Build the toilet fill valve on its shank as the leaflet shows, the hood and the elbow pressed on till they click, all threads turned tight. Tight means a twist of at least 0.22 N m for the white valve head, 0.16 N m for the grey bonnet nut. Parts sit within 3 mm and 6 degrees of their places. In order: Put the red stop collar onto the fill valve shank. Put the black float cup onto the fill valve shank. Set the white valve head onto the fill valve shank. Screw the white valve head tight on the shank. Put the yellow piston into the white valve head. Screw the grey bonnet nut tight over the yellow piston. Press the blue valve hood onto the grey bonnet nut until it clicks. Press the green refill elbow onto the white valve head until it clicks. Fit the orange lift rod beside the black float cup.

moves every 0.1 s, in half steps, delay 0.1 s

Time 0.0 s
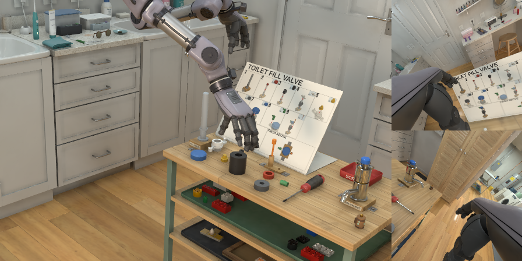C523 R538649601500600500572500430096t515488623i526605624m505606625r484606622l460602603e456548624 L542612710510599495453500412096t515512623i526395624m505394625r484394622l460398603e462594732

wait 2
R502500497500502497500
R503502492499504494500
R504504488499504492500
R505506484497506488500
R506506479498510483500
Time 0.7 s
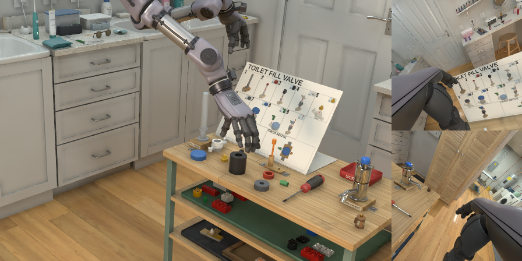C523 R539649599506600499569495428096t515488623i526605624m505606625r484606622l460602603e455550624 L542612710510599495453500412096t515512623i526395624m505394625r484394622l460398603e462594732

R507506478497510480500
R506506475495510476500
R508504473498512473500
R506504472500512470500e476538509
R502504471500510467500e474540511
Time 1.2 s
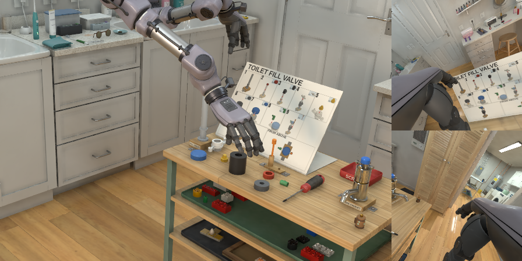C523 R542650592528596495558479421096t515488623i526605624m505606625r484606622l460602603e450558626 L542612710510599495453500412096t515512623i526395624m505394625r484394622l460398603e462594732

R498502473501508466500e469542514
R492502477502506464500e465546516
R487502480505504464500e463548519
R482502484509502464500e459550521
R473502490510498467500e453550522
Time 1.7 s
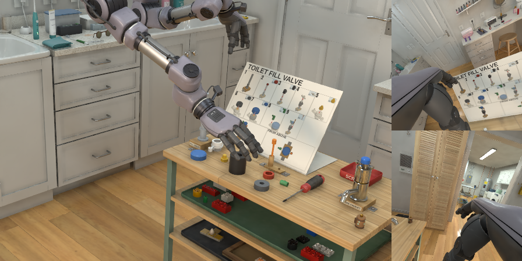C523 R541650586557582497545466418096t515488623i526605624m505606625r484606622l460602603e441569630 L542612710510599495453500412096t515512623i526395624m505394625r484394622l460398603e462594732

R465502496513494470500e450550527
R458504503518492473500e445548529
R450508507521492478500e444546531
R439512511525490484500
R431514518528490489500
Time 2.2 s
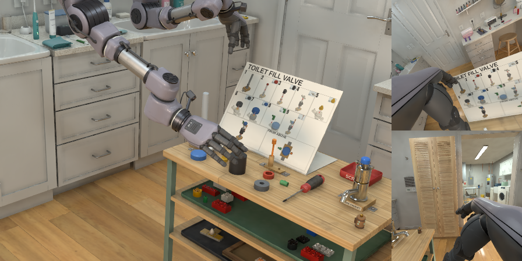C523 R529652587573566515545470416096t515488623i526605624m505606625r484606622l460602603e427582637 L542612710509599495453500412096t515512623i526395624m505394625r484394622l460398603e462594732

R421518518531492496500
R413522519532492504500
R406524519533496510500
R400524517534502515500
R391524515536506522500
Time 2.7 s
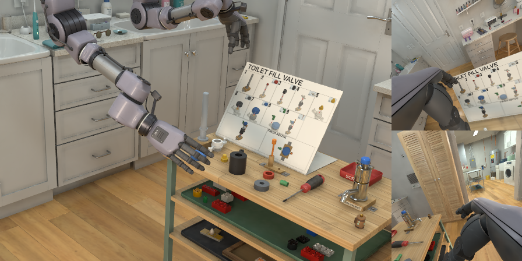C523 R504658593569562538549499413096t515488623i526605624m505606625r484606622l460602603e409591647 L542612710509599495453500412096t515512623i526395624m505394625r484394622l460398603e462594732

R389520511534512528500
R382516506531518531500
R382512504526524532500
R377506497523530535500
R381498495519536534500
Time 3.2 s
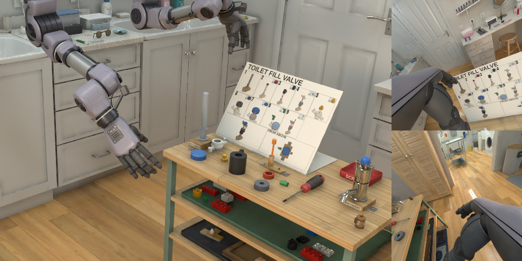C523 R475661595559568544531532410096t515488623i526605624m505606625r484606622l460602603e394594656 L542612710509599495453500412096t515512623i526395624m505394625r484394622l460398603e462594732

R379490491515542534500
R380482492510544533500
R382472491504546531500
R384464490498546529500
R388456493492548527500
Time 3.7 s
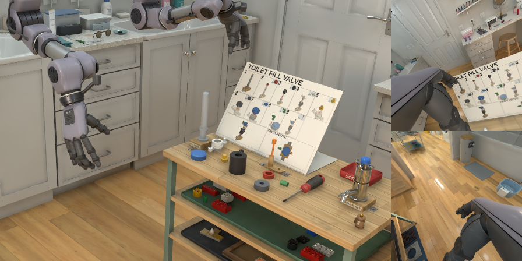C523 R439656592550582526477542412096t515488623i526605624m505606625r484606622l460602603e374592668 L542612710509599495453500412096t515512623i526395624m505394625r484394622l460398603e462594732

R391446495486548525500
R396442499485544524500
R408440498483540520500
R418440499481536516500
R430444503482532514500
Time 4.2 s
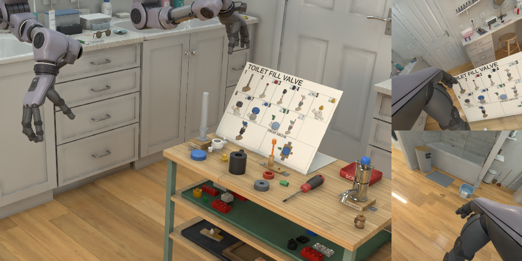C523 R411640590538593494437521425096t515488623i526605624m505606625r484606622l460602603e362586679 L542612710509599495453500412096t515512623i526395624m505394625r484394622l460398603e462594732

R438446503484528511500
R450454503487524508500
R462462501488518506500
R472470501489514504500
R483482502493508502500
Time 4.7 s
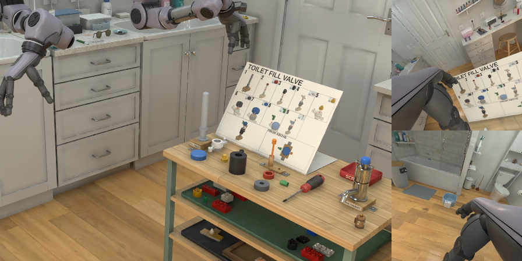C523 R397628590528593475421507439096t515488623i526605624m505606625r484606622l460602603e356583684 L542612710510599495453500412096t515512623i526395624m505394625r484394622l460398603e462594732

R492492501496504502500
hold
hold
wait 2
B500502497
B501505492
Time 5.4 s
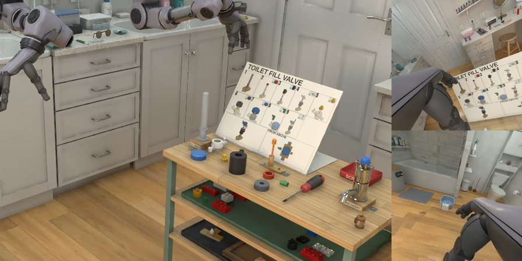C523 R396627590526593473420505440096t515488623i526605624m505606625r484606622l460602603e356582685 L542612710510599495453500412096t515512623i526395624m505394625r484394622l460398603e462594732

B502509488
B502511485
B503514480
B503516476
B504520472
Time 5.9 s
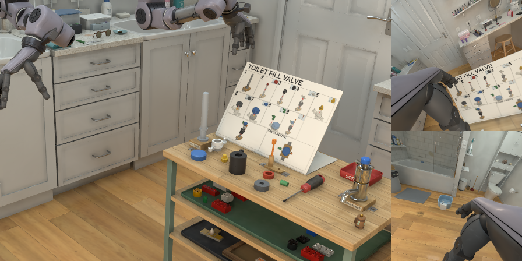C523 R395627594525593472417506444096t515488623i526605624m505606625r484606622l460602603e360582691 L546612707509599494449500414096t515512623i526395624m505394625r484394622l460398603e467594733

B504522469
B505525465
B506527461
B507530457
B507532454
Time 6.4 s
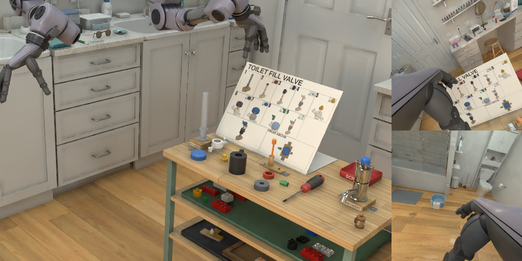C523 R393627605522593469411506455096t515488623i526605624m505606625r484606622l460602603e370582705 L557612698509599493438500421096t515512623i526395624m505394625r484394622l460398603e482594733

B507534450
B508537446
B509540443
B510542441
B511543437
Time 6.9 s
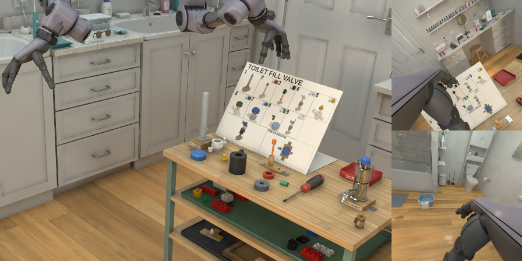C523 R392627621515593466404506472096t515488623i526605624m505606625r484606622l460602603e388582724 L571612681507599492425500434096t515512623i526395624m505394625r484394622l460398603e504594730

B511544436
B511546433
B511548431
B512551426
B513552425
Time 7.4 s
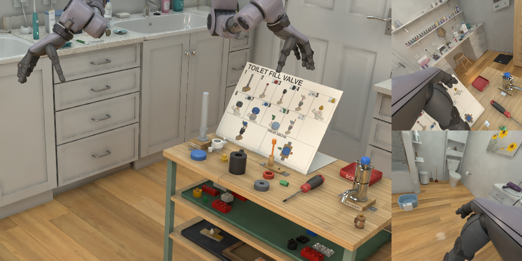C523 R396627644506593463400506500096t515488623i526605624m505606625r484606622l460602603e424582746 L585612653505599490409500458096t515512623i526395624m505394625r484394622l460398603e536594717

B514554422
B513554422
B514556419
B514556418
B515557416
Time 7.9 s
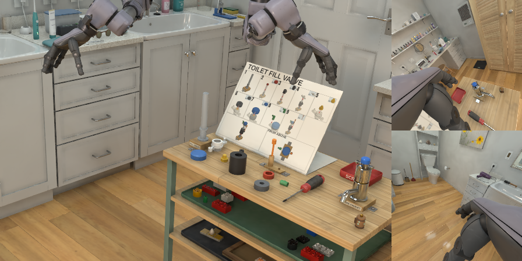C523 R408627667494593463405506529096t515488623i526605624m505606625r484606622l460602603e465582756 L590612620502599490401500486096t515512623i526395624m505394625r484394622l460398603e564594694

B515558416
B515560413
B515560413
B516560413
B516561412
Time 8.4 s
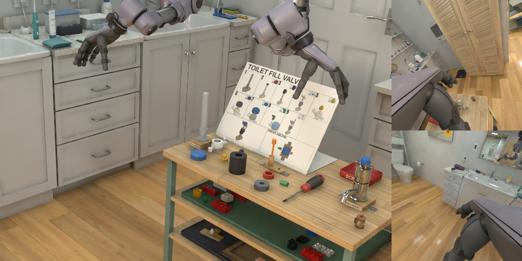C523 R427627687483593467419506558096t515488623i526605624m505606625r484606622l460602603e510582752 L585612584498599490402500519096t515512623i526395624m505394625r484394622l460398603e584594663

B516561412
B516560412
B515560413
B515560412
B515559414
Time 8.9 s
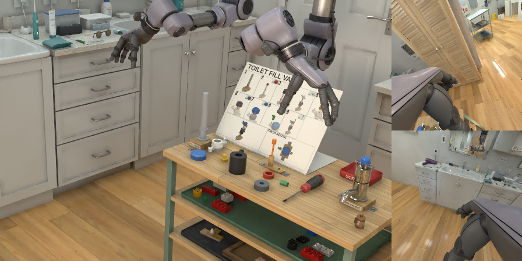C523 R453627699473593474442506581096t515488623i526605624m505606625r484606622l460602603e552582734 L568612550495599490413500550096t515512623i526395624m505394625r484394622l460398603e593594626

B516560412
B515559414
B515557417
B515557418
B514557418
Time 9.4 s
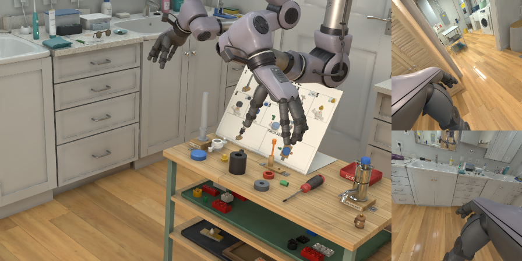C523 R477627703466593483468506595096t515488623i526605624m505606625r484606622l460602603e580582711 L545612527493599492431500573096t515512623i526395624m505394625r484394622l460398603e591594596

B513555420
B513554421
B514553423
B513550427
B512549429
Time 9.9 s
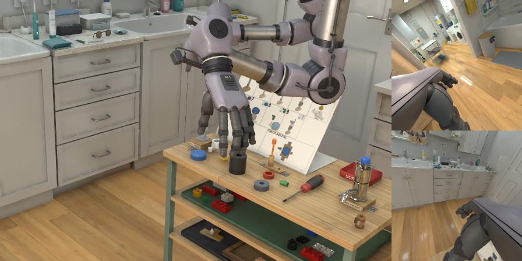C523 R505627698463593495501506600096t515488623i526605624m505606625r484606622l460602603e606582669 L512612510490599495458500591096t515512623i526395624m505394625r484394622l460398603e576594557

B511547432
B510546435
B510544436
B510541440
B510540443
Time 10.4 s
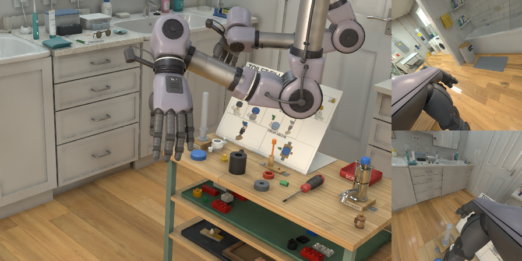C523 R524627689463593504526506597096t515488623i526605624m505606625r484606622l460602603e615582636 L484612504490599498483500598096t515512623i526395624m505394625r484394622l460398603e558594535

B508537446
B507535450
B507533452
B507531455
B506528459
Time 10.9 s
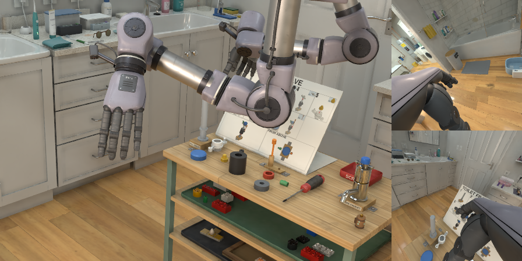C523 R537627678464593512544506590096t515488623i526605624m505606625r484606622l460602603e616582610 L462612505489599500502500600096t515512623i526395624m505394625r484394622l460398603e541594521

B505525464
B505523468
B504520472
B503517475
B503515479
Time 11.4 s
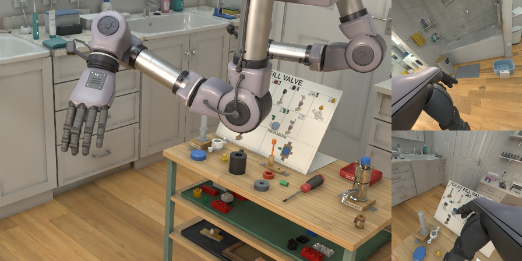C523 R544627670466593516555506584096t515488623i526605624m505606625r484606622l460602603e614582593 L448612508489599501515500599096t515512623i526395624m505394625r484394622l460398603e530594514

B503512483
B502509487
B501506491
B500503495
hold
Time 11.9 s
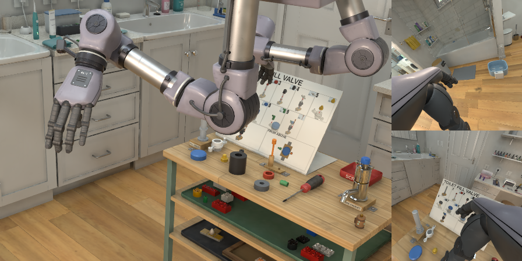C523 R547627667467593518559506581096t515488623i526605624m505606625r484606622l460602603e612582587 L442612510489599502520500598096t515512623i526395624m505394625r484394622l460398603e525594512

hold
hold
hold
R500504500 L500504500
R500518500e500518500 L500518500e500518500
R500534500e500536500 L500534500e500536500
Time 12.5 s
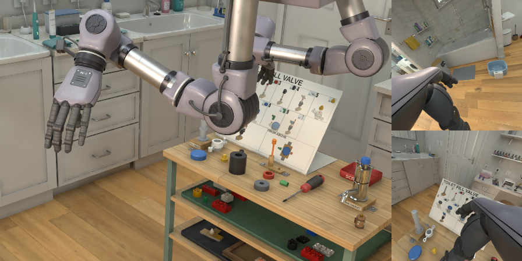C523 R547627667467593518559506580096t515488623i526605624m505606625r484606622l460602603e612583587 L442613510489599502520500598096t515512623i526395624m505394625r484394622l460398603e525595512

R500546500e500544500 L500546500e500544500
R500548500e500540500 L500548500e503540500
R500546500e500540500 L500546500e503540500
R500536500e500542500 L500534500e499542502
R500516500e500530500 L500516500e496530502
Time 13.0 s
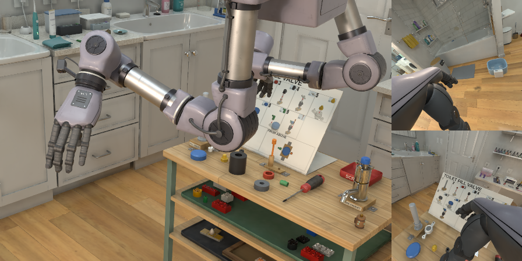C523 R547640667467593518559505580096t515488623i526605624m505606625r484606622l460602603e612595587 L442625510489599502520500598096t515512623i526395624m505394625r484394622l460398603e525607512

R500502500
hold
L500502500
hold
hold
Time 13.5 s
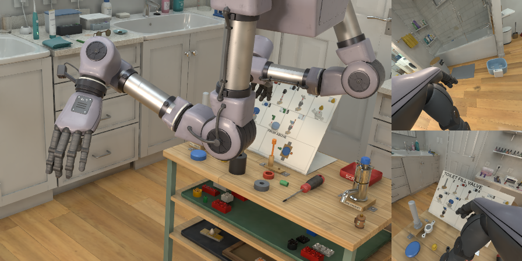C523 R547641667467593518559506580096t515488623i526605624m505606625r484606622l460602603e612596587 L442626510489599502520500598096t515512623i526395624m505394625r484394622l460398603e525608512

Rm500496500
Rm500476497r501484501l501495502
Rm500450480r504456492l506472506
Ri500499500m500446456r505439464l512444490
Rm500467457r503454448l511444461
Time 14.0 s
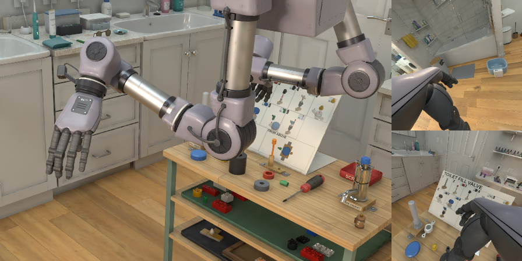C523 R547641667467593518559505580082t515488623i526605624m505565613r487572618l465582609e612596587 L442626510489599502520500598096t515512623i526395624m505394625r484394622l460398603e525608512

Rm500489475r501481459l506469454
Rl501494471
Rm500499495r500500494l500501489
R501502498t500501500i500496501r500500496l500500496
R513512492t500504501i499491501
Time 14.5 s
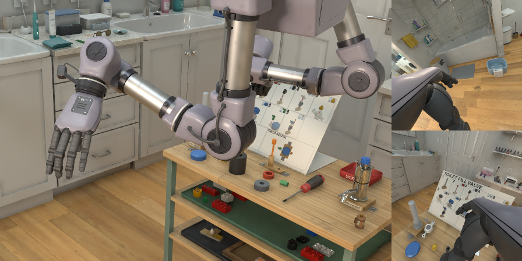C523 R547641667467593518559505580071t515488623i526604624m505544576r489540568l473538561e612596587 L442626510489599502520500598096t515512623i526395624m505394625r484394622l460398603e525608512

R530526483500502500500t500507501i499489501
R548542473500504500500t500509501i499489500
R562558464500504500500t500510500i499490500
R566566462500504500500t500511500i499490500
R563570463500506500500t500511500i500495500 L500500500
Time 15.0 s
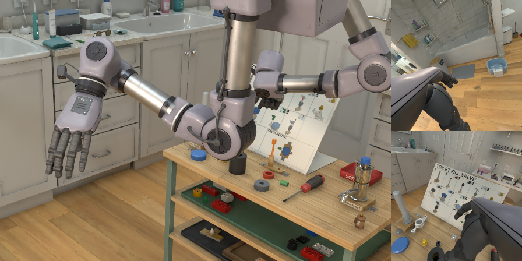C523 R560653659468593519562505579048t515502624i524585626m505543574r489540566l473537560e623588582 L442626510489599502520500598096t515512623i526395624m505394625r484394622l460398603e525608512

R555574467500506500500t500511500i500495500
R550584470500506500500t500505500i500496500
R540590477500506500500t500504500
R526592485499506502500i500497500l500500499
R517592490t501514499i499486498m500500498r500501498l500500498
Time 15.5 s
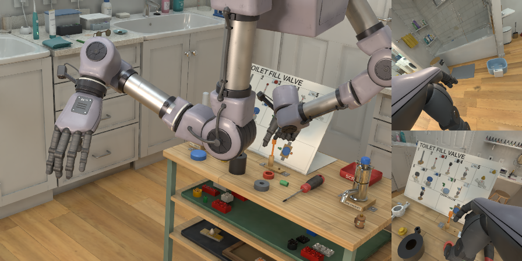C523 R572676652469593521566506575035t515512624i523580626m505543574r489540566l473537560e624587582 L442626510489599502520500598096t515512623i526395624m505394625r484394622l460398603e525608512

R513586492498504499500t499500500i500501500m500500501r500501500l500501500
R508572496t499498500i500504500m500500501l500500501
R502550497500502500500r500500501l500500501
R501526498t500498500
hold
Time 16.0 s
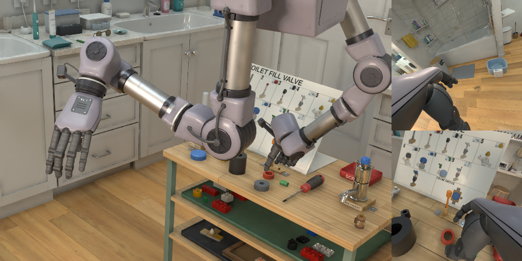C523 R574693651469593522568505573033t515513624i523579625m505543575r489540566l473538560e618593586 L442626510489599502520500598096t515512623i526395624m505394625r484394622l460398603e525608512

hold
hold
R498514506t500502500i500499500
R494528511t500505500i499496500
R492532511t500505500i499495500
R494528508t500504500
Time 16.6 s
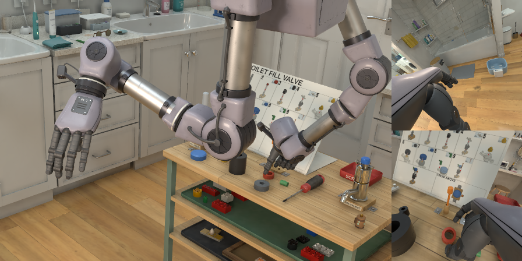C523 R573697653469593521568506573029t515516624i523577625m505543575r489540566l473538560e615595589 L442626510489599502520500598096t515512623i526395624m505394625r484394622l460398603e525608512

R498522503t500504500i500496500
R500514500i500496500
Rt500504500i500496500
Rt500504500i500496500
Rt500504500i500496500
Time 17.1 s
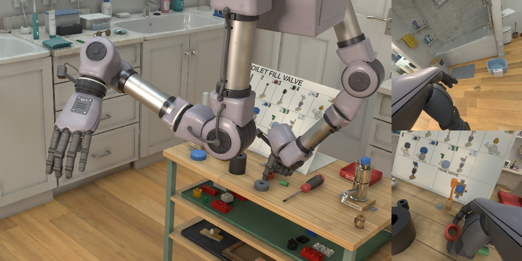C523 R573701653469593521568506573020t515522624i523571625m505543575r489540566l473538560e613597591 L442626510489599502520500598096t515512623i526395624m505394625r484394622l460398603e525608512

Rt500504500i500496500
Rt500502500i500498500
Rt501507498i500494498m500500498r500500498l500500498
Rt501512497i499488497m500500497r500500497
Rt501514496i499487496m500500497r500500497l500500497
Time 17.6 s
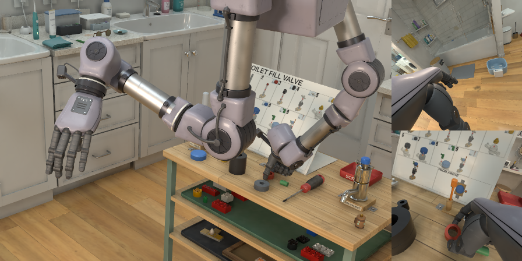C523 R573701653469593521568506573017t515524624i522568625m505544573r489540565l473538559e613597591 L442626510489599502520500598096t515512623i526395624m505394625r484394622l460398603e525608512

Ri499486496m500500497r500500497
Rt503513497m500500497r500500497l500500498
R499496502m500500497r500500497l500500498
R498478503m500500497r500500497l500500498
R495454506
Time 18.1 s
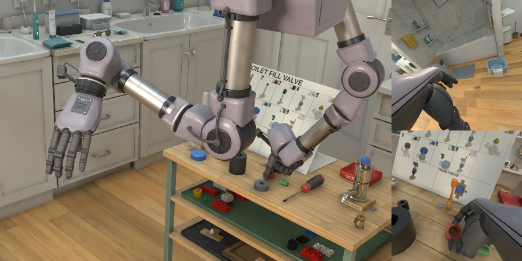C523 R572701653469593521568506573015t514525624i522568625m505544569r489540560l473538556e613597591 L442626510489599502520500598096t515512623i526395624m505394625r484394622l460398603e525608512

R480436520m500500497r500501497l500501498
R461428538
R447430553m500500497l500501498
R445438556m500501498r500501499l500501498
R441442558
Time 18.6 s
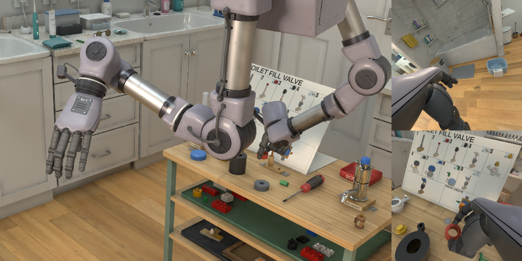C523 R564683662469593521568506573016t514525624i522568625m505544564r488541557l473539552e616596592 L442626510489599502520500598096t515512623i526395624m505394625r484394622l460398603e525608512

R437444560
R437448560
R435448563
R437450563
R437448563
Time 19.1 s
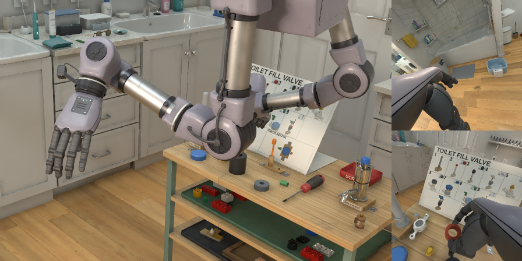C523 R547668679469593521568506573016t514525624i522568625m505545563r488542556l472539551e606602604 L442626510489599502520500598096t515512623i526395624m505394625r484394622l460398603e525608512

R437448563
R435450563
R435450563
R437452560
R441452558
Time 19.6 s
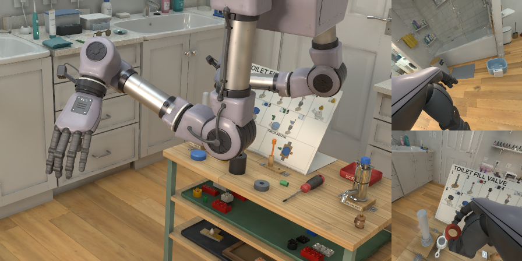C523 R530654696469593521568506573016t514525624i522568625m505545563r488542556l472539551e591606620 L442626510489599502520500598096t515512623i526395624m505394625r484394622l460398603e525608512

R446458555
R457476543
R472494527
R487502510
hold
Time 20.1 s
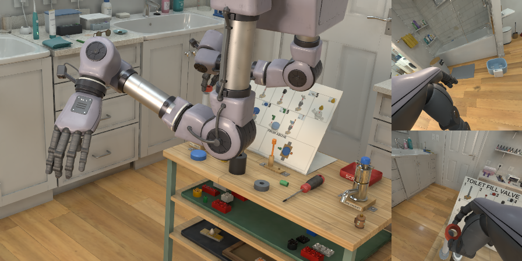C523 R518648707469593521568506573016t514525624i522568625m505545563r488542556l472539551e581606628 L442626510489599502520500598096t515512623i526395624m505394625r484394622l460398603e525608512

R500500500
hold
hold
R500504500
R501512498
R500518497
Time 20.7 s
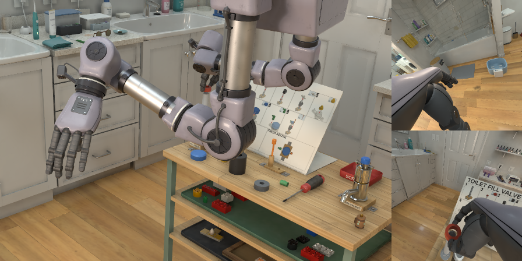C523 R518649707469593521568506573016t514525624i522568625m505545563r488542556l472539551e581606628 L442626510489599502520500598096t515512623i526395624m505394625r484394622l460398603e525608512

R500522500t504513497m500500499r500501500l500501499
R500532500
R501544498
R498554499
R498560499
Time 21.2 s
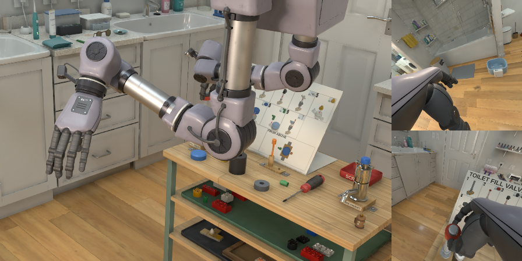C523 R518659707469593521568506573016t515525624i522568625m505545563r488543556l472540550e579606626 L442626510489599502520500598096t515512623i526395624m505394625r484394622l460398603e525608512

R498564499
R498566499
R498562499
R498556499
R498552499
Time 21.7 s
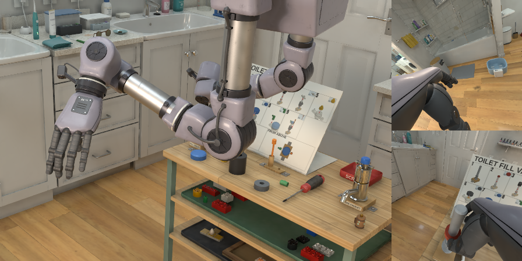C523 R518675707469593521568505573016t515525624i522568625m505545563r488543556l472540550e574607626 L442626510489599502520500598096t515512623i526395624m505394625r484394622l460398603e525608512

R500544497
R498530499
R498518499
R498508499
hold
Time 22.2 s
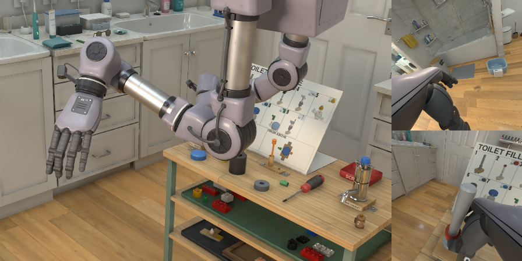C523 R518683707469593521568506573016t515525624i522568625m505545563r488543556l472540550e571606627 L442626510489599502520500598096t515512623i526395624m505394625r484394622l460398603e525608512

hold
Rt501507499i499493498
Rt500499500i500499500
Ri500501500
hold
Rt500499500
Rt500498500i500501500
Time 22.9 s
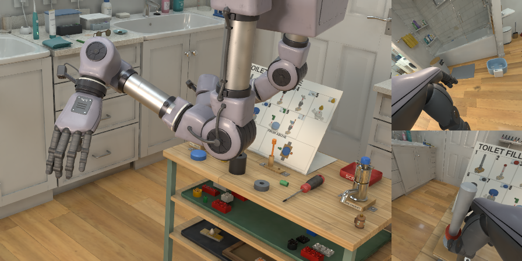C523 R518683707469593521568506573019t515524624i523570625m505545563r488543556l472540550e571606627 L442626510489599502520500598096t515512623i526395624m505394625r484394622l460398603e525608512

Rt500495500i500504500m500500501
Rt500491500i501509500m500499505r500498504l500499504
Rt500489500i501511500m500499506r500497507
Rt500488500i501511500m500500506r500497507l500499504
Rt500488500i501510500m500500506r500499505l500499505
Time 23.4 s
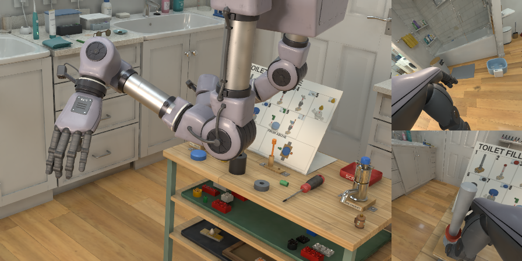C523 R518683707469593521568506573036t515512624i524582626m505544569r489540562l473539554e571606627 L442626510489599502520500598096t515512623i526395624m505394625r484394622l460398603e525608512

Ri501507500m500500505r500500503
Rl500499504
Rm500500502r500500501
Rr500500501
hold
R506494495
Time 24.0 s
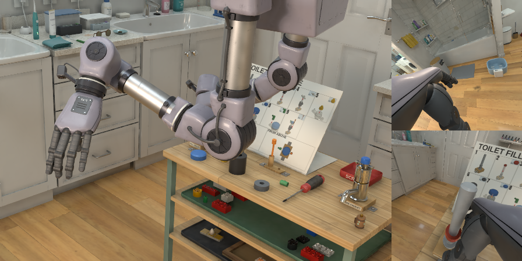C523 R518683707469593521568506573048t515503624i524589626m505543574r489540566l473538560e571606627 L442626510489599502520500598096t515512623i526395624m505394625r484394622l460398603e525608512

R516486485501498498500
R525480476501490496500
R529478469499478494500
R533480460499462492500
R540482450497448490500
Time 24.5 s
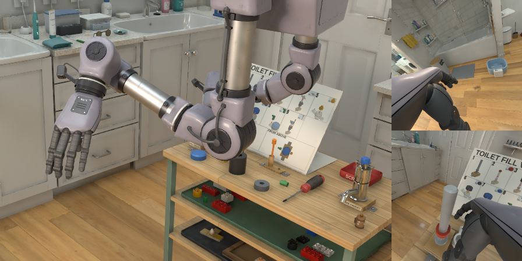C523 R524678701470594518559503581048t515503624i524589626m505543574r489540566l473538560e580607622 L442626510489599502520500598096t515512623i526395624m505394625r484394622l460398603e525608512

R543484447497438490500
R541486446497432490500
R538488446496428495500
R538490446496428499500
R539492449494430501500
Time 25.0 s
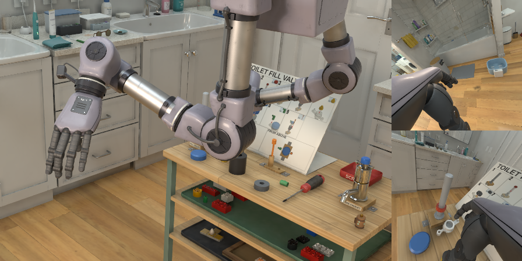C523 R536674684474596496496503600048t515503624i524589626m505543574r489540566l473538560e611600615 L442626510489599502520500598096t515512623i526395624m505394625r484394622l460398603e525608512

R537496448495428504500
R538502446494430508500
R541508443493432510500
R537518448493440510500
R527532460493452510500
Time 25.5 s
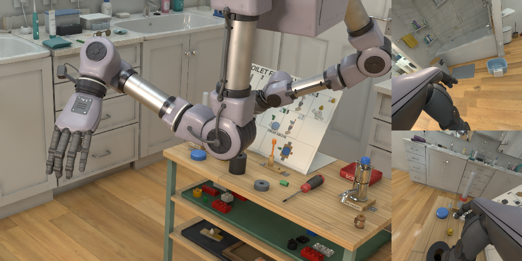C523 R546676668478594476437505578048t515503624i524589626m505543574r489540566l473538560e629588620 L442626510489599502520500598096t515512623i526395624m505394625r484394622l460398603e525608512

R516536475494466508500
R508532489496482505500
R502522497498492503500
R500510500
hold
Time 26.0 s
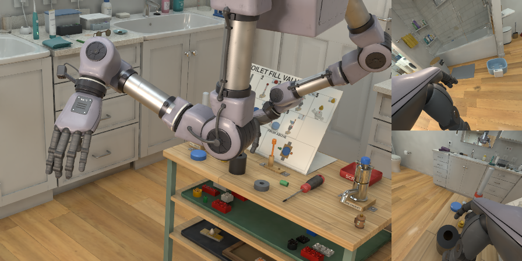C523 R548682664478593469425504566048t515503624i524589626m505543574r489540566l473538560e629588624 L442626510489599502520500598096t515512623i526395624m505394625r484394622l460398603e525608512

hold
hold
R496516495t500505500i500496500
R492530491t500506500i499495500
R490532490t500506500i499495500
R495528494t500505500i499495500
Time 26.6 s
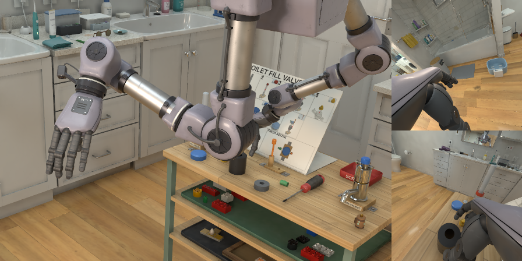C523 R548686663478593469425504566043t515507624i524586626m505543574r489540566l473538560e626590623 L442626510489599502520500598096t515512623i526395624m505394625r484394622l460398603e525608512

R498522499t500504500i499495500
R500514500t500504500i500495500
R500506500i500495500
Rt500502500i500495500
Rt500503500i500499500
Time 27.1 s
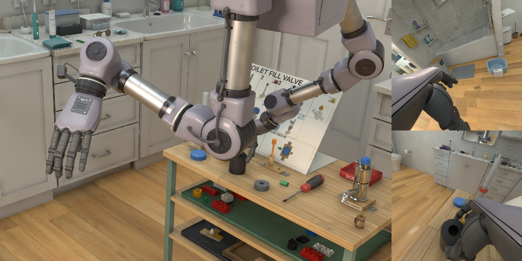C523 R547691663478593469425504566033t515513624i523578626m505543574r489540566l473538560e623593621 L442626510489599502520500598096t515512623i526395624m505394625r484394622l460398603e525608512

Ri500496499
Rt501511499i499489498m500500497r500500498l500500498
Rt501518498i498482497r500500497
Rt501520497i498481496m500500497r500500497l500500497
Rt502521497i498480496m500500497r500500497
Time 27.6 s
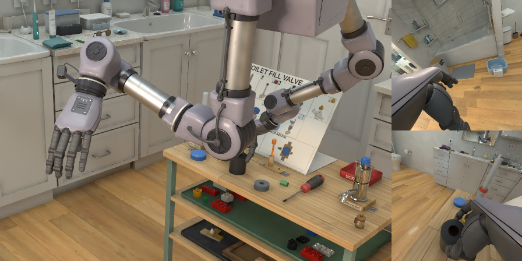C523 R547691663478593469425504566030t514515624i523576625m505544571r489540563l473538557e623593621 L442626510489599502520500598096t515512623i526395624m505394625r484394622l460398603e525608512

Rm500500497r500500497l500500498
Rm500500497r500500497l500500498
R500498500500502500500i498480495m500500497r500500497l500500498
R499482502501504498500
R498464503502508497500t504521496m500500497r500501497l500501498
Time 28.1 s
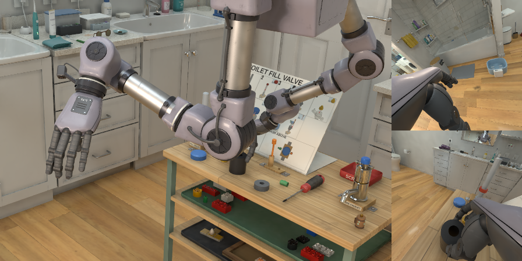C523 R547689663478593470426505567030t513515624i523576625m505544567r489540559l473538554e624592621 L442626510489599502520500598096t515512623i526395624m505394625r484394622l460398603e525608512

R493448512502520494500
R487438520503534490500
R477428530505550486500m500501498r500501499l500501498
R470426540506560485500
R468422546508570486500
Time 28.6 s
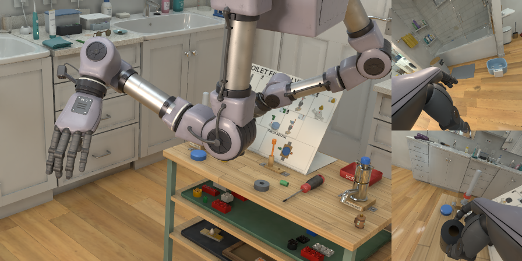C523 R543672670479596480455509589030t514515624i523576625m505545563r488542556l472539551e626591615 L442626510489599502520500598096t515512623i526395624m505394625r484394622l460398603e525608512

R468424546510574490500
R467426543512578491500
R469428541510578493500
R469430541508578496500
R469430541507578500500
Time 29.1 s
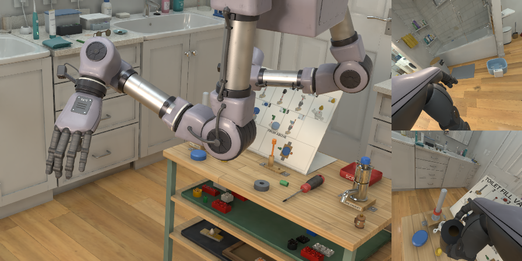C523 R535652682480598503524502597030t514515624i523576625m505545563r488542556l472539551e607602611 L442626510489599502520500598096t515512623i526395624m505394625r484394622l460398603e525608512

R466430542509578504500
R465430543509576504500t505521496r500501500l500501500
R460434550508574509500
R454436561509574514500
R456464562508562513500
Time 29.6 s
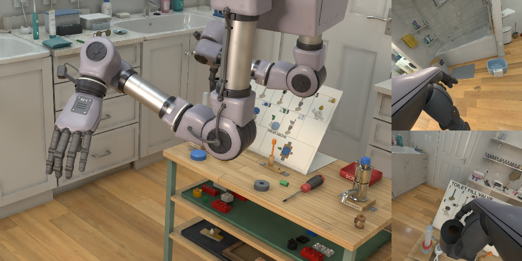C523 R526635695481595524577500564030t515515624i523576625m505545563r488543556l472540551e583607618 L442626510489599502520500598096t515512623i526395624m505394625r484394622l460398603e525608512

R458500559504550511500
R470522543502532507500
R481528526502514504500
R492522511502504501500
hold
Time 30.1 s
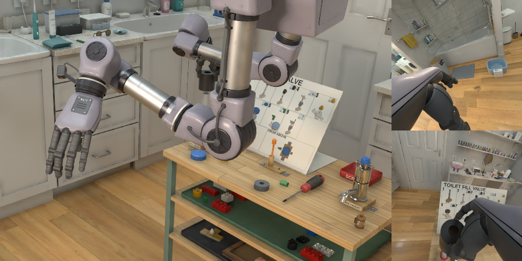C523 R518637707483593533593504536030t515515624i523576625m505545563r488543556l472540551e565605631 L442626510489599502520500598096t515512623i526395624m505394625r484394622l460398603e525608512

hold
hold
R501506498
R500512500
R500518500497500500500
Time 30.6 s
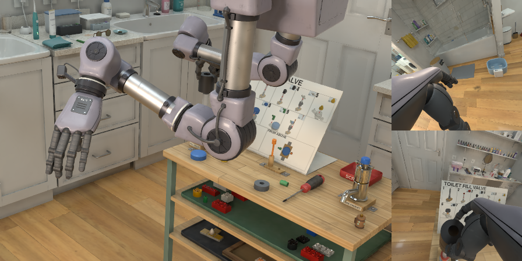C523 R518638707483593534593504536030t515515624i523576625m505545563r488543556l472540551e565605631 L442626510489599502520500598096t515512623i526395624m505394625r484394622l460398603e525608512

R498522499
R500534500500500500500
R501548498
R501558498
R500562500
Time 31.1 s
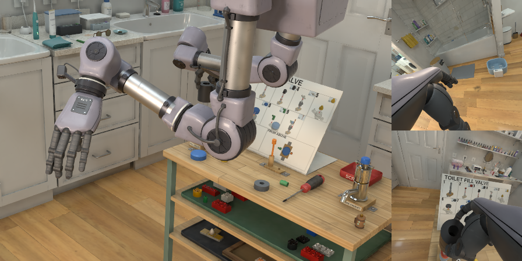C523 R518650707483593533593504536030t515515624i523576625m505545563r488543556l472540551e564605629 L442626510489599502520500598096t515512623i526395624m505394625r484394622l460398603e525608512

R500562500
R500562500
R500558500
R500554500
R498538499
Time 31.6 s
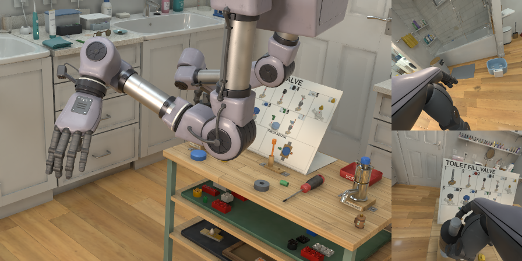C523 R518666707483593533593504535030t515515624i523576625m505545563r488543556l472540551e561605629 L442626510489599502520500598096t515512623i526395624m505394625r484394622l460398603e525608512

R498522499
R500510500
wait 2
Rt502516498i499484497
Rt501505499i500495499
Rt500499500i500501500
hold
Rt500499500
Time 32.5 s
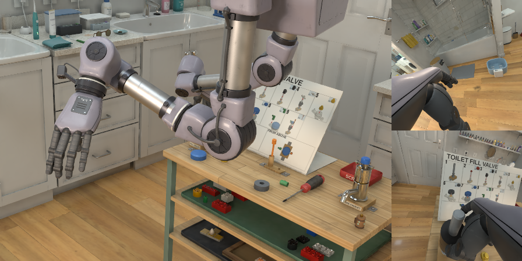C523 R518669707483593533593504536034t515513624i523578626m505545563r488543556l472540551e561605629 L442626510489599502520500598096t515512623i526395624m505394625r484394622l460398603e525608512

Ri500501500
Rt500497500i500503500
Rt501494500i501507500m500499503r500499503l500499502
Ri501507500m500499507r500498506l500499504
Rt500496500m500498507r500497507l500499504
Ri500501500m500500506r500499505l500499504
Rm500500504r500500504l500499504
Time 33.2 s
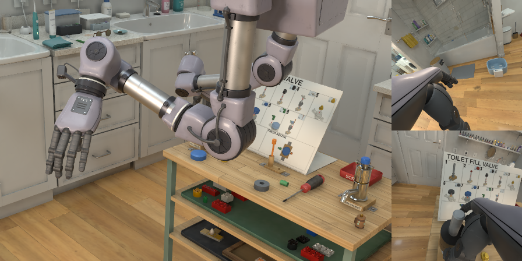C523 R518669707483593533593504536043t515507624i524586626m505543571r489540563l473539556e561605629 L442626510489599502520500598096t515512623i526395624m505394625r484394622l460398603e525608512

R502498497t500501500m500501503l500499503
R505484484t500501500l500499502
R513476467498498499500m500500501
R522498444497494498500
R533530430497490498500
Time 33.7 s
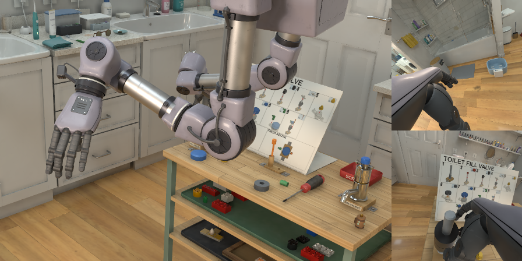C523 R521666700483593531593504537042t515507624i524585626m505543574r489541566l473538559e566607623 L442626510489599502520500598096t515512623i526395624m505394625r484394622l460398603e525608512

R543560440496490499500
R550574470494490498500
R542566517494490498500
R531554546496492499500
R515542544498494499500
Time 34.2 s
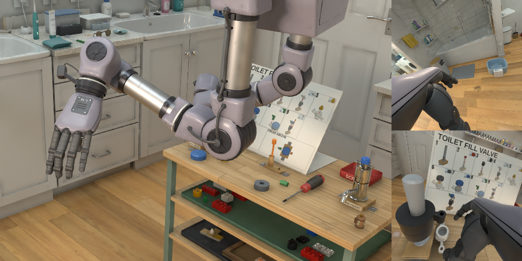C523 R531683696482595526589504546042t515507624i524585626m505543574r489541566l473538559e573607621 L442626510489599502520500598096t515512623i526395624m505394625r484394622l460398603e525608512

R506534522
R501520506
R499506502
hold
hold
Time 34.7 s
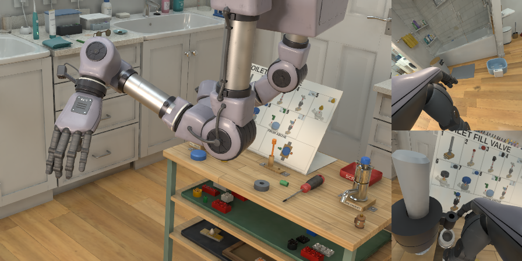C523 R532688699482595525588504547042t515507624i524585626m505543574r489541566l473538559e571607624 L442626510489599502520500598096t515512623i526395624m505394625r484394622l460398603e525608512

R499514504i500498500
R497528508t500504500i500495500
R496530509
R497526508t500504500i500495500
R499520504t500503500i500495500
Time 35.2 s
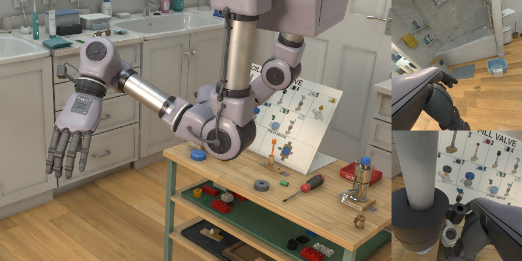C523 R531693701482595525588504547037t515510624i524581626m505543574r489541566l473538559e567606626 L442626510489599502520500598096t515512623i526395624m505394625r484394622l460398603e525608512

R499512502t500503500i500495500
R498506499t500503500i500495500
Rt500503500i500495500
Rt500504500i500495500
Rt500504500i500495500
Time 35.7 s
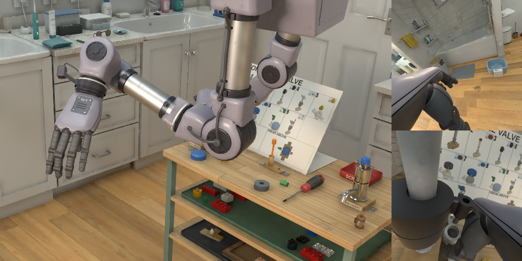C523 R531696701482595525588504547029t515515624i523573626m505543574r489541566l473538559e564605628 L442626510489599502520500598096t515512623i526395624m505394625r484394622l460398603e525608512

Rt500504500i500495500
Rt500504500i500495500
Rt500504500i500495500
Rt500501500i500499500
Rt500508499i499492498m500500499r500500499
Rt501516497i499484495m500500497r500500497l500500498
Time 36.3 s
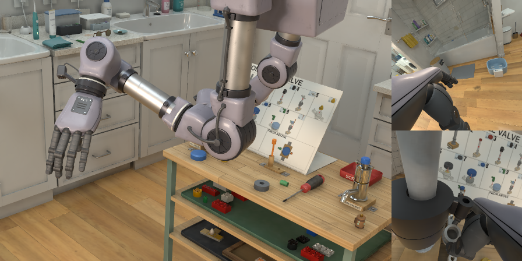C523 R531696701482595525588504547022t515519624i522568626m505543574r489541566l473538559e564605628 L442626510489599502520500598096t515512623i526395624m505394625r484394622l460398603e525608512

Rt502522495i499479492
Rm500500497r500500497l500500497
Rt503523495i498479493m500500497r500500497
Rm500500497l500500498
R501498498m500500497r500500497l500500498
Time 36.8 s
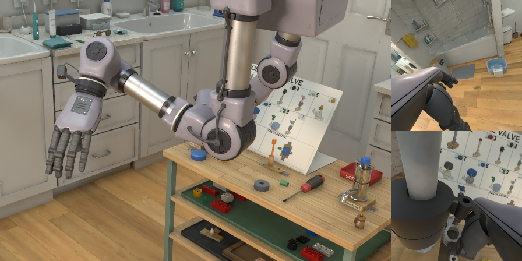C523 R531696701482595525588504547019t513521624i522566625m505543569r489541561l473538556e564605628 L442626510489599502520500598096t515512623i526395624m505394625r484394622l460398603e525608512

R509486492500498500500
R517468488498494499500t505522495i498478492m500500497r500501497l500501498
R521448496497482498500
R518432509498468496500m500500497r500501498l500501498
R517416528496452495500
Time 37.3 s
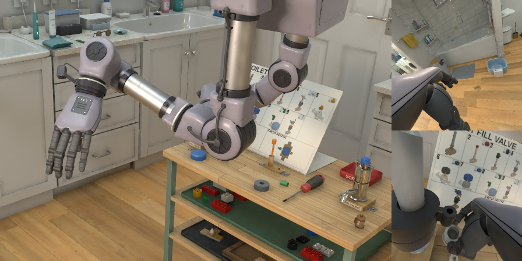C523 R534689699481596523585504552019t513521624i522566626m505543565r488541557l473538553e573607624 L442626510489599502520500598096t515512623i526395624m505394625r484394622l460398603e525608512

R514408541495440494500
R507402548496430495500t505522494m500501499r500501499l500501499
R498402546497426498500
R486404542497424500500
R474406538498426503500
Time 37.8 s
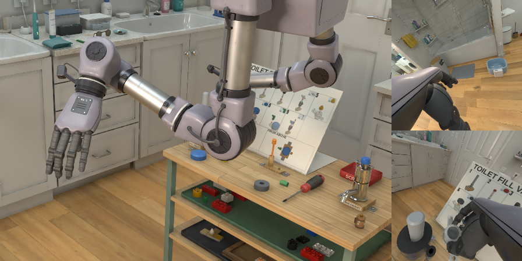C523 R536665709477597508544503590019t514521624i522566626m505544563r488543556l472540551e599602631 L442626510489599502520500598096t515512623i526395624m505394625r484394622l460398603e525608512

R461408528498430506500
R448412519498430509500
R441438498498442509500
R441468478498458509500
R455496471500474507500
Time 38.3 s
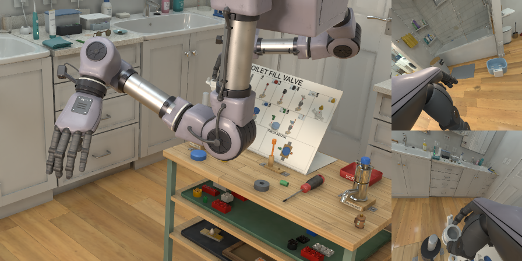C523 R523642713473596489478505597019t514521624i522566626m505544563r488543555l472540551e613587652 L442626510489599502520500598096t515512623i526395624m505394625r484394622l460398603e525608512

R475512484500488503500
R490512493
hold
R500500500
hold
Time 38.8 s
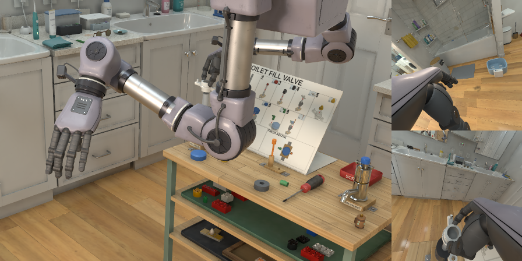C523 R518643709472595487470504595019t515521624i522566626m505544563r488543555l472540551e610590649 L442626510489599502520500598096t515512623i526395624m505394625r484394622l460398603e525608512

hold
R500508500502496501500
R500516500502492501500
R500518500
R499516502500498500500
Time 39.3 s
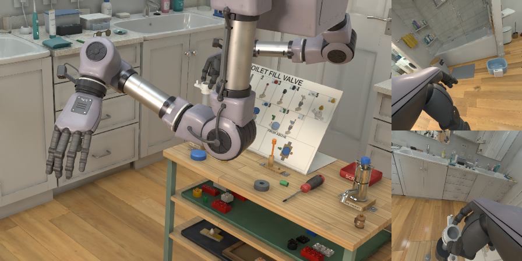C523 R518645709472595487466503594019t515521624i522566626m505544563r488543555l472540551e610591648 L442626510489599502520500598096t515512623i526395624m505394625r484394622l460398603e525608512

R500512500
R501508498500506500500
R502506497500538500500
R503500492500568500500
R502496494500552500500t505522495m500501500
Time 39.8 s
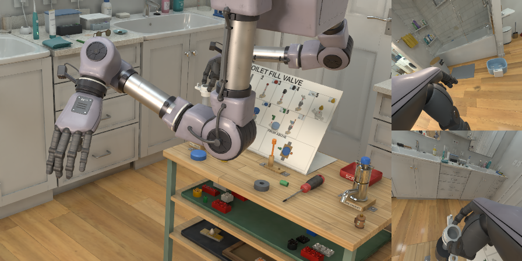C523 R519647709470595494491504599019t514522624i522566626m505544563r488543555l472540551e604596641 L442626510489599502520500598096t515512623i526395624m505394625r484394622l460398603e525608512

R501492496
hold
R500494500
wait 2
R500500500t506520495i498476491
hold
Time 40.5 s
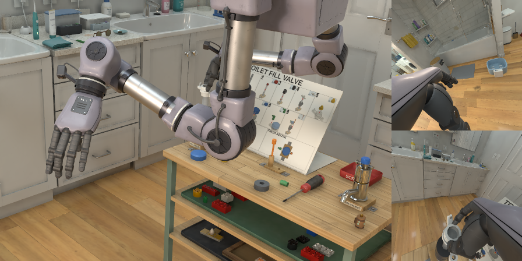C523 R519647709470595497500503600019t514522624i522567626m505545563r488543555l472540551e602598639 L442626510489599502520500598096t515512623i526395624m505394625r484394622l460398603e525608512

hold
hold
R500500500
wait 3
Rt503515497i498483495
Rt501504499i500495499
Rt500499500i500501500
hold
hold
Rt500499500i500501500
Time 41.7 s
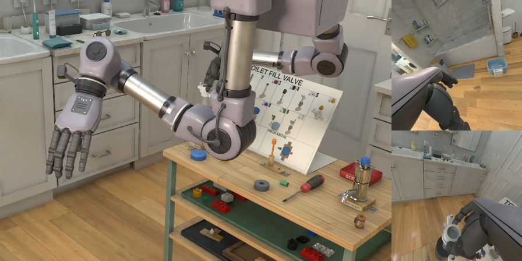C523 R519647709469595497500503600024t515519624i522570626m505545563r488543555l472540551e602598639 L442626510489599502520500598096t515512623i526395624m505394625r484394622l460398603e525608512

Rt500497500i500503500
Rt501493500i501509499m500499504r500499503l500499503
Rt500492500i501510499m500499506r500497506l500499504
Rt500491500i501510500m500500506r500497507l500499505
Rt500491500i501509500m500500506r500499506l500499505
Rt500490500i501510500m500499505r500500504
Rt500489500i501510500m500499504r500500503
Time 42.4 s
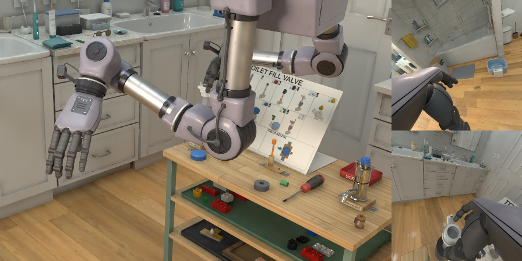C523 R519647709469595497500503600043t515507625i524584626m505544571r489540564l473538558e602598639 L442626510489599502520500598096t515512623i526395624m505394625r484394622l460398603e525608512

Rt500489500i501510500l500500501
Rt500490499i501510500
hold
Rt500498500
Rt500501500
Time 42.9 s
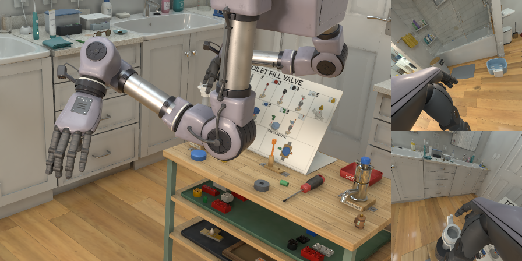C523 R519647709469595497500503600065t515492624i525600626m505544574r489540566l473538559e602598639 L442626510489599502520500598096t515512623i526395624m505394625r484394622l460398603e525608512

hold
Rt500501500
R500498500500502497500
R501492496501506486500
R500486493502510477500
R502486491500512473500
R504488491500512473500
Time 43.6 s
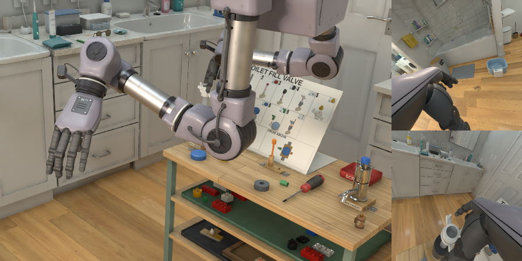C523 R519646708478598499504503600064t515493624i525600626m505544574r489540566l473538559e597600638 L442626510489599502520500598096t515512623i526395624m505394625r484394622l460398603e525608512

R503490490500510473500
R505496486500514473500
R519510469500524483500
R527526450499532494500
R521536436498536499500
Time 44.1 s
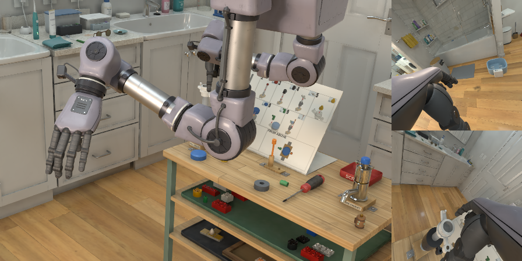C523 R523645702500600500522500598064t515493624i525600626m505544574r489540566l473538559e585605629 L442626510489599502520500598096t515512623i526395624m505394625r484394622l460398603e525608512

R498532433500538500500
R468520436500538500500
R446506449500534497500
R429498471500526497500
R424500491500516500500
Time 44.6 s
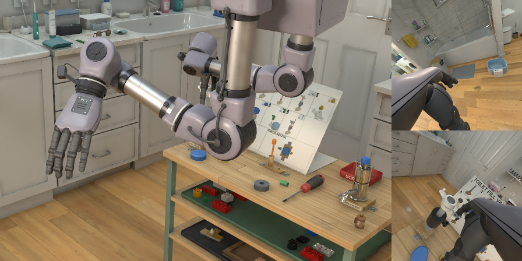C523 R517651687500600500553500585064t515493624i525601625m505544574r489540566l473538559e566607616 L442626510489599502520500598096t515512623i526395624m505394625r484394622l460398603e525608512

R430500517i500498500
R443500539
R465500559500500500500i500497500
R488500566
R516498565i500498501
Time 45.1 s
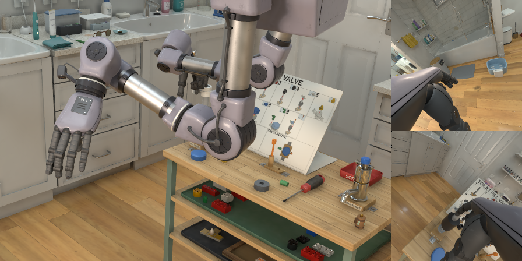C523 R503651695501600500558500582064t515493624i525600625m505544574r489540566l473538559e553604626 L442626510489599502520500598096t515512623i526395624m505394625r484394622l460398603e525608512

R539498557
R562500537i500502500
R567500511i501504499
R564500481i501506499
R556502459500500500500i501509498
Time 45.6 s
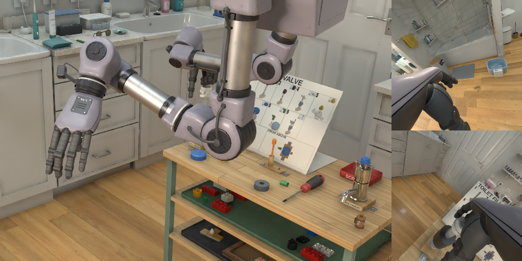C523 R515651704500600500557500582060t515493624i525593627m505544574r489540566l473538559e566605631 L442626510489599502520500598096t515512623i526395624m505394625r484394622l460398603e525608512

R537504441i501507498
R512502431
R481500433
R457502445
R439502469i500497501
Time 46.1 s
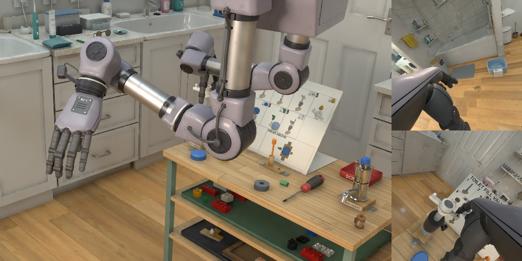C523 R519651689500600500557500582066t515493624i526605624m505544574r489540566l473538559e568607617 L442626510489599502520500598096t515512623i526395624m505394625r484394622l460398603e525608512

R430500493i500496502
R433500522i500494502
R446500545i499493502
R473500562i500494501
R495500569
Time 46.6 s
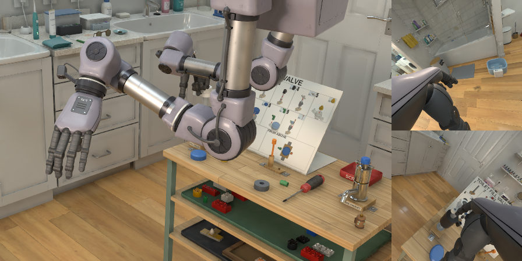C523 R503651692500600500558500582063t515493624i525599626m505544574r489540566l473538559e553604623 L442626510489599502520500598096t515512623i526395624m505394625r484394622l460398603e525608512

R523498565
R546498552i500502500
R564500528
R569500502i501505499
R565500477i501507498
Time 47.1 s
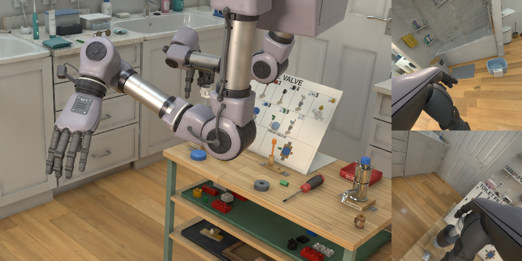C523 R513651705500600500557500582060t515493624i525593627m505544574r489540566l473538559e564604632 L442626510489599502520500598096t515512623i526395624m505394625r484394622l460398603e525608512

R552502454i501508498
R528502436i501506498
R503502430
R473502437i500501500
R452502451i500499501
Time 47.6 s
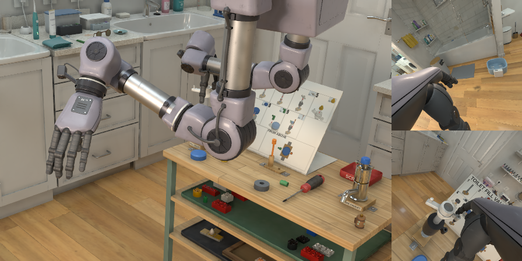C523 R520651691500600500557500582066t515493624i526604624m505544574r489540566l473538559e570607618 L442626510489599502520500598096t515512623i526395624m505394625r484394622l460398603e525608512

R435502476i500496501
R432502501i500494502
R438500529i499493502
R453500549
R475498566i500495501
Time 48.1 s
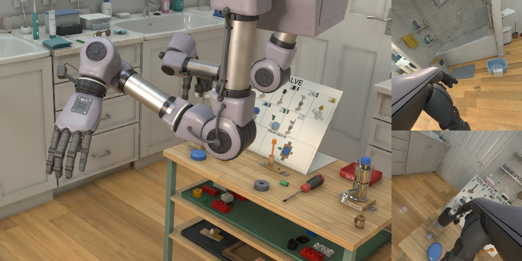C523 R505652690500600500558500582064t515493624i525601626m505544574r489540566l473538559e554605621 L442626510489599502520500598096t515512623i526395624m505394625r484394622l460398603e525608512

R501498568
R530500563
R551500546i500502500
R567500521
R571500496i501505499
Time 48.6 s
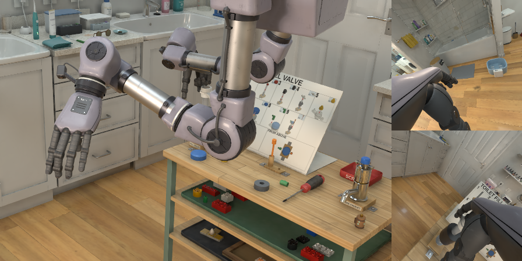C523 R510652705500600500557500582061t515493624i525594627m505544574r489540566l473538559e561604632 L442626510489599502520500598096t515512623i526395624m505394625r484394622l460398603e525608512

R565500471i501507498
R547502451i501507498
R525502444i501505499
R509502449
R496500462
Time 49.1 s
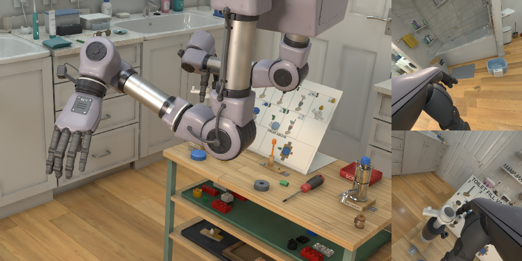C523 R522652695500600500557500582066t515493624i526604625m505544574r489540566l473538559e573607623 L442626510489599502520500598096t515512623i526395624m505394625r484394622l460398603e525608512

R490502470i500496501
R488502476i499492502
R488502483i499488503
Ri499485504
R493502492i498482505
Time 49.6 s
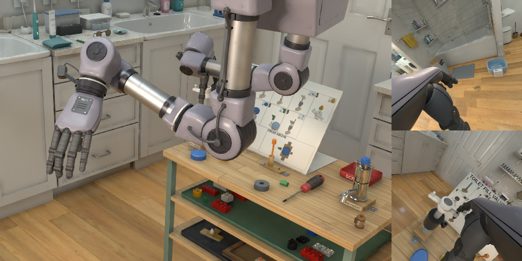C523 R521652690500600500558500582069t515493624i527611622m505544574r489540566l473538559e571608619 L442626510489599502520500598096t515512623i526395624m505394625r484394622l460398603e525608512

Ri498480505
Ri498479505
Ri498478505
Ri498478505
Ri498478505
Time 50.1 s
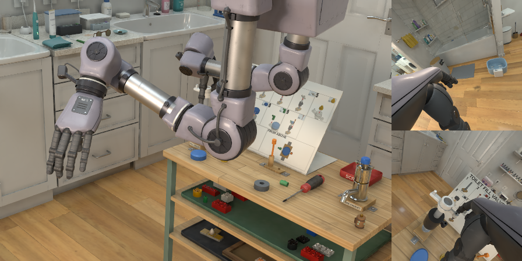C523 R521651690500600500558499582066t515493624i526605624m505544574r489540566l473538559e571608619 L442626510489599502520500598096t515512623i526395624m505394625r484394622l460398603e525608512

R494502495t500503500i499487503
R499502504t500506500i500494502
R506498512t500509500i500496501
R508486513t500510500
R508476509t500510500
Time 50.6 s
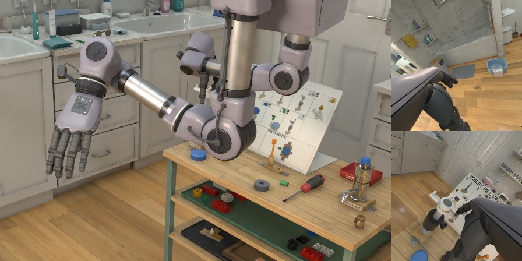C523 R522651691500600500558500582056t515501624i525601626m505544574r489540566l473538559e572607621 L442626510489599502520500598096t515512623i526395624m505394625r484394622l460398603e525608512

R511482498500500503500t500511500
R519504484502500507500t500511500
R532542474504500511500t500511500
R541574466507500518500t500511500
R546588462509500522500t500499500i500496501
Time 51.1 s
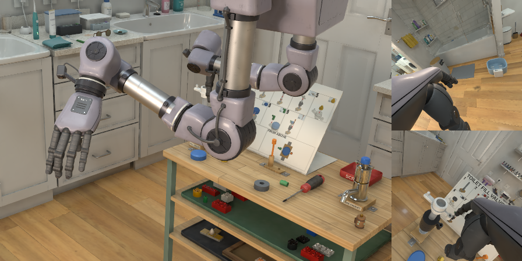C523 R527654688494600502557502582039t515518624i525600626m505544574r489540566l473538559e583608615 L442626510489599502520500598096t515512623i526395624m505394625r484394622l460398603e525608512

R546588462508502523500t500504499i499488502m500500498r500501498l500500499
R545590464508502523500t500498500i500497500m500500501r500501500l500500501
R541590466509502524500t500502500i500498499m500500501r500500501l500500501
R536588469507500520500t500499500i500498498
R528580476505500516500i499492499
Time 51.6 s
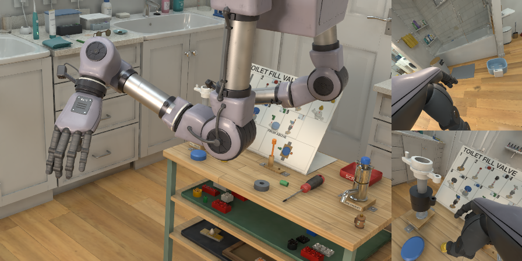C523 R538678679473596510558507581033t515520624i525593626m505543574r489540566l473538560e598605605 L442626510489599502520500598096t515512623i526395624m505394625r484394622l460398603e525608512

R518560486504500511500t499500500i499490500
R510542493502500507500i499490500
R502522497t500501500i499490500
Rt500501500i499490500
R499500502t500502500i499490500
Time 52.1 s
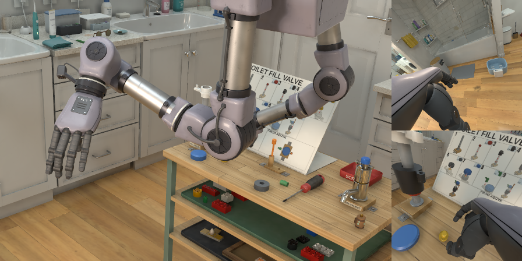C523 R541690676467593512557510582025t515521624i523578625m505544574r489540566l473538560e599605604 L442626510489599502520500598096t515512623i526395624m505394625r484394622l460398603e525608512

Rt500502500i499495500
Rt500503500i499496500
Rt501507499i500493499m500500499r500500499l500500499
Rt500501500i500499500m500500499r500500499
R495508504t500502500i500497500m500500501r500501500
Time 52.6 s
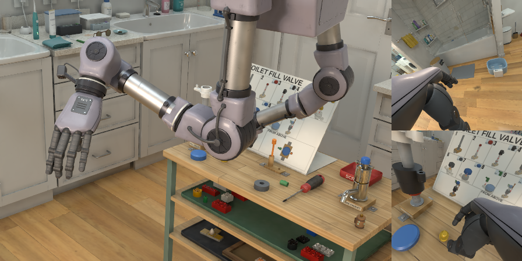C523 R541690676467594512557510582014t515526624i522566625m505544574r489540566l473538559e598605604 L442626510489599502520500598096t515512623i526395624m505394625r484394622l460398603e525608512

R486522512t500502501i500497501m500500501r500500501
R481528516t500503500l500500501
R483530512t500504500i500495500
R492526507t500505500i500493500
R498516503
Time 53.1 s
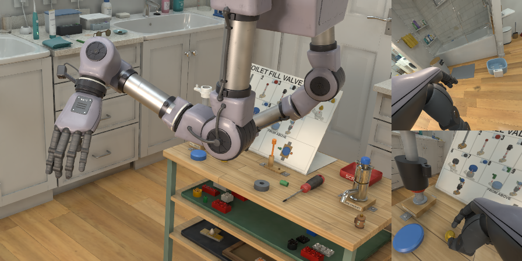C523 R538696679467594512557510582010t515528624i522563626m505544575r489540566l473538560e593606608 L442626510489599502520500598096t515512623i526395624m505394625r484394622l460398603e525608512

R500508500t500504500i500494500
Rt500505500i500493499
Rt500503499i500495498m500500499r500500499l500500499
Rt501509497i499491496m500500497r500500497l500500498
Rt502514495i499486494l500500497
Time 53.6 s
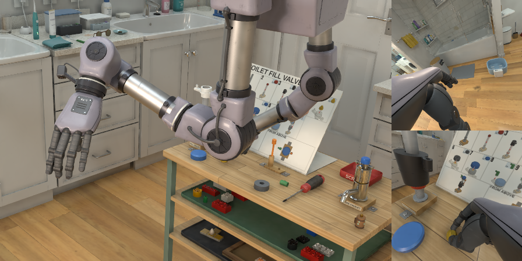C523 R537698679467594512557510582003t515532625i521556626m505544574r489540566l473538559e591607609 L442626510489599502520500598096t515512623i526395624m505394625r484394622l460398603e525608512

Rt502515495m500500497r500500497
Ri499485494m500500497r500500497l500500498
Rm500500497r500500497l500500498
Rm500500497r500500497l500500498
Rt504513496m500500497r500500497l500500498
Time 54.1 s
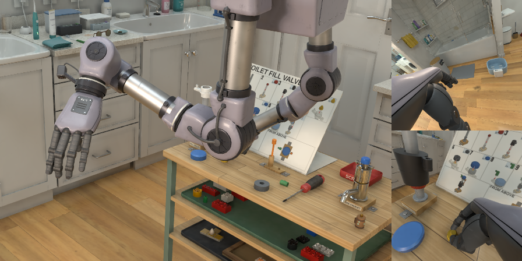C523 R537698679467594512557510582001t513534624i521556626m505544569r489540561l473538556e591607608 L442626510489599502520500598096t515512623i526395624m505394625r484394622l460398603e525608512

hold
Rm500500497r500501498l500501498
hold
R499484502m500500497r500501498l500501498
R497458500
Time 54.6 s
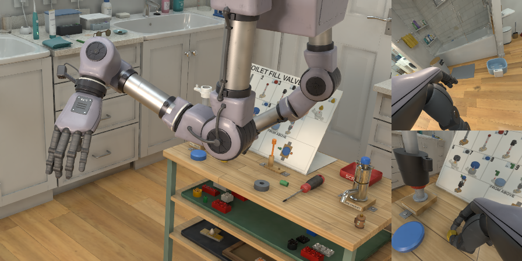C523 R537698679467594512557510582001t514534624i521556626m505544565r488541557l473539553e592606608 L442626510489599502520500598096t515512623i526395624m505394625r484394622l460398603e525608512

R486432499
R470414497m500501499r500502499l500501499
R454404501
R452404504
R450402513
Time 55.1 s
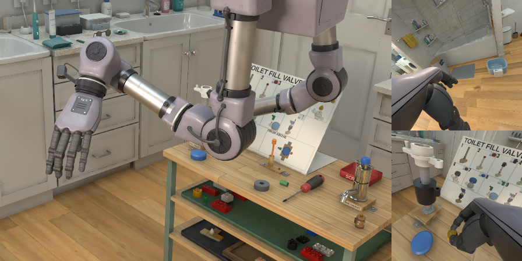C523 R530676679467593512557510582002t514534624i521556626m505545563r488543555l472540551e593606604 L442626510489599502520500598096t515512623i526395624m505394625r484394622l460398603e525608512

R455406523
R456408535
R459410544
R463410555
R470416560
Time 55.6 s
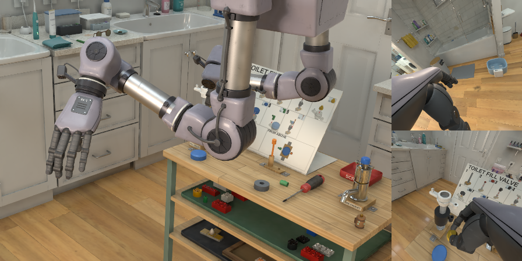C523 R519651687467593512557510582002t514534624i521556626m505545562r488543555l472540551e585607613 L442626510489599502520500598096t515512623i526395624m505394625r484394622l460398603e525608512

R485430569t505514496
R503450580
R515480569
R517504548
R511514526
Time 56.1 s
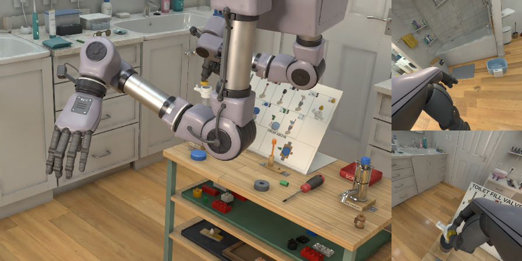C523 R518638706467594512557510582002t515533624i521556626m505545562r488543555l472540551e586604633 L442626510489599502520500598096t515512623i526395624m505394625r484394622l460398603e525608512

hold
hold
hold
hold
hold
R503506500503500500500
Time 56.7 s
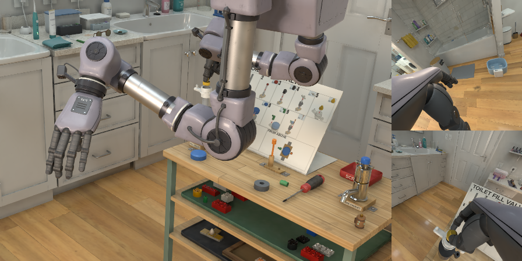C523 R519640708467594512557510582002t515533624i521556626m505545562r488543555l472540551e587604634 L442626510489599502520500598096t515512623i526395624m505394625r484394622l460398603e525608512

R503514500504500501500
R500518500
R500518500
R500516500
R500514500
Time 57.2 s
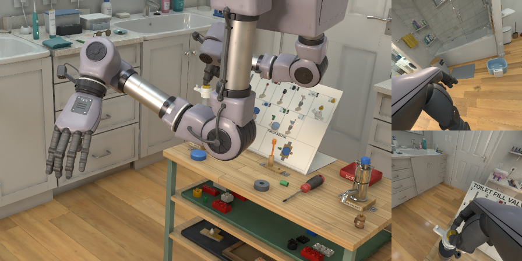C523 R519644708466593514557508582002t515533624i521556626m505545562r488543555l472540551e587604632 L442626510489599502520500598096t515512623i526395624m505394625r484394622l460398603e525608512

hold
hold
hold
Rt502511497i499488496
Rt501504499i500496499
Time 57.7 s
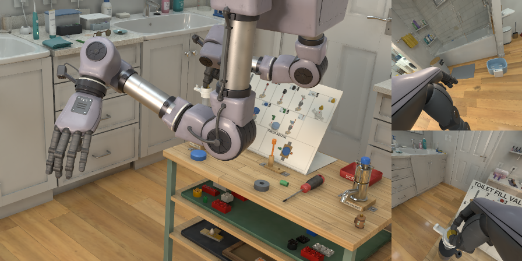C523 R519645708466593514557508582002t515533624i521556626m505545562r488543555l472540551e586604631 L442626510489599502520500598096t515512623i526395624m505394625r484394622l460398603e525608512

Rt500499500i500500499
Ri500501500
Rt500499500
Ri500501500
Rt500497500i500503500
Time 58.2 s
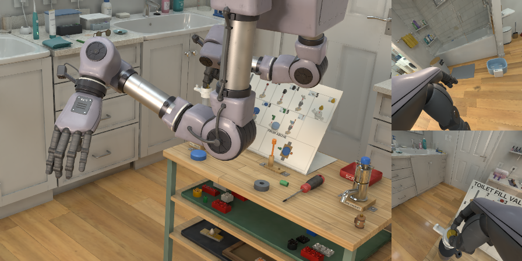C523 R519645708466593514557508582005t515531624i521558626m505545562r488543555l472540551e587604631 L442626510489599502520500598096t515512623i526395624m505394625r484394622l460398603e525608512

Rt501493500i501509499m500499503r500499503l500499502
Rt500491500i501511500m500499506r500497506l501498505
Rt500490500i501511500m500500506r500497506l501498506
Rt500489500i501510500m500500506r500499506l500499505
Rt500489500i501510500m500500506r500500505l500500503
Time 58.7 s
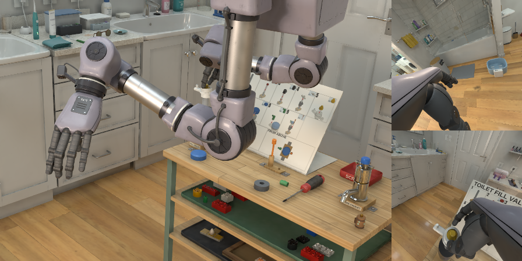C523 R519645708466593514557508582024t515519624i523572626m505544569r489540562l473538557e587604631 L442626510489599502520500598096t515512623i526395624m505394625r484394622l460398603e525608512

Rt500489500i501511500l500500502
Rt500490500i501510500
Rt500494500m500500501
Rt500498500
R502500497
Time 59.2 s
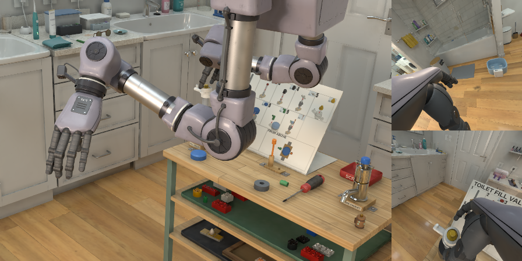C523 R519645708466593514557508582043t515506624i524585626m505544574r489540566l473538559e587604632 L442626510489599502520500598096t515512623i526395624m505394625r484394622l460398603e525608512

R511494486501498498500t500501500
R521494468502492494500
R537514441504482491500
R550540417504472488500
R560552405504464485500
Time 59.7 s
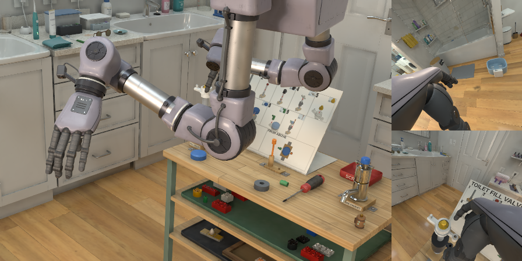C523 R527648696471595512546503589042t515507624i524585626m505544574r489540566l473538559e597605620 L442626510489599502520500598096t515512623i526395624m505394625r484394622l460398603e525608512

R558552406505462484500
R560552405506458482500
R558552403503454482500
R560552405502454484500
R558552406502454484500
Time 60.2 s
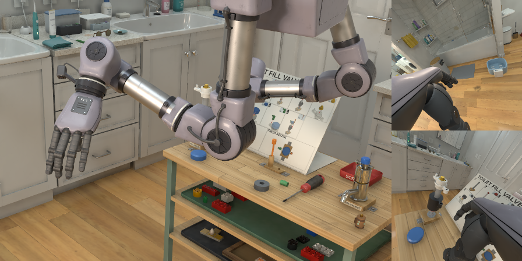C523 R543662669484598507507494600042t515507624i524585626m505544574r489540566l473538559e615597596 L442626510489599502520500598096t515512623i526395624m505394625r484394622l460398603e525608512

R558554406499454484500
R558556406496454485500
R558564406496456485500
R555568411497460488500
R547574425496468492500
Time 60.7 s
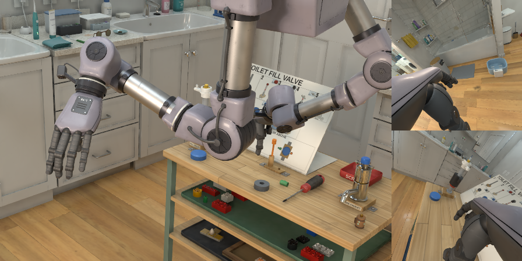C523 R559678644497600502466497594042t515507624i524585626m505544574r489540566l473538559e625587581 L442626510489599502520500598096t515512623i526395624m505394625r484394622l460398603e525608512

R535572444495476494500
R521562466495484496500
R510546483498492499500
R505526496
hold
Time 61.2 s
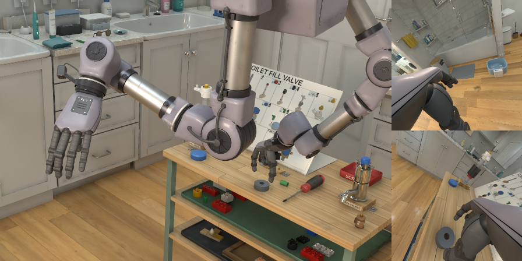C523 R565692635500600501454500589042t515507624i524585626m505544574r489540566l473538559e625587584 L442626510489599502520500598096t515512623i526395624m505394625r484394622l460398603e525608512

hold
hold
R499514502t500502500i500497500
R499526502t500503500i500495500
R499530502t500503500
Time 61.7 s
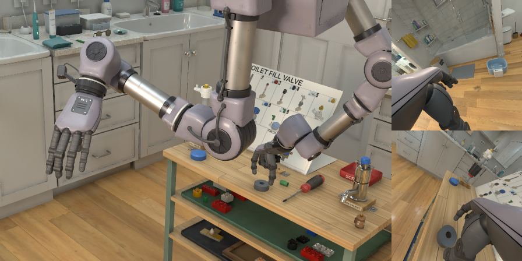C523 R564695635500600500454500589040t515509624i524583626m505544574r489540566l473538559e624589586 L442626510489599502520500598096t515512623i526395624m505394625r484394622l460398603e525608512

R502530501t500503500i500495500
R500522500t500503500i500495500
R500514500t500503500i500495500
Rt500503500i500495500
Rt500503500i500495500
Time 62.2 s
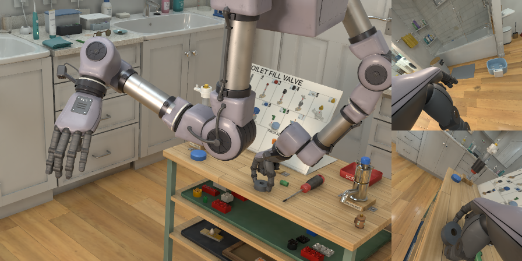C523 R564700635500600500454500589032t515512624i523576626m505544574r489540566l473538559e622591589 L442626510489599502520500598096t515512623i526395624m505394625r484394622l460398603e525608512

Rt500504500i500495500
Rt500501500i500499500
Rt500508499i499492498m500500499r500500499
Rt501516498i499485496m500500497r500500497l500500497
Rt502521496i499480494
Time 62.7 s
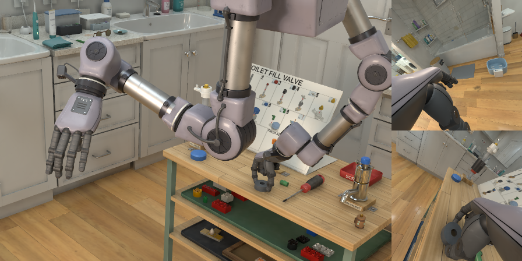C523 R564700635500600500454500589028t514515624i523572625m505544573r489540564l473538558e622591589 L442626510489599502520500598096t515512623i526395624m505394625r484394622l460398603e525608512

Rm500500497r500500497
Rt503521496i498480495m500500497r500500497l500500498
Rm500500497l500500498
R500496500m500500497r500500497l500500498
R498476503m500500497l500501498
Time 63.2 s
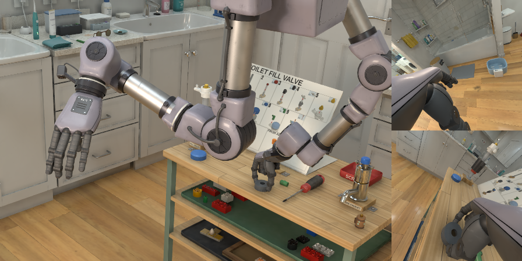C523 R564700635500600500454500589027t513516624i523571626m505544568r489540560l473538555e622591589 L442626510489599502520500598096t515512623i526395624m505394625r484394622l460398603e525608512

R494450511500502500500t504517497i498483495m500500497r500501497l500501498
R480432533500504500500t504511499i499489498m500500497l500501498
R467422553500506500500t504510499i499490498m500500497r500501498l500501498
R458422566500506500500t503513498i499488497m500501498r500501499
R458426566501506498500t502515498i499485496r500501499l500501499
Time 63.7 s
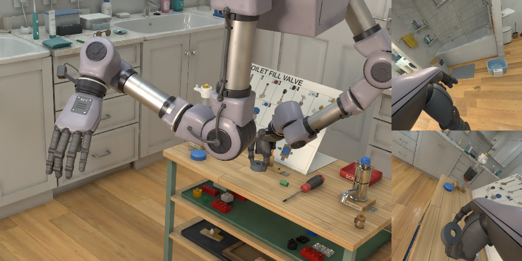C523 R559684644499600499457500590028t515515624i523572626m505544564r488542557l472539552e624588585 L442626510489599502520500598096t515512623i526395624m505394625r484394622l460398603e525608512

R455426569501508498500t502517497i499483495r500501499
R455428569501508498500t503520497i499482495
R453426572501508498500t503522496i498480494
R455428569501510498500
R454426571503510500500
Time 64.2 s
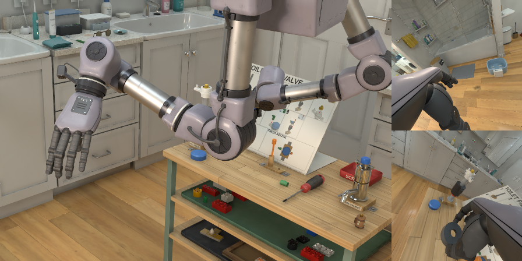C523 R546663664500600499465501594027t514515624i523571625m505545563r488543556l472540551e621594597 L442626510489599502520500598096t515512623i526395624m505394625r484394622l460398603e525608512

R456426572501508498500t504518497i499484496
R456426572501508498500t504516498i499486497
R457428570500510500500t504514498i499488497
R455432569500510500500t503512499i499489498
R455436573501508498500t502510499i499491498
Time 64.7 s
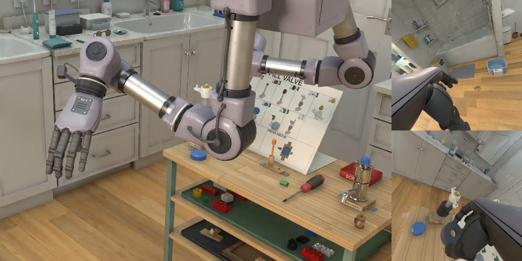C523 R534643683500600499473500596028t515515624i523571626m505545563r488543556l472540551e614598620 L442626510489599502520500598096t515512623i526395624m505394625r484394622l460398603e525608512

R451444578501506498500
R447456583500506500500
R449484581500506500500t501512498i499489497
R452510577501506498500t502514498i499487497
R463526555t502517497i499485496
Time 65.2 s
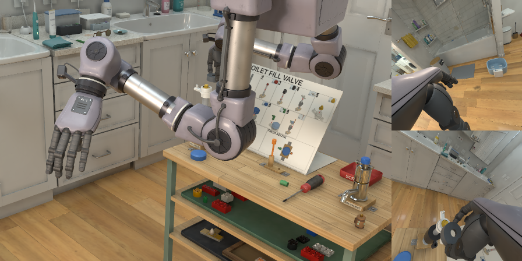C523 R521636705501600499479501598028t515515624i523571625m505545563r488543556l472540551e597600640 L442626510489599502520500598096t515512623i526395624m505394625r484394622l460398603e525608512

R477528533t502519497i498483496
R493520512502500501500t502521497i498481495
R498508503t503521496i498480494
Rt504518497i499483495
Rt504511499i499489498m500500499
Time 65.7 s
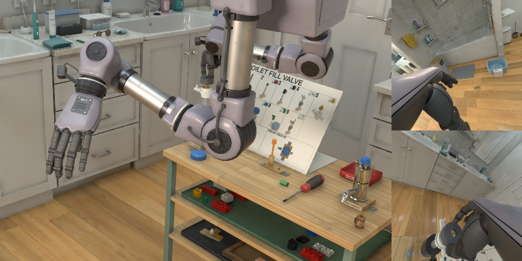C523 R518639709500600500479500598027t514516624i523571625m505545563r488543556l472540551e592600641 L442626510489599502520500598096t515512623i526395624m505394625r484394622l460398603e525608512

R500502500t503509499i499491498
R500512500
R499520502498500499500t501510499
R499524502t501511499i499490498
R500520500t501513498i499488497
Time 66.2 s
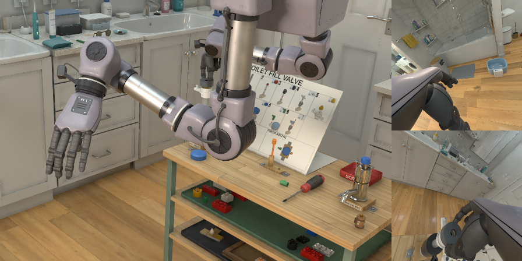C523 R518643709501600499479501598028t515515625i523571626m505545562r488543556l472540551e591601640 L442626510489599502520500598096t515512623i526395624m505394625r484394622l460398603e525608512

R500518497t502516498i499486497
R501514498500508500500t502518497i498484496
R503510500500546500500t503519497i499482495
R505504496500580500500t503521496i498480494
R501500496500560500500
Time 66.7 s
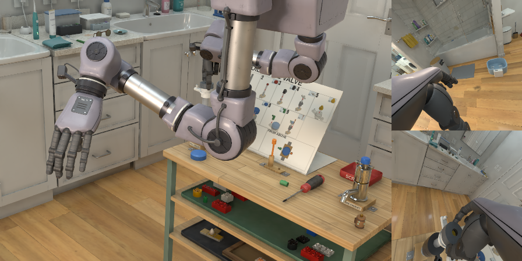C523 R518646709500600498509502600027t514516624i523571625m505545562r488543556l472540551e582604636 L442626510489599502520500598096t515512623i526395624m505394625r484394622l460398603e525608512

R500492500
R502492501501506498500
hold
hold
hold
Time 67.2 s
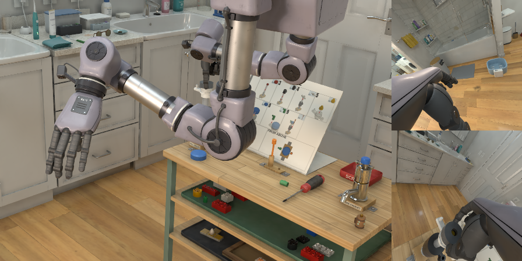C523 R518644709500600499521501598027t514516624i523571625m505545562r488543556l472540551e579604636 L442626510489599502520500598096t515512623i526395624m505394625r484394622l460398603e525608512

R500498500
R500496500
hold
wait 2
R500494500500476500500
R499486502500454500500
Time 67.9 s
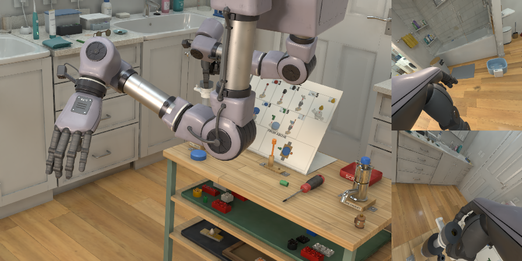C523 R518644709500600499518501598027t514516624i523571625m505545562r488543556l472540551e581604636 L442626510489599502520500598096t515512623i526395624m505394625r484394622l460398603e525608512

R499484502500446500500
R497484500500448500500
R500490500499466502500
R500496500499488502500
hold
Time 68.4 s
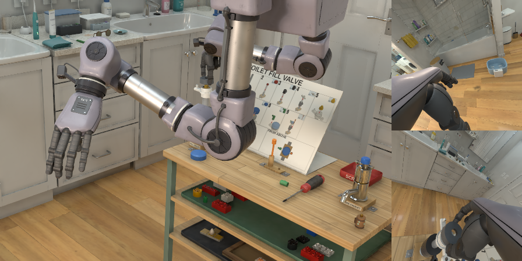C523 R518640709501600499480501598027t514516624i523571625m505545562r488543556l472540551e591601640 L442626510489599502520500598096t515512623i526395624m505394625r484394622l460398603e525608512

hold
R500508500504500501500t505521496
R500518497507500500500
R501524496
R501520498502500501500
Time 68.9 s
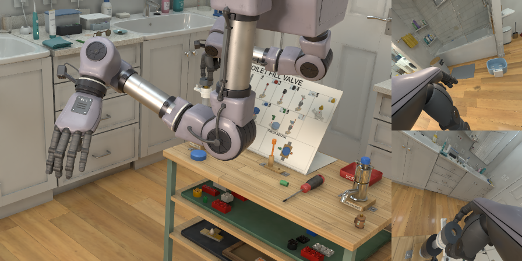C523 R518643709500600502479498598027t516516624i523571625m505545562r488543556l472540551e591602638 L442626510489599502520500598096t515512623i526395624m505394625r484394622l460398603e525608512

R500514500
R500510500500508500500
R501506498500546500500
R500502497500580500500
R498494496500562500500
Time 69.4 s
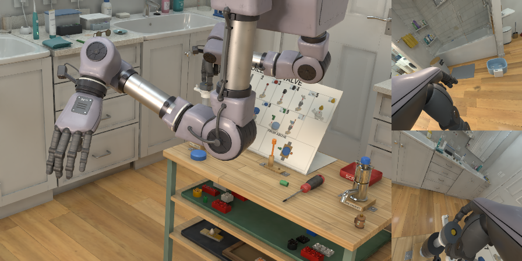C523 R518646709500600502501498600027t516516624i523571625m505545562r488543556l472540551e582604634 L442626510489599502520500598096t515512623i526395624m505394625r484394622l460398603e525608512

R498490499501524498500
R498490499
hold
hold
hold
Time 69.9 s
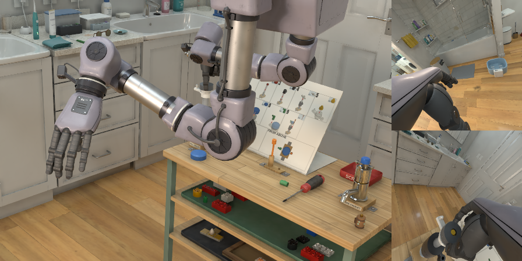C523 R518645708502600503520497598027t516517624i523572626m505545562r488543556l472540551e578605633 L442626510489599502520500598096t515512623i526395624m505394625r484394622l460398603e525608512

R498498499t501510499i499489498
R500502497499500502500t500499500i500499500
R502502487496500502500i500501500
R509502474495496504500
R529502469496484502500t500498500i500498499
R547504468497470500500i499494499
R541504456498466499500t500495500i499493499m500500501
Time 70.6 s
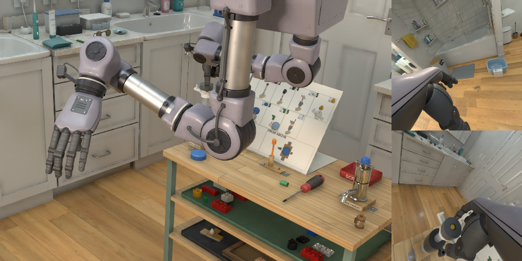C523 R522645704500600501512499599035t515515624i524585626m505545562r488543556l472540551e589604631 L442626510489599502520500598096t515512623i526395624m505394625r484394622l460398603e525608512

R520504447497468500500t500493500i500497499m500499505r500498505l500499504
R487502450499480502500m500499508r500497506
R463500459499492502500t500498500i500502500m500499509r500498508l500499505
R444498478m500500506l500499504
R442500501i501506501m500500504r500500504l500499504
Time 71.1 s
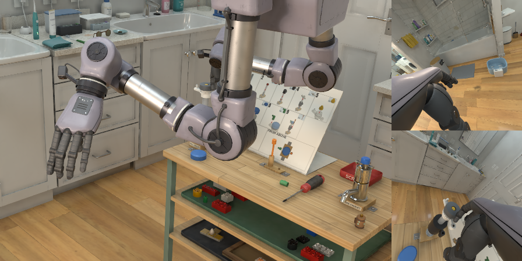C523 R522646693500600500495500600037t515509624i523578625m505543571r489540563l473539556e589606622 L442626510489599502520500598096t515512623i526395624m505394625r484394622l460398603e525608512

R454500528i501507501
R468500546i501508500
R496500555i501509500
R521500551i501508500
R541500536i501506500
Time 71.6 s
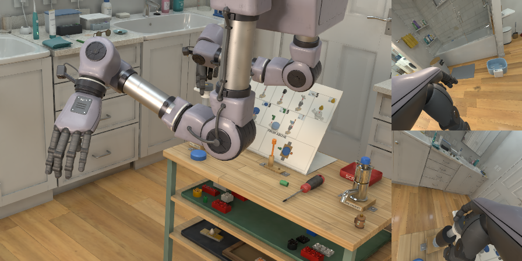C523 R514646702499600500494500600040t515509624i524585626m505543574r489540566l473538559e583605631 L442626510489599502520500598096t515512623i526395624m505394625r484394622l460398603e525608512

R548500519i500501500
R550500497i500498500
R543500480i500496500
R531502463i500495500
R513502452i500494500
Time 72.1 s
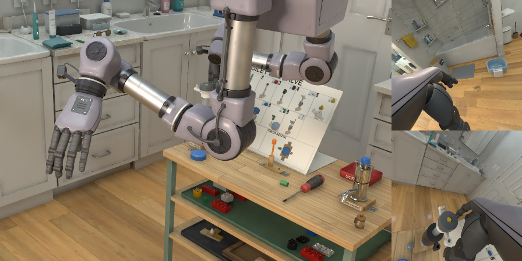C523 R526646702500600500494500600042t515509624i524589625m505543574r489540566l473538559e597602632 L442626510489599502520500598096t515512623i526395624m505394625r484394622l460398603e525608512

R487502450i499492500
R463500457i499492500
R441500475i500495500
R437500497
R451500525i501504500
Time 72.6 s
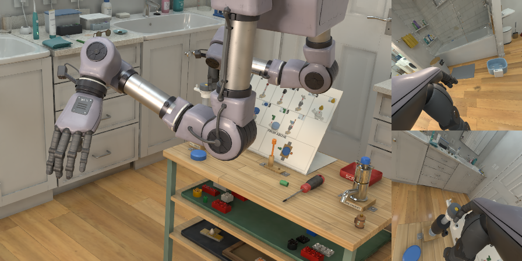C523 R519646692500600500495500600036t515509624i523577625m505543574r489540566l473538559e587606622 L442626510489599502520500598096t515512623i526395624m505394625r484394622l460398603e525608512

R465500543i501506501
R490500553i501508501
R516500552i501509501
R538502539i501508500
R549502522
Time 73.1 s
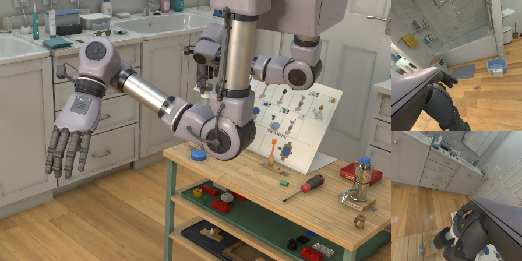C523 R514646702499600500494500600039t515509624i524584626m505543574r489540566l473538559e583605630 L442626510489599502520500598096t515512623i526395624m505394625r484394622l460398603e525608512

R550502500
R546502482i500498500
R534502465i500496500
R518500453i500495500
R490500450i500494500
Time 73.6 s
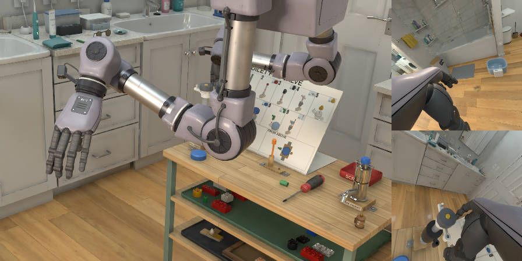C523 R527646700500600500494500600042t515509624i524589626m505543574r489540566l473538559e598603630 L442626510489599502520500598096t515512623i526395624m505394625r484394622l460398603e525608512

R467502455i500493500
R445500473i500495500
R436500495
R448500523i501504500
R460500543i501506500
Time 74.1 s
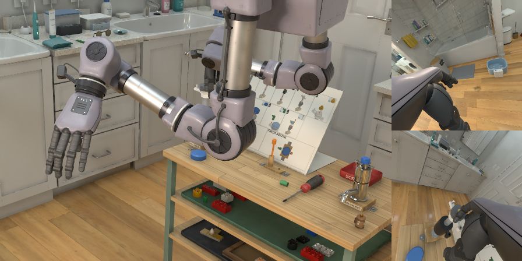C523 R517646693500600500495500600036t515509624i523577625m505543574r489540566l473538559e584607623 L442626510489599502520500598096t515512623i526395624m505394625r484394622l460398603e525608512

R487500553i501508500
R513500552i501509500
R537500541i501508500
R549502525i501504500
R550502503
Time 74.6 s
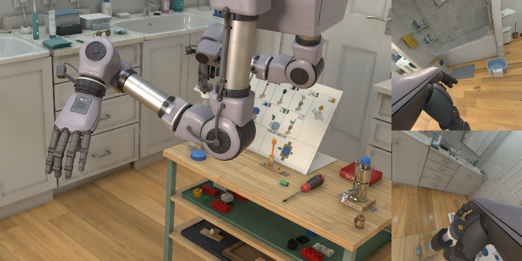C523 R518646705500600500494500600042t515509624i524588625m505543574r489540566l473538559e589604633 L442626510489599502520500598096t515512623i526395624m505394625r484394622l460398603e525608512

R545502487i500497500
R534502468i500495501
R519500454i500495501
R493500450i500494501
R469502454i499492500
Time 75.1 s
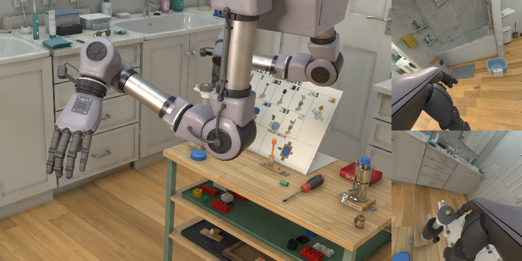C523 R527646698500600500495500600042t515509624i524588626m505543574r489540566l473538559e597603627 L442626510489599502520500598096t515512623i526395624m505394625r484394622l460398603e525608512

R447502470
R439502491
R447500520
R460500540i501505500
R483498552i501507500
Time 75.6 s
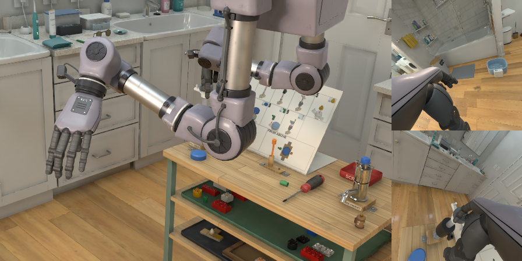C523 R516646694500600500495500600036t515509624i523577625m505543574r489540566l473538559e585607622 L442626510489599502520500598096t515512623i526395624m505394625r484394622l460398603e525608512

R508500556i501511500
R527500558i501512500
R539502555i502519501
R533504535i501513500
R506500512i500500501
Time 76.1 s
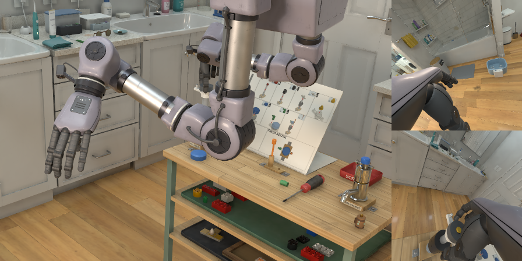C523 R519646708500600500494500600041t515509624i524588625m505543574r489540566l473538559e587603636 L442626510490599502520500598096t515512623i526395624m505394625r484394622l460398603e525608512

Ri500495501
hold
Rt500501500i500500499
Rt500503500i500498499
Ri500496500
R500500500500498500500t500503500i500494500
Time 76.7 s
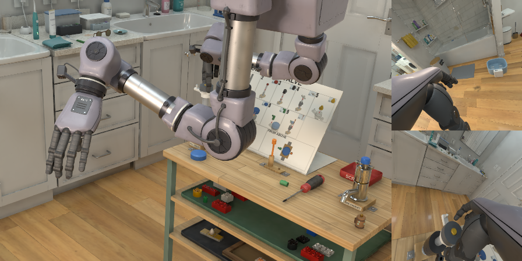C523 R518646708500600500494500600038t515511624i524584625m505543574r489540566l473538559e587603636 L442626510489599502520500598096t515512623i526395624m505394625r484394622l460398603e525608512

Rt500503500i500495500
Ri500495500
Rt500502500i500495500
Rt500503500i500495500
Rt500504500i500496500
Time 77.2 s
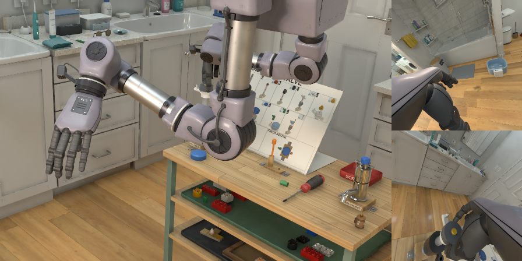C523 R518646708500600500493500600031t515514624i523576625m505543574r489540566l473538559e587603636 L442626510489599502520500598096t515512623i526395624m505394625r484394622l460398603e525608512

Rt499504500i500501500
Rt499500500i500499500
Rt500507499i499491499m500500499r500500499l500500499
R500500500500502500500t501515498i498483497m500500497r500500497l500500497
R500500500500514500500t502520496i499480495
R501500498500526500500m500500497r500500497l500500498
R501500498500534500500t502521496i498480495m500500497r500500497l500500498
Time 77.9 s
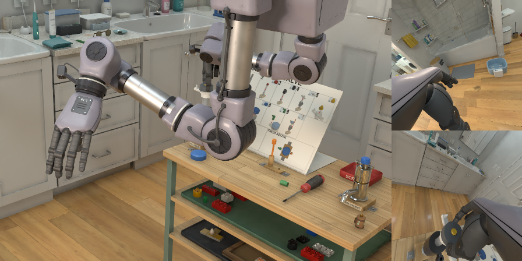C523 R518646708500600500500500600025t514518624i523573625m505543571r489540563l473538556e584604635 L442626510489599502520500598096t515512623i526395624m505394625r484394622l460398603e525608512

R501500498501536498500t504520496m500500497l500500498
R501502498500536497500t507520496m500500497r500500497l500500498
R502504497498534499500m500500497l500501498
R501504498498530499500t509521496m500500497r500501497l500501498
R501504498498524499500
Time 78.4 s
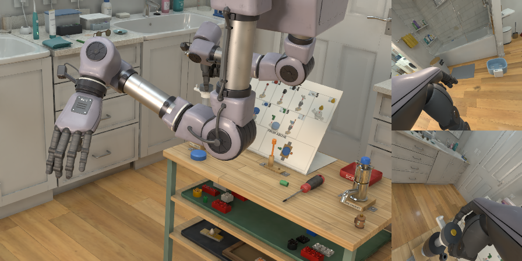C523 R518646708500600500529500596024t511519624i523571625m505543567r489540559l473538554e576605634 L442626510489599502520500598096t515512623i526395624m505394625r484394622l460398603e525608512

R501504498500516500500i498481495m500501498r500501498l500501498
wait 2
Rt510520496m500501499r500502499
Rt508515497i498486496r500501499
Rt503505500i500495499r500499500
Rt499500500i500501500m500499501
Rt500499500
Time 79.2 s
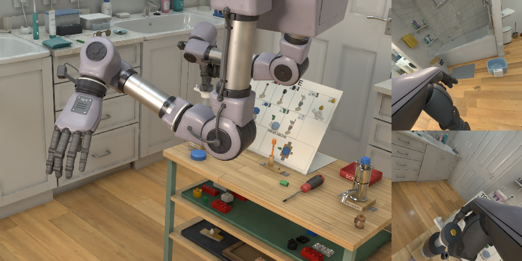C523 R518646708500600501539499592026t510518624i523572625m505545563r488541556l472540551e573605634 L442626510489599502520500598096t515512623i526395624m505394625r484394622l460398603e525608512

Ri500501500
Rt501499500
Rt500497500i500502500
Rt502494500i501507500m500500503r500500503l500499502
Rt503491500i501512500m500500506r500499505l500499504
Rt503490500i501512500m500499507r500500507l500499504
Rt502492500i501509500m500500506r500499506l500499505
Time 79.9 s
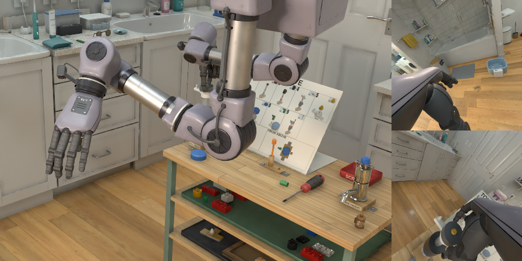C523 R518646708500600500540500592039t513509624i524583626m505544569r489540560l473539554e573605634 L442626510489599502520500598096t515512623i526395624m505394625r484394622l460398603e525608512

Rm500500504r500500504l500499504
Rt501498500r500500502l500499503
Rr500500501l500500502
Rr500500501
hold
R501496498
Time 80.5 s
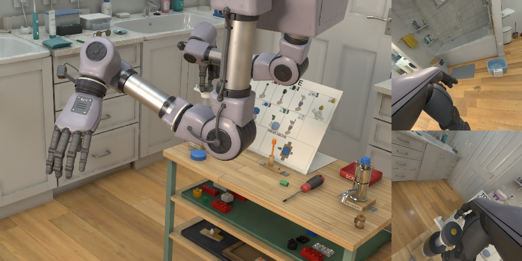C523 R518646708500600500540500592049t515503624i524590626m505544574r489540566l473538559e573605634 L442626510489599502520500598096t515512623i526395624m505394625r484394622l460398603e525608512

R513482492
R526472485502502504500
R545496467504506511500
R554534448506510512500
R541568439506512515500
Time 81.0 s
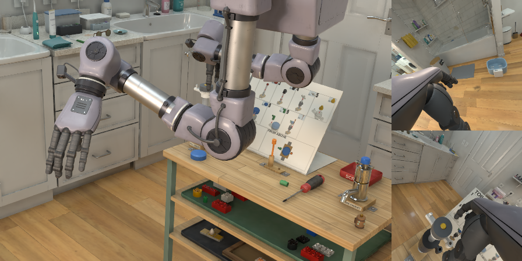C523 R527646701494600504544499590049t515503624i524590626m505544574r489540566l473538559e585605629 L442626510489599502520500598096t515512623i526395624m505394625r484394622l460398603e525608512

R517588440508512519500
R501598446510512520500
R491600448510514520500
R476596452508514519500
R463594459507512520500
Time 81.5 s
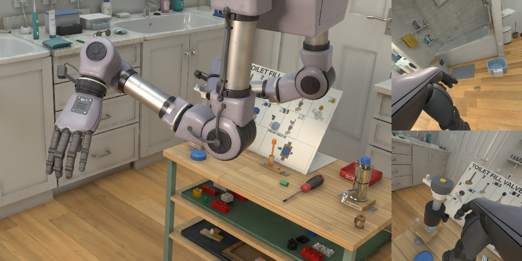C523 R526671687478597513554501584049t515503624i524590626m505544574r489540566l473538559e586607611 L442626510489599502520500598096t515512623i526395624m505394625r484394622l460398603e525608512

R455592466506510519500
R460584477505508514500
R473568490503504510500
R488550496501502506500
R498526499
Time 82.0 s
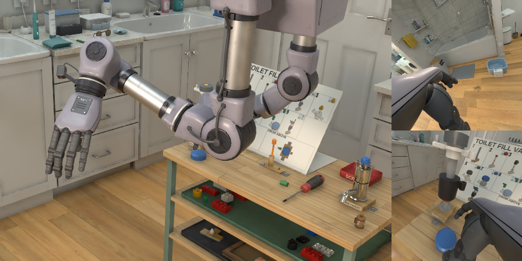C523 R517691682468593518559504581049t515503624i524590626m505544574r489540566l473538559e576608609 L442626510489599502520500598096t515512623i526395624m505394625r484394622l460398603e525608512

hold
hold
hold
R496512505t500503500i500498500
R491526508t500506500i499495500
R488530509t500506500
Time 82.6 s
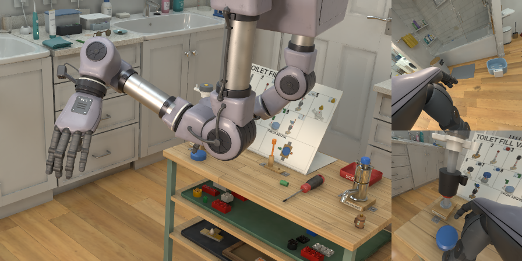C523 R517694682468593519559504580047t515504624i524588626m505544574r489540566l473538559e572608612 L442626510489599502520500598096t515512623i526395624m505394625r484394622l460398603e525608512

R494530505t500505500i499495500
R498522503t500505500i499495500
R499512502i499495500
R500506500t500504500i499495500
Ri499495500
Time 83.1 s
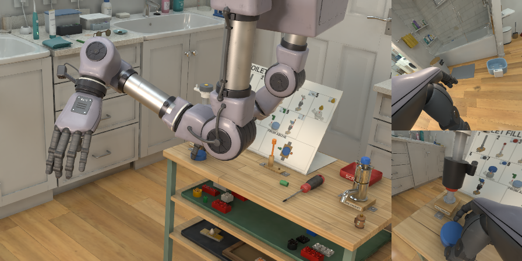C523 R515700683468593519559504580035t515512624i524580626m505544574r489540566l473538559e568608614 L442626510489599502520500598096t515512623i526395624m505394625r484394622l460398603e525608512

Rt500499500i500499500
Rt501515498i499484497m500500499r500500499l500500499
Rt502533493i497469491m500500497r500500497l500500497
Rt504545487i496459484
Rt506543487m500500497r500500497l500500498
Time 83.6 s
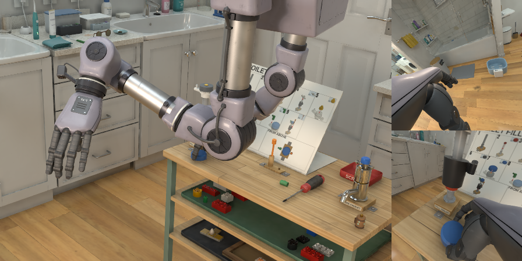C523 R515700683468593518559504580030t511515624i523577625m505544571r489540563l473538557e568608614 L442626510489599502520500598096t515512623i526395624m505394625r484394622l460398603e525608512

Rt508545485i496457482m500500497r500500497l500500498
Rt510544485m500500497l500500498
Rm500500497r500500497l500500498
R500496500
R500474500t510543485m500500497r500501497l500501498
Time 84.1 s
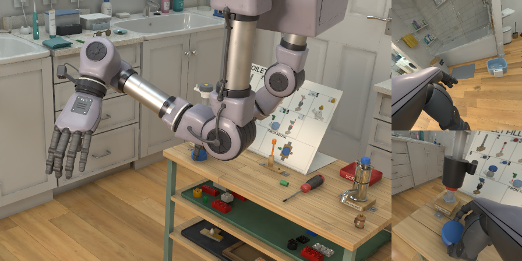C523 R515700683468593518559504580029t511516624i523577625m505544567r489540559l473538554e568608614 L442626510489599502520500598096t515512623i526395624m505394625r484394622l460398603e525608512

R499448502500502500500
R500422503500506500500t510543485m500500497r500501498l500501498
R501404506500508500500
R500396507500510500500
R500392507501512498500t510543485m500501499r500501499l500501499
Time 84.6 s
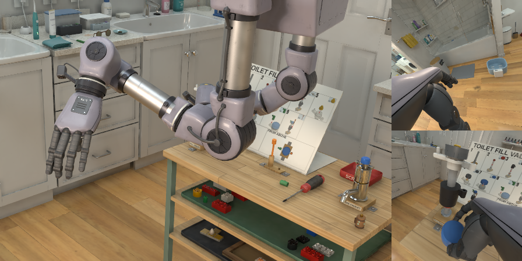C523 R516678684469593520564505577029t512516624i523577625m505544563r488541557l472539552e576608609 L442626510489599502520500598096t515512623i526395624m505394625r484394622l460398603e525608512

R498394509501512498500
R500390510500514500500
R501392516500514500500
R502394521500512500500
R502398534500512500500
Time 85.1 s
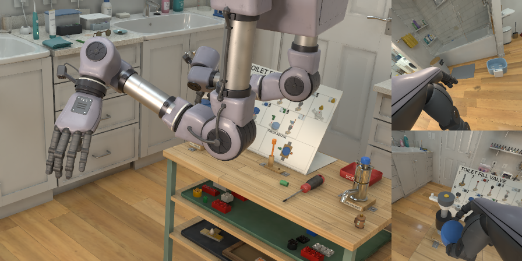C523 R516652687471593523571505570030t514516624i523577625m505545563r488542556l472540551e577608608 L442626510489599502520500598096t515512623i526395624m505394625r484394622l460398603e525608512

R503410550501512498500
R506446572501512498500
R509482582500510500500
R509506567
R506516542
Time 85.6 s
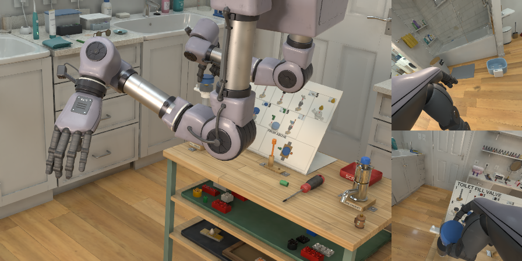C523 R518638705473593526578505563030t514516624i523577625m505545563r488542556l472540551e575606627 L442626510489599502520500598096t515512623i526395624m505394625r484394622l460398603e525608512

R501514518
R501504506501502498500
hold
R500500500500500500500t509544484r500501500
hold
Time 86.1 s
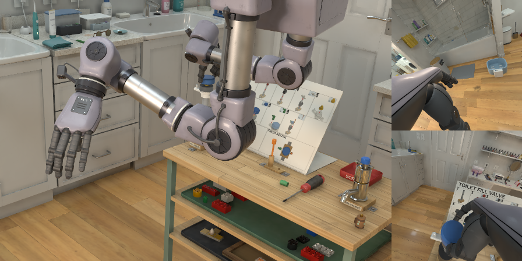C523 R518640707474593526578504562030t514516624i523577625m505545563r488543556l472540551e575606629 L442626510489599502520500598096t515512623i526395624m505394625r484394622l460398603e525608512

R500500500
hold
R500508497
R498516496
R500518497
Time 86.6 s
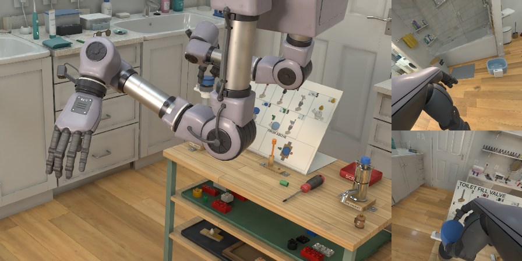C523 R518642707474593526578504562030t515516624i523578625m505545563r488543556l472540551e575606629 L442626510489599502520500598096t515512623i526395624m505394625r484394622l460398603e525608512

R501516498
R500518500
R500522500
R498524499
R500532497
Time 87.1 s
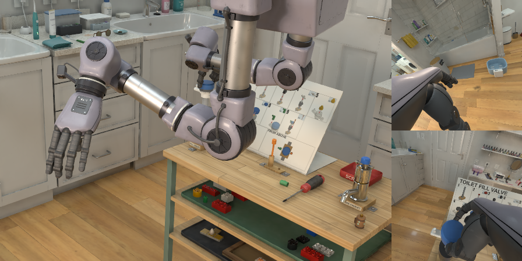C523 R518645707474593527578504562030t515517624i523578625m505545563r488543556l472540551e575606628 L442626510489599502520500598096t515512623i526395624m505394625r484394622l460398603e525608512

R500532497t504543484
hold
R500524497
R501516496
R501508498
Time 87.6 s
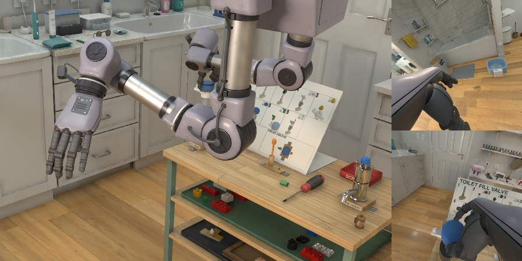C523 R518645707473592527578504562030t514517624i523578625m505545563r488543556l472540551e575606627 L442626510489599502520500598096t515512623i526395624m505394625r484394622l460398603e525608512

R501502498
hold
R501502498
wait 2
Rt503523496i498476495
Rt500501500i500499500
Rt500499500i500501500
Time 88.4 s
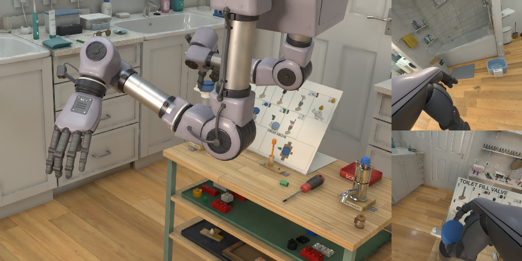C523 R518645707474593526578504562031t513516624i523579625m505545563r488543556l472540551e575606628 L442626510489599502520500598096t515512623i526395624m505394625r484394622l460398603e525608512

hold
Ri500500499
Rt500500499i500501500
Rt500496499i500504500m500500501
Rt501490500i501509501m500499505r500498504l500499504
Rt502490501i501509501m500498507r500499505
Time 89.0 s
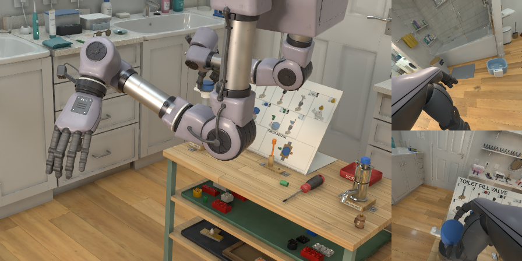C523 R518645707474593526578504562040t513510623i524585625m505544564r488543557l472540552e575606628 L442626510489599502520500598096t515512623i526395624m505394625r484394622l460398603e525608512

Rt501495501i500504500m500499507r500499505l500499505
Rt501500501i500499500m500500506r500499505l500499504
Ri500497500r500499505l500499504
Ri500497500m500500503r500499504
hold
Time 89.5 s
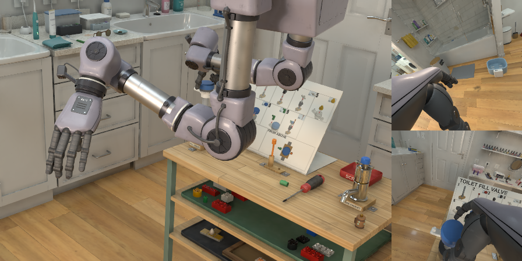C523 R518645707474593526578504562044t515506625i524587626m505543574r489541566l473538559e575606628 L442626510489599502520500598096t515512623i526395624m505394625r484394622l460398603e525608512

hold
hold
R510486490498500496500i500498500
R522478477495500494500t500503500i499494500
R541500456488502486500t500507500i499491500
R559530439483502480500t500510500i499490500
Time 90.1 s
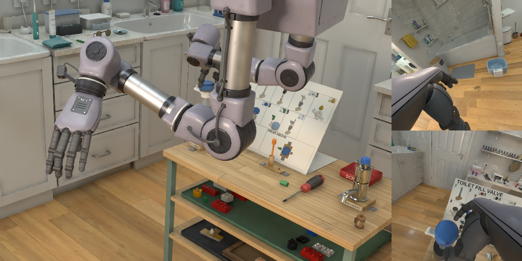C523 R523643702479595522579503562038t515509625i524581626m505543574r489540566l473538559e578607626 L442626510489599502520500598096t515512623i526395624m505394625r484394622l460398603e525608512

R566544432479502474500t500509500i499490500
R566546432479502472500t500508500i499495500
R562544434477502470500t500507500i499495500
R561544436476502469500t500502499i499494499
R559542439476504469500t501516496i498480494m500500498r500500498l500500498
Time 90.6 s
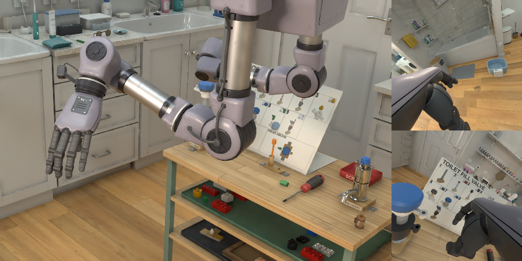C523 R542655682505600502579495561021t515521624i522569625m505543574r489540566l473538559e584607616 L442626510489599502520500598096t515512623i526395624m505394625r484394622l460398603e525608512

R556542442476504469500t500501500i500501500m500501500r500499500l500499500
R557544441476502469500t500504500i500499500
R557544441477502468500t500495502i501510503m500500501r500500501l500500501
R557542441477502468500
R557542441476502469500
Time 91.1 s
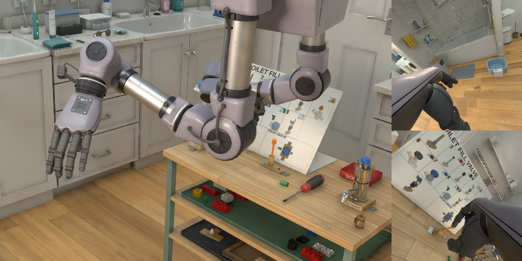C523 R557666667531594483578485561016t515525624i522567625m505544574r489540566l473537559e584608611 L442626510489599502520500598096t515512623i526395624m505394625r484394622l460398603e525608512

R560544437477504470500t500499500
R562546434479504469500
R565546431479502469500
R566548432479502472500
R555558444482502477500
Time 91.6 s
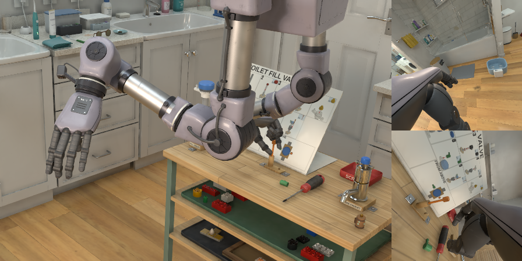C523 R577679647557573462574476563018t515523624i522569626m505543574r489540566l473538559e584607604 L442626510489599502520500598096t515512623i526395624m505394625r484394622l460398603e525608512

R543570457484502481500
R521562478491500488500
R509548492496500495500
R501526498
R500508500
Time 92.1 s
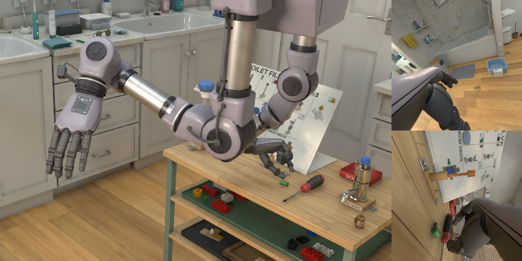C523 R583692640564564456571473565018t515523624i522569626m505543574r489540566l473538559e576608607 L442626510489599502520500598096t515512623i526395624m505394625r484394622l460398603e525608512

hold
R500500500
R500502500t500502500i500498500
R500514500t500506500i500495500
R500526500
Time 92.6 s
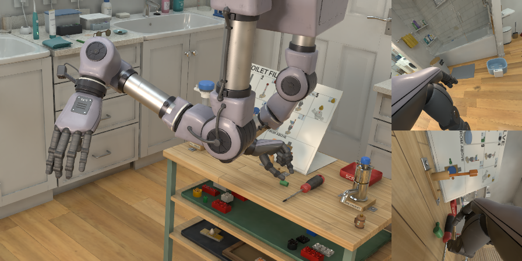C523 R583693640563564456571473565017t515524624i522568626m505543574r489540566l473538559e575608608 L442626510489599502520500598096t515512623i526395624m505394625r484394622l460398603e525608512

R499530502t500505500i500495500
R499528502t500504500i500495500
R500520500t500504500i500495500
R500512500t500505500i500495500
R500506500t500505500i500495500
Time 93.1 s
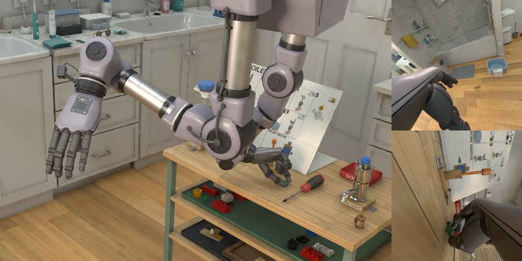C523 R583700640563564456571473565004t515533625i522560626m505543574r489540566l473538559e565607613 L442626510489599502520500598096t515512623i526395624m505394625r484394622l460398603e525608512

Rt500501500i500498500
Rt501505498i499493497m500500499r500500499
Rt502511496i499488495m500500497r500500497l500500498
Rt502514495i499486494
Rm500500497r500500497l500500497
Rt503513496i499486495m500500497r500500497
Rm500500497l500500498
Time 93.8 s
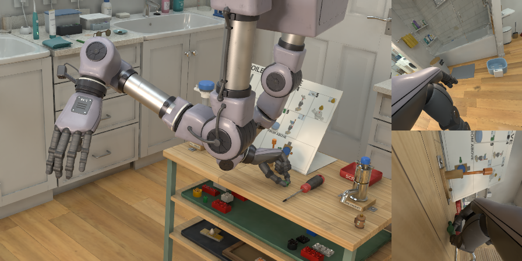C523 R583700641563564457572473565001t514535624i521558625m505544569r489540561l473538556e565607613 L442626510489599502520500598096t515512623i526395624m505394625r484394622l460398603e525608512

Rm500500497r500500497l500500498
hold
Rt504513496i499486494m500500497r500501497l500501498
R496486502499498504500
R490472507497496510500m500500497r500501498l500501498
R478466523490492523500
R459468541487488538500t501506498i500495498m500501498r500501499l500501498
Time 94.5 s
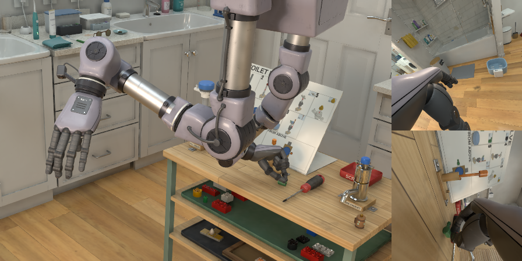C523 R581696642560567457572479566000t515541622i521550623m505544564r488541557l473539552e575608608 L442626510489599502520500598096t515512623i526395624m505394625r484394622l460398603e525608512

R445470556484480551500t501507498i500494498r500501499
R451478548487480548500t500496502i501505503m500500511r500498510l500498508
R474490525494490525500t500499502i500502503
Rt500500502i500500502
R498500499499500502500t500503501i500496500
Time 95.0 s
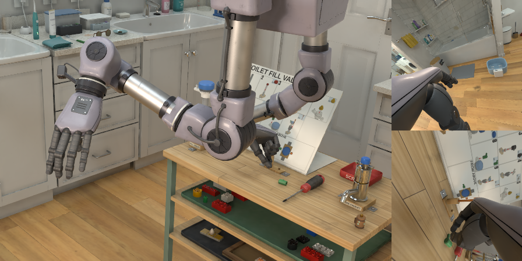C523 R570691652542579456565509576000t515539624i521554626m505544573r489540565l473537559e586607608 L442626510489599502520500598096t515512623i526395624m505394625r484394622l460398603e525608512

Rt500502500i500496499
Rt501508497i499490496m500500498r500501498l500501499
Rt502514495i499485494m500500497r500500497l500500497
R502500497500500497500t502514495l500500498
R514498488504502488500t502504498i500497498m500499500r500499500
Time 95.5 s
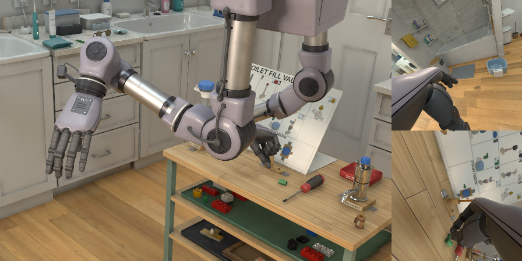C523 R570691652541579455564509576000t514541624i521550625m505544573r489540564l473538558e586607608 L442626510489599502520500598096t515512623i526395624m505394625r484394622l460398603e525608512

R524500478507504478500t501489500i501513501m500500502r500500502l500500502
R529502472507504470500t501481500i502523502
R529504472508504466500i502519501m500500502
R529508472511504466500
R528512473510504467500t500497500i500501499
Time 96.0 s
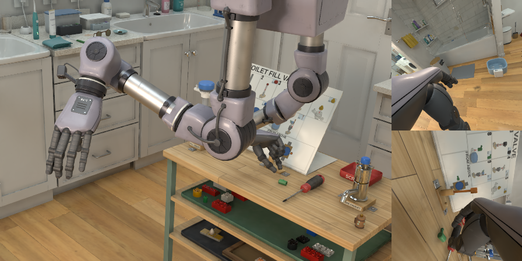C523 R577691646556571458567491574015t515526624i522568627m505544574r489540565l473537559e581608606 L442626510489599502520500598096t515512623i526395624m505394625r484394622l460398603e525608512

R521518478508502473500
R511520488506500482500
R505512494
hold
hold
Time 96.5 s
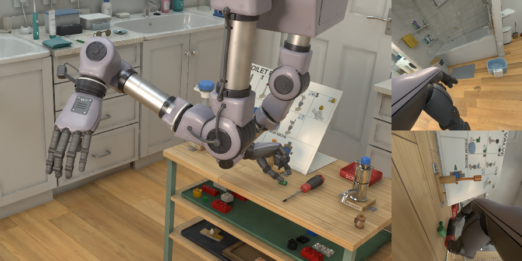C523 R582695642569561461564473572019t515523624i522569626m505543574r489540566l473537559e570608608 L442626510489599502520500598096t515512623i526395624m505394625r484394622l460398603e525608512

hold
R499510502t501503500i500497500
R500520503t500505500i499494500
R499522502502502501500t500505500
R500520500t500504500i499494500
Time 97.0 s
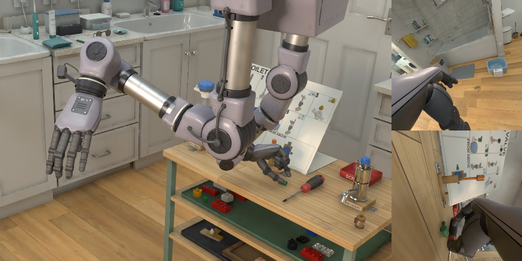C523 R582697642569561461564473572015t515525624i522567626m505543574r489540566l473537559e567608610 L442626510489599502520500598096t515512623i526395624m505394625r484394622l460398603e525608512

R500516500500500500500t500504500i499494500
R500508500t500504500i499494500
Rt500504500i499494499
R501502498t500504500i499493499
Rt501502499i500496498
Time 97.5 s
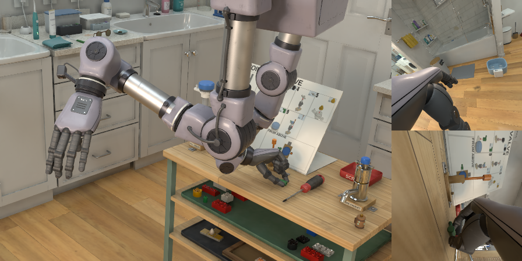C523 R582700642569561461565473571004t515531624i521558626m505543574r489540566l473537559e562607613 L442626510489599502520500598096t515512623i526395624m505394625r484394622l460398603e525608512

Rt501508498i499491497m500500498r500500499l500500499
Rt502513496i499487495m500500497r500500497l500500497
Rt502514496i499486495m500500497
Rt503514496i499485494m500500497r500500497l500500497
Rm500500497r500500497l500500498
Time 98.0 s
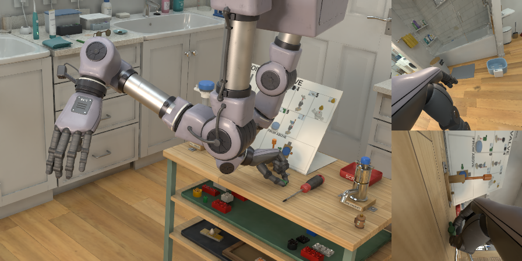C523 R582700642569561461565473571002t514533624i521556626m505543572r489540563l473537557e562607613 L442626510489599502520500598096t515512623i526395624m505394625r484394622l460398603e525608512

Rm500500497l500500498
Rm500500497r500500497l500501498
R500498500
R496486502498500503500m500500497r500501497l500501498
R492474507496498509500
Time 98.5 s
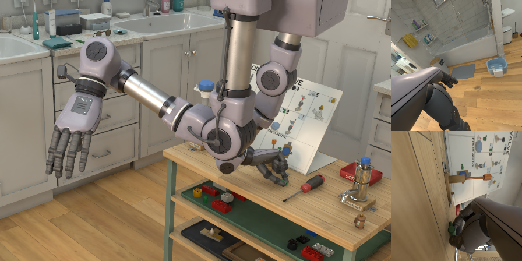C523 R582700642568562461565473571002t514533624i521556626m505543567r489540559l473538553e565607612 L442626510489599502520500598096t515512623i526395624m505394625r484394622l460398603e525608512

R478474519489492522500m500500497l500501498
R461480531482486534500m500501498r500501499
R447488543477478548500
R443494549475474559500
R444496548477470563500t504514496m500501499r500501499l500501500
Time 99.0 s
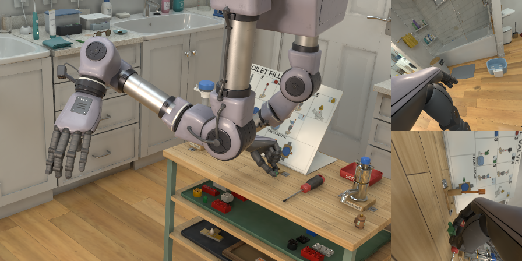C523 R572695649553574458559504581003t514533624i521556626m505544563r488542556l472539551e583608607 L442626510489599502520500598096t515512623i526395624m505394625r484394622l460398603e525608512

R444498548479466564500
R447500543482466564500
R449502541485466566500
R449502541490464570500
R449502541494464568500
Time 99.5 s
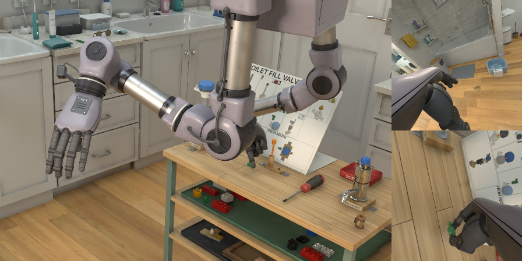C523 R557695660521587455521541589003t514533624i521556626m505545563r488543555l472540551e597605611 L442626510489599502520500598096t515512623i526395624m505394625r484394622l460398603e525608512

R447502543497466568500
R445504543499466567500
R447504543503468562500
R449504541507472558500
R450506543509476552500
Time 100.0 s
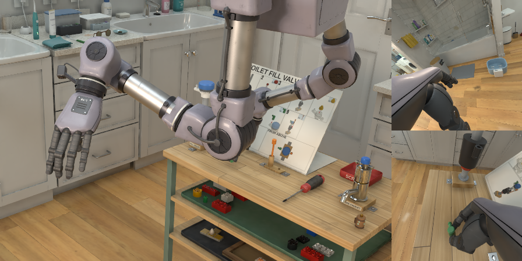C523 R539696672480586453460536584003t514533624i521556626m505545563r488543555l472540551e607600627 L442626510489599502520500598096t515512623i526395624m505394625r484394622l460398603e525608512

R455508539509482542500
R462510534507488530500
R474516525504494518500
R486516515501498508500
R494510508
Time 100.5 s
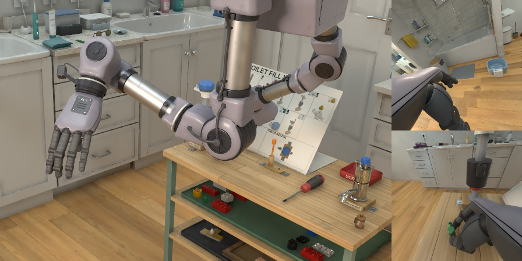C523 R529698680462580455442517579003t514533624i521556626m505545563r488543555l472540551e600600637 L442626510489599502520500598096t515512623i526395624m505394625r484394622l460398603e525608512

hold
hold
R501500498
hold
hold
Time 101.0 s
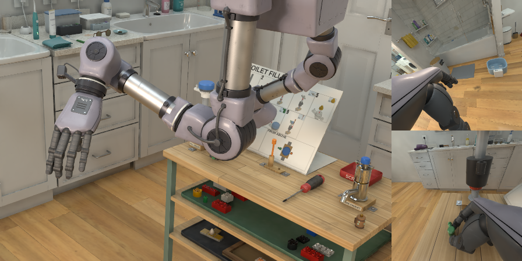C523 R528699681461580455441516579003t514533624i521556626m505545563r488543555l472540551e598600638 L442626510489599502520500598096t515512623i526395624m505394625r484394622l460398603e525608512

R500506500
R499512502
R499512502
hold
R503504500
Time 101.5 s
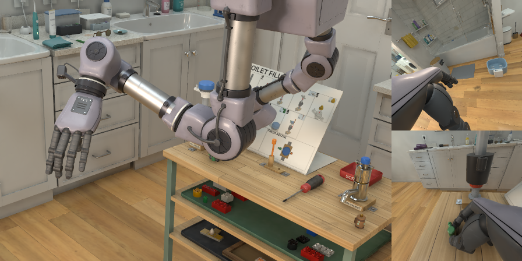C523 R528701681461580455441516579003t514532624i521556626m505545563r488543555l472540551e595600639 L442626510489599502520500598096t515512623i526395624m505394625r484394622l460398603e525608512

hold
hold
R500500500
hold
hold
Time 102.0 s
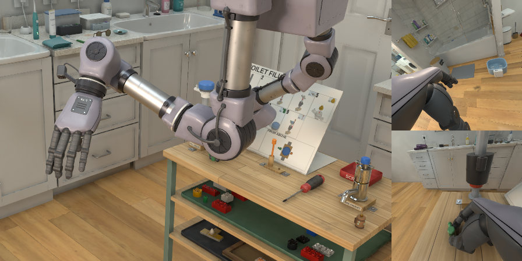C523 R528701681461580454441516579003t514532624i521556626m505545563r488543555l472540551e595600639 L442626510489599502520500598096t515512623i526395624m505394625r484394622l460398603e525608512

hold
Rt504512496i499488495
Rt502505499i500495499
Rt500499500i500501500
hold
Ri500501500
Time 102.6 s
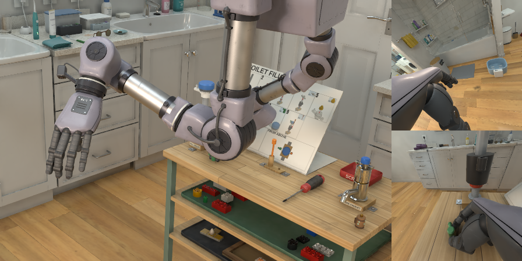C523 R528701681461580455441516579006t514530625i521557626m505545563r488543555l472540551e595600639 L442626510489599502520500598096t515512623i526395624m505394625r484394622l460398603e525608512

Rt500500499i500501500
Rt500499500i500503500
Rt501495500i501509500m500499502r500499502l500499502
Rt501491500i501515500m500498506r500499505l500499504
Ri502517499m500498507r500498508l500499504
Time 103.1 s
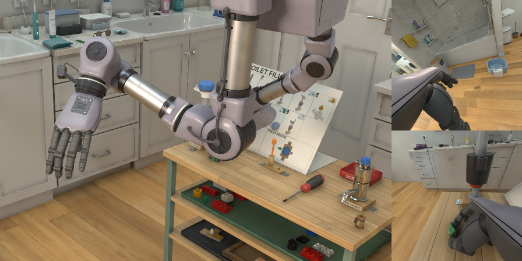C523 R528701681461580455441516579011t515527624i522561625m505545564r488542557l472540552e595600639 L442626510489599502520500598096t515512623i526395624m505394625r484394622l460398603e525608512

Rt500496500i501515500m500499507l500499504
Rt500500501i501511500m500500505r500499505l500499504
Rt500501500m500501504l500499503
R508502503r500500502l500499502
R517502508i500503501
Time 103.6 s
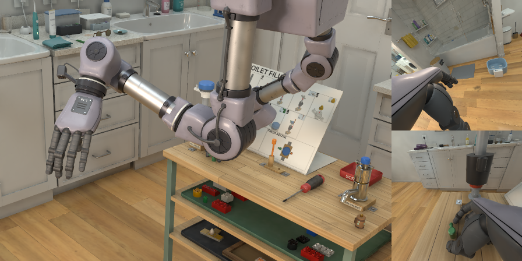C523 R528701681461580455441516579023t515522624i523576624m505544574r489540565l473538559e596600639 L442626510489599502520500598096t515512623i526395624m505394625r484394622l460398603e525608512

R523492510i500501502
R523482510498500499500i500499501
R515476506498502499500i500495500
R505476504501506496500i499494500
R500482497501514488500
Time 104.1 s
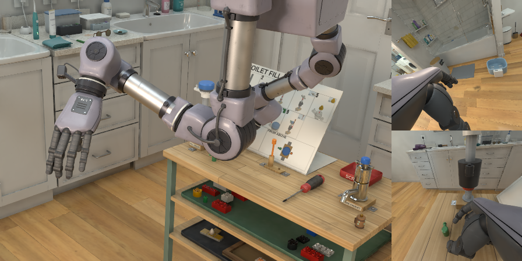C523 R533697683461581455443517580021t515522624i523573626m505544574r489540566l473538559e603598639 L442626510489599502520500598096t515512623i526395624m505394625r484394622l460398603e525608512

R498486493500524483500
R498488493504530481500i500499500
R498488493506536479500
R496490492506538479500
R496490489507544478500
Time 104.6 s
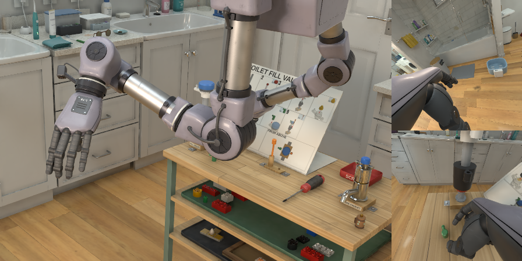C523 R533693682466588466468523592020t515522624i523571626m505544574r489540566l473538559e605601628 L442626510489599502520500598096t515512623i526395624m505394625r484394622l460398603e525608512

R494490488508554476500
R494490485511564476500
R492490481514568475500
R492490481516568479500
R492492481514560485500
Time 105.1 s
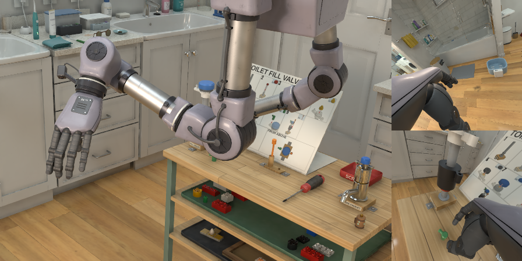C523 R532690679475597494531513594020t515522624i523571626m505544574r489540566l473538559e593606611 L442626510489599502520500598096t515512623i526395624m505394625r484394622l460398603e525608512

R493496482511550488500
R494500485508534493500
R494504491505520496500
hold
hold
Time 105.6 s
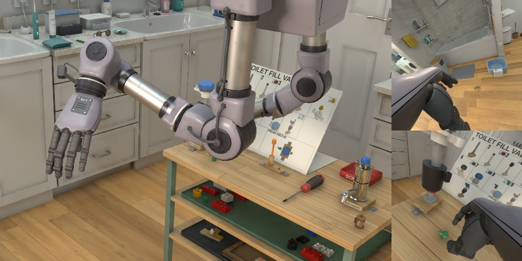C523 R531690677480598508556505583020t515522624i523571626m505544574r489540566l473538559e584608607 L442626510489599502520500598096t515512623i526395624m505394625r484394622l460398603e525608512

hold
R496514505t500502500i500497500
R490526510t500504500i499494500
R487530510t500504500
R491528506t500504500i499494500
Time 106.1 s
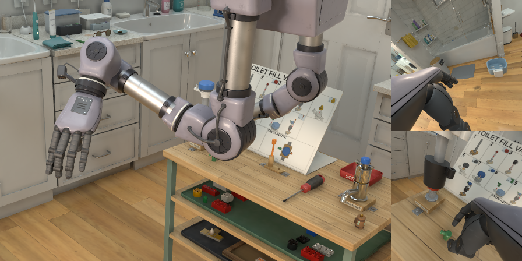C523 R529694678480598507556505583016t515525624i522567626m505544574r489540566l473538559e582608608 L442626510489599502520500598096t515512623i526395624m505394625r484394622l460398603e525608512

R498522503t500504500i499494500
R499514502t500504500i500494500
R500506500t500504500i499494499
Rt500504500i500494499
Rt500504500i500494500
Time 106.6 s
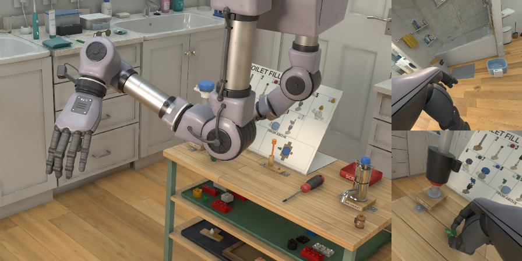C523 R529698679480598507556505583006t515530624i521558626m505544574r489540566l473538559e578608610 L442626510489599502520500598096t515512623i526395624m505394625r484394622l460398603e525608512

Rt501505498i500495498
Rt501511496i499489495m500500497r500500497l500500498
Rt502517494i499484492
Rm500500497r500500497l500500497
Rm500500497r500500497
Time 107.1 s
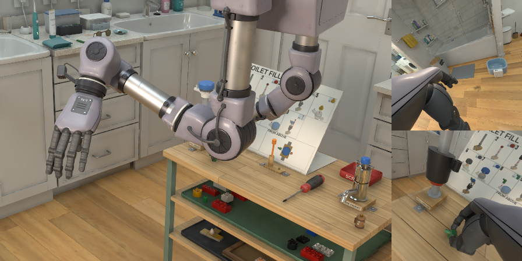C523 R529698679480598507556505583003t514532624i521556625m505544571r489540563l473538557e578608610 L442626510489599502520500598096t515512623i526395624m505394625r484394622l460398603e525608512

Rm500500497l500500498
Rt504516495m500500497r500500497l500500498
R500496500
R500476500500502500500m500500497r500501497l500501498
R497452500500504500500
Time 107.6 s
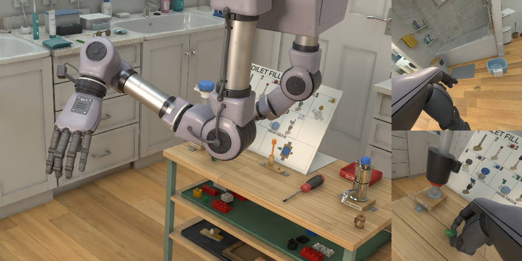C523 R528696679480598507557505582003t514532624i521556625m505544567r489540559l473538554e579608610 L442626510489599502520500598096t515512623i526395624m505394625r484394622l460398603e525608512

R486426502500508500500m500500497r500501498l500501498
R475410504500512500500
R469404504498516499500t504516495m500501498r500501499l500501498
R468404506498516499500
R464404511500518497500
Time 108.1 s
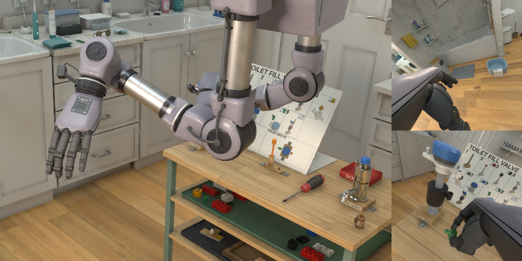C523 R522672680481598509566506575004t514532624i521556625m505545563r488542557l472539551e578608607 L442626510489599502520500598096t515512623i526395624m505394625r484394622l460398603e525608512

R462404514501520498500
R458406526500520500500
R459412537500520500500
R457422553501520498500
R458436566498520499500
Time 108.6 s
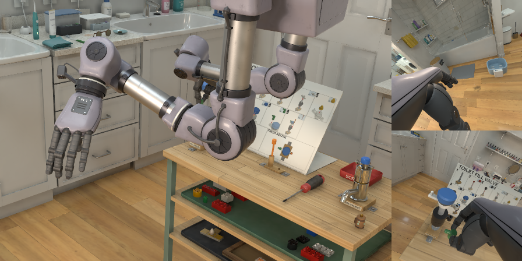C523 R512648688483598513578505562004t514532624i521556625m505545563r488542556l472539551e564607616 L442626510489599502520500598096t515512623i526395624m505394625r484394622l460398603e525608512

R464446581500520500500
R474456591500518500500
R496472588500514500500
R516486582500512500500
R523504560
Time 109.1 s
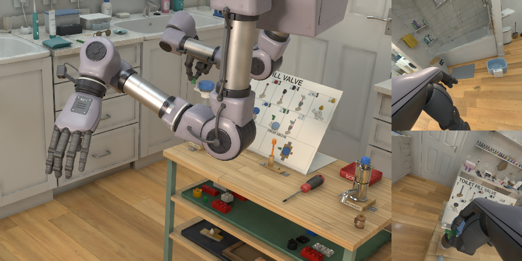C523 R508639708485598515586505550004t514532624i521556625m505545563r488542556l472539551e554602634 L442626510489599502520500598096t515512623i526395624m505394625r484394622l460398603e525608512

R517514538500504500500
R509512514t505516495r500501499l500501500
R502504504
hold
hold
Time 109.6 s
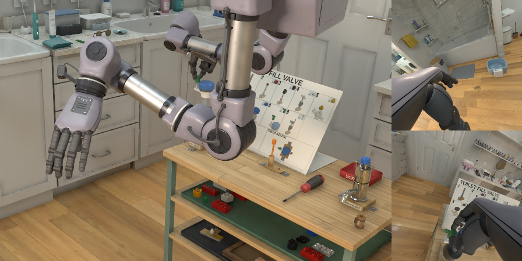C523 R511641715486598515588506548004t515532624i521556625m505545563r488543556l472540551e555600641 L442626510489599502520500598096t515512623i526395624m505394625r484394622l460398603e525608512

R500506500503484500500t505524491i498478489
R500510500504472501500t505528489i498474487
R501514498502480501500i498473486
R500512503
R499510502t506528488
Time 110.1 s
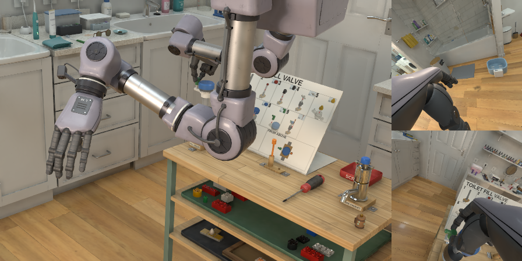C523 R510643716484598514581505559003t514532624i521556625m505545563r488543556l472540551e559601639 L442626510489599502520500598096t515512623i526395624m505394625r484394622l460398603e525608512

R500510500
hold
hold
hold
R500502500500504500500
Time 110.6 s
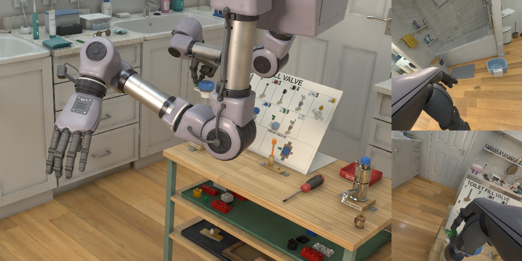C523 R510644716483598514581505559002t513533623i521556625m505545563r488543556l472540551e559601639 L442626510489599502520500598096t515512623i526395624m505394625r484394622l460398603e525608512

R500504500500508500500
R498508499
R501512498t508527489i498473485
R501516498
R501520498
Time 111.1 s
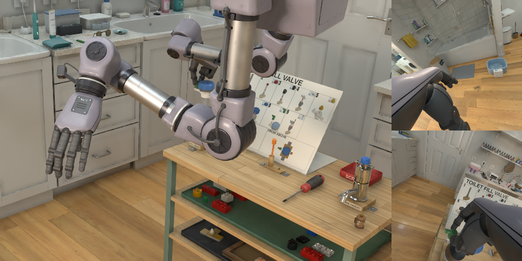C523 R510646716484597515583505556003t514533623i521556625m505545563r488543556l472540551e558601639 L442626510489599502520500598096t515512623i526395624m505394625r484394622l460398603e525608512

hold
R502514497t504527489
R502506497
R502498497
hold
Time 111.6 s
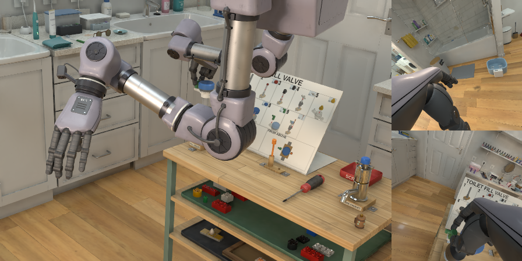C523 R510646716484598515583505556002t513533623i521556625m505545563r488543556l472540551e558601639 L442626510489599502520500598096t515512623i526395624m505394625r484394622l460398603e525608512

R501500498
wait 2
R501500498500484500500
R502500501500470500500
R502500501500464500500
R502500501500464500500
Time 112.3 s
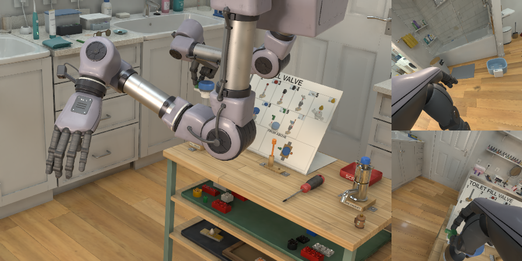C523 R510646716482598513574505567003t514533624i521556625m505545563r488543556l472540551e563602638 L442626510489599502520500598096t515512623i526395624m505394625r484394622l460398603e525608512

R502500501500476500500
R502500501500494500500
R500500497500514500500t509527489
R500500497500528500500
R500500497500526500500
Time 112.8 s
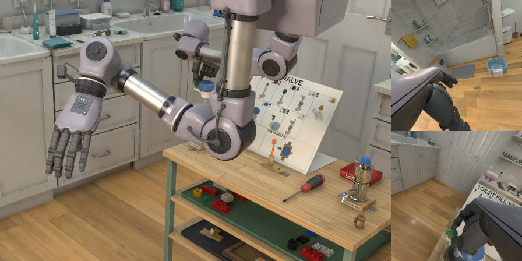C523 R510646716481598512570505571002t511533623i521556625m505545563r488543556l472540551e563602638 L442626510489599502520500598096t515512623i526395624m505394625r484394622l460398603e525608512

R501500498500518500500
hold
hold
hold
R501500498500508500500
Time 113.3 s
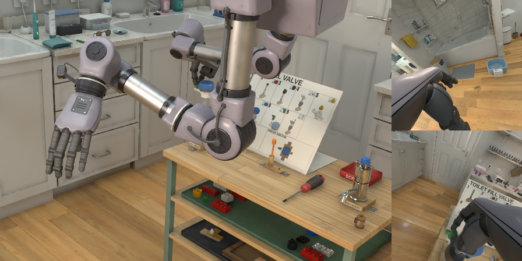C523 R510645716483598514578505563002t512533623i521556625m505545563r488543556l472540551e560602639 L442626510489599502520500598096t515512623i526395624m505394625r484394622l460398603e525608512

R501498498500514500500
R498504499498510499500
R500510500
R501516498
R502520497500500500500
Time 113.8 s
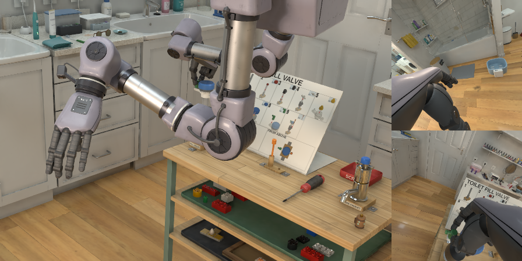C523 R510646716484598515582505557002t512533623i521555625m505545563r488543556l472540551e558601639 L442626510489599502520500598096t515512623i526395624m505394625r484394622l460398603e525608512

R502520497
R502516497t506527489
R502508497
R504500495
R502500497
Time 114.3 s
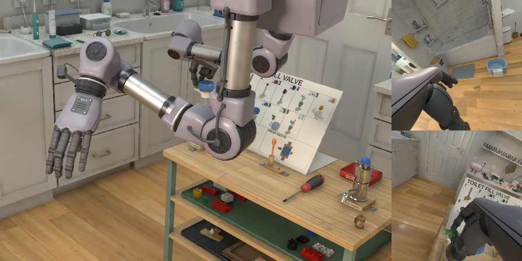C523 R510646716483597515582505557002t511533623i521555625m505545563r488543556l472540551e558601639 L442626510489599502520500598096t515512623i526395624m505394625r484394622l460398603e525608512

hold
hold
hold
R501502496500516500500
R501500496500530500500
R501500496500536500500
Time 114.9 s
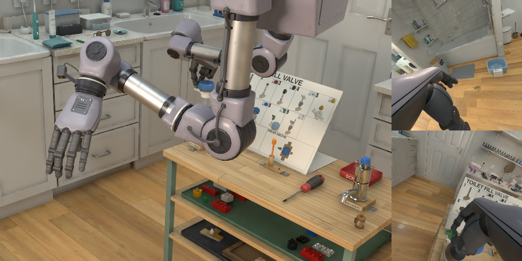C523 R510646716485597516586505550002t510533623i521555625m505545563r488543556l472540551e555600640 L442626510489599502520500598096t515512623i526395624m505394625r484394622l460398603e525608512

R502502494498534499500
R501502496500522497500
R501500496500506497500t510526490
R502500497500486500500
R504502498500472500500
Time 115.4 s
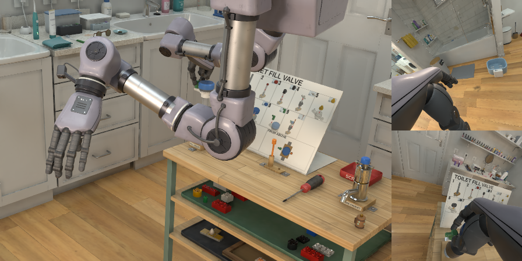C523 R510646716488598518594505535001t510534623i521555625m505545563r488543556l472540551e552599641 L442626510489599502520500598096t515512623i526395624m505394625r484394622l460398603e525608512

R504502498500474500500
R502502497500484500500
hold
R502502497
hold
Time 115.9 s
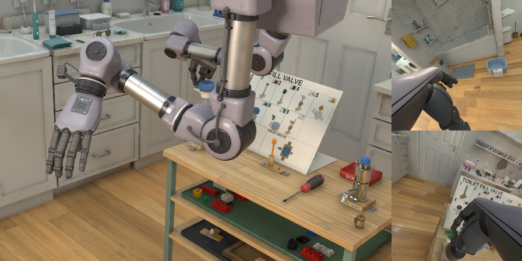C523 R510646716485598517587505549002t511533623i521555625m505545563r488543556l472540551e555600640 L442626510489599502520500598096t515512623i526395624m505394625r484394622l460398603e525608512

hold
R502498497498508499500
R501494496498516499500
R500500497500512500500
R501508498
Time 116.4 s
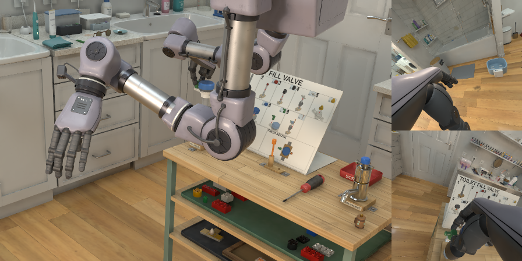C523 R510646716487598517591505542002t511533623i521555625m505545563r488543556l472540551e553599640 L442626510489599502520500598096t515512623i526395624m505394625r484394622l460398603e525608512

R502514497500502500500
R502518497
hold
R504514495
R504506495
R504500495
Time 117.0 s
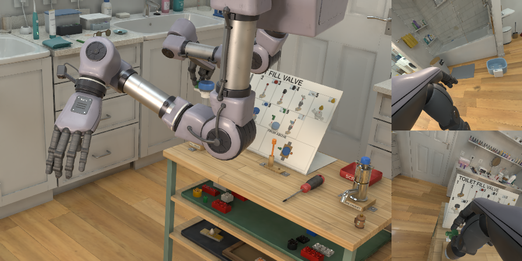C523 R510646716486597518591505541002t510534623i521555625m505545563r488543556l472540551e553599640 L442626510489599502520500598096t515512623i526395624m505394625r484394622l460398603e525608512

R504500495t510526489
hold
hold
R502508497
R501514498
R502518497
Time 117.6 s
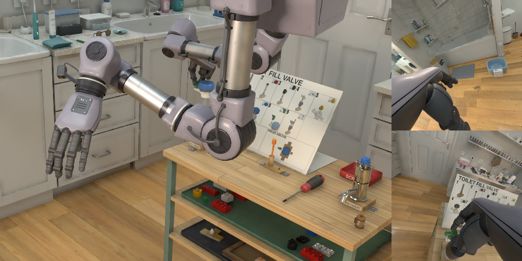C523 R510646716487598518591505541002t511533623i521555625m505545563r488543556l472540551e553599640 L442626510489599502520500598096t515512623i526395624m505394625r484394622l460398603e525608512

R504520495
R504520495
hold
R502514494t508527489
R502510494
R504504495
R504498495
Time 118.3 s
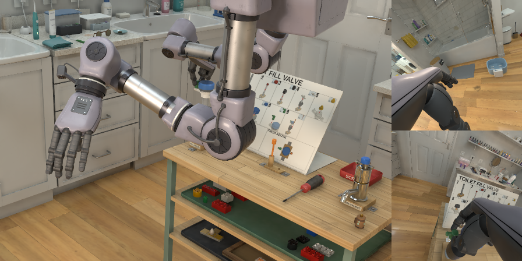C523 R510646716487597518591505541002t510533623i521555624m505545563r488543556l472540551e553599641 L442626510489599502520500598096t515512623i526395624m505394625r484394622l460398603e525608512

hold
hold
hold
R501506496
R501514496
R504520495
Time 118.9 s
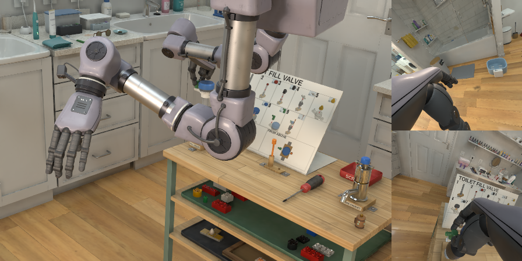C523 R510646716487597518591505541002t510533623i521555624m505545563r488543556l472540551e553599641 L442626510489599502520500598096t515512623i526395624m505394625r484394622l460398603e525608512

R504526495
R503528492
R503524492
R506514492
R506506492
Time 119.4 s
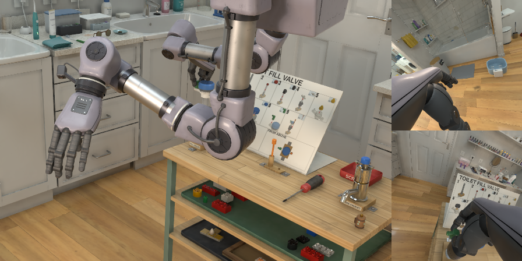C523 R510647716486597518591505541001t510533623i521554624m505545563r488543556l472540551e553599640 L442626510489599502520500598096t515512623i526395624m505394625r484394622l460398603e525608512

R505500494
R503494492
hold
R504496495
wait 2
R504496498500484500500t507526490
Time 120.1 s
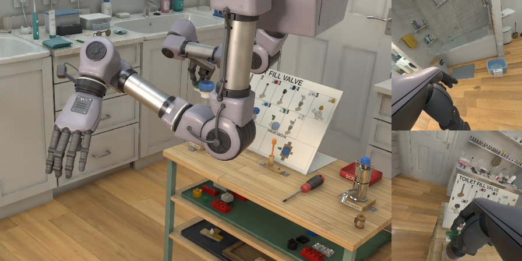C523 R510646716487598518591505542002t510533623i521555625m505545563r488543556l472540551e553599641 L442626510489599502520500598096t515512623i526395624m505394625r484394622l460398603e525608512

R503496500500468500500
R504496501500462500500
R504496501500462500500
R503496502500464500500
R503496502500466500500
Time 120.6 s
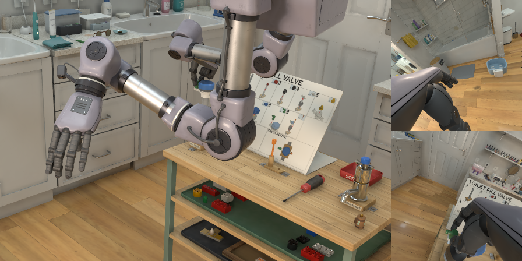C523 R510646716483598513576505565003t512532624i521555625m505545563r488543556l472540551e562602639 L442626510489599502520500598096t515512623i526395624m505394625r484394622l460398603e525608512

R502496501500472500500t504528488
R502496501500480500500
R501500498500502500500
R502500497500524500500
R501500496500536500500t510526490i498476487
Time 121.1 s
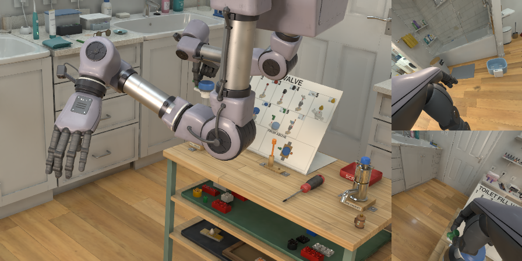C523 R510646716481598510566505575000t507534623i521553624m505545563r488543556l472540551e565602639 L442626510489599502520500598096t515512623i526395624m505394625r484394622l460398603e525608512

R502500497500540500500
R501500496500542500500
R501500496500538497500
R501500496500522497500
Rt512526490
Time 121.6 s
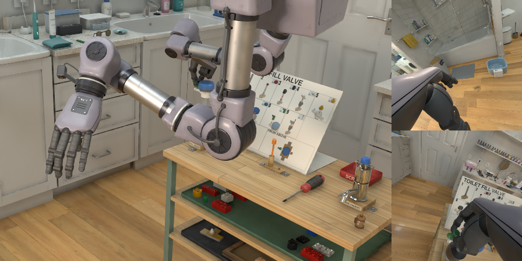C523 R510646716486598517589505546000t507534622i521553624m505545563r488543556l472540551e554600640 L442626510489599502520500598096t515512623i526395624m505394625r484394622l460398603e525608512

R502502497500502500500
hold
hold
Rt509520493i499481490
Rt503507498i499493497
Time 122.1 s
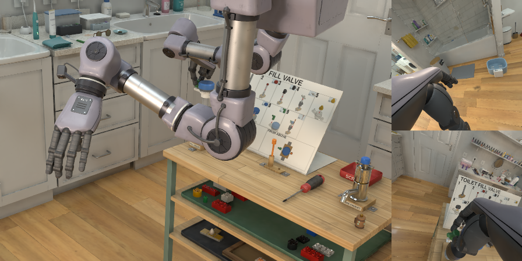C523 R510646716486597518589505545001t507534623i521553624m505545563r488543556l472540551e554600640 L442626510489599502520500598096t515512623i526395624m505394625r484394622l460398603e525608512

Rt500499500i500501500
hold
hold
Rt500500499i500500499
Rt500498500i500502500
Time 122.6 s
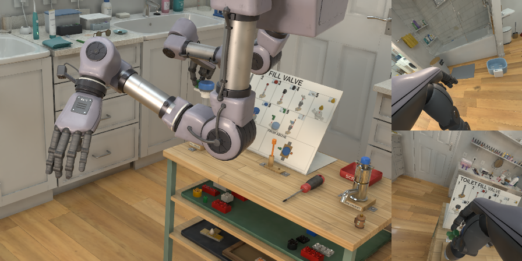C523 R510646716486598517589505545004t507531623i521556625m505545563r488543556l472540551e554600640 L442626510489599502520500598096t515512623i526395624m505394625r484394622l460398603e525608512

Rt503494500i501508500m500499503r500499503l500499502
Rt506494501i501510501m500500506r500497506l500499504
Rt506497501i501507501m500500506r500497507l500499504
Rt504501501m500500506r500499506l500499505
Rt502502501m500499505r500500504l500499504
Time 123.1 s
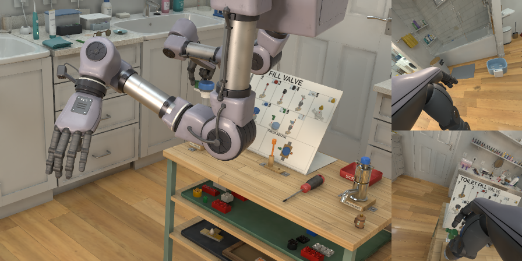C523 R510646716486598517589505545015t513525624i522566625m505545569r489540562l473539555e554600640 L442626510489599502520500598096t515512623i526395624m505394625r484394622l460398603e525608512

Rm500499504r500500503l500499504
Rl500499502
R500498500500496500500t501500500
R501496498498480499500
R502494497497466500500
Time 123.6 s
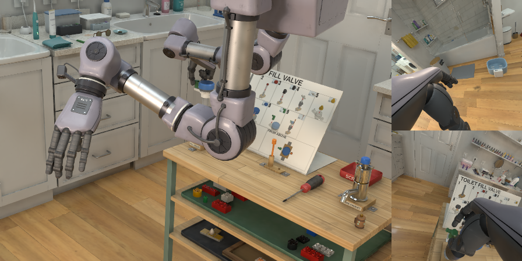C523 R510646716486598517589505546013t514527624i522566626m505543574r489540566l473538559e554600640 L442626510489599502520500598096t515512623i526395624m505394625r484394622l460398603e525608512

R504496495497474500500
R500498497500490500500
hold
hold
R500502500500512500500t500502500i500498500
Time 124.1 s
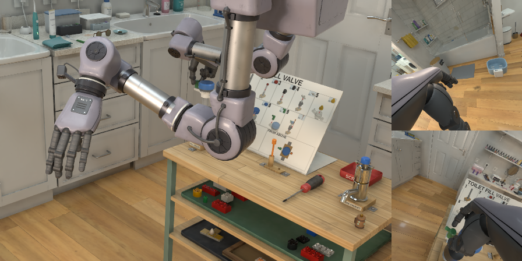C523 R510645715484598514580505560013t515527624i522566626m505543574r489540566l473538559e559601639 L442626510489599502520500598096t515512623i526395624m505394625r484394622l460398603e525608512

R498502499500522500500t500505500i500495500
R498500499500516500500t500505500
Rt500505500i500495500
Rt500504500i500495500
Rt500504500i500495500
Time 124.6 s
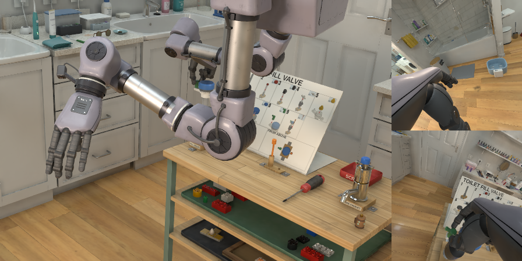C523 R510645715485598515586505551005t515532625i522561626m505543574r489540566l473538559e556600639 L442626510489599502520500598096t515512623i526395624m505394625r484394622l460398603e525608512

Rt501509497i499491496m500500499r500500499l500500499
Rt502520492i498481491m500500497r500500497l500500497
Rt504528488i498474486
Rm500500497r500500497l500500498
Ri498474487m500500497r500500497l500500498
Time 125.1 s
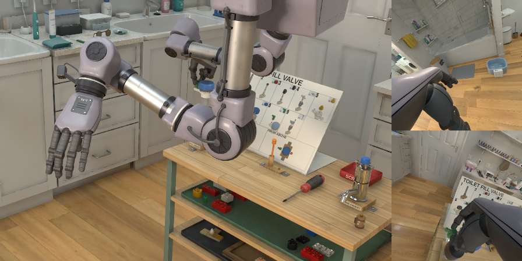C523 R510645715485598515586505551000t512535624i521558625m505543571r489540563l473538557e556600639 L442626510489599502520500598096t515512623i526395624m505394625r484394622l460398603e525608512

Rt508526489m500500497l500500498
Rm500500497r500500497l500500498
hold
Rm500500497r500501497l500501498
R500500500500490500500
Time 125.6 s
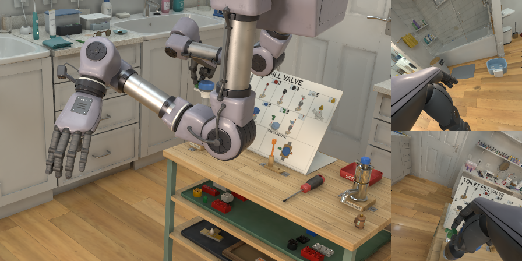C523 R510645715485598515586505551000t512535623i521558625m505544567r489540559l473538554e556600639 L442626510489599502520500598096t515512623i526395624m505394625r484394622l460398603e525608512

R500502503500480500500
R502506501t509526489m500501498r500501499l500501498
R500512500500496500500
R500518500
R501522498r500501499l500501499
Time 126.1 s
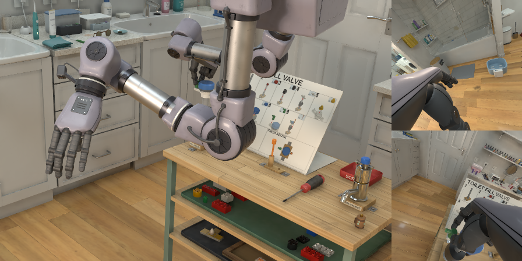C523 R510646716484598514581505559001t512535624i521558625m505545563r488542557l472539551e558601639 L442626510489599502520500598096t515512623i526395624m505394625r484394622l460398603e525608512

R502520497
R502516497t506526489
R502508497
R502500497
R502500497
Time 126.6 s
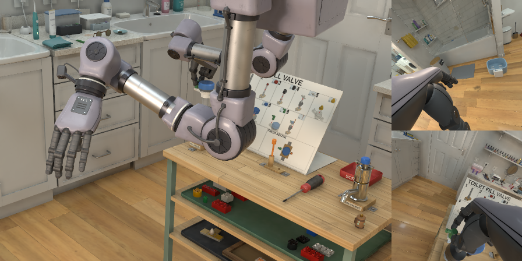C523 R510646716484598514581505559001t511535623i521557625m505545563r488543556l472540550e558601639 L442626510489599502520500598096t515512623i526395624m505394625r484394622l460398603e525608512

R501500498
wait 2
Rt503514496i499487495
Rt500501500i500499500
Rt500499500i500501500
hold
Rt500500499i500500499
Rt500499500i500501500
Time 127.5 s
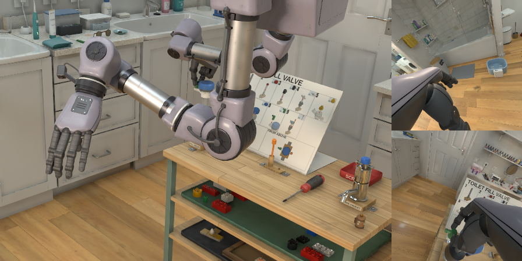C523 R510646715484598514581505559005t511533624i522560625m505545563r488543556l472540550e558601639 L442626510489599502520500598096t515512623i526395624m505394625r484394622l460398603e525608512

Rt500495500i500504500m500500501
Rt502491500i501510500m500499505r500498505l500499504
Rt503493500i501508500m500498507r500497506l501498506
Rm500499507r500498507l501498506
Rm500500506r500499505l500499504
Rt501500501r500500504l500500503
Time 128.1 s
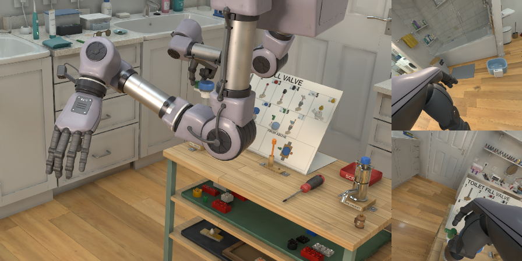C523 R510646715484598514581505559016t514525624i522569625m505543571r489540563l473538557e558601639 L442626510489599502520500598096t515512623i526395624m505394625r484394622l460398603e525608512

R502488497l500500502
R509468494
R529456482
R553456463502502501500
R575474447502504501500
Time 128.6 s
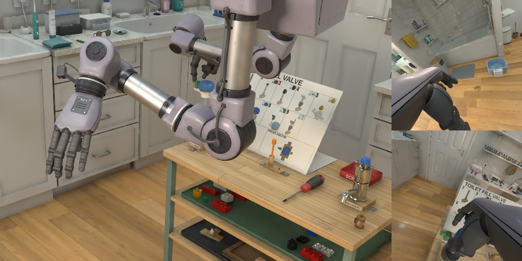C523 R514639712484598514581505559017t515525625i522569625m505543574r489540566l473538559e566603637 L442626510489599502520500598096t515512623i526395624m505394625r484394622l460398603e525608512

R582496441500504503500
R586512440500504503500
R585524441502504501500
R585532441502504501500
R581536443502504501500
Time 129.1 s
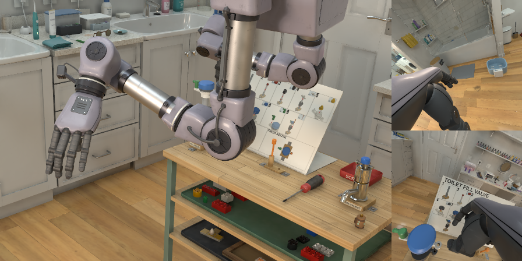C523 R536640697482597517583506556017t515525625i522569625m505543574r489540566l473538559e593605626 L442626510489599502520500598096t515512623i526395624m505394625r484394622l460398603e525608512

R581536443500504503500
R581538443500504503500
R581540443502504501500
R578540443502504501500
R577544445500504503500
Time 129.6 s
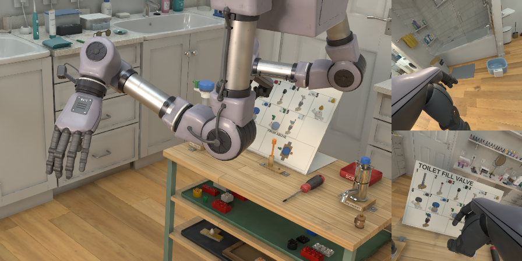C523 R558650681481596519585506553017t515525625i522569625m505543574r489540566l473538559e616598611 L442626510489599502520500598096t515512623i526395624m505394625r484394622l460398603e525608512

R575550447500504503500
R570556450500504503500
R561564456502504501500
R542560471502502501500
R523548482
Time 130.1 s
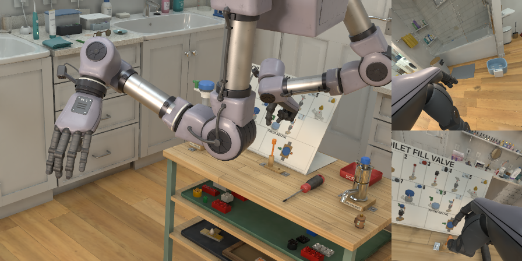C523 R576665668480596521586507550017t515525625i522569625m505543574r489540566l473538559e626591599 L442626510489599502520500598096t515512623i526395624m505394625r484394622l460398603e525608512

R510532493
hold
hold
R500500500
hold
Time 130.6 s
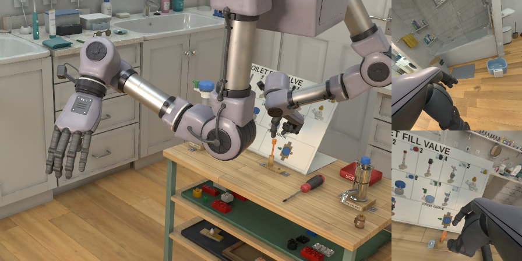C523 R578670667479596521586508550017t515525625i522569625m505543574r489540566l473538559e626591598 L442626510489599502520500598096t515512623i526395624m505394625r484394622l460398603e525608512

R496508505t500505500i500498501
R492520514t500506500i499497501
R490528517t500506500i499496500
R492530514t500505500i499493500
R496526509t500505500i499494500
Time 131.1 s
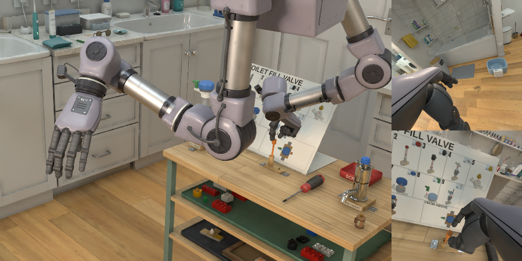C523 R577676670479596521586508550007t515531625i522564626m505543574r489540566l473538559e622594601 L442626510489599502520500598096t515512623i526395624m505394625r484394622l460398603e525608512

R499518504t500505500i499494500
Rt500506500i499493500
R500502500t500506500i499493500
Rt501505498i500494498
Rt501510496i499490495m500500498r500500498l500500498
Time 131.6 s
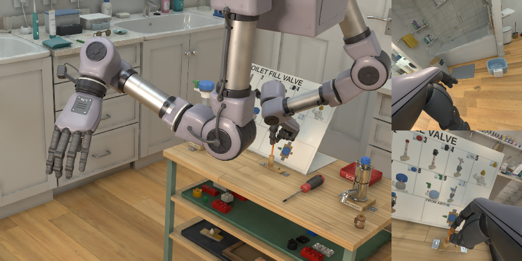C523 R577678670479596521586508550000t514535625i521558627m505543574r489540566l473538559e621594602 L442626510489599502520500598096t515512623i526395624m505394625r484394622l460398603e525608512

Rt502514494i499487493m500500497r500500497
Rm500500497r500500497l500500497
Rt502508497i499492497m500500497r500500497
R496500502t502507498i499492497m500500497r500500497l500500498
Rt502508498i499491497m500500497r500500497l500500498
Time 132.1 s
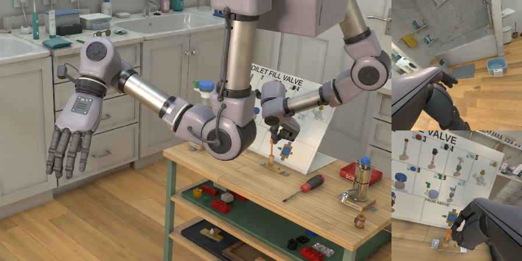C523 R577679670480596521586508550000t514543622i521552624m505543569r489540561l473538556e621595602 L442626510489599502520500598096t515512623i526395624m505394625r484394622l460398603e525608512

Rt501496502i500506502m500500505r500500505l500500504
Rt501499502
Rt502490502i501507502
Rt502484501i501508500
Rt503479501i501509500
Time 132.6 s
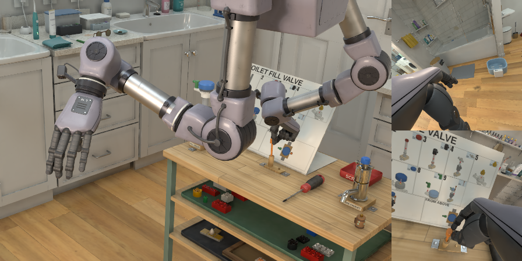C523 R577679670480596521586508550001t514535624i522560626m505543574r489540566l473538559e621595602 L442626510489599502520500598096t515512623i526395624m505394625r484394622l460398603e525608512

Rt502481499i501509500
Rt500493500
Rt499501500
R504490495
R507472488
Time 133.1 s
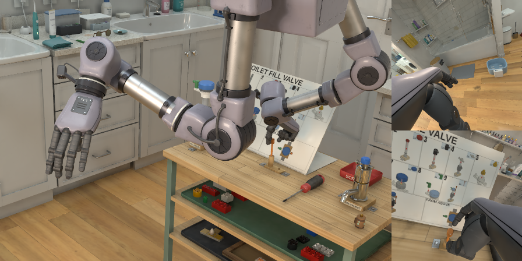C523 R577678670479596521586508550018t515523624i522569626m505543574r489540566l473538559e621594601 L442626510489599502520500598096t515512623i526395624m505394625r484394622l460398603e525608512

R509462484
R509466484t500501500
R506476489
hold
R500498500
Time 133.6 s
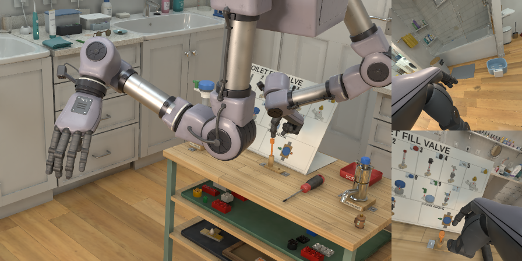C523 R578671667479596521586508550017t515524624i522569626m505543574r489540566l473538559e625591599 L442626510489599502520500598096t515512623i526395624m505394625r484394622l460398603e525608512

R500500500
hold
R495508506t500503500i500496500
R488520516t500505500i500495500
R483528522i500495500
R486530519t500504500i500495500
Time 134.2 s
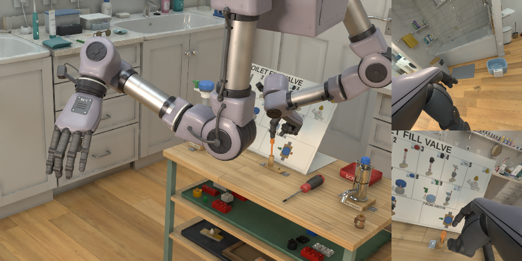C523 R577673668479596521586508550013t515527624i522566626m505543574r489540566l473538559e624592600 L442626510489599502520500598096t515512623i526395624m505394625r484394622l460398603e525608512

R490526513t500504500i500495500
R496518505i500495500
R500508500t500504500i500494500
Rt499504500i499494500
R500502500t500501500i500498499
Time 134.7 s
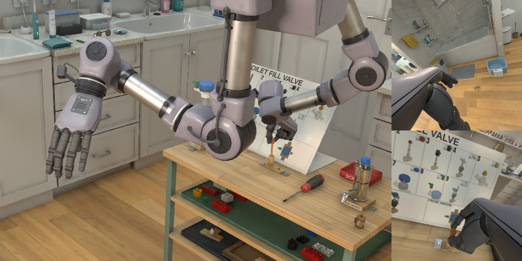C523 R575678671479596521586508550004t515532624i521558626m505543574r489540566l473538559e620595602 L442626510489599502520500598096t515512623i526395624m505394625r484394622l460398603e525608512

Rt501506498i500494497m500500499r500500499l500500499
Rt502512496i499489495m500500497r500500497l500500497
Rt502514495i499487494
Ri499487495m500500497r500500497l500500498
Ri499486495m500500497r500500497l500500498
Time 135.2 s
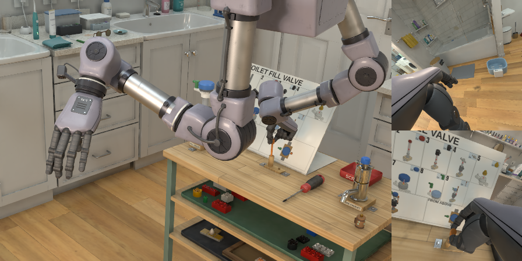C523 R575679671479596521586508550001t514534624i521556625m505543571r489540563l473538557e620595602 L442626510489599502520500598096t515512623i526395624m505394625r484394622l460398603e525608512

Rt503513496m500500497l500500498
Rm500500497r500500497l500500498
hold
R500484500m500500497r500501497l500501498
R500458500
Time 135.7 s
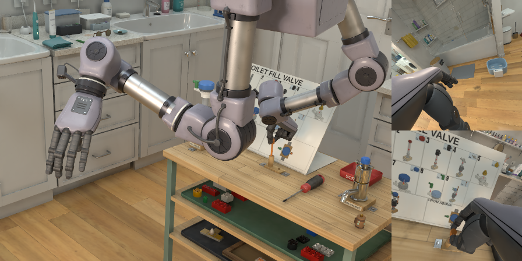C523 R575678671479596521586508550001t514534624i521556626m505543567r489540559l473538554e620595602 L442626510489599502520500598096t515512623i526395624m505394625r484394622l460398603e525608512

R494434505500498500500m500500497r500501498l500501498
R478416513
R456412525500496503500
R437422537500494503500t504514496m500501499r500501499l500501499
R426430545502492501500
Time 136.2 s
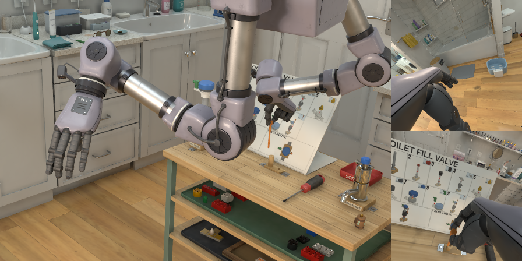C523 R569659675478595521585509552001t514534624i521556626m505544563r488541557l472539552e622594608 L442626510489599502520500598096t515512623i526395624m505394625r484394622l460398603e525608512

R421434548503490502500
R422438547502490504500
R422438547502490504500
R418436549502492504500
R419438547502492501500
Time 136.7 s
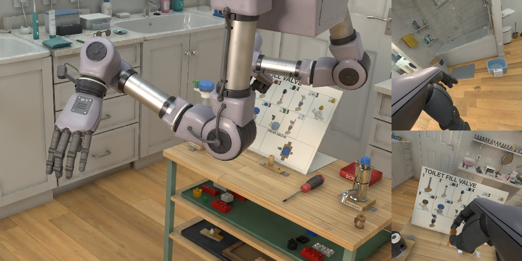C523 R550643686474594520580510559002t514534624i521556626m505544563r488542556l472540551e611600618 L442626510489599502520500598096t515512623i526395624m505394625r484394622l460398603e525608512

R422440547502492501500
R427442543503494502500
R438456539503494502500
R454478528
R474494515
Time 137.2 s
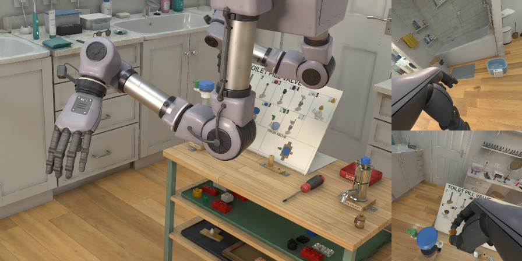C523 R528627699471593520576510565002t514534624i521556626m505544563r488542556l472540551e587604631 L442626510489599502520500598096t515512623i526395624m505394625r484394622l460398603e525608512

R488500506
hold
hold
hold
R501502498501500498500
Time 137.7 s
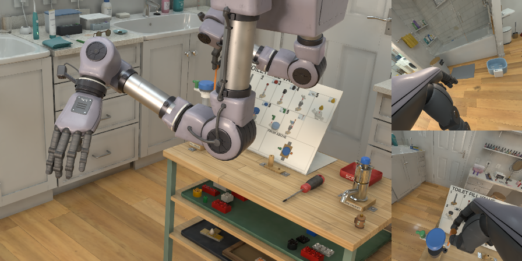C523 R526626700470593520576510565002t514534624i521556626m505544563r488542556l472540551e585605631 L442626510489599502520500598096t515512623i526395624m505394625r484394622l460398603e525608512

R500504497504500498500
R498504499504500498500
hold
Rt505513496i499486494m500501500r500501500
hold
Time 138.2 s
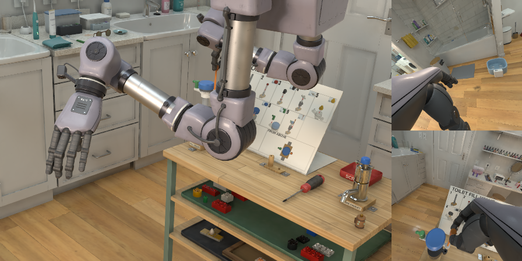C523 R526627700472593522576508565002t514534624i521556626m505544563r488542556l472540551e585605630 L442626510489599502520500598096t515512623i526395624m505394625r484394622l460398603e525608512

hold
R500502500
R502504501
R500510500
R500514500
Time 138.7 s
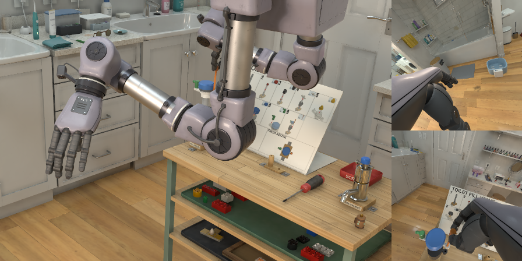C523 R526628700472593522576508565002t516533624i521556626m505545563r488543556l472540551e585605629 L442626510489599502520500598096t515512623i526395624m505394625r484394622l460398603e525608512

hold
hold
hold
R501498498
R501492498t502514496
R500492500
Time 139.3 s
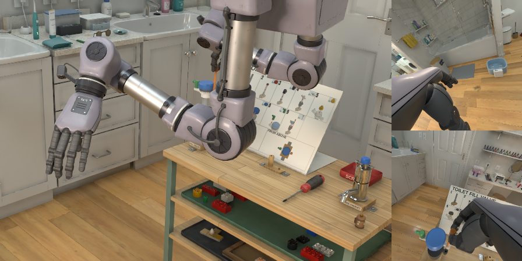C523 R526628700472593522576508565002t516533624i521556625m505545563r488543556l472540551e585605629 L442626510489599502520500598096t515512623i526395624m505394625r484394622l460398603e525608512

hold
hold
hold
R500500500501500498500
R500502500501500496500
R498508499
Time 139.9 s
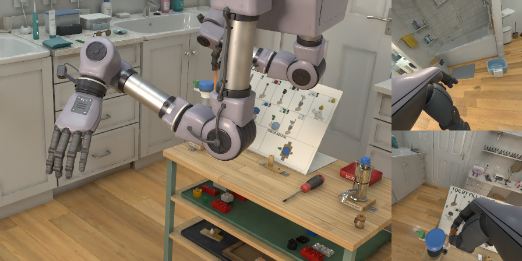C523 R526627700473594522576507565002t516533624i521556625m505545563r488543556l472540551e584605629 L442626510489599502520500598096t515512623i526395624m505394625r484394622l460398603e525608512

R500512500
R501510498
hold
hold
hold
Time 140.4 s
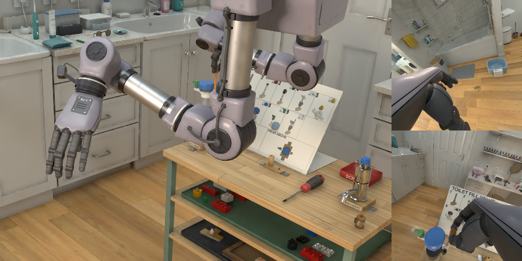C523 R526629700473594522576506565002t516533624i521556625m505545563r488543556l472540551e584606628 L442626510489599502520500598096t515512623i526395624m505394625r484394622l460398603e525608512

R502514501499500502500
R500530503498500503500
R502546501
R502552501499500502500
R501548498499500502500
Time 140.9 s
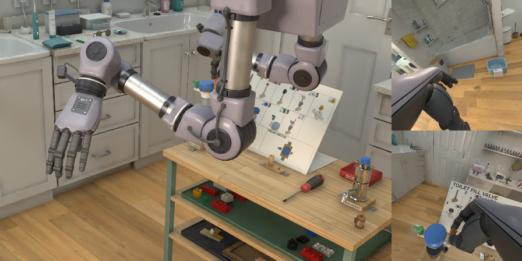C523 R526637701472594521576508565002t516533624i521556625m505545563r488543556l472540551e585606628 L442626510489599502520500598096t515512623i526395624m505394625r484394622l460398603e525608512

R500538500
R500528500
R500522500
R500512500
hold
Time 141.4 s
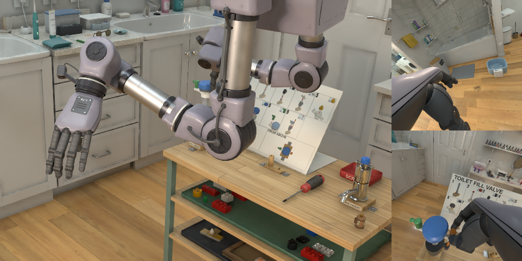C523 R526645701472594521576509565002t516533624i521556625m505545563r488543556l472540551e586606625 L442626510489599502520500598096t515512623i526395624m505394625r484394622l460398603e525608512

hold
R500506500
R498512499501500498500
R500512497502500497500
R498510499504500498500
hold
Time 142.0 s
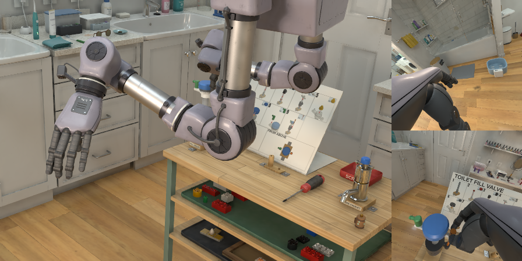C523 R526647700473594522576507565002t516533624i521556625m505545563r488543556l472540551e585606624 L442626510489599502520500598096t515512623i526395624m505394625r484394622l460398603e525608512

hold
hold
Rt501507498i500493498
Rt500499500i500499500
Ri500501500
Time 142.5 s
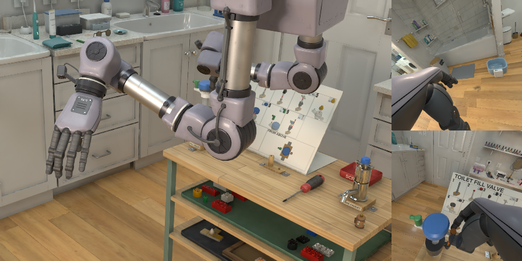C523 R526648700473593523576506565004t515533624i521557626m505545563r488543556l472540551e585606623 L442626510489599502520500598096t515512623i526395624m505394625r484394622l460398603e525608512

hold
Rt501500500i500501500
Rt500499500
Rt500495500i500505500m500500501
Rt500492500i501510500m500499505r500498504l500499504
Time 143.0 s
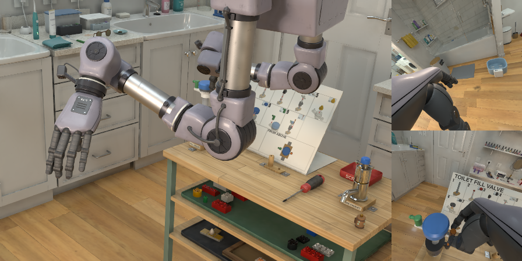C523 R526648700473594523576506565007t515530624i522559626m505545563r488543556l472540551e585606624 L442626510489599502520500598096t515512623i526395624m505394625r484394622l460398603e525608512

Rt500490500i501512500m500500506r500499505
Rt500489500i501512500m500500506r500499505l500499505
Rt500489500i501511500m500500505r500499505l500499504
Rt500489500i501510500m500499504r500499504l500499504
Rt500491500i501509500m500499504r500499504
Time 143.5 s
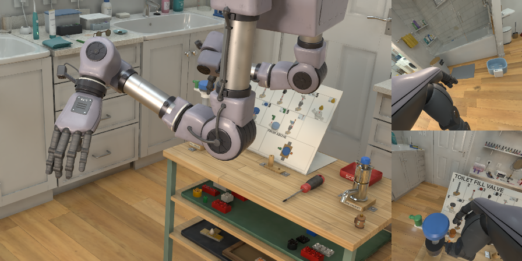C523 R526648700473594523576506565033t515514625i523578626m505544572r489541564l473538558e585606624 L442626510489599502520500598096t515512623i526395624m505394625r484394622l460398603e525608512

Rt500495500
hold
hold
R501490496
R502470494
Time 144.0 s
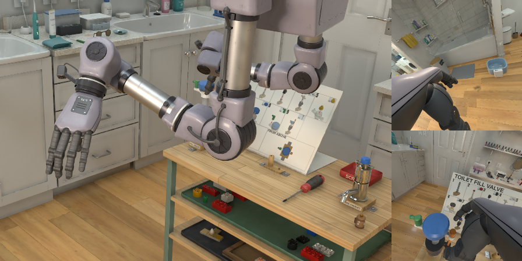C523 R526648700473594523576506565040t515509625i524583626m505544574r489540566l473538559e585606624 L442626510489599502520500598096t515512623i526395624m505394625r484394622l460398603e525608512

R507454478
R513446452
R519450432
R520454430
R517464440
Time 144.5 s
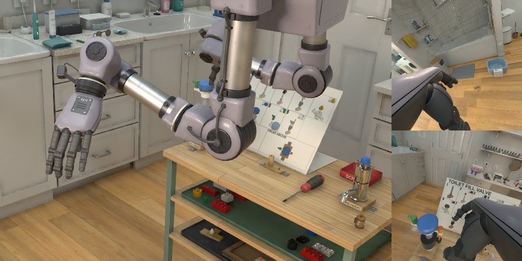C523 R529634687473593523576506565040t515509625i524583626m505544574r489540566l473538559e587607613 L442626510489599502520500598096t515512623i526395624m505394625r484394622l460398603e525608512

R513476457
R506486475
hold
hold
hold
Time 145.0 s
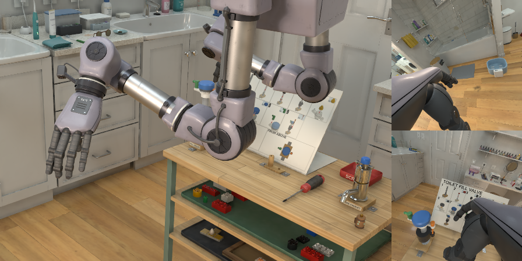C523 R531630681473593523576506565040t515509625i524583626m505544574r489540566l473538559e587607606 L442626510489599502520500598096t515512623i526395624m505394625r484394622l460398603e525608512

hold
hold
hold
hold
hold
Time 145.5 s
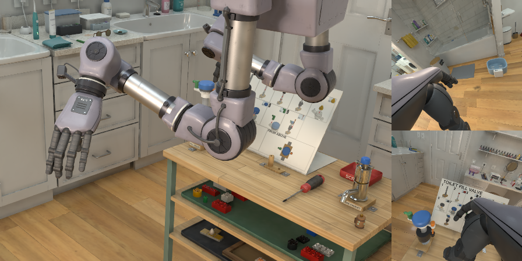C523 R531630681473594523576506565040t515509625i524583626m505544574r489540566l473538559e587607606 L442626510489599502520500598096t515512623i526395624m505394625r484394622l460398603e525608512

hold
hold
hold
hold
hold
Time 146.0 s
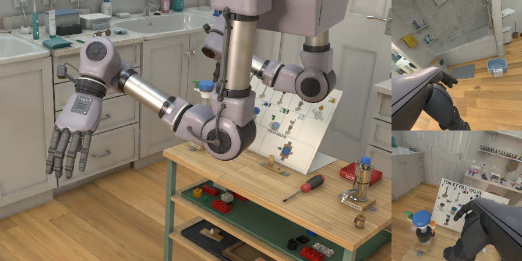C523 R531630681473594523576506565040t515509625i524583626m505544574r489540566l473538559e587607606 L442626510489599502520500598096t515512623i526395624m505394625r484394622l460398603e525608512

done
